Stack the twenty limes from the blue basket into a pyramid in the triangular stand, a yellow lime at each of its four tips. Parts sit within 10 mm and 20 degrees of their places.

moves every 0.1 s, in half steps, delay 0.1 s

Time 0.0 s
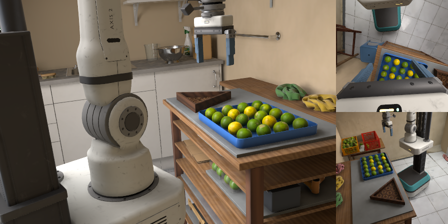C516 R530536486501600500438500579110e467451422

hold
B500500502
B500500509
B500500519
B500500533
B500500546
R499500502 B500500559
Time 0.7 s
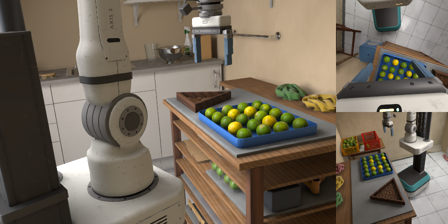C516 R528536488501600500436500577110e467451422

B501501570
R499500502 B501501581
R499500501 B501501591
B501501599
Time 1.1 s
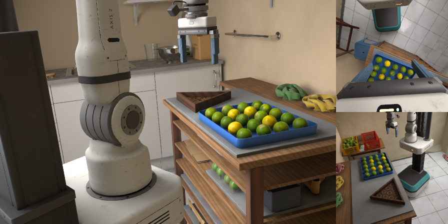C516 R517536497501600500427500568110e466451423

B501502607
R498500501500498500500 B501503615
B500502620
R499498496 B501504623
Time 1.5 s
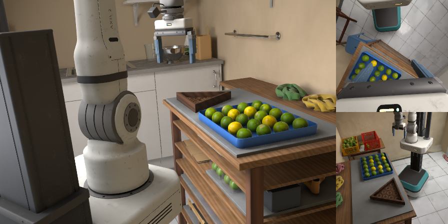C516 R499536508500600500415500552110e464451425

B504507620
B500502613
B498502612
B500508604
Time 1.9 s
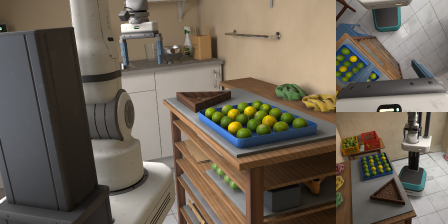C516 R472536517501600500404501527110e461451427

B498506599
B496504597
B500509588
B501510575
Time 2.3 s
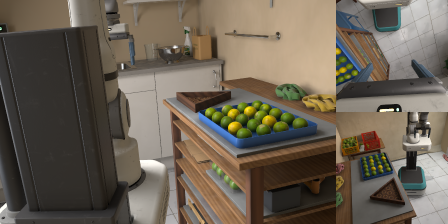C516 R450535516500600501400500504110e457451428

R496506506 B499505560
R516494490 B498506556
R500498500500502500500 B498509545
B496507537
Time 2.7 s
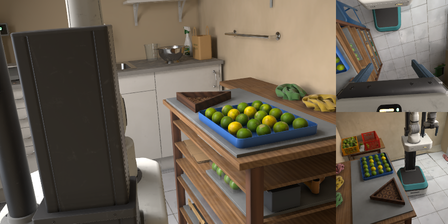C516 R432535515500600501401500488110e454451429

R508498497 B497507529
B499509517
B504508511
B513508506
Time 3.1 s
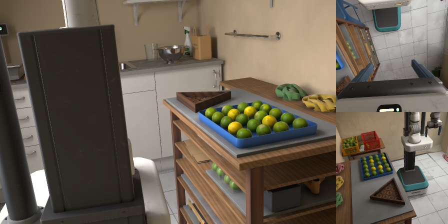C516 R426536514500600501401500483110e453451429

R504500501 B523508500
B533507492
R499502504 B540505484
B545504483
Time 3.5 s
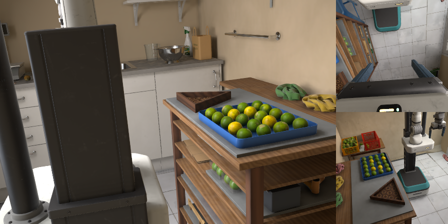C516 R419536522500600501402500479110e450451437

B548504483
B550503483
B550502483
B547502483
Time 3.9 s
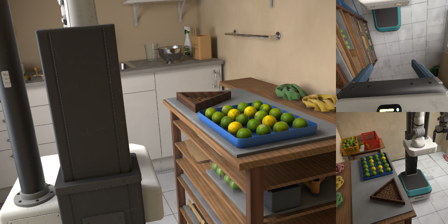C516 R415536541500600501402500479110e446451457

B543501483
B536501483
B528501482
B518501483
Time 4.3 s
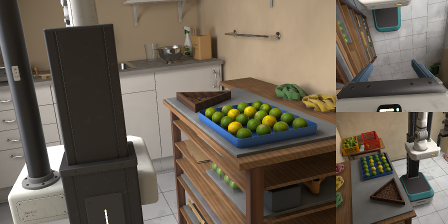C516 R412536559500600500402500479110e443451474

B508501483
B502500482
R503498496 B500499478
B500499469
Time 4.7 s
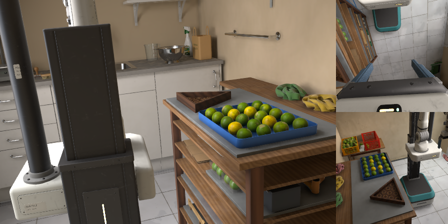C516 R413536563500600500402500481110e442451478

B499499458
B499499446
R502500500 B499499435
B500498423
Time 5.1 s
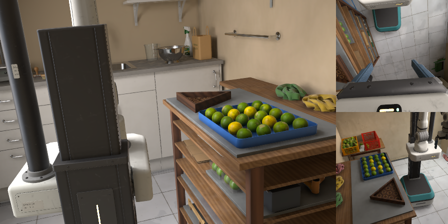C516 R420536566500600500401500488110e443451479

B500498413
B500498405
B500498396
R502500500 B501497388
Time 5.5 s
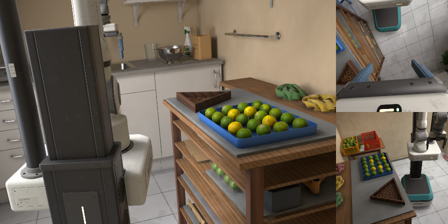C516 R437536568500600500400500504110e445451478

R504500501500502500500 B500498380
R500500500 B500498376
B500496376
B500496377
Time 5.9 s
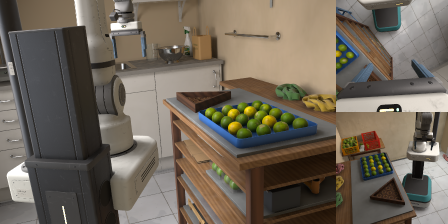C516 R461536567501600500404500527110e449451478

B499497379
B500495382
B501492390
B498496399
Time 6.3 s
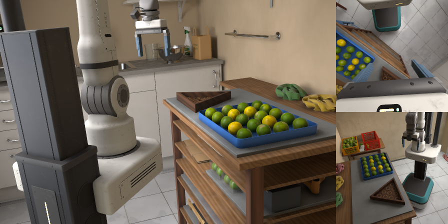C516 R486536561501600500413501550110e453451477

B499494407
B500490423
B498493434
R490498501 B497493443
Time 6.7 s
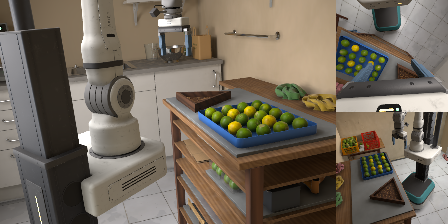C516 R506536551500600500425500566110e455451476

B499490458
B498490470
R499502501500498500500
hold
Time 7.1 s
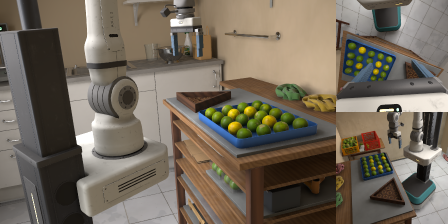C516 R514536545500600500432500573110e456451476

R502500501
hold
hold
hold
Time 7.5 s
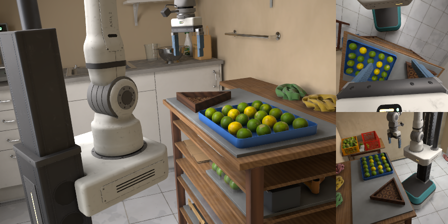C516 R514536545501600500432500573110e456451475

hold
hold
R500500500
hold
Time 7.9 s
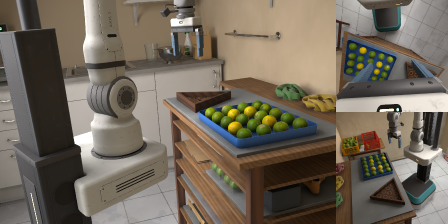C516 R513536545501600500432500573110e456451475

B500500500
R509510505500496500500
R525524510500490500460
R541540516500484500460
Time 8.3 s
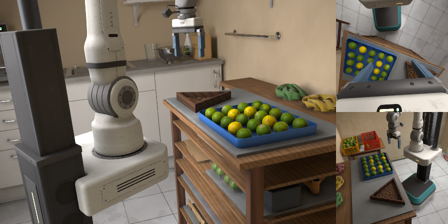C516 R515537546501600500431500572110e457451476

R553554521500478500460
R569568529500472500468
R578578531500468500500
R580580532500466500500
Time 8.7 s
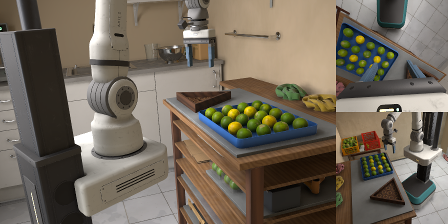C516 R527549551500600500420500560078e466452486

R580584532500466500500
R578588531501466498500
R574592527501468498500
R560588524501470498500
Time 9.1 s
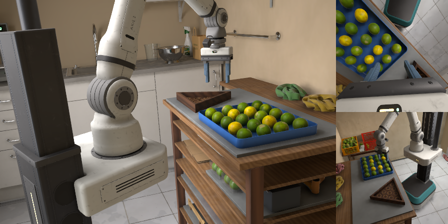C516 R543567557500600500408500539068e483458501

R546584520501472498500
R528568513501478498500
R513550506501484498500
R504526501
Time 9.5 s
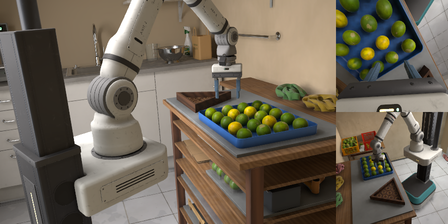C516 R551583561500600500402500522068e496467510

hold
R500500500500500500500
hold
hold
hold
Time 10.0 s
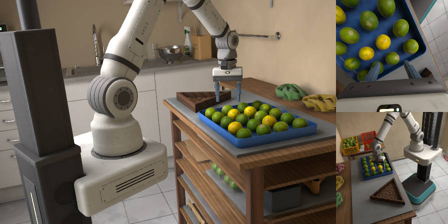C516 R551585561500600500402500520068e497468512

hold
R497520497
R495540496
R496554499
R497552500500500500473
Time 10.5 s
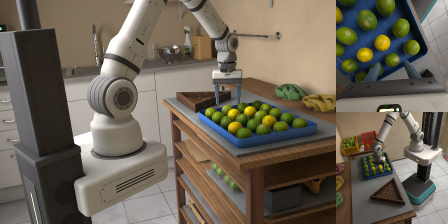C516 R551589561500600500402500520068e498469513

R498536499
R498518499
R500504500
R500502500
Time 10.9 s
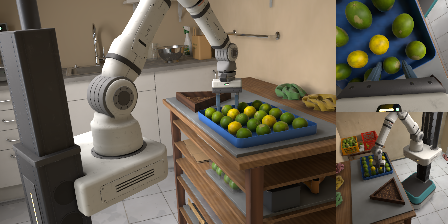C516 R550597561500600500402500520052e501472516

hold
hold
hold
R500482500
R499462502
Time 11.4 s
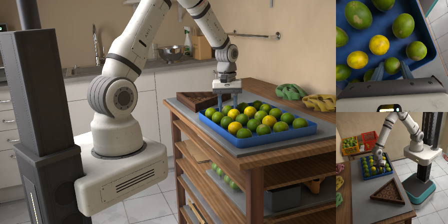C516 R550597561500600500402500520045e502473516

R497440510
R492432522
R485440550
R476458576
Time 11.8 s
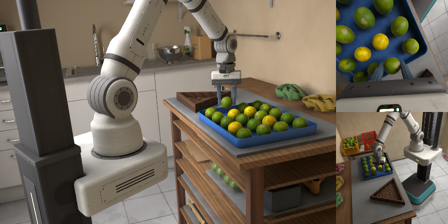C516 R550587563500600500402500520045e497469513

R469474594500502500500
R468484598
R468492598
R469496599500502500500
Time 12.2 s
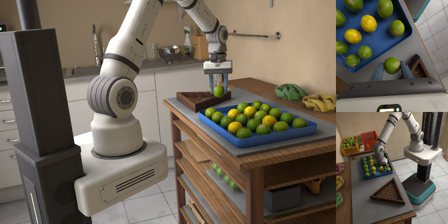C516 R543580580500600500402500521045e494470520

R469500599
R469500599
R469502599
R469506597503502500500
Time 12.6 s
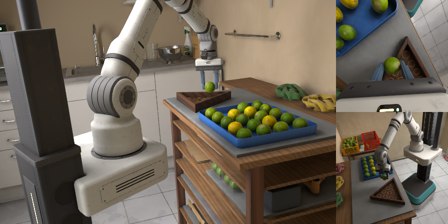C516 R537580600500600499402500521045e492477531

R471510588
R476512576
R484514554500500500500
R489516532
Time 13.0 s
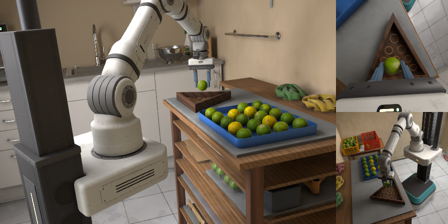C516 R530582618500600500403500522045e491486542

hold
R497502503
R500498500
hold
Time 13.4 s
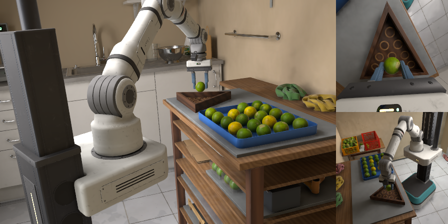C516 R529584622500600500403500522045e491490545

hold
R498514496500502500500
R498528493
R498540493
R498538496502500501500
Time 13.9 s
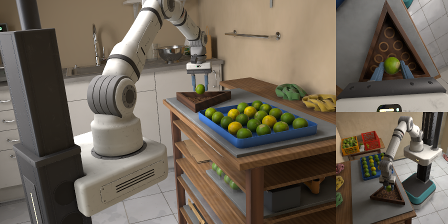C516 R528588622500600500403500523045e491490545

R498532499
R500524500
R500514500
R500506500
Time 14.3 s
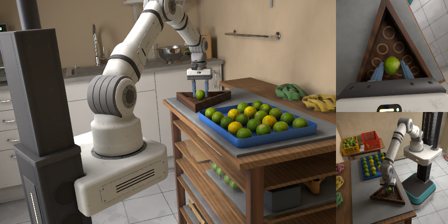C516 R528594622500600500403500523045e492492547

hold
R500500500
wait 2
R498500499500500500510
hold
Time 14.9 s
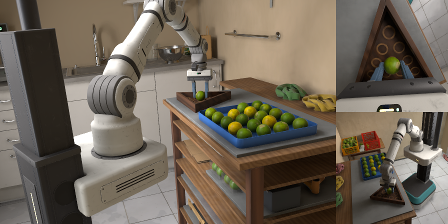C516 R528595622500600500403500523045e492493547

hold
hold
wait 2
R500482500
R503464497
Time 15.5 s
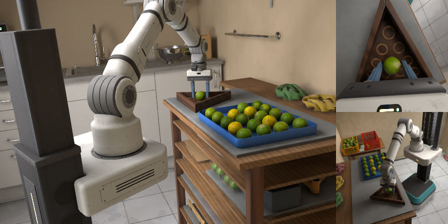C516 R528595621500600500403500523055e492493547

R510446485
R520444467500500500507
R537454443
R550470424
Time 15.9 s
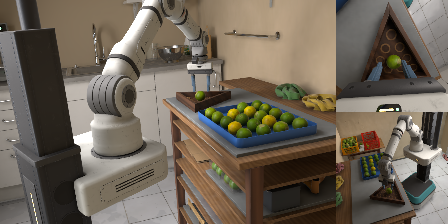C516 R530586619500600501403500523058e492488543

R556484414
R554492413
R554496413498500499500
R556498414
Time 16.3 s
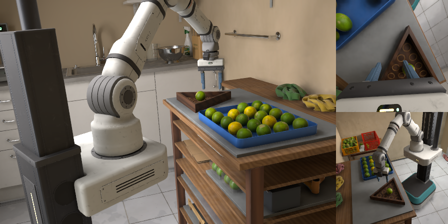C516 R541582602500600501403499523062e495480533

R557500412
R557500412
R554502413
R555506415
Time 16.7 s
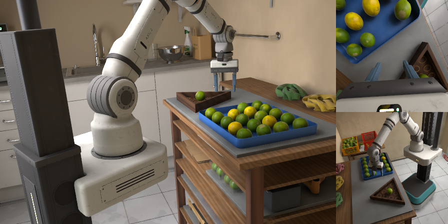C516 R554581585500600500403500523062e500476524

R551512423
R542516434
R527520455
R516520474
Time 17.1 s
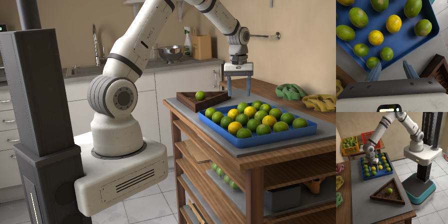C516 R564584569500600500403500523062e505475517

R506512489
R503504497
hold
hold
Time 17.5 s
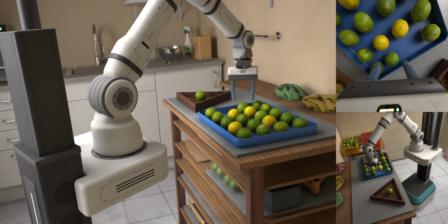C516 R567586566500600500403500523062e507476516

hold
hold
R500516497
R500536497
R500548497
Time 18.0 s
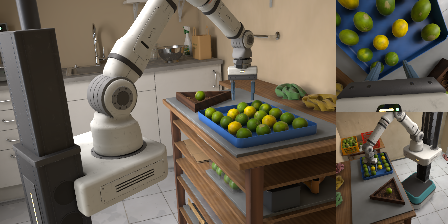C516 R567587566500600500403500523062e507476516

R500546500500500500479
R500530500
R500516500
R500506500
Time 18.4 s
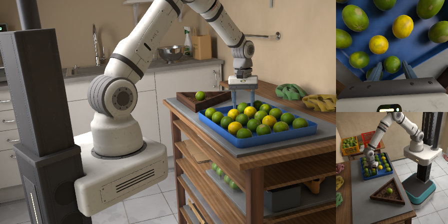C516 R567596566500600500403500523052e510480519

hold
hold
hold
R498482499
R499462502
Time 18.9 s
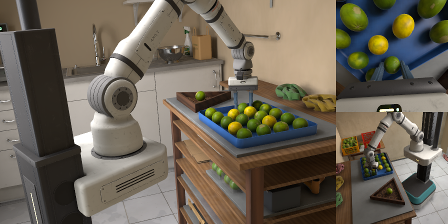C516 R567597566500600500403500523044e510480519

R494438511
R485430524
R469438550
R456452575
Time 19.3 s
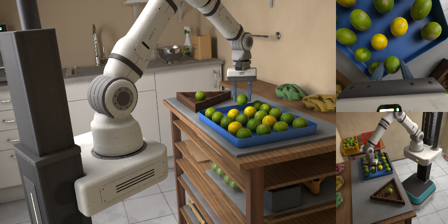C516 R565586568500600500403500523044e506476517

R447468591
R445478595
R444486592
R445488595
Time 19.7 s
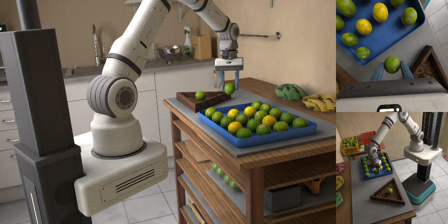C516 R555579584500600499403501523044e500476523

R445490595
R445492595
R445492595
R445494595
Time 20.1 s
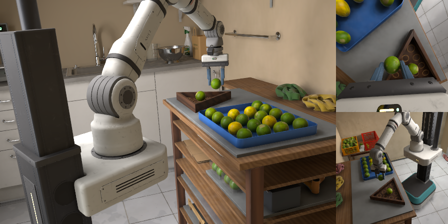C516 R543577604500600500403500523044e495480533

R445502595
R446510593500500503500
R448530587
R456550575
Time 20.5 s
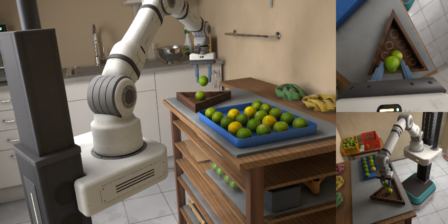C516 R531577623500600499403500523044e491489544

R472564547
R489566519
R499554502
R501538498
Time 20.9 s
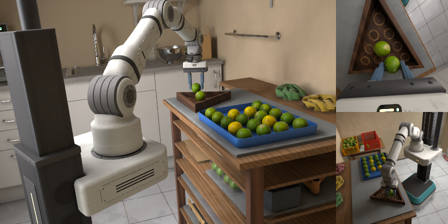C516 R524589633499600499403499523044e490499553

R500520500
R500508500
R500502500
hold
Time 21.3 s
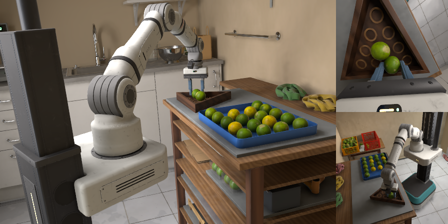C516 R524594633499600500403499523044e491501554

hold
R501500498501498498511
hold
R498498499500500500500
hold
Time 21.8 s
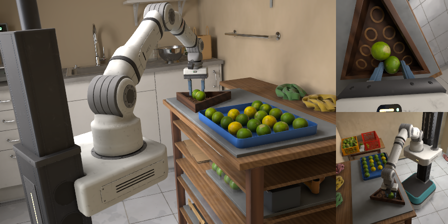C516 R525595633500600500403500522052e491501553

hold
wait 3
R500482500
R501462496
R502446478500502500500
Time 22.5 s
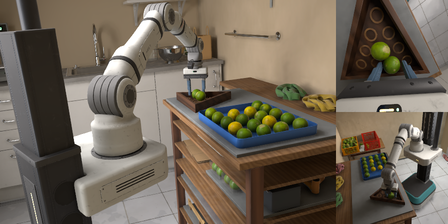C516 R524594633499600500403499523055e490500553

R506444455500504500513
R507456425500508500500
R510472404500512500500
R511486392500514500500
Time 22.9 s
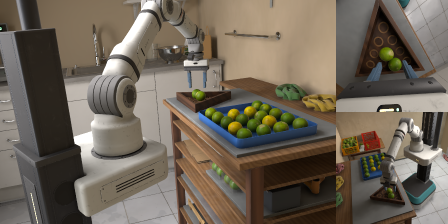C516 R526583625499600500403499526062e490490546

R513494391498514499500
R511498390498514499500
R510500391499514502500
R511500390499514502500
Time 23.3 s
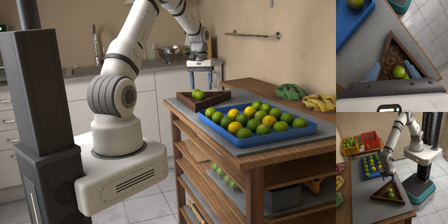C516 R529582603500600500406500535068e489476532

R513502391498514499500
R513502391498514499500
R510502391500514500500
R511502390499514502500
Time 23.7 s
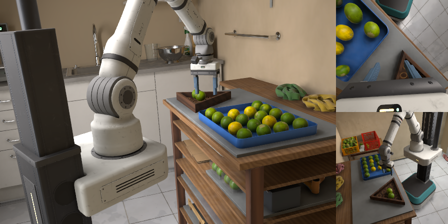C516 R532582580500600500410500544068e488468519

R511502390497514500500
R511502392498514499500
R512506395500514500500
R511510402500514500500
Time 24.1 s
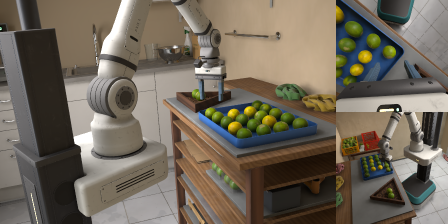C516 R535583558500600500415500553068e487462507

R509514417497512500500
R506516443498508499500
R504516464498504499500
R501512483
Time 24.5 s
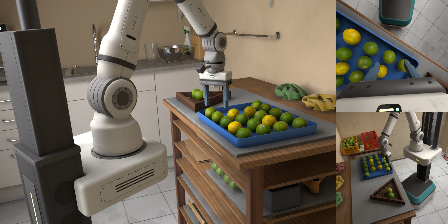C516 R537585541500600500420500560068e487459500

hold
hold
hold
hold
R503516503502502501500
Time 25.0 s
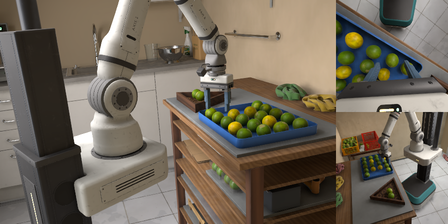C516 R538587539500600500420500560068e488460499

R502534504
R502544504
R500540503500500500473
R500528500
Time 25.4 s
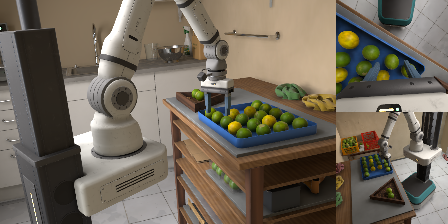C516 R538592540500600500421499561068e491462502

R500516500
hold
hold
hold
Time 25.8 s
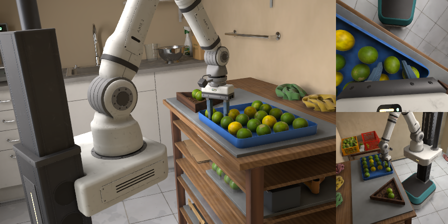C516 R538596540500600501421499561050e494463504

hold
hold
R500480500
R500458503
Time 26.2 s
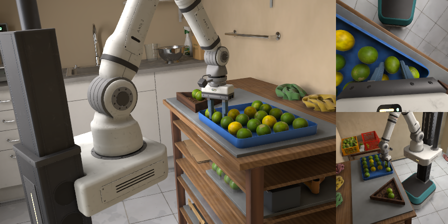C516 R538596540500600501421499561045e494463504

R500436516500502500500
R499430533500506503500
R501440568505512504500
R502458598506516505500
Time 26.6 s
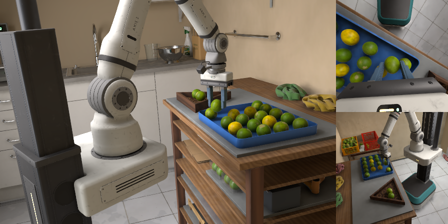C516 R538584545499600501423499563045e488460501

R502474616508520506500
R501484621509520508500
R501490621511520506500
R501494621509520505500
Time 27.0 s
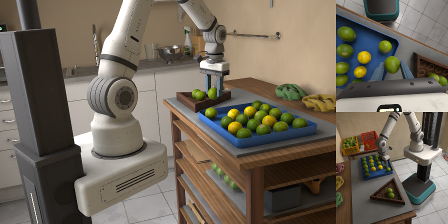C516 R537578568495600506432492573045e489463508

R503496622509520505500
R501498621511520506500
R501498621510520506500
R501498621509520505500
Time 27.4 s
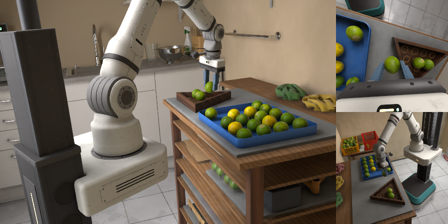C516 R537578593492599513444485581045e492470520

R503500622509522505500
R504506620510520506500
R504520618510520506500
R504536608509520505500
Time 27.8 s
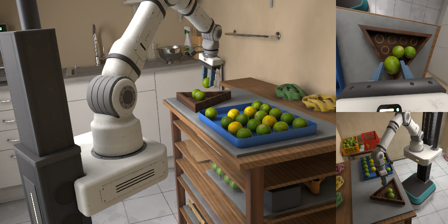C516 R537578617490598520456478587045e495480533

R501554574506514502500
R502564535504506501500
R502554510
R502540501
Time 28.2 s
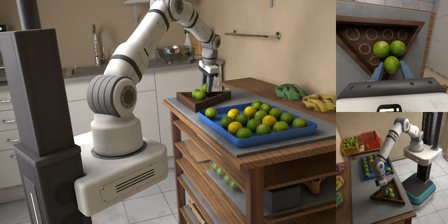C516 R536589630490597523464474590045e498493543

R500524500
R500512500
hold
hold
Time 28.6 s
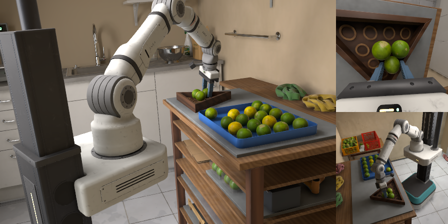C516 R537594631490597524464474590045e499495545

R498500499500500500510
hold
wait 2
R501500498
hold
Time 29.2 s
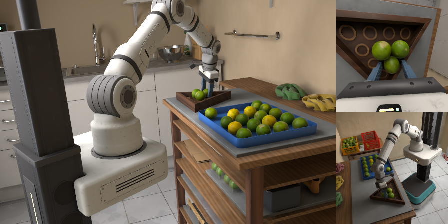C516 R536594630490597524464474590055e499495545

hold
hold
R501480496
R503460487
R506442471498498499500
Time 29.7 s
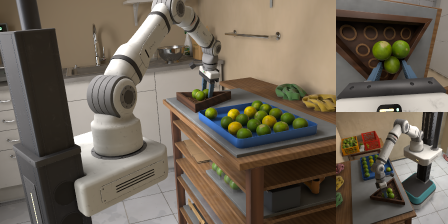C516 R537593630490597524464474590055e499494544

R510440451498496499513
R514452423497490497500
R519470396493486496500
R519486383491484495500
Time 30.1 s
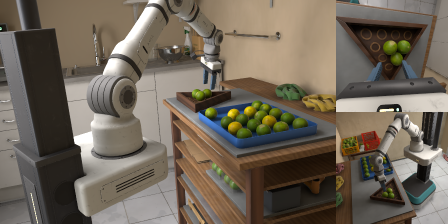C516 R539582621491597523461475589061e498485537

R520494382491484495500
R520500382491484495500
R522504383491484495500
R522506383491484495500
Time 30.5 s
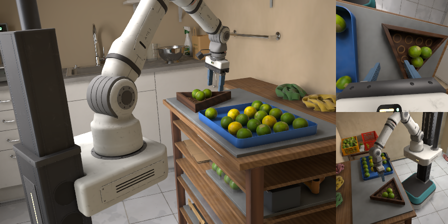C516 R544580597492598516450482585068e497475525

R520504382491484495500
R520504382494482495500
R520504382494482495500
R522506383491484495500
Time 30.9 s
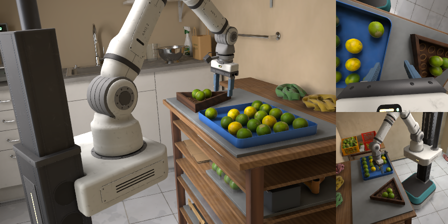C516 R549581573494599511440488579068e497469514

R521504385491484495500
R521506385491484495500
R521508385491484495500
R520512394491486495500
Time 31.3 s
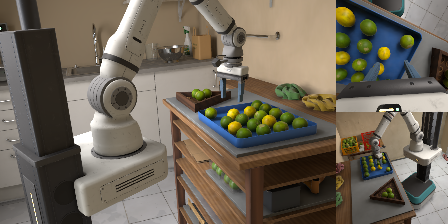C516 R554582549496600505431494572068e497465503

R517516410494488495500
R513518438495492496500
R508518462496494499500
R504512485496496499500
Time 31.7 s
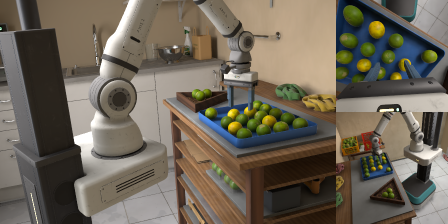C516 R558585531499600501425499566068e498463497

R501506496
R498500499
hold
hold
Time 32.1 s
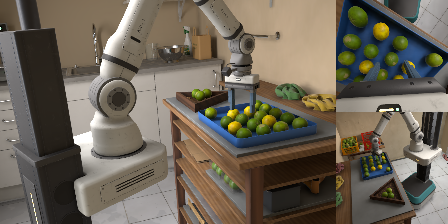C516 R558587529500600500423500564068e499464497

R500518500
R498534499
R500546497
R501542498501500498473
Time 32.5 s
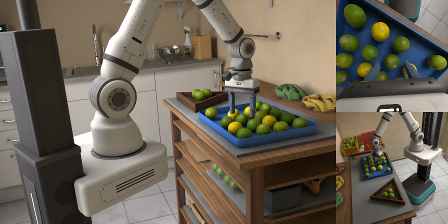C516 R558591529500600499423500564068e500465498

R500530500
R500516500
hold
hold
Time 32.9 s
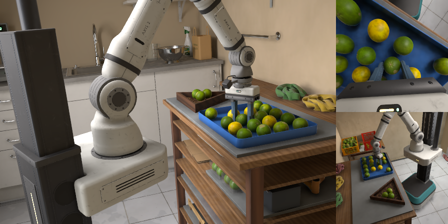C516 R558597528500600500423500564047e504467500

hold
hold
R500480500
R497458503
R493436515500502500500
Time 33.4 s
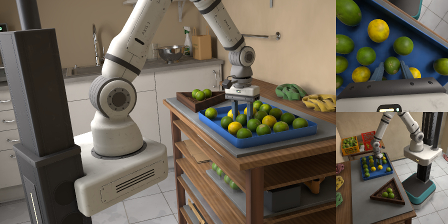C516 R558596528500600500423500564044e503467499

R486428533500506500500
R475440565500510500500
R463460591502514501500
R456480609500516503500
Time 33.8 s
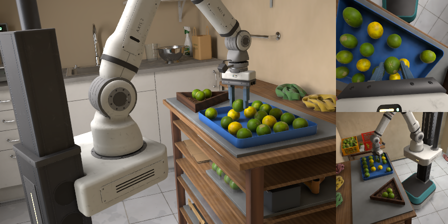C516 R555583535501600500426500567044e495462498

R456488612500516500500
R456496612500516500500
R456498612502516501500
R456500612502516501500
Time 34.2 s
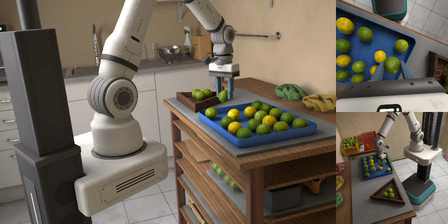C516 R546580557501600500434501575044e491464507

R456500612502516501500
R455500611500516500500
R456498612500516500500
R456500612502516501500
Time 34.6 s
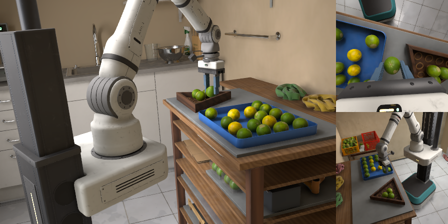C516 R536580580500600500443500582044e489468519

R456500612503516500500
R455502611503516500500
R455506611500516500500
R455514611500516500500
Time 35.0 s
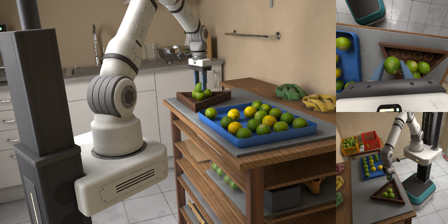C516 R526580603500600500453500588044e487475531

R460526604502516501500
R471544572503510500500
R485558537
R495554512
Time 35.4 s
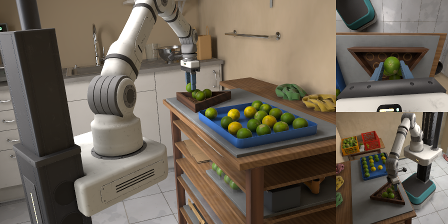C516 R517585623500600500463500593044e485486545

R499538504
R500522500500502500500
R501510498
R501504498500500500500
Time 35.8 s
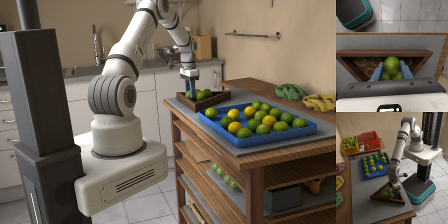C516 R516594624500600500463500593044e486490548

hold
hold
hold
R500500500500500500511
hold
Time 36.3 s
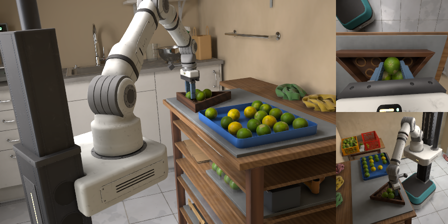C516 R517595624500600500463500593044e486491548

hold
hold
hold
hold
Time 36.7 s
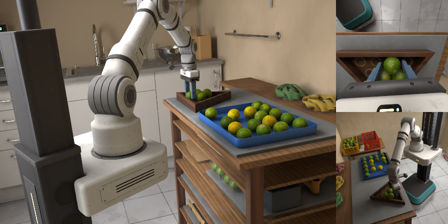C516 R517595624500600500463500593055e486491548

R498480499
R500460497
R503440484500502500500
R508436465500506500513
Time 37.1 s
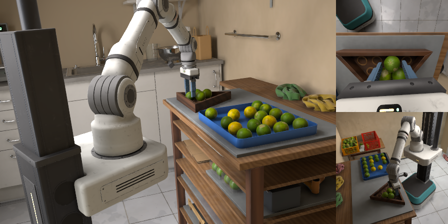C516 R517591624500600500463500593055e486489547

R515446435500514500500
R522462411500522500500
R526480397500524500500
R524492393499524502500
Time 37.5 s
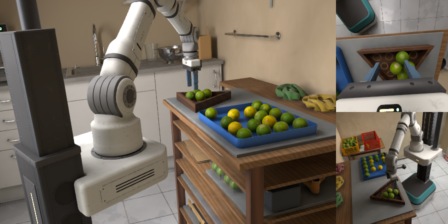C516 R520580613500600501472499596068e485479537

R524498393499524502500
R524500393498524499500
R526504394498524499500
R526504394498524499500
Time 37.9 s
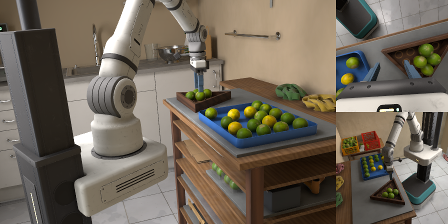C516 R526579591500600501488499599068e486469523

R526504394499524502500
R524504393499524502500
R524504393500524500500
R525504396498524499500
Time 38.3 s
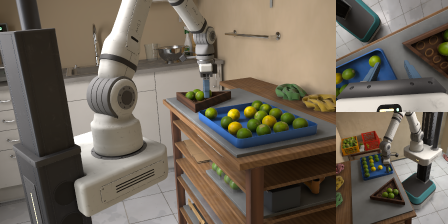C516 R532580569499600501506499600068e486463512

R525504396498524499500
R526504394497524500500
R524506393497524500500
R525508396500524500500
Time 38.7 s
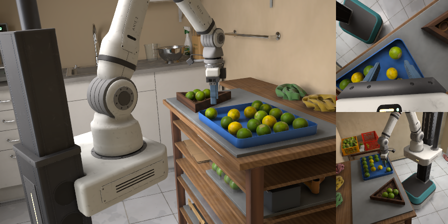C516 R537581548500600501523499597068e486460501

R521512406500522500500
R520516420498520499500
R513518443497514500500
R510518466498510499500
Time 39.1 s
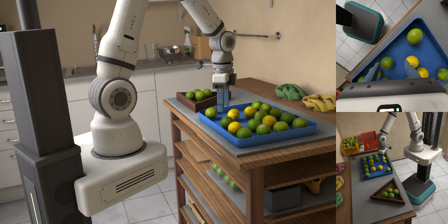C516 R542584528500600501538499593068e487458493

R504512485
hold
hold
hold
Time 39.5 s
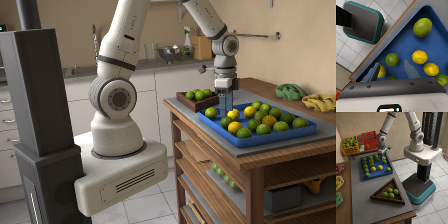C516 R544586524500600500542500591068e489458493

hold
R503518500499500502500
R503536500
R503548500
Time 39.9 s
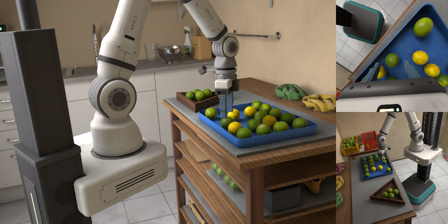C516 R544589524500600500542500591068e490459493

R500544500500500500473
R500530500
R500516500
hold
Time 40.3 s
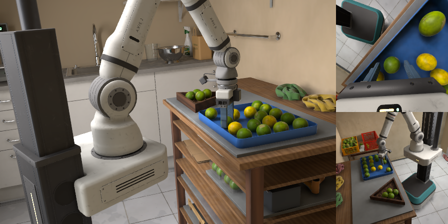C516 R544596524499600500542501591062e496462497

hold
hold
hold
R500500500
hold
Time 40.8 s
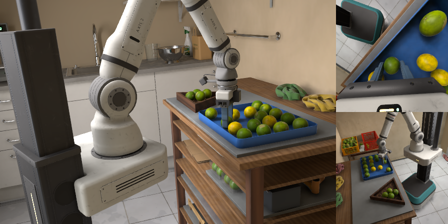C516 R544597524500600500542500591045e496463497

R500496500
R500480500
R500462503
R500442513
R498432530
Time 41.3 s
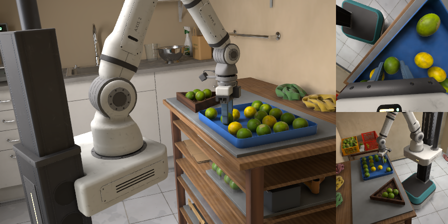C516 R544592524500600500542500591045e494461496

R498440561500504500500
R499458588500508500500
R500476607502508501500
R499486611502508501500
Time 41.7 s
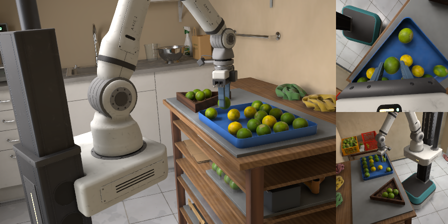C516 R544581538500600499545501589045e488459496

R499494611502508501500
R497498612500508500500
R497500612501508498500
R499500611501508498500
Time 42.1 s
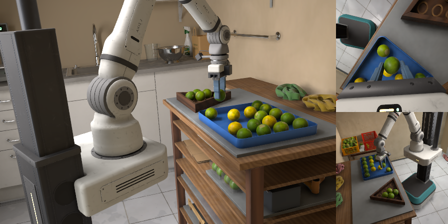C516 R543580561500600499550501587045e490463507

R499500611503508500500
R499500611502508501500
R499500611500506500500
R499500611500506500500
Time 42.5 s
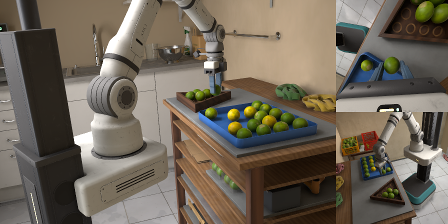C516 R542580584499600500555501584045e493470520

R499502611503508500500
R499506611503508500500
R498516608501508498500
R499528601501508498500
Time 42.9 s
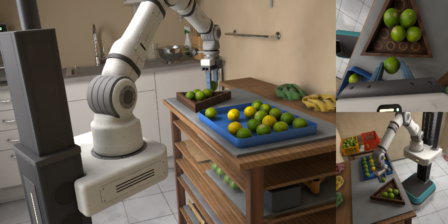C516 R541581607500600500559500581045e495481533

R499546570
R500556534
R501550508
R500536500
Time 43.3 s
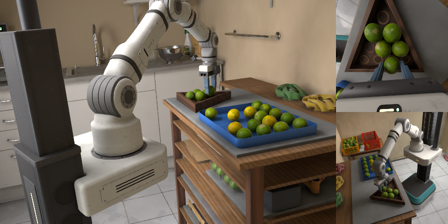C516 R540590619500600500562500579045e497493544

R498522499500500500500
R500512500
hold
hold
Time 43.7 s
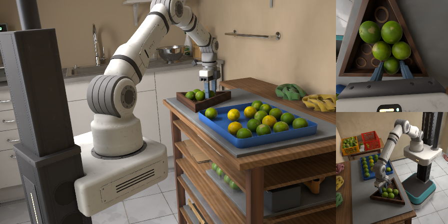C516 R540595619500600500562500579045e498495546

hold
R500500500500500500510
hold
hold
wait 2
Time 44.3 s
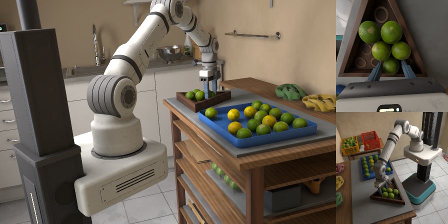C516 R540595619500600500562500579055e498495546

hold
R498480499
R499460494
R504444477
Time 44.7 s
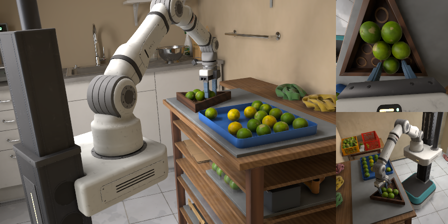C516 R540592619500600500562500579055e498495546

R507444454500500500513
R512456424
R514472402
R517488389
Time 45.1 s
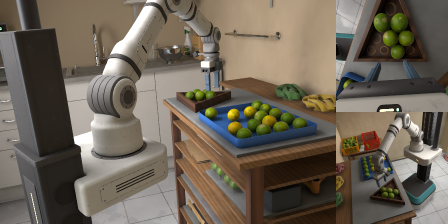C516 R542583608500600501562499579067e496485538

R518494388
R517498386
R517500386
R517502386
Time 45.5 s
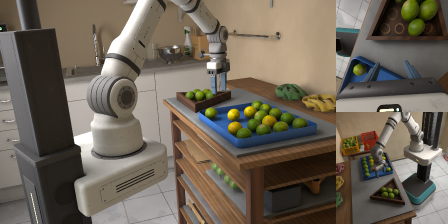C516 R546582585500600501562499579068e496474524

R517502389
R517504389
R517506392
R516510399
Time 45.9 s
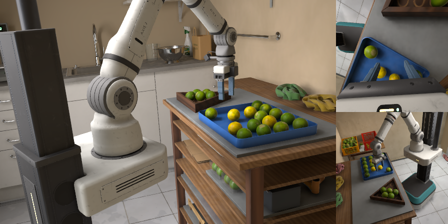C516 R551582562500600501561499579068e496468512

R514512415
R509516440
R505518463
R503512484
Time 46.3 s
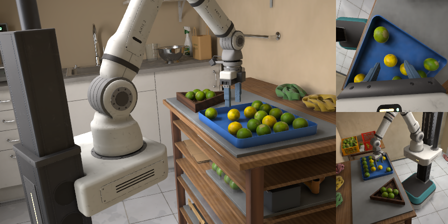C516 R554585546500600501562500579068e497465504

hold
hold
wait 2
R500514500
R501530498499500502500
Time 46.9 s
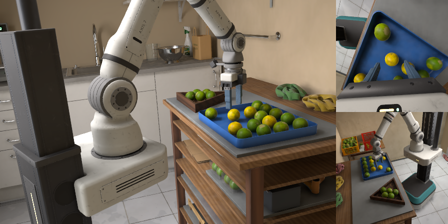C516 R554586545500600500561500579068e497465504

R501540498
R502538501500500500473
R500526500
R500514500
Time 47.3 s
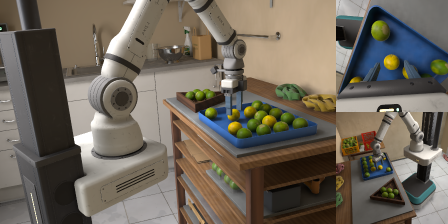C516 R554593545499600500561501579066e501468507

hold
hold
hold
hold
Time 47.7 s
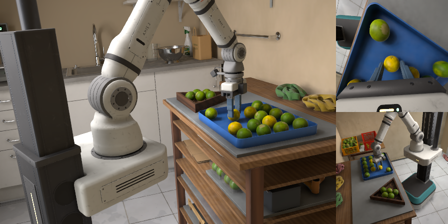C516 R554595545500600500561500579045e502469507

R500480500
R499458502
R494436513
R484428531
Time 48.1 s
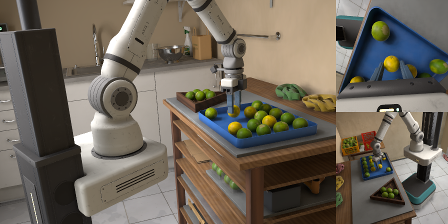C516 R554590545500600500562500579044e500467506

R474436562
R463454589
R455472603
R454482608
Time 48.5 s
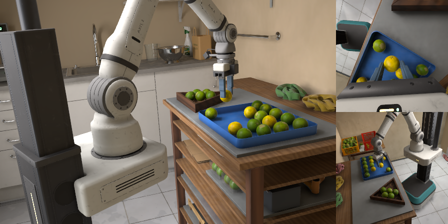C516 R548578559500600500561500579044e493464507

R456486609
R456490609
R453492609
R453492609
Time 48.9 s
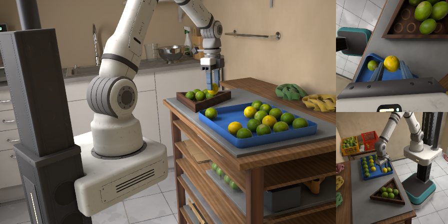C516 R538576581500600499562501579044e490467517

R454492608
R456494609
R456494609
R453494609
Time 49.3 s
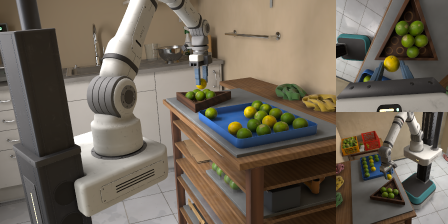C516 R528574603500600499562501579044e487473529

R454498608
R454508608
R460530602500502500500
R464550590
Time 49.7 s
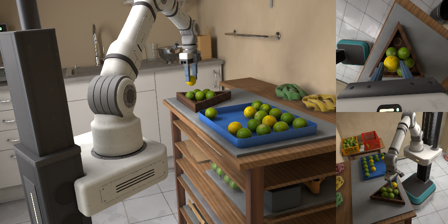C516 R518575625500600499562501579044e485483542

R475564558
R488568527
R498556506
R500540500
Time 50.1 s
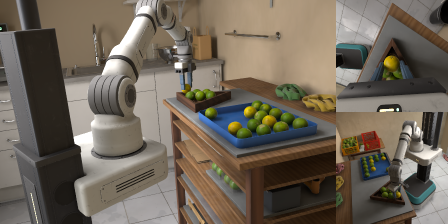C516 R513588636500600499562501578044e484496553

R501522498
R501510498
R501504498
hold
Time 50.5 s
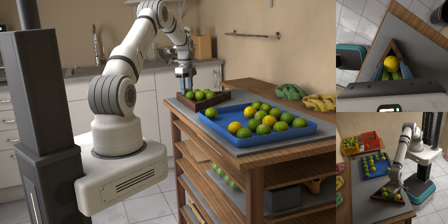C516 R513592636500600500562500578044e484498554

hold
R498500499500500500511
hold
hold
R502500501
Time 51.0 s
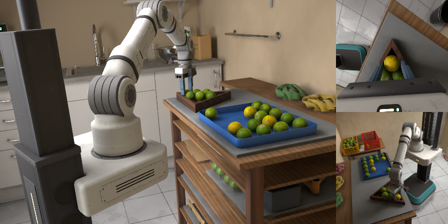C516 R513592635500600500562500578054e484498554

hold
hold
hold
R501480498
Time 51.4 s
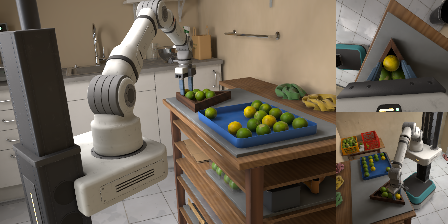C516 R513592636500600500562500578055e484498554

R502460494
R514444477
R526446456500498500513
R543458429
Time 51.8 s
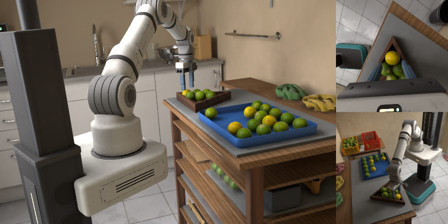C516 R515584633500600500562500578055e484494552

R554476410500498500500
R562490401500498500500
R563498399500496500500
R563502399
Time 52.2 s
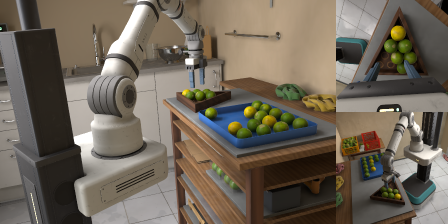C516 R527580615500600500561500579068e488483541

R563502399
R563502399498498499500
R563504399498496499500
R563504399
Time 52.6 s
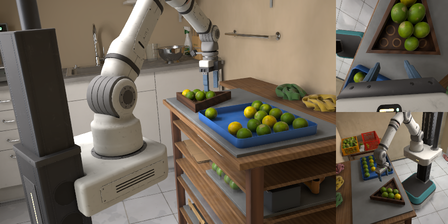C516 R540581595500600500559500581068e493476529

R563504399500498500500
R562504401500498500500
R562504401500496500500
R562506401
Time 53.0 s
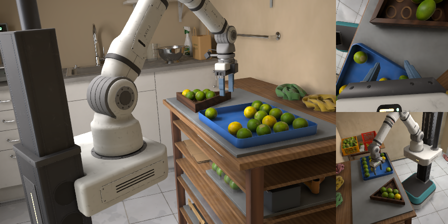C516 R554582575500600501558499582068e498472519

R562508401498498499500
R557510410498498499500
R548514423
R534518447500498500500
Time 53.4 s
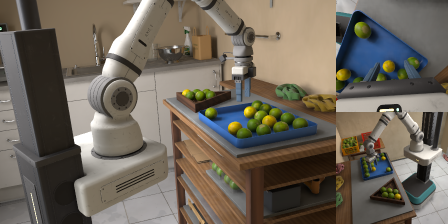C516 R567583555500600500556500583068e504471511

R521518468
R509512486
hold
hold
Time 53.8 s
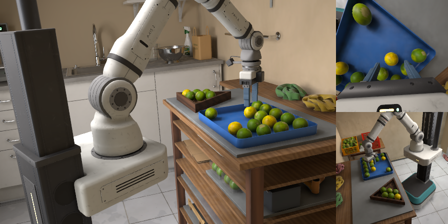C516 R571587550500600501555499583068e508473508

hold
hold
R498516499
R498530499497500500500
R498540499
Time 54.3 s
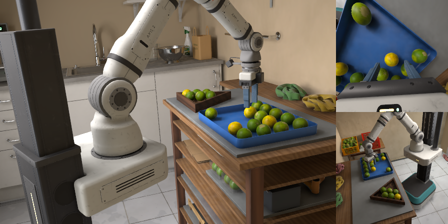C516 R570589550500600500555500583068e508473508

R500538500500500500473
R498528499
R500514500
R500504500
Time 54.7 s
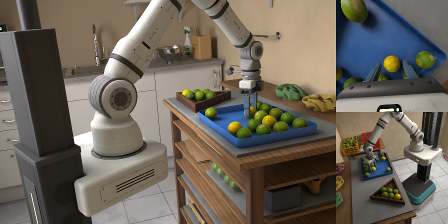C516 R570595549500600500555500583056e511476510

hold
hold
hold
hold
R500480500
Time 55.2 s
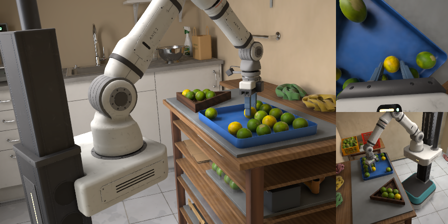C516 R570596549500600500555500583045e511476510

R499460502
R497438510500498500500
R492432525500494500500
R487440557500484500500
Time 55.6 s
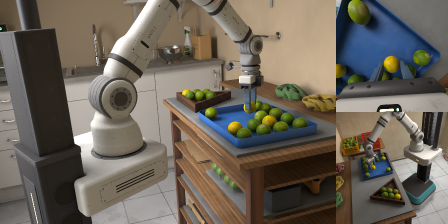C516 R570589550500600500555500584045e508473509

R479456581500476500500
R474472600499470502500
R473484605500468500500
R474492606502468501500
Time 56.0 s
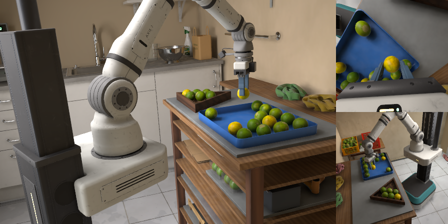C516 R566579565500600499542501591045e504473514

R474496606502470501500
R474498606502470501500
R473498605501470498500
R473498605501468498500
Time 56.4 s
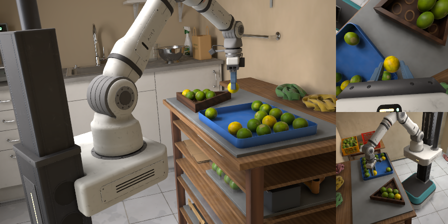C516 R560578587500600499521501598045e503479525

R473498605500468500500
R474502606502470501500
R475508604502470501500
R475516602503470500500
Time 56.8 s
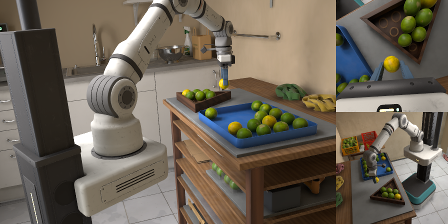C516 R554578608500600499499501600045e502488537

R476528594501472498500
R483544564500482500500
R492556532
R498550509
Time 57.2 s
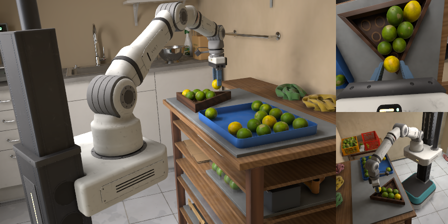C516 R549584626500600499480501598045e502503549

R499536502503500500500
R500520500
R501510498
hold
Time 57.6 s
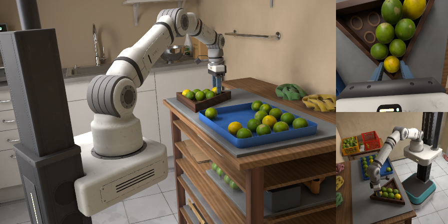C516 R548592628500600500480500598045e502507551

hold
hold
R500500500500500500510
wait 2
R498498499
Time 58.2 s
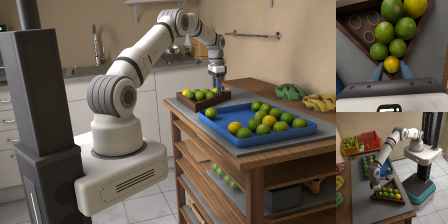C516 R548592628500600500480500598045e502507551

hold
hold
hold
hold
R500480500
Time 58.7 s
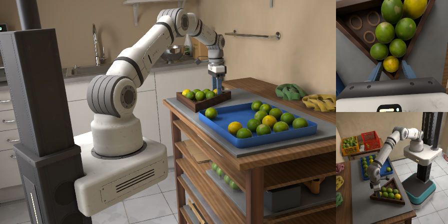C516 R548592628500600500480500598055e502507551

R501460496
R506446477500496500500
R513446453500492500513
R520458423500486500500
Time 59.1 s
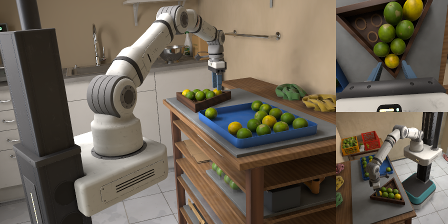C516 R549586626500600500479500598055e502503549

R525474401500480500500
R528490391500476500500
R530498389500476500500
R530502389497476500500
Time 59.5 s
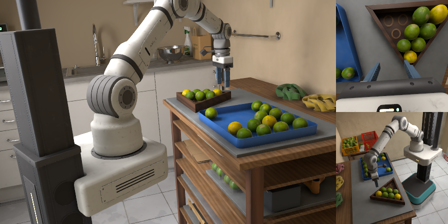C516 R554580608500600501466499594068e502489537

R530502389497476500500
R530504389500474500500
R530504389500474500500
R528504388500476500500
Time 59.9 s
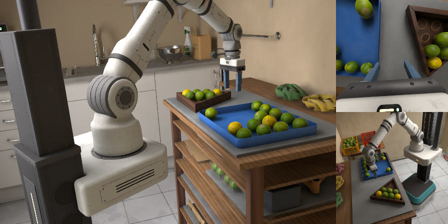C516 R561581586500600500450500587068e504479525

R528504391498476499500
R528504391498476499500
R530504389500476500500
R530506389500476500500
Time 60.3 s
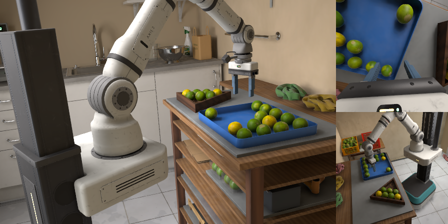C516 R568582563500600500436500576068e505474513

R528510391499476502500
R525512404497478500500
R522516417498480499500
R515518442498486499500
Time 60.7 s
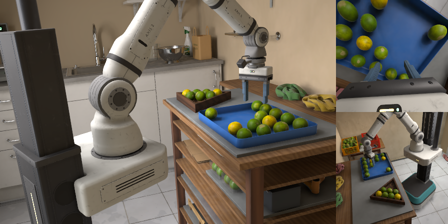C516 R574583541500600500424500565068e508471503

R509516464500490500500
R504512485
hold
hold
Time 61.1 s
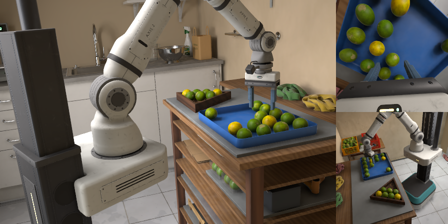C516 R577587533500600500419500558068e510471500

hold
hold
R499516502
R497534503
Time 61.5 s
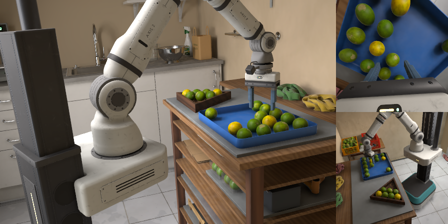C516 R577587533500600500419500558068e510471500

R497544503
R500540503500500500473
R500528500
R500516500
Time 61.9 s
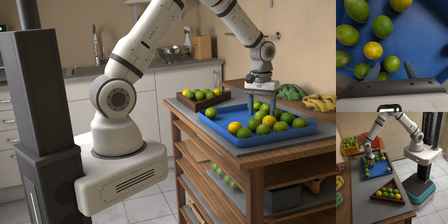C516 R576595533500600500419500558068e513474502

hold
hold
hold
hold
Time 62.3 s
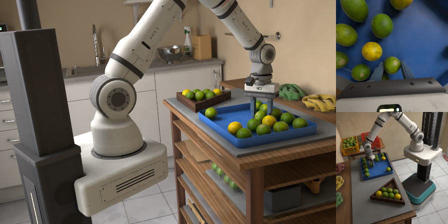C516 R576597533500600500419500558046e514475503

hold
R500480500
R499458502
R493436512498500499500
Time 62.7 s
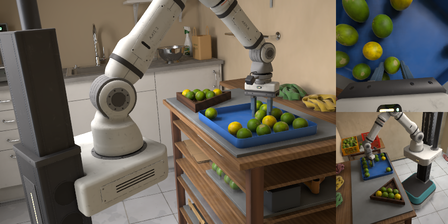C516 R577594533500600500419500558044e514475502

R483430530497498497500
R467440558497494495500
R455458582496490492500
R446476596496488492500
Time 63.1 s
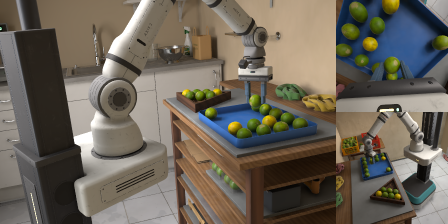C516 R572582542503600498417503556044e506469503

R445488600495488493500
R444494602495488493500
R444498602496488492500
R444500602495488491500
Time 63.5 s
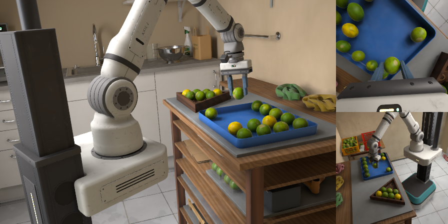C516 R560579562509599495413510549044e498468511

R445498600496488492500
R447498601496488492500
R447498601496488492500
R444502602495488491500
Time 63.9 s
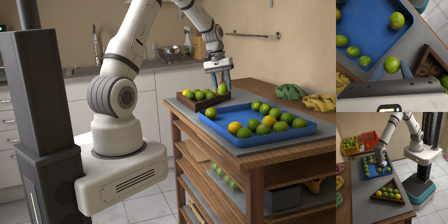C516 R548579583516598493410517541044e492471521

R444506602496488492500
R445516600496488492500
R452526592496490492500
R465544564498494493500
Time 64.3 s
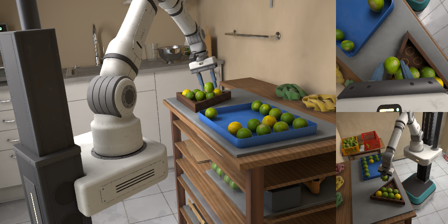C516 R536581603523597492409524532044e487477534

R482556534500496497500
R494552510
R499538502
R498522499
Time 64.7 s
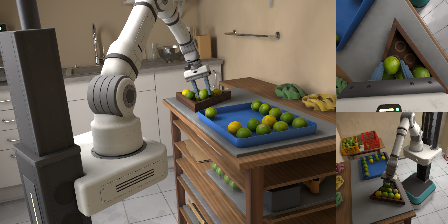C516 R532592610525597492408526530044e486484542

R500510500
hold
R500500500
hold
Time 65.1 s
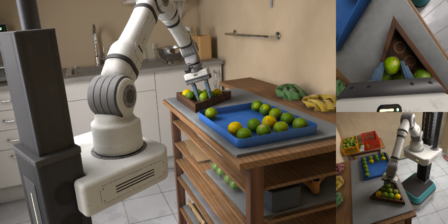C516 R532594610525596492408526530044e486485543

hold
R500502500500500500511
hold
hold
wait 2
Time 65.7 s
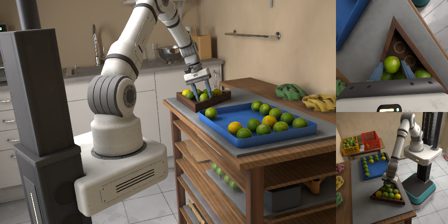C516 R532594610525596492408526530054e486485543

hold
hold
hold
R494480501
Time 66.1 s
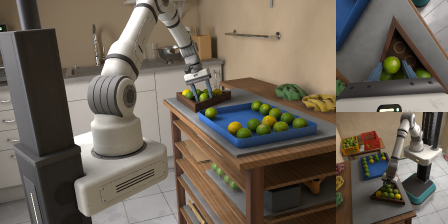C516 R532594610525596492408526530055e486485543

R493462499
R496444486502500501500
R507440464500502503513
R520450436502504504500
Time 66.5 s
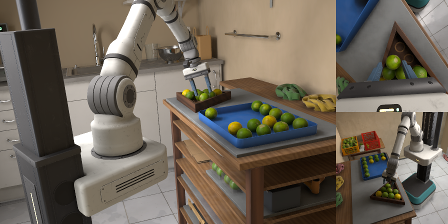C516 R531586608524597492408526530055e485482541

R527468411503504505500
R530484398504504508500
R533492395504506508500
R532500396502506507500
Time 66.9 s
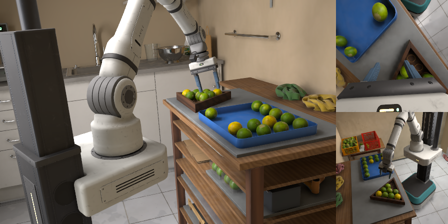C516 R537580590520598494408521533068e486472528

R532502396502504507500
R532504396502504507500
R533504395502506507500
R533504398502506507500
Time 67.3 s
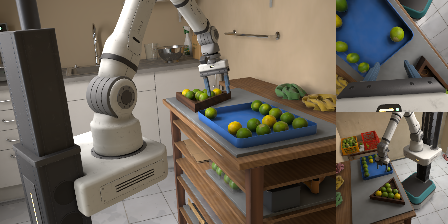C516 R545581569515599495408515537068e489466516

R533502398502504507500
R532502396504504508500
R532504396504506508500
R533504398502506507500
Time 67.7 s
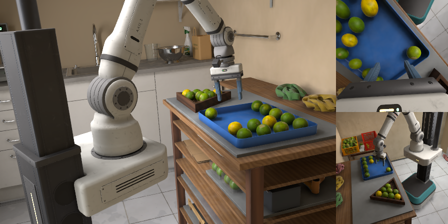C516 R552581548509600497409509540068e491463505

R533504398502504507500
R532506396502504507500
R530508398502506507500
R527512408502506507500
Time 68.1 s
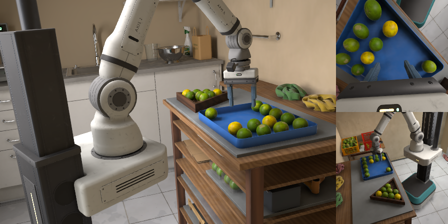C516 R560583527504600499410504544068e495462496

R526514422502504504500
R519516446500502503500
R511518468500502503500
R504512485
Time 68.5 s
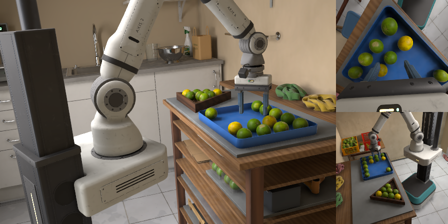C516 R565586513500600500411500546068e500463490

hold
hold
hold
hold
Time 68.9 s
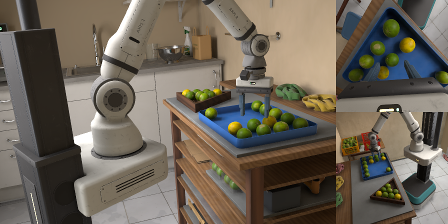C516 R565587512500600500411500546068e501463489

R499516502
R500530503498500499500
R500540503
R500538503500500500473
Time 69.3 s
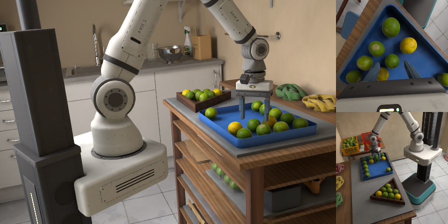C516 R565591512500600500411500546068e503464490

R500526500
R498514499
R500504500
hold
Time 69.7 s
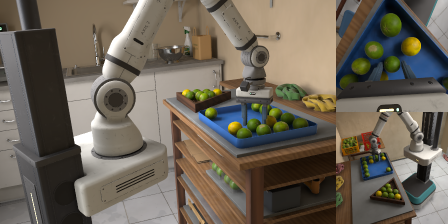C516 R565595512500600500411500546048e506467491

R500500500
hold
hold
hold
R500480500
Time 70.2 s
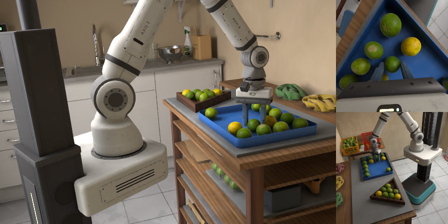C516 R565596512500600500411500546045e507467492

R499460502
R495438512500502500500
R487432528503504503500
R475440558506512505500
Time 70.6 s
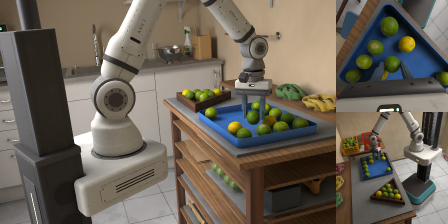C516 R564587514500600500412500547045e502464490

R464458584511520509500
R457476602512524510500
R456488606514524512500
R456494606515524510500
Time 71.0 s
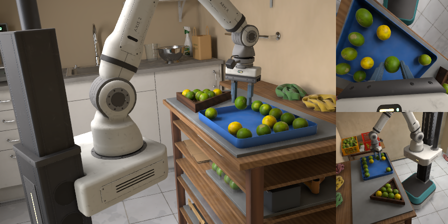C516 R556579531495600507419492558045e495461493

R456498606515524510500
R454500608514524512500
R454500608514524512500
R457500608515522510500
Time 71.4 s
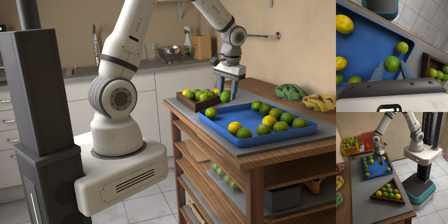C516 R546578552489598517431480570045e493462499

R457500608515524510500
R457500608514524512500
R456500609514524512500
R457500608515524510500
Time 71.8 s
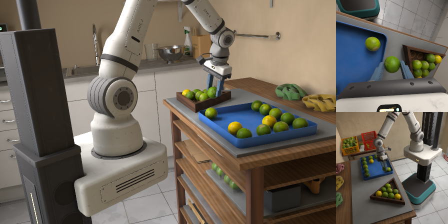C516 R537578574486595528445469578045e492464507

R456502606515524510500
R457504608514524509500
R459508609512524510500
R460516604515524510500
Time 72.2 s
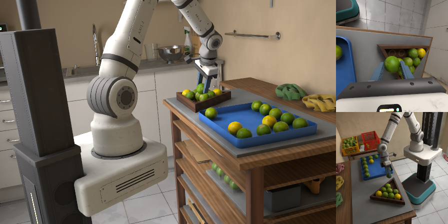C516 R527579596485591539461459582045e490466515

R463528597515522510500
R475544568510516506500
R487558534
R498554509
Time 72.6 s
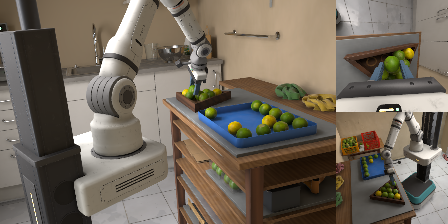C516 R520586612485587547475450583045e490472525

R500538500
R500522500
R500512500
hold
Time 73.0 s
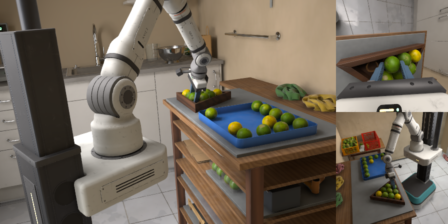C516 R520593613486587548475450583045e492476529

hold
hold
R500500500500500500510
hold
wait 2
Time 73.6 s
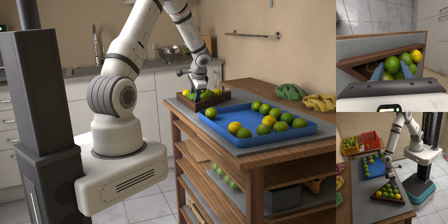C516 R520593613486587548475450583048e492476529

hold
hold
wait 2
R502482488
R505464478
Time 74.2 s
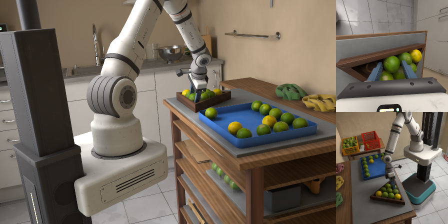C516 R520593613486587548475450583055e492476529

R509442464498498499500
R511434449494494498513
R517444423490488494500
R522464399486484491500
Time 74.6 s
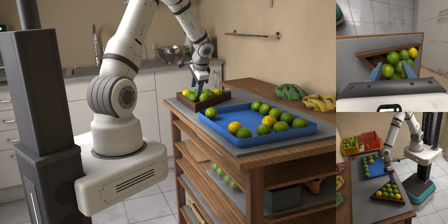C516 R522581604486588545472452583055e490470522

R526484384484482492500
R527496380484482492500
R527504377484482492500
R527508377484482492500
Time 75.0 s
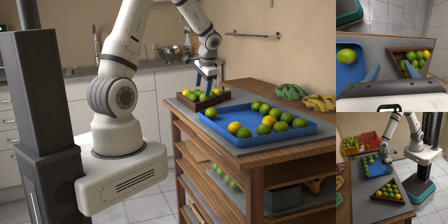C516 R528578581487593535459463583068e488463510

R526508378484482492500
R527508380482482490500
R529508378482482490500
R529508378484482492500
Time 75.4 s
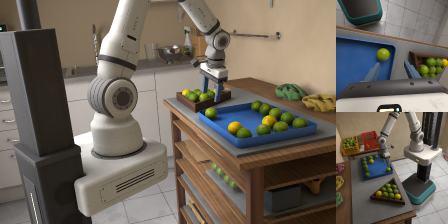C516 R535580557489597523447475581068e487460501

R529510378484482492500
R529510378483482489500
R529510378483482489500
R529510381484482492500
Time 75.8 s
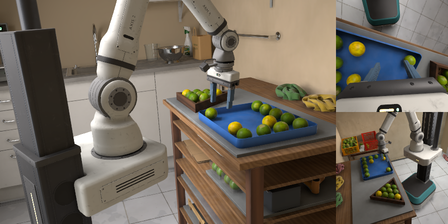C516 R541581532494599512436487575068e487458493

R526514391485484493500
R523518407485486493500
R515520435490490494500
R512520461493492496500
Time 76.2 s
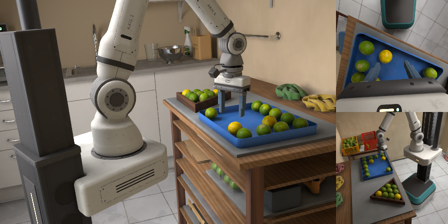C516 R547584511498600502427497569068e488457487

R505514481
R502506494497498497500
hold
hold
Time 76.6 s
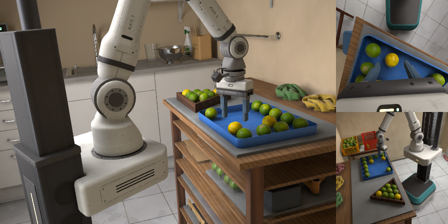C516 R548586508500600500426500567068e490458486

hold
R503516500
R503530500502502501500
R503540500
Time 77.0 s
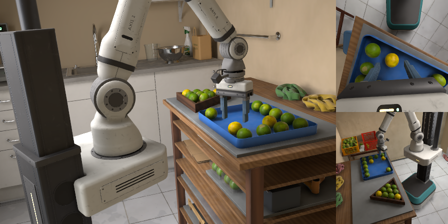C516 R548588508500600500426501567068e490458487

R502536501502500501473
R500526500
R500514500
hold
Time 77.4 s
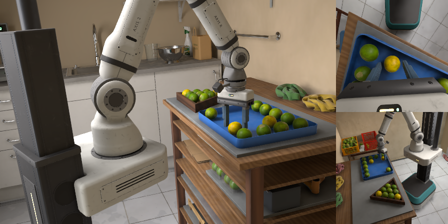C516 R548595508499600501426499567055e496461489

hold
R500500500
hold
hold
R500480500
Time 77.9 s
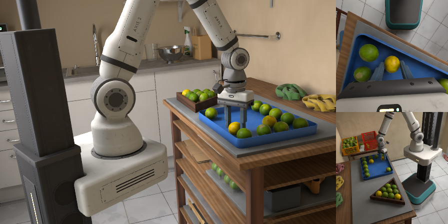C516 R548595508500600501426499567044e497461489

R499460502
R495438512
R493430528500496500500
R487440559500492500500
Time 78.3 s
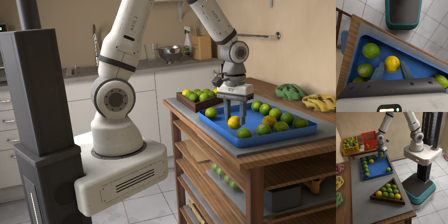C516 R548588509500600501426499567044e491458487

R480458587500488500500
R475476604499486502500
R474486609500486500500
R473494610500486500500
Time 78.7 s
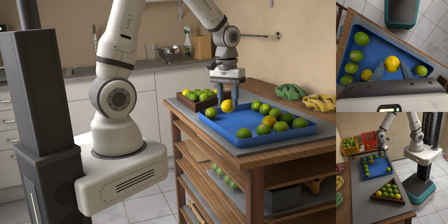C516 R544579524500600500421500561044e484457490

R475496612502486501500
R475500612502486501500
R476500610502486501500
R473500610500486500500
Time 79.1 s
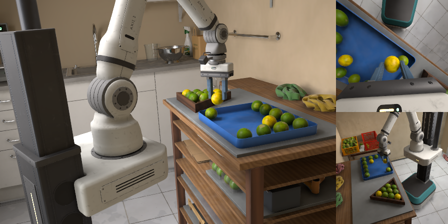C516 R538578547500600499415500553044e485459500

R473500610501486498500
R473500610503486500500
R474500609502486501500
R476504610500486500500
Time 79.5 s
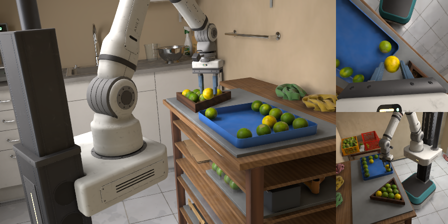C516 R532577569501600499410501545044e485463511

R476508610500486500500
R476516607502484501500
R478528599502486501500
R484546570
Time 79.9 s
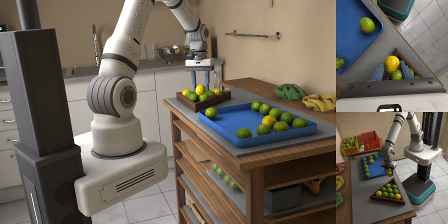C516 R526579591500600499406501535044e486470524

R492556535501496498500
R498550509
R500538500
R500524500
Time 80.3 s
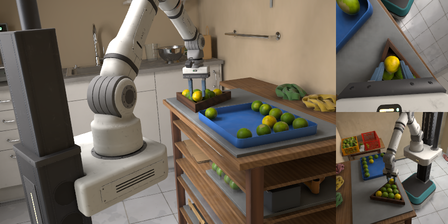C516 R524589601501600499405501531044e487477533

R500512500
hold
hold
R498500499500500500511
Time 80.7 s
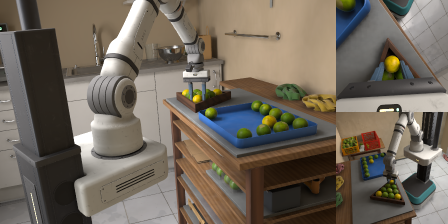C516 R524592601501600500405501531044e488478535

hold
hold
hold
hold
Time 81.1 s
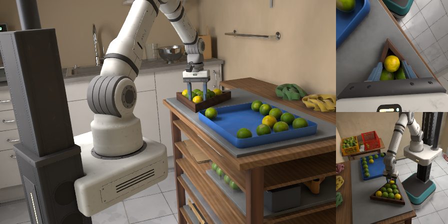C516 R524592601501600500405501531055e488478535

hold
R500482500
R503460497
R518444481500502500500
R538446464500506500507
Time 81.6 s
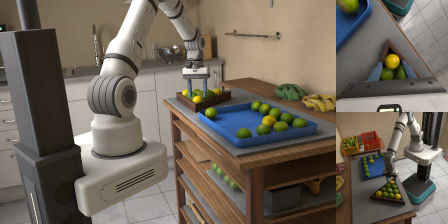C516 R524587601501600500405501531055e487477533

R561460442500510500500
R577478426499512502500
R585492417499514502500
R586498418500516500500
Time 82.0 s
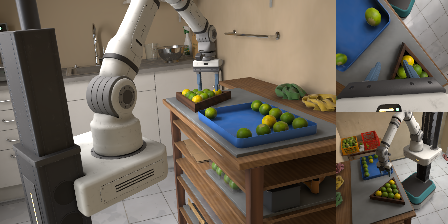C516 R537580588500600499407500538062e491472525

R586502418500516500500
R586504418500514500500
R586504418498514499500
R586504418498516499500
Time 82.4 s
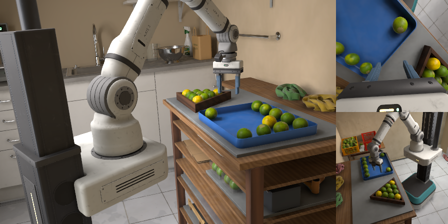C516 R556581572499600500412499548062e499472518

R585504417498516499500
R586506418500516500500
R586506418500514500500
R585508420500514500500
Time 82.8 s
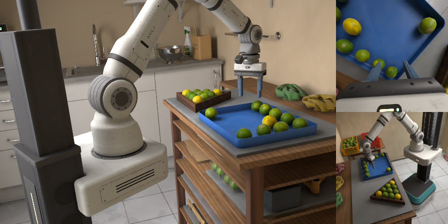C516 R574582556499600500418499557062e507474511

R577512426498514499500
R565516437498512499500
R544518456498508499500
R527518473501506498500
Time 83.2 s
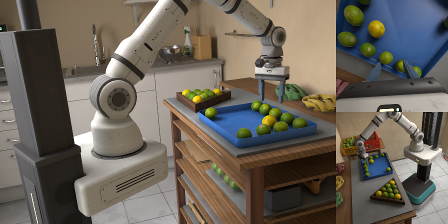C516 R589584542499600499423500564062e517478506

R512512489
hold
hold
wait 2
R498518499
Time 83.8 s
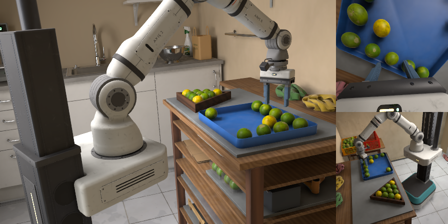C516 R592587540500600500425500566062e519480504

R497538495
R497550495500498500500
R500546497500498500479
R500532500
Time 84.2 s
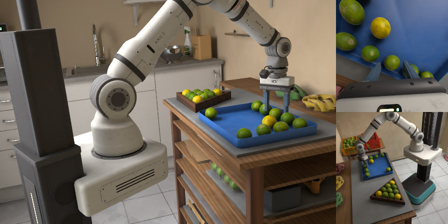C516 R591594539500600500424500565062e521482505

R500518500
hold
hold
R500500500
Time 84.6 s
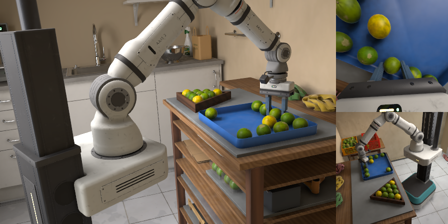C516 R591597539500600500424500565045e523484506

R500500500
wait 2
R500482500
R499460502
R492438509
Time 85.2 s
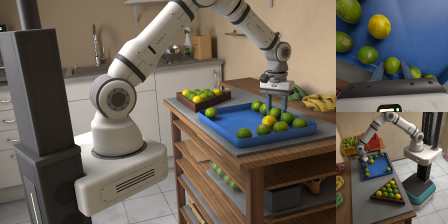C516 R592595539500600500424500565045e523484506

R484430523
R467436548
R453452572500502500500
R443470588
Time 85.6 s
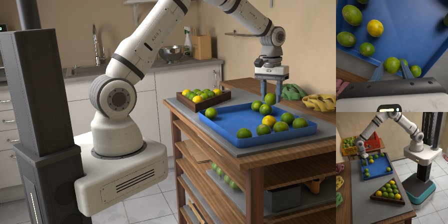C516 R587583546500600500424500565045e516478506

R442480592
R440488591
R442490592500502500500
R440492593
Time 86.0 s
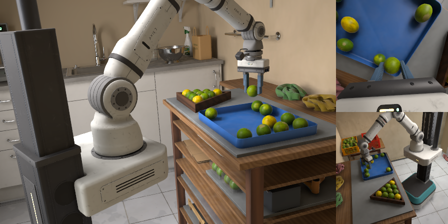C516 R574579564500600500425500566045e509476513

R440492593
R440494591
R440494591500502500500
R439494592
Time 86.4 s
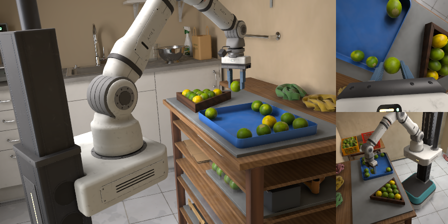C516 R561577583500600499425501567045e504477522

R440492593
R442492592
R442494592502502501500
R439496592
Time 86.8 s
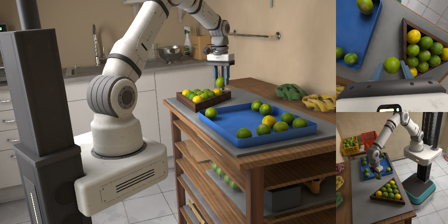C516 R548576602500600499426501567045e498481531

R439498592
R442502592500502500500
R444508589
R455524569
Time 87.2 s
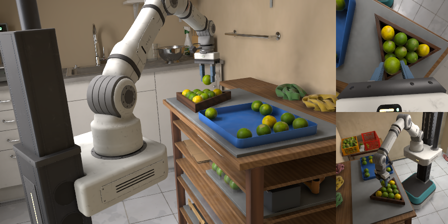C516 R536576620500600499427501569045e494487541

R470536545
R486538520
R495532506
R500520500
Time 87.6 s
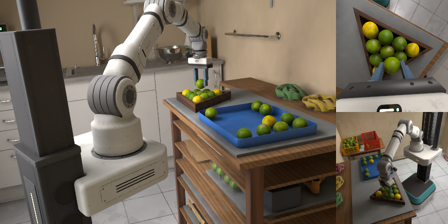C516 R530583629500600499427501569045e492495549

R501510498
R501504498
hold
hold
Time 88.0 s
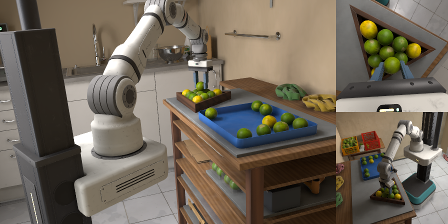C516 R530585628500600499427500569045e492496549

hold
R500498500500500500510
hold
hold
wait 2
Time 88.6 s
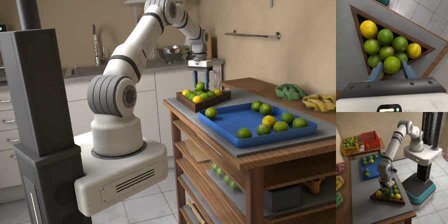C516 R530585628500600499427500569055e492496549

hold
R498482499
R500462497
R509442486
R522438471500500500507
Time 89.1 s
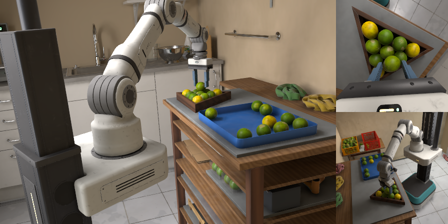C516 R530582628500600499427500569055e492494548

R539452444500498500500
R554472423
R563492412500498500500
R564504410500498500500
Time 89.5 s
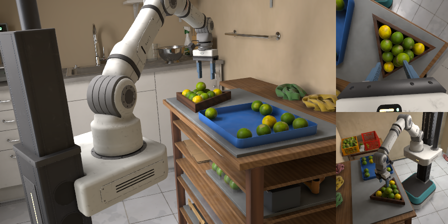C516 R538572618500600500427500568062e494486541

R563512412
R563514412500498500500
R563514412500496500500
R563516412
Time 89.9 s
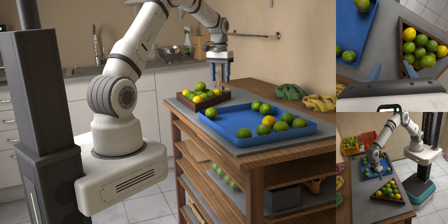C516 R551574601500600500426500567062e499481531

R563514412
R563514412498498499500
R565516413
R563518415500498500500
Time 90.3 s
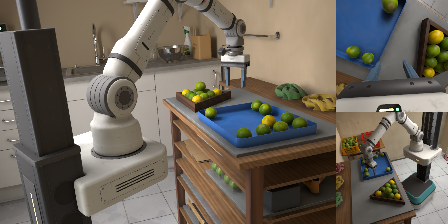C516 R565577583500600500424500565062e505479523

R562518413500498500500
R562520413500496500500
R555522421
R547524435
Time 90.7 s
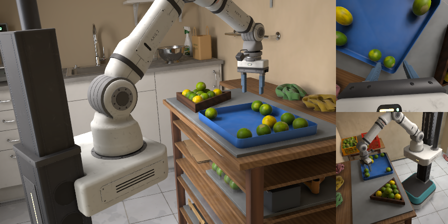C516 R578581566500600500423500564062e512479516

R533524454
R520520473
R509512489
R503504497
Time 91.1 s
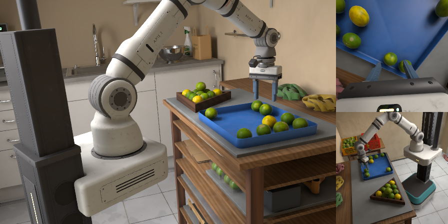C516 R586586555500600500423500564062e517482512

hold
hold
hold
R500518500501498498500
R498538499
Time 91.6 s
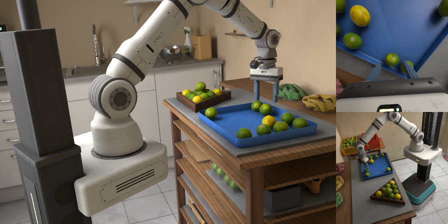C516 R586587555500600500423500564062e517482512

R498550499500498500500
R500546500500500500479
R500532500
R500516500500500500500
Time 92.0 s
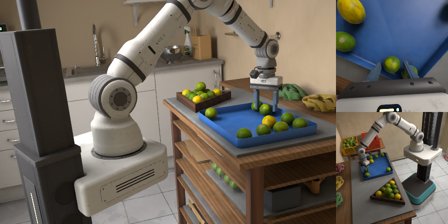C516 R586596555500600500422500563060e520485513

R500506500
R500502500
hold
hold
R500480500
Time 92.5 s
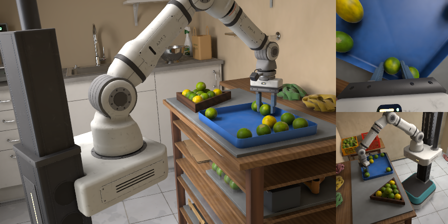C516 R586597555500600500422500563044e521486514

R499460502
R490436509
R476428522
R454436545500502500500
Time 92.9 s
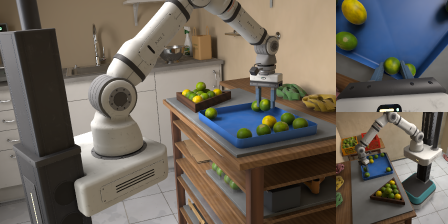C516 R586591556500600500422500563044e518483513

R436452567
R423468579500502500500
R420480584500502500500
R420486584499504502500
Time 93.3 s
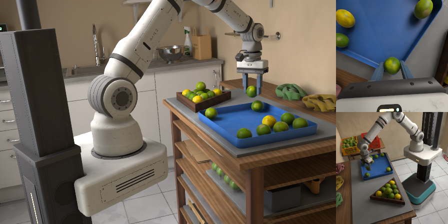C516 R574580568501600500423500564044e509477516

R420490584
R421492585500502500500
R421492582502502501500
R421490582502502501500
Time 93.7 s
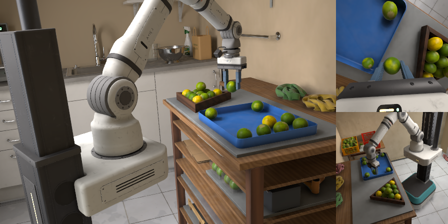C516 R557578584501600499424501565044e501476523

R421492582500504500500
R420492584
R420496584
R420500584502502501500
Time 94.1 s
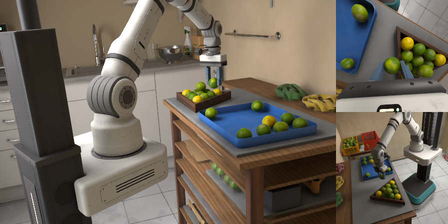C516 R540576601501600499426501567044e493477531

R425508581
R439522564502502501500
R459534544
R479538522
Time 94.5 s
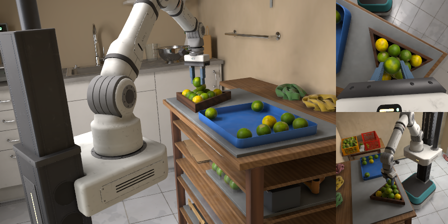C516 R524578617500600500427501568044e487482539

R494532508
R500522500500500500500
R500512497
hold
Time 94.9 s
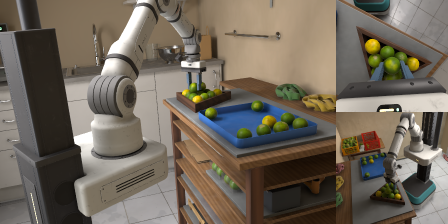C516 R522585620500600500427500568044e487485543

hold
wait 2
R500498500500500500511
hold
hold
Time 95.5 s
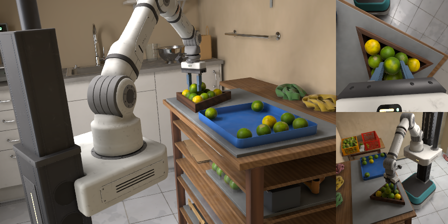C516 R522585619500600500427500568044e487485543

R500500500
hold
hold
R500480500
R503460497500502500500
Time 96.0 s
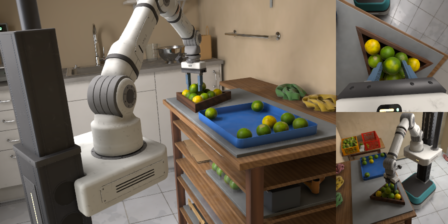C516 R522585619500600500427500568055e487485543

R511440483500504500500
R524438465500508500507
R543452439500516500500
R559472419500522500500
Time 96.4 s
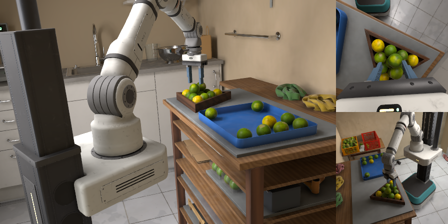C516 R524575616500600500429500570055e487481538

R568490409500524500500
R570500407500526500500
R568508406499526502500
R567512407498526499500
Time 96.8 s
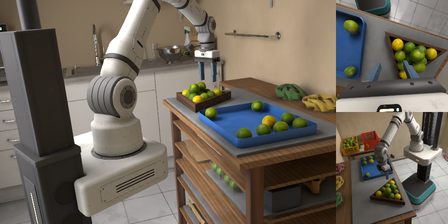C516 R538572599500600501441500581062e491474528

R567514407498526499500
R567512407498526499500
R568512406500526500500
R570512407500526500500
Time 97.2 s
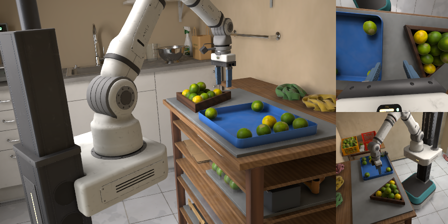C516 R552574580500600500457500590062e497472519

R567512407500526500500
R568512409498524499500
R568512409498524499500
R568514409500526500500
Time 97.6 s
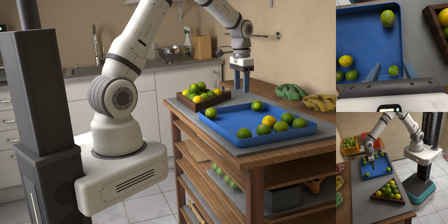C516 R567577562500600500474500597062e503471511

R568512406500526500500
R568512406498526499500
R567514407498526499500
R566518412500526500500
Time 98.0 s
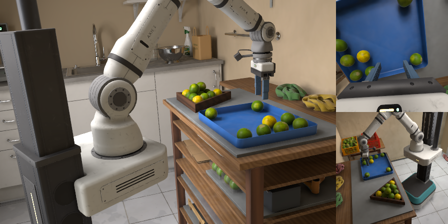C516 R581580543500600500492500600062e511473504

R561520418500522500500
R553522430498520499500
R535522451498514499500
R522520471500510500500
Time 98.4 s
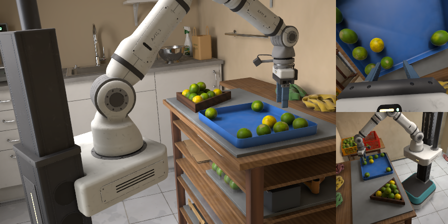C516 R594584527500600500509500600062e519477498

R509512486
hold
R499500502498500499500
hold
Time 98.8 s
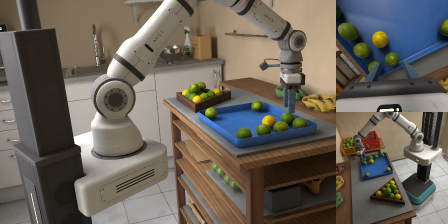C516 R597587523500600501513500599062e522479496

hold
hold
R500518500
R499538502
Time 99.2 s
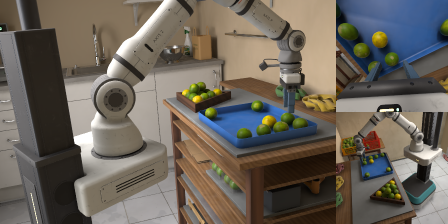C516 R597587523500600500514500599062e522479497

R499550502
R500546500500500500479
R500534500
R500518500
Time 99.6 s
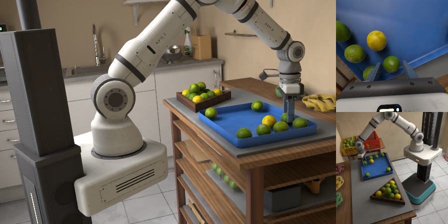C516 R597596523500600500514500599055e525483498

R500506500
hold
hold
R500482500
R499462502
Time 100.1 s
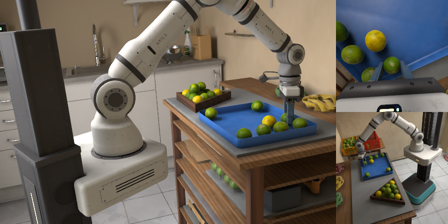C516 R597597523500600500514500599045e526484498

R493438512
R481428526500504500500
R466436553500508500500
R450454576500514500500
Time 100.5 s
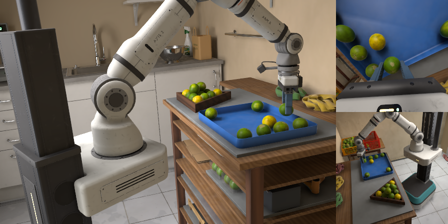C516 R595587526500600500514500599045e521479498

R442470592502516501500
R439480595502516501500
R439488595502514501500
R438492597500514500500
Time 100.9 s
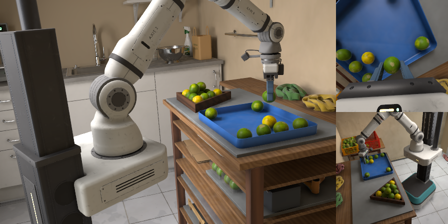C516 R584580542500600500525500597045e512474504

R438492597500516500500
R439492595500516500500
R439492595502516501500
R438494597502514501500
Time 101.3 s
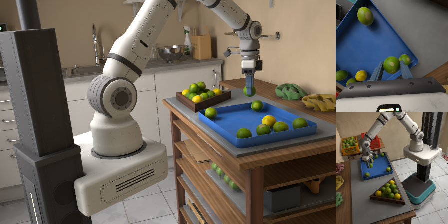C516 R571578562501600500535500594045e506473512

R438494597500514500500
R439494595500516500500
R439492595500516500500
R439494595502514501500
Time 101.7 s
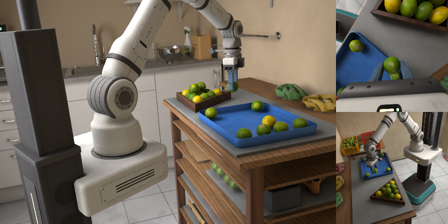C516 R558577581501600500545500589045e500475521

R438494597502514501500
R439496595502516501500
R439502595500516500500
R442508592500514500500
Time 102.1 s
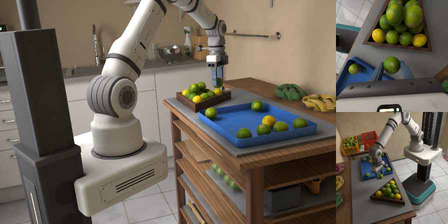C516 R544576601500600500555500584045e496479531

R453522572500510500500
R467536548500508500500
R486540523
R496532507
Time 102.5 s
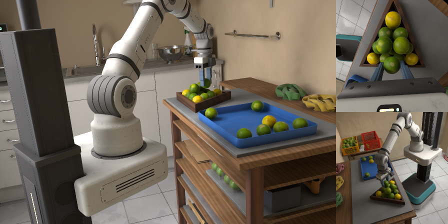C516 R534580615500600499561500579045e492485540

R500520500503500500500
R501510498
R500504500
hold
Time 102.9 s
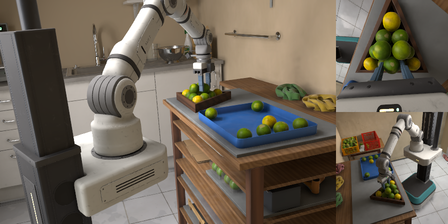C516 R534585617500600501562499579045e493487542

hold
R500500500500500500510
hold
hold
hold
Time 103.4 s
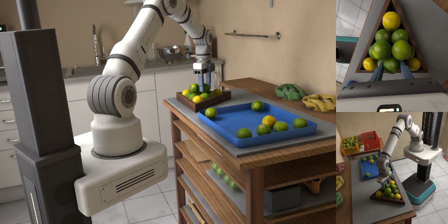C516 R534585617500600501562499579046e493487542

hold
hold
R498480499
R501458496
R504438480
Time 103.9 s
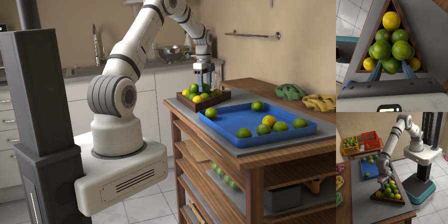C516 R534585617500600500562500579055e493487541

R510436456500498500513
R519450427
R525472401
R531492388
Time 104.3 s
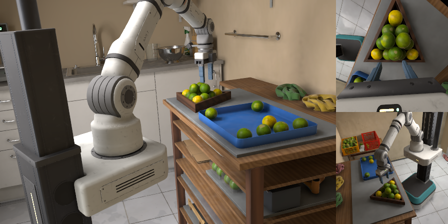C516 R536573609500600501561499579062e491479534

R531502385497498500500
R529508387
R529512387
R529512387500498500500
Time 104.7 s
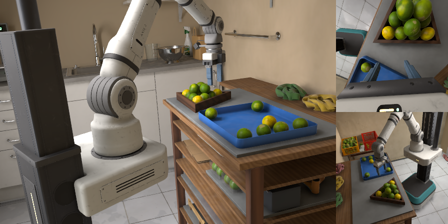C516 R543572586500600500560500580068e492470520

R528512385
R529512387
R529512387
R529512387498498499500
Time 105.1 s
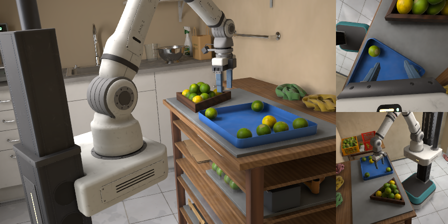C516 R549575562500600501560499580068e493465509

R529512387
R529512387499498502500
R531512388499498502500
R531512388
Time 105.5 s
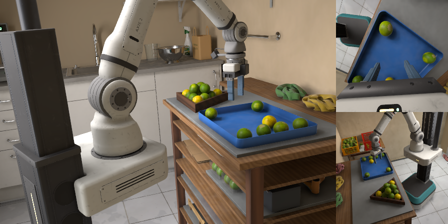C516 R556578539500600501559500581068e494462499

R529512387498498499500
R529514387
R530516389
R526520400498498499500
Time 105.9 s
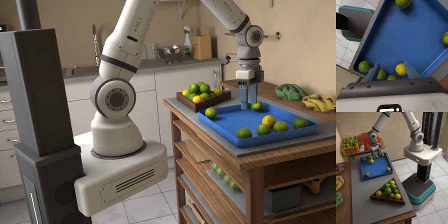C516 R563580516500600500557500582068e497461490

R522522414
R516522440
R511520465
R504514485
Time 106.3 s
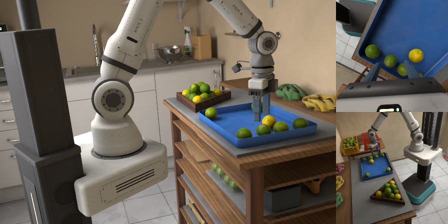C516 R568585498500600500557500582068e501462484

hold
hold
hold
hold
R502518501
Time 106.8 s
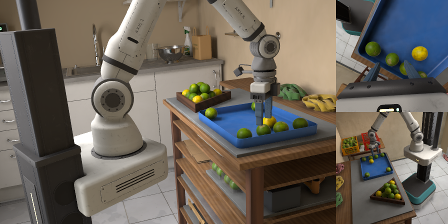C516 R569586497500600500557500582068e502463483

R503538500500500503500
R503550500
R503548500500500500473
R500534500
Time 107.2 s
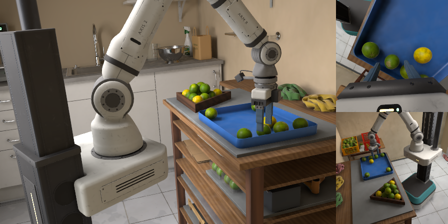C516 R569593497499600500557501582068e507466484

R499518502
hold
hold
hold
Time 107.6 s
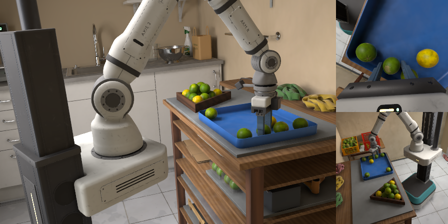C516 R569598497500600500557500582048e510468485

hold
hold
R500480500
R499458502
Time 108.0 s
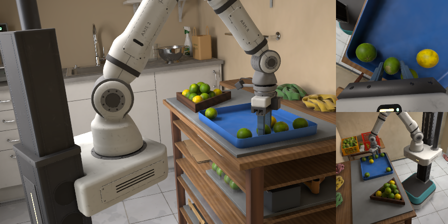C516 R569597497500600500557500582044e510468485

R495436512
R490428528
R480436559
R471450585
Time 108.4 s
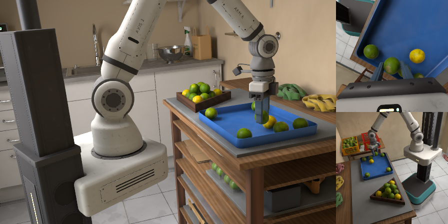C516 R568585501500600500557500582044e502463484

R464466603502502501500
R461474606
R461482606502502501500
R462486609
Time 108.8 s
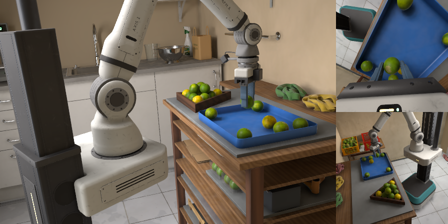C516 R560578521500600500557500582044e495460490

R463488610
R462488609500502500500
R462488609
R462488609
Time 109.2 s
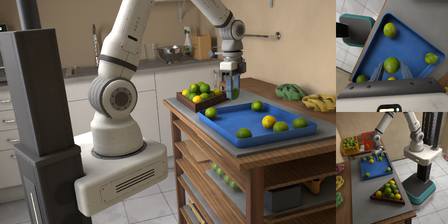C516 R551575543500600499559500581044e491461498

R463488607
R463488607502502501500
R462488609
R462488609
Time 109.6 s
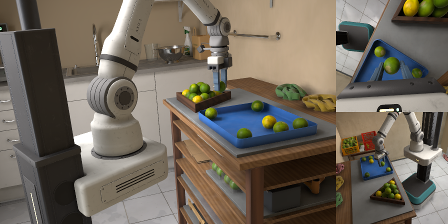C516 R543573565500600499559501581044e489463507

R462486609
R463486607500502500500
R463488607
R462488609
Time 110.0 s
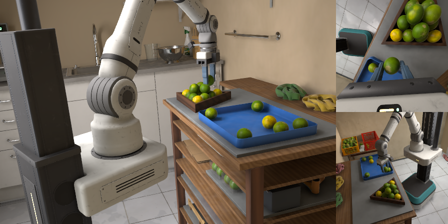C516 R535570587500600499560501580044e488467518

R462488609503502500500
R462490609
R463496607
R464504608
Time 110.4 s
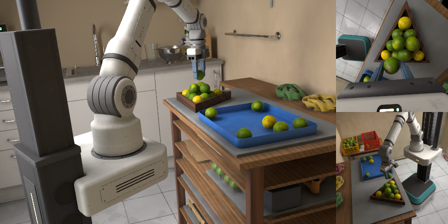C516 R526568609500600500561500579044e486474531

R465522604500502500500
R468542591
R480560559
R491566526
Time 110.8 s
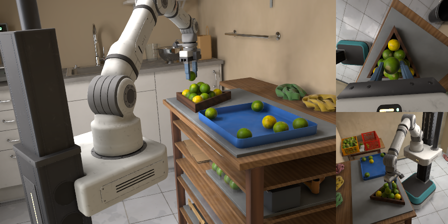C516 R519574629500600499562501579044e485487545

R499554504
R500538500
R501522498
R500512497
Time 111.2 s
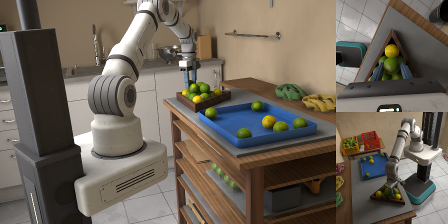C516 R518584631500600500562500579044e486492550

hold
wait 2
R500500500500500500511
hold
hold
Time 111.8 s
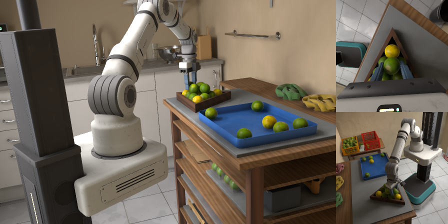C516 R518585631500600500562500579044e486493550

R500498500
hold
hold
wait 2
R500480500
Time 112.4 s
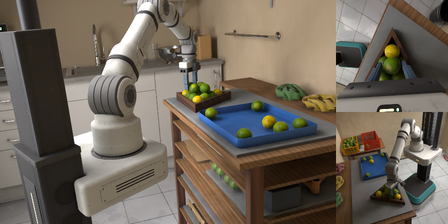C516 R518585631500600500562500579055e486493550

R501460496
R507440482
R516436462500500500513
R531450435500502500500
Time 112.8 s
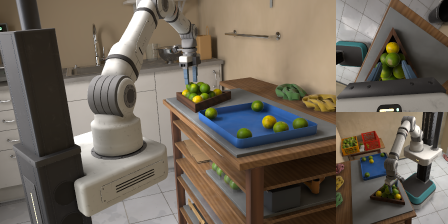C516 R519577629500600500562500579055e486490547

R541470410
R549488398500504500500
R550498396
R549506395
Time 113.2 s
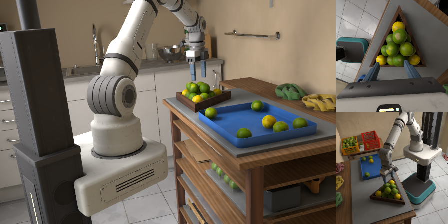C516 R528571611500600501563500578068e487479536

R549510395499502502500
R549510395500504500500
R550510396
R549510395498502499500
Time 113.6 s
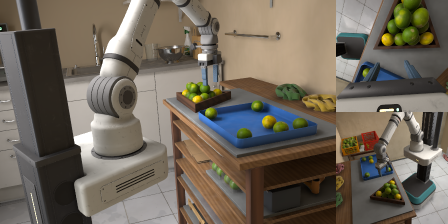C516 R539573590500600501564500576068e490471524

R549510398497502500500
R549510398499504502500
R547510396500504500500
R549510395
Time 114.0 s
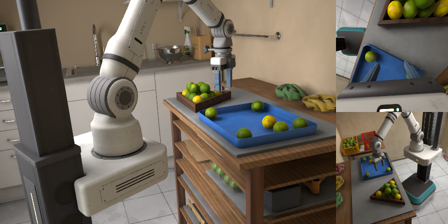C516 R550575569499600501566500575068e494467514

R547510396498502499500
R550510396
R550510396498502499500
R549510398500504500500
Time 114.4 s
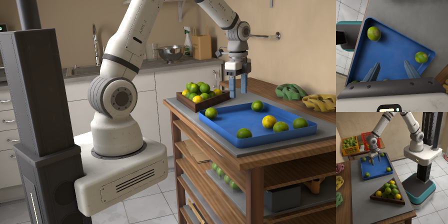C516 R561578547500600500567500574068e497465504

R549510398
R549512398
R549512395498502499500
R549514398498504499500
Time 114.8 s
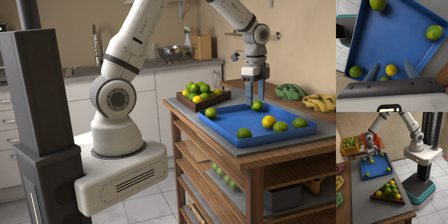C516 R571580527499600501568500573068e502465496

R548514399
R546518408
R538518420498502499500
R525522445
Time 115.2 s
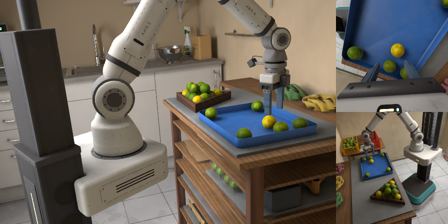C516 R581583507500600501569500572068e509467488

R516520469
R506512487
R504504495
hold
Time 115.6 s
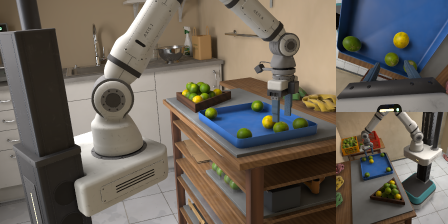C516 R584587501500600500570500571068e513470486

hold
hold
R497518500
R498538499
R500550500
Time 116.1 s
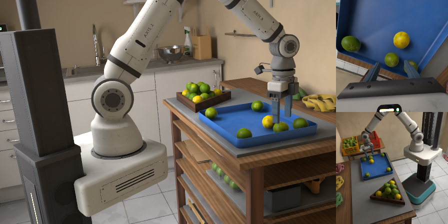C516 R584589501500600500570500571068e513470486

R500548500500502503473
R500532500
R500518500500500500500
hold
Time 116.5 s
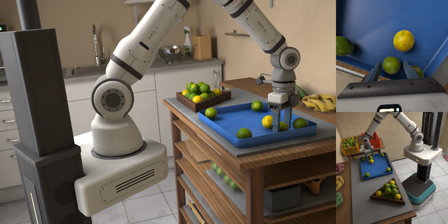C516 R585597501499600500571501571058e518474487

hold
hold
hold
hold
R500480500
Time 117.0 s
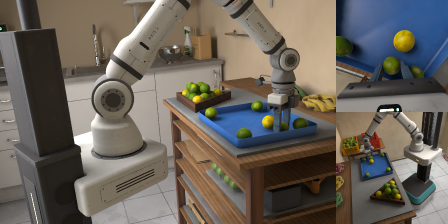C516 R584598501499600500570500571045e518474487

R499460502
R495438512500498500500
R490430528500494500500
R483436558500486500500
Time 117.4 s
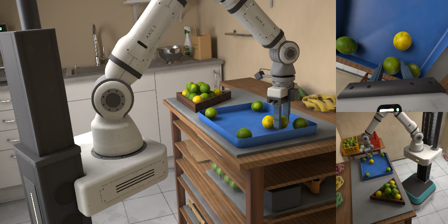C516 R584591502499600500570500571045e515471486

R475452583500480500500
R468468601500476500500
R467478605500476500500
R466486607502476501500
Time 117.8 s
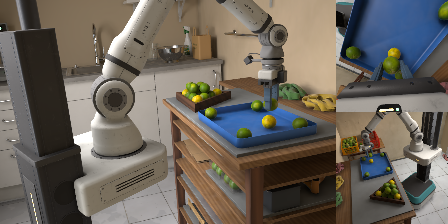C516 R579580517500600499560500580045e507467492

R467490608502476501500
R466492607502476501500
R467492608501476498500
R466492607501474498500
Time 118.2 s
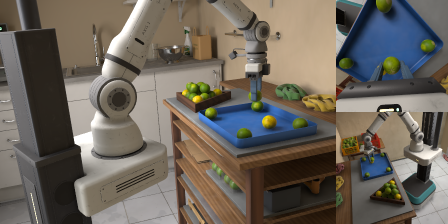C516 R571578539500600499546501589045e504467501

R466492607502474501500
R466490607502476501500
R468492607502476501500
R467492608500476500500
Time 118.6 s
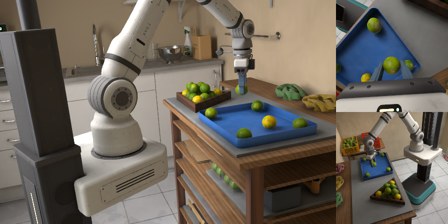C516 R564576561500600500529500596045e501470510

R467492608500476500500
R467492608501476498500
R467492605503476500500
R467490608502476501500
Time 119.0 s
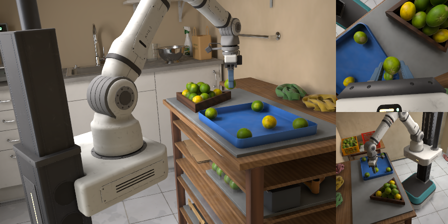C516 R556575583500600499512501599045e500474521

R466492607502476501500
R467494608500474500500
R466498607500474500500
R466506607500476500500
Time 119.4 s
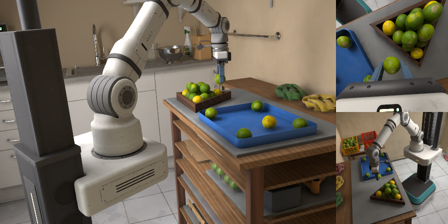C516 R549573605500600500495500600045e498482533

R469516599503478500500
R478536570503486500500
R488550537
R497550513
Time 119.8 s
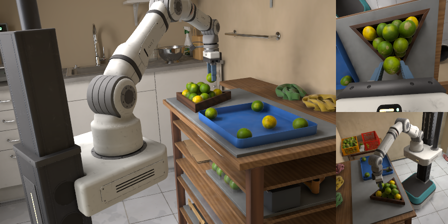C516 R542577624500600500480500598045e497494545

R500536503
R501522498
R501510498
hold
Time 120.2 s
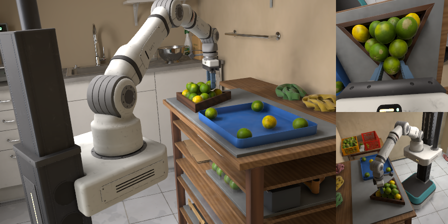C516 R542585625500600500480500598045e498498548

hold
hold
R498500499500498500510
hold
R500498500500500500500
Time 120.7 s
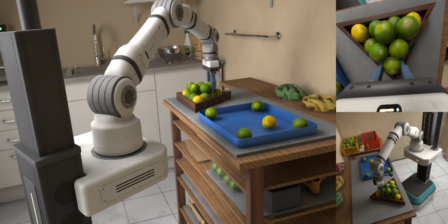C516 R542586625500600500479500598045e498498548

R500498500
hold
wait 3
R500480500
R498458496
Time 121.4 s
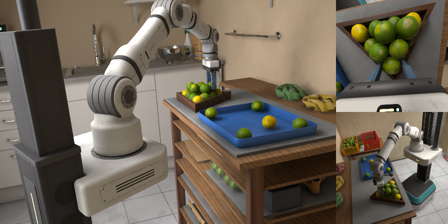C516 R542585625500600500479500598055e498498548

R497440479500494500500
R493440455500486500500
R491456427500476500500
R486478405500466500500
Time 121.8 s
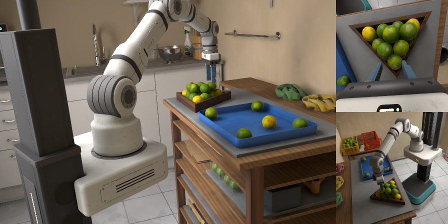C516 R541576621500600500475500597055e496491543

R483500392500462500500
R482510391500460500500
R483516389497460500500
R483518392497460500500
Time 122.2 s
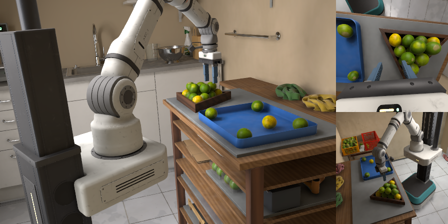C516 R539574601500600501451499587055e492476529

R483520392499460502500
R483522392500460500500
R483524392500460500500
R483524395498460499500
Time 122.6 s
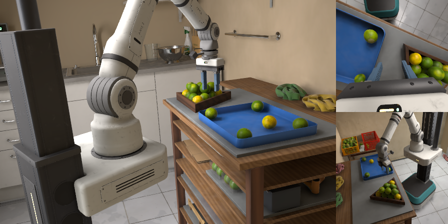C516 R536578579500600501428500570055e489467517

R486526405498464499500
R487526419500468500500
R492526444499476502500
R496522468497484500500
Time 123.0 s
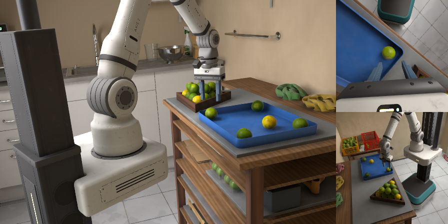C516 R533583559500600501413500549055e486462507

R499514486
R498504496500498500500
R498500499
hold
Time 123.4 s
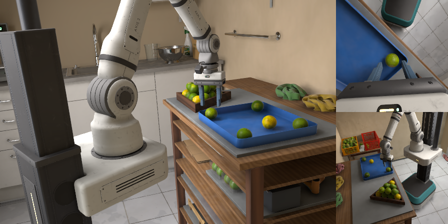C516 R533587554500600500409500542055e487462507

hold
R500518503
R502538504
R502550504
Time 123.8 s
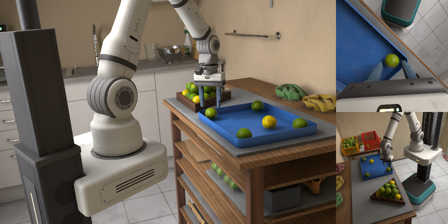C516 R533589555500600500409500542055e488462507

R500546503
R500532500
R500518500
hold
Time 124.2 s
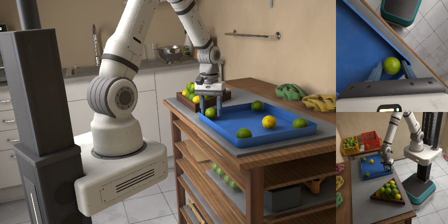C516 R533597555500600500409500542055e492466512

hold
hold
R500500500500502500486
hold
R500500500500500500500
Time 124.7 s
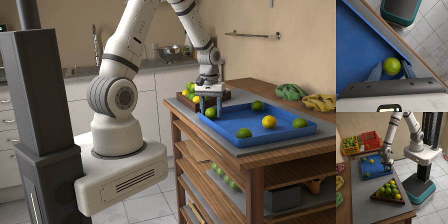C516 R533598555500600500410500543055e492466512

hold
hold
R500498500
hold
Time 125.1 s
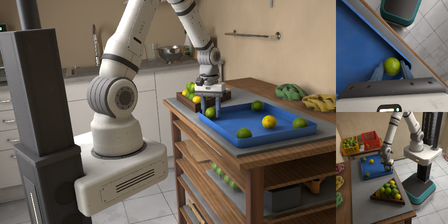C516 R533598555500600500410500543044e493466513

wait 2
R500480500
R499460502
R498436512
R495428527500498500500
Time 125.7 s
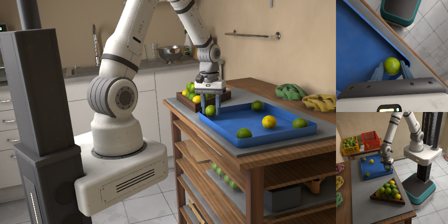C516 R533594555500600500410500543044e491465511

R493434559500496500500
R489448585500494500500
R488464605499492502500
R486476611499492502500
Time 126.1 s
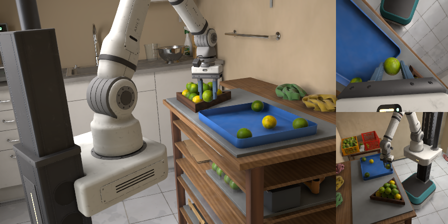C516 R531581566501600500409501541044e485463510

R487484612502492501500
R486488613503492500500
R487494612503492500500
R486502608500492500500
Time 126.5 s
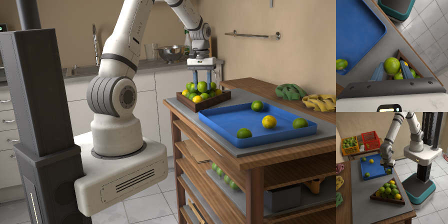C516 R528577589500600500406500535044e486468522

R489520585500494500500
R494534557
R498538527503498500500
R498532509
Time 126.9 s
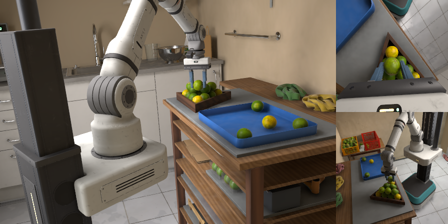C516 R525580606500600499405500532044e487477534

R498520499
R498510499
R500504500
hold
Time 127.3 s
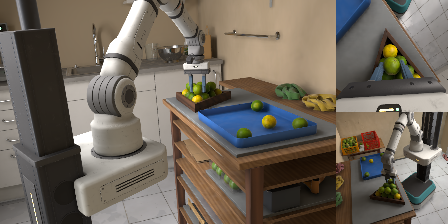C516 R525585608500600500405500531044e488479536

hold
hold
R500498500500500500511
hold
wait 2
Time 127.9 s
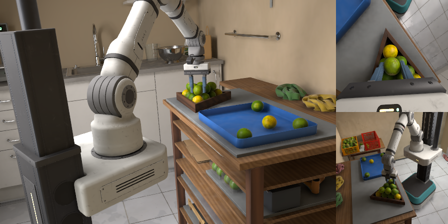C516 R525585608500600500405500531048e488479536

hold
hold
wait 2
R501482498
R503462497
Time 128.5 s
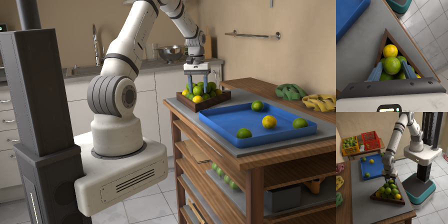C516 R525585608500600500405500531055e488479536

R513444490500502500500
R528440479
R555456462500504500500
R575478448500506500500
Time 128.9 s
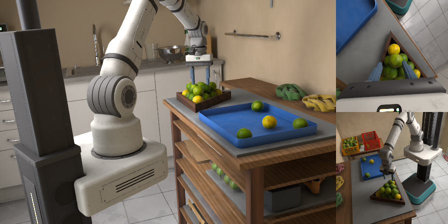C516 R529574605500600500405500532055e488476532

R587498440499508502500
R587510440500508500500
R587516440500508500500
R585520438500508500500
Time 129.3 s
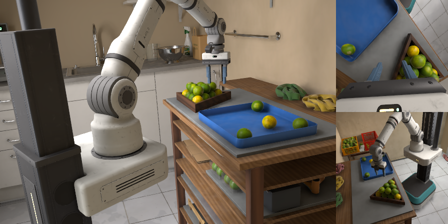C516 R547574594500600500407500537055e495475527

R587520440498508499500
R587522440498506499500
R586524441500506500500
R584526443500508500500
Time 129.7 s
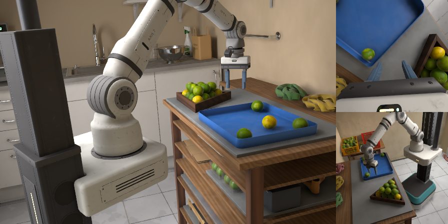C516 R565579582499600500409500541055e504478523

R576528446500508500500
R564526454500506497500
R544524469500504497500
R525522482
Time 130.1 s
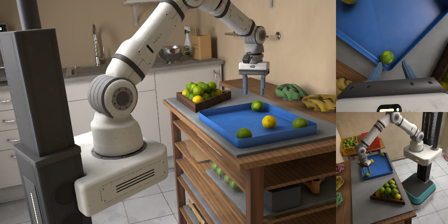C516 R580584572500600500411500546055e514484520

R511514493500502500500
hold
hold
hold
hold
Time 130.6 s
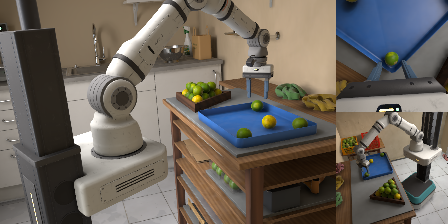C516 R582587570500600500412500547055e516486520

R498518496
R497536495498498499500
R498550496
R498546499
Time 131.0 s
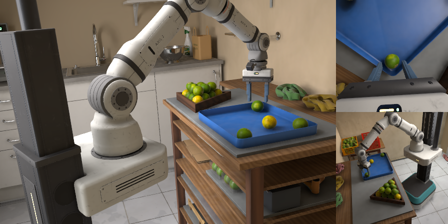C516 R582592570500600499411500546055e517487520

R498532499
R500516500
hold
R500500500
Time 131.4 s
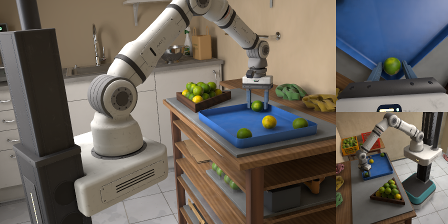C516 R582597570500600499411500546055e519489522

R500500500500500500486
hold
hold
hold
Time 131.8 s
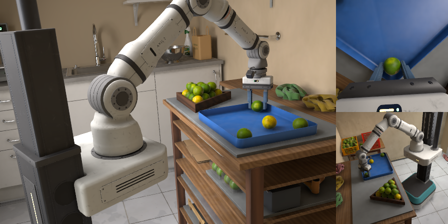C516 R582598570500600499411500546047e519490522

hold
hold
R498480499
R497460500
R492438506
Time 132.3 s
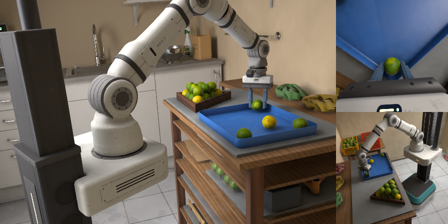C516 R582595570500600499411500546045e518489521

R483430517
R464430537
R444442555
R432454569
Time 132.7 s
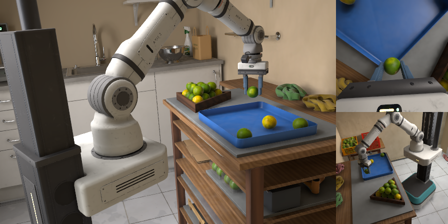C516 R577582575500600499411501546045e513483520

R430464572502500501500
R427472572
R426476573
R426478576
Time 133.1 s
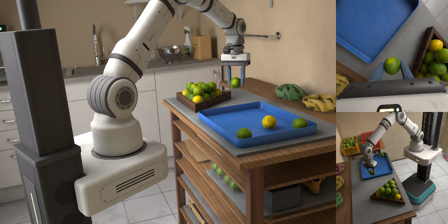C516 R562575589500600500411500546045e504480525

R426480576
R424480575500502500500
R424478575
R426480576
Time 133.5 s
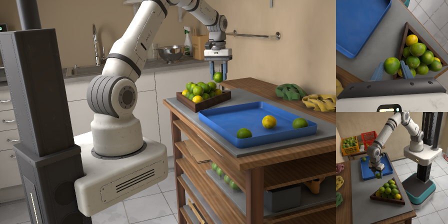C516 R546571604500600500412500547045e497480531

R427482575
R426488576
R429496573
R443514556
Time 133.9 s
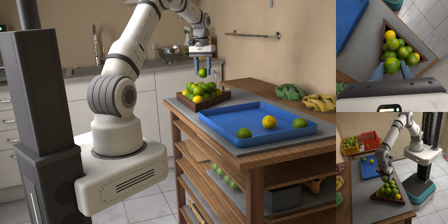C516 R530568619500600500412500547045e490483539

R462530536503500500500
R483534517
R495530506
R499520502
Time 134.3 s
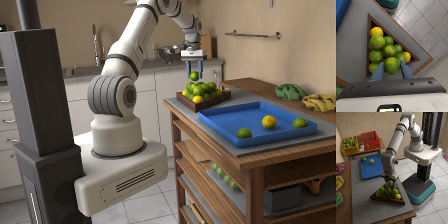C516 R523573626500600501412500547045e487486544

R500510500
R498502499
hold
hold
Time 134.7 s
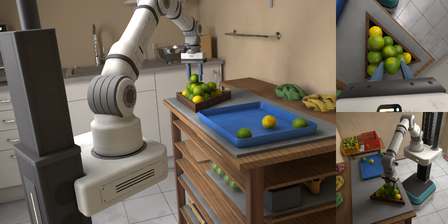C516 R523576626500600501412500547045e487487545

hold
R500500500500500500510
hold
hold
hold
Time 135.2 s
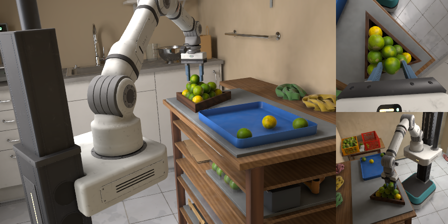C516 R523576626500600501412500547055e487487545

hold
hold
R500478500
R501458496
R504440477
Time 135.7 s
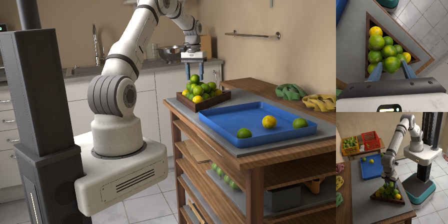C516 R523573626500600501412500547055e487487544

R508440452
R514454421
R519478396
R522500383
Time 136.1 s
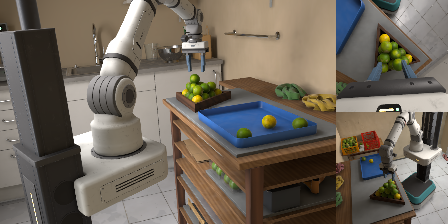C516 R526563615500600501412500547055e486478536

R520510382
R520516382
R522518383
R522518383
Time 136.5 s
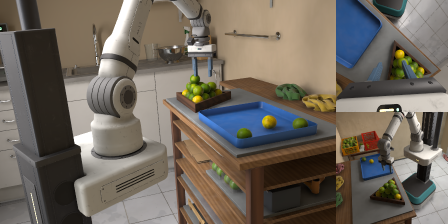C516 R531565591500600501412500547055e485467521

R521520385
R521520385497500500500
R522520383
R522518383
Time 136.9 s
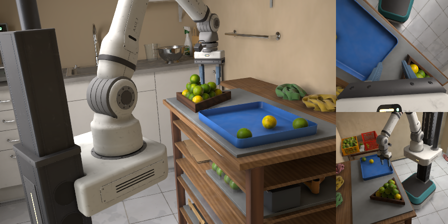C516 R536569567500600501412500547055e484461508

R519518383
R519520383
R521520385
R524520384
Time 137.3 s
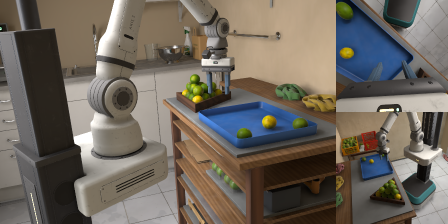C516 R541574543500600500412500547055e483458498

R522520383
R522520383
R521520385
R522522386
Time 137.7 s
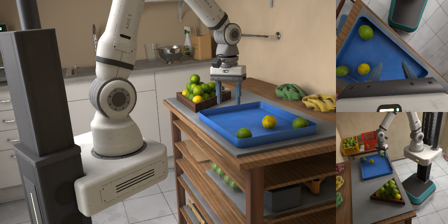C516 R546578519500600500412500547055e484456489

R524524387
R520526397
R516526412
R512526439
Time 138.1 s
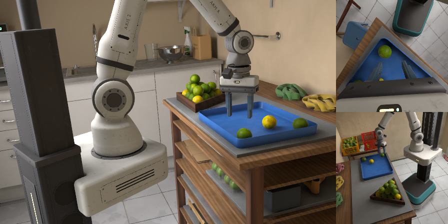C516 R551583497500600500412500547055e487456482

R509522464
R506514484
hold
hold
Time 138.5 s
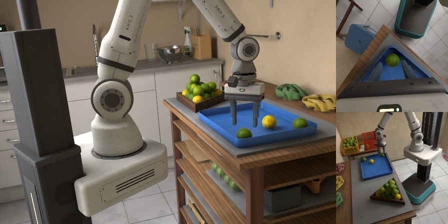C516 R552587490500600500412500547055e491458480

hold
hold
R500518503
R501538506
R501550506500502500500
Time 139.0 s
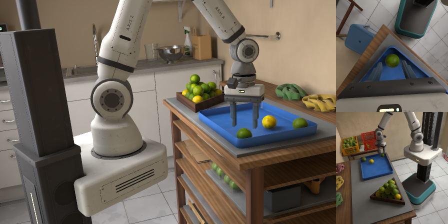C516 R552589490500600500412500547055e492458480

R500548503
R500532500
R500518500
hold
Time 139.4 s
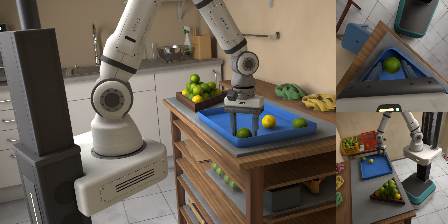C516 R552597491500600500412500548055e500461482

hold
hold
R500500500500500500486
hold
hold
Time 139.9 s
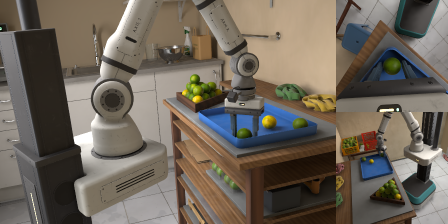C516 R552598491500600500412500548055e500462482

hold
hold
hold
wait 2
R500480500
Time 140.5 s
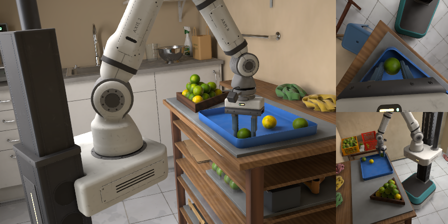C516 R552598491500600500412500548044e500462482

R499458502
R497436513
R494426529500498500500
R490432559500496500500
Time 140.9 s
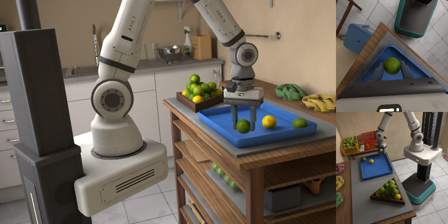C516 R552588493500600500412501548044e494459481

R484446588502496501500
R481464607502496501500
R482474612502494501500
R479480613
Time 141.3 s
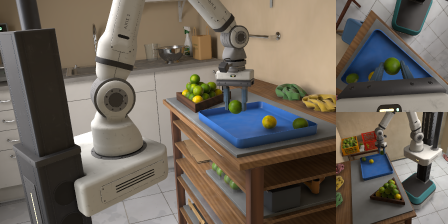C516 R548578511500600500411501545044e485456485

R481484614502496501500
R479486615502496501500
R481488614502494501500
R479486615500494500500
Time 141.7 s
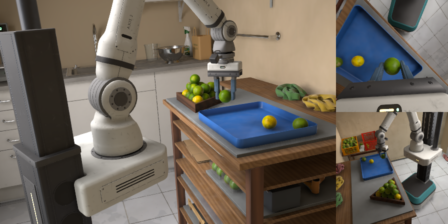C516 R543575534500600500409500542044e484457492

R479486615500494500500
R479486615502496501500
R481486614503496500500
R481486614503496500500
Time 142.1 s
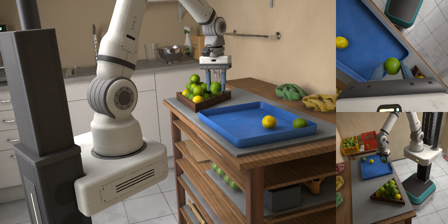C516 R538572557500600499408500539044e484459502

R481488614502494501500
R481486614502494501500
R481486614
R481486614501496498500
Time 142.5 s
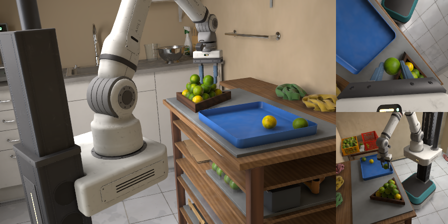C516 R534569580500600500406500535044e485464513

R481490614500494500500
R481494614500494500500
R480500611502496501500
R484516588
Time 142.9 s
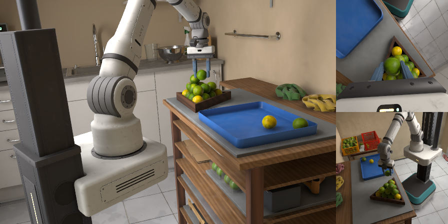C516 R529567604500600499405500532044e486472527

R490532559503498500500
R495538527
R498532509
R500522500500500500500
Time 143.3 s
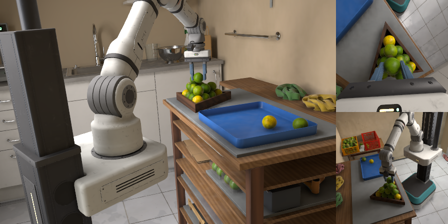C516 R527573615500600500405500531044e487479537

R501510498
hold
R500500500
R500500500
hold
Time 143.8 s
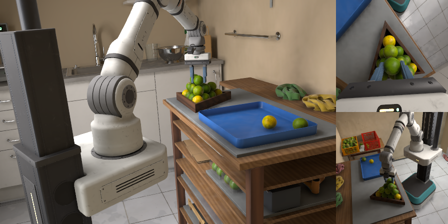C516 R527576615500600500405500531044e488481537

R500500500500500500511
hold
hold
hold
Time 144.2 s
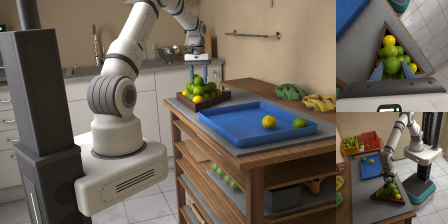C516 R527576615500600500405500531053e488481538

hold
hold
R500480497
R501460496
R510440482
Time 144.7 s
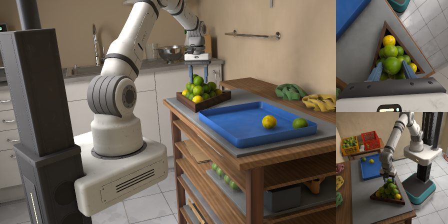C516 R527575615500600500405500531055e488480537

R522438464500502500500
R541456438500504500500
R554478417500506500500
R560498407500506500500
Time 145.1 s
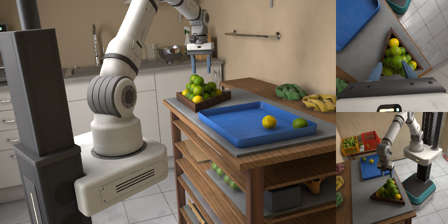C516 R531564608500600501405500532055e488475530

R561508405500508500500
R561516405499508502500
R564520405497508500500
R564520405498506499500
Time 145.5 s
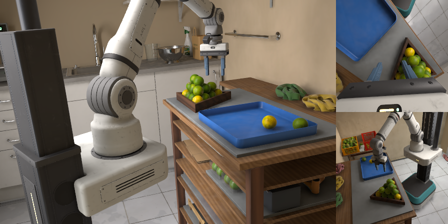C516 R544565589499600501407499537055e492470520

R561518405498506499500
R560518407500506500500
R562520406500508500500
R562520406500508500500
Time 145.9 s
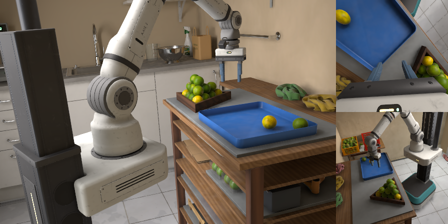C516 R558569570499600500409499541055e497468512

R561520405498508499500
R561518405498506499500
R562518406498506499500
R561520405500508500500
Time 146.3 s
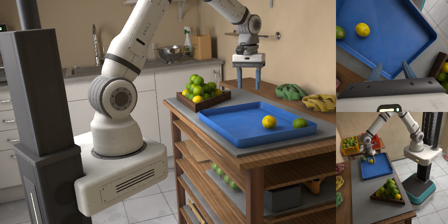C516 R571573551500600500411500546055e503469505

R561520405500508500500
R562520406498506499500
R562520406498506499500
R561522408498508499500
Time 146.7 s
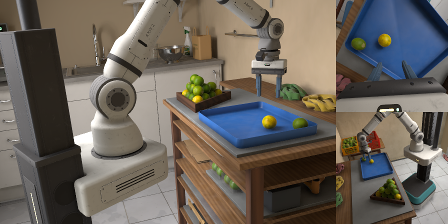C516 R584577532500600500414499550055e511471498

R560524409500508500500
R554526417500506500500
R546526429498506499500
R533524452
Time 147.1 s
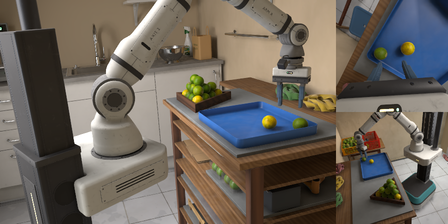C516 R597582514499600501416499555055e520476491

R519522471
R507514488
R502506494500502500500
R500500500
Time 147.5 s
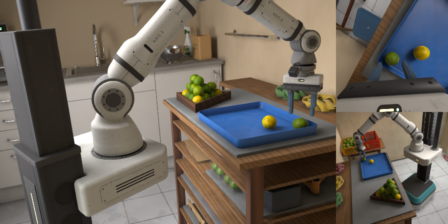C516 R602586506500600500417500556055e524480489

hold
hold
hold
R497518500
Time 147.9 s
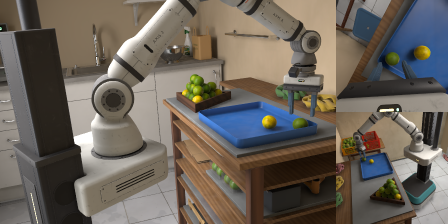C516 R602587506500600500418500557055e524480489

R496538499501498498500
R497550500
R497546500
R497532500
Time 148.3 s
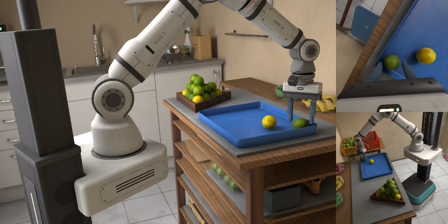C516 R602594506500600500417500556055e526482489

R500516500
R500506500
hold
R500500500
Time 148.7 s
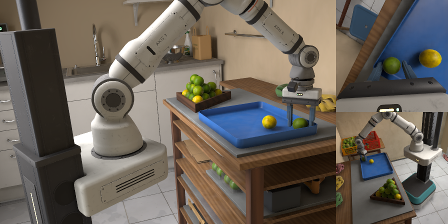C516 R601598507500600500417500556055e528483490

R500498500500500500486
hold
hold
hold
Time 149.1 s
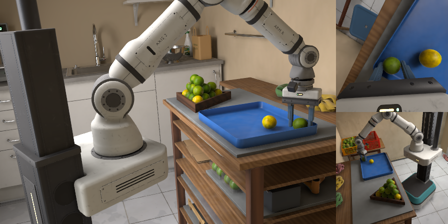C516 R601597507500600500417500556047e528483490

hold
hold
R498480499
R499460502
R494436510500502500500
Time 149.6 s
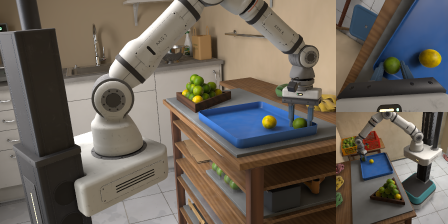C516 R601597507500600500417500556045e527483490

R485426527500504500500
R471432554500508500500
R456446581500512500500
R449462596499516502500
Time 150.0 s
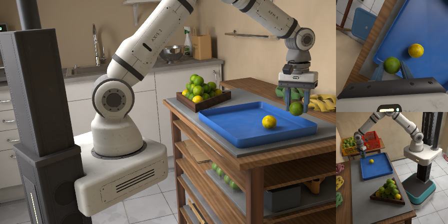C516 R598583512501600500419500558045e520477491

R446472599499516502500
R448478600500514500500
R447480601500514500500
R445482600502514501500
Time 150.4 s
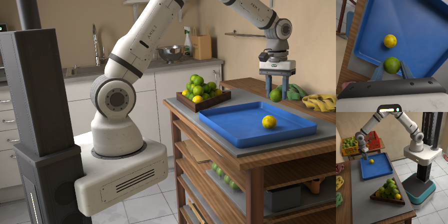C516 R587577532501600500426501567045e512472499

R445484600502514501500
R445484600502514501500
R447484601500516500500
R447482601500516500500
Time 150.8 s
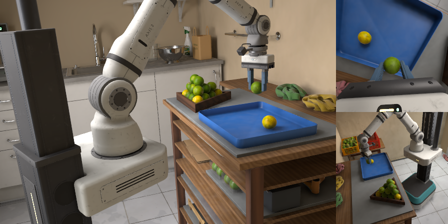C516 R575573552500600500433500574045e506471507

R447482601500514500500
R445484600502514501500
R448484600502514501500
R448482600500514500500
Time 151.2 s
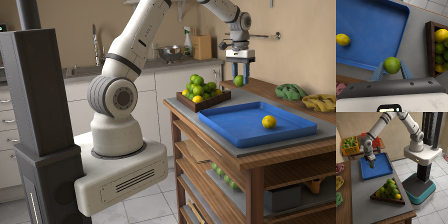C516 R564570573500600499441501581045e501472516

R447482601500514500500
R444484602500514500500
R445484600502514501500
R447486601502514501500
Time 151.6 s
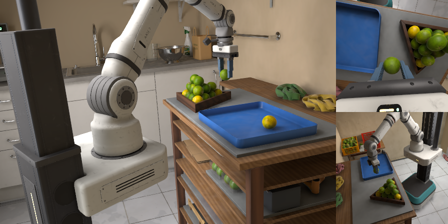C516 R552566593500600499450501587045e497476525

R447488601500516500500
R447496601500516500500
R449508596500514500500
R465530567
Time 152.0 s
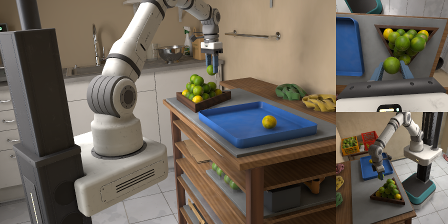C516 R540564614500600499460501592045e494483537

R481548536
R494548513
R497538503
R500522500
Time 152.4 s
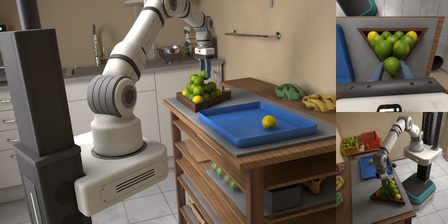C516 R535572623500600499463501593045e493490544

R500512497
hold
hold
hold
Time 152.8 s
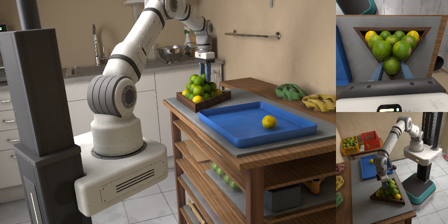C516 R535576623500600499463501593045e493491545

R500498500500502500510
hold
hold
hold
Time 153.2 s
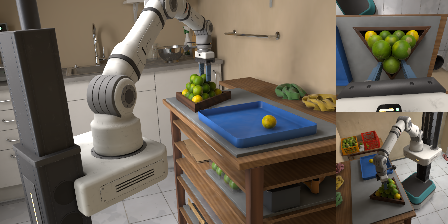C516 R535575623500600499463501593055e493491545

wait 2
R500482500
R500462497
R506442484
R512440463500500500513
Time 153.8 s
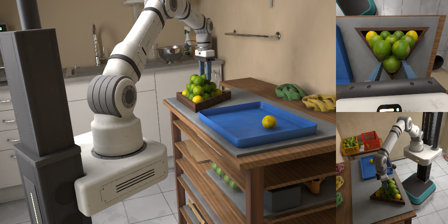C516 R535572623500600499463501593055e493490544

R524456434
R533478410
R538498399
R540510398500500500500
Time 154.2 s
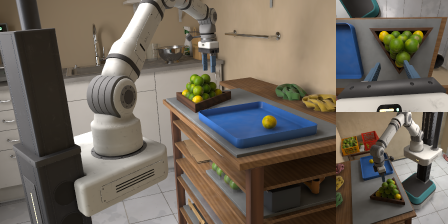C516 R540563612500600499463501593068e493481535

R539518400
R538520399500500500500
R538520399
R538522399
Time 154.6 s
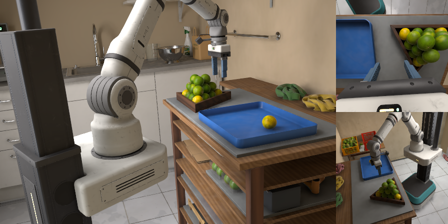C516 R549566591500600500463500593068e495473523

R539522400
R539522400500500500500
R539520400
R538522399
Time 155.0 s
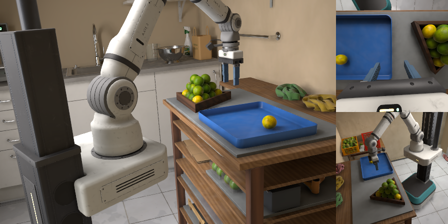C516 R557571571500600500463500593068e497469513

R538522399
R539522400
R538522401
R538522401
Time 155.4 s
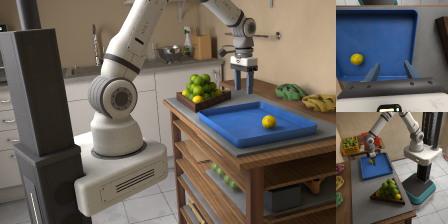C516 R566575550500600500463499593068e501467505

R536524400
R538526401
R533528410
R529528425501500498500
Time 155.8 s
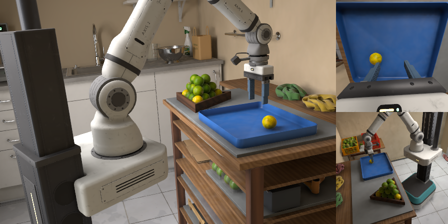C516 R574581530499600500463500593068e506467497

R519526449
R512522471
R505514488
hold
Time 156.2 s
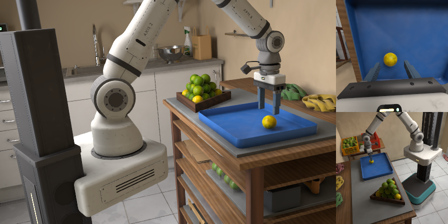C516 R579586518500600501463499593068e510469493

hold
hold
R500500500
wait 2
R501518498
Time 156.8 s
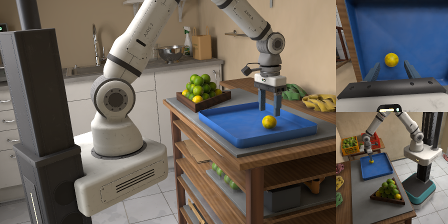C516 R579587518500600501463499593068e510469493

R503536500497500500500
R503548500
R502546501500500500473
R500532500
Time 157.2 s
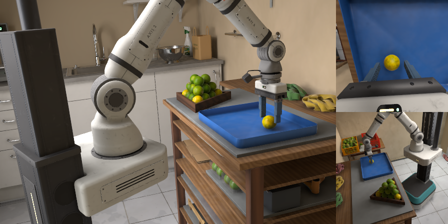C516 R580594518500600500463500593068e514472494

R500518500500502500500
hold
hold
hold
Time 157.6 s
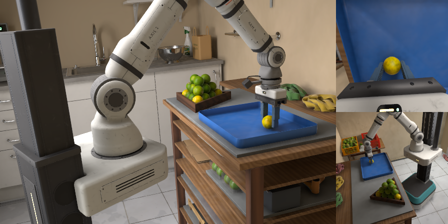C516 R580598518500600500464500593046e516474495

hold
R498480499
R499458502
R494434510
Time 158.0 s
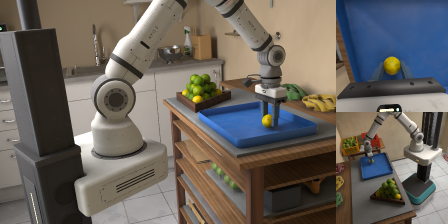C516 R579595518500600500464500593044e515474495

R487424528
R474426556
R463438581
R455452598500498500500
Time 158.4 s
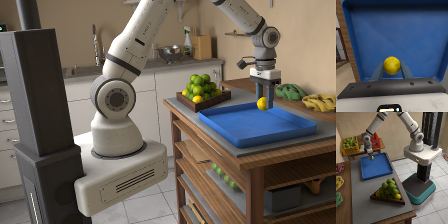C516 R576581526500600500464500593044e507468495

R454462602
R453470604
R451474605
R451474605
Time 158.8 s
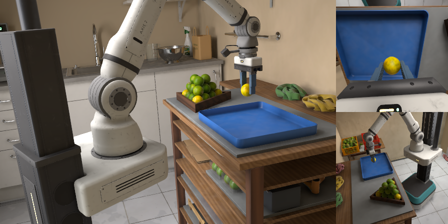C516 R565573547500600499463501593044e500466502

R451474605
R451474605
R451474605
R451474605
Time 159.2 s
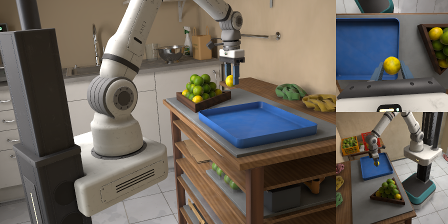C516 R555568568500600499463501593044e495466510

R451474605
R451474605
R451474605
R451474605
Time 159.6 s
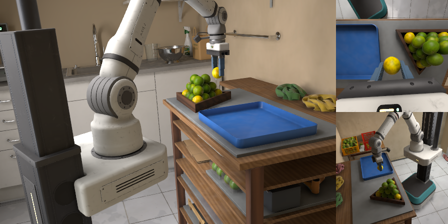C516 R544563590500600500463500593044e492469519

R451476605500498500500
R451480605
R454490602
R462508583
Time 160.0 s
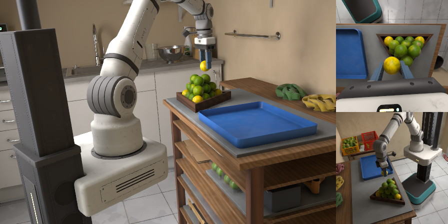C516 R533558611500600499462501593044e489476531

R473526558
R486534530
R495532509
R500522500
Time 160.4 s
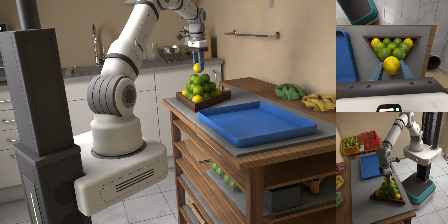C516 R528563621500600499463501593044e488483540

R501512498
hold
hold
hold
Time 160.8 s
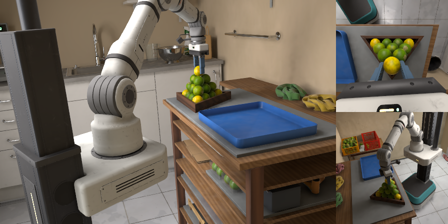C516 R528566621500600500462500593044e489483540

hold
hold
R498500499500500500511
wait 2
R500498500
hold
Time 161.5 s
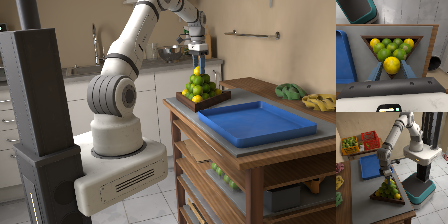C516 R528566621500600500462500593056e488483540

hold
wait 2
R500482500
R500462500
R501438496
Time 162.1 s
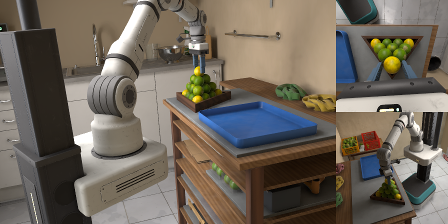C516 R528564621500600500462500593055e488483540

R506428484500500500525
R516430459
R525444432
R533466413
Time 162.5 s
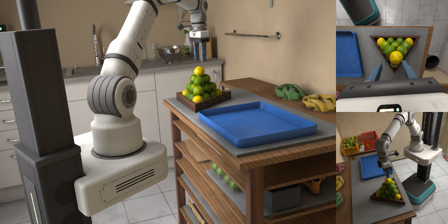C516 R531550616500600500462500593061e488479536

R536484407
R533496410
R528498422500500500500
R522500443
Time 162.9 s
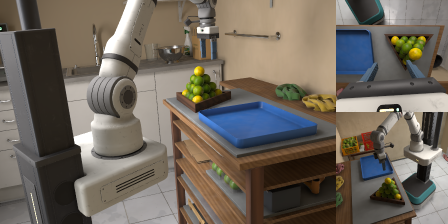C516 R538547598500600500462500593080e488470523

R515500463
R507500482
hold
hold
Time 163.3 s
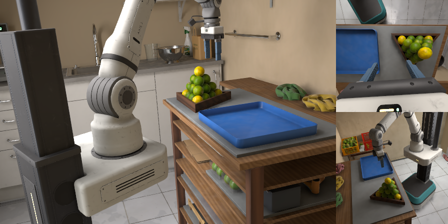C516 R541547591500600500462500593080e487467518

hold
hold
hold
hold
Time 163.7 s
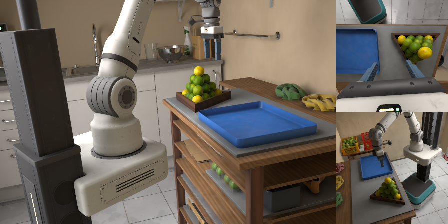C516 R541547591500600500462500593080e487467518

hold
hold
hold
hold
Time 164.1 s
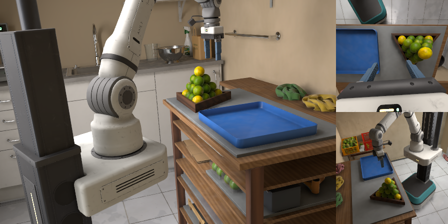C516 R541547591500600500462500593080e487467518

done
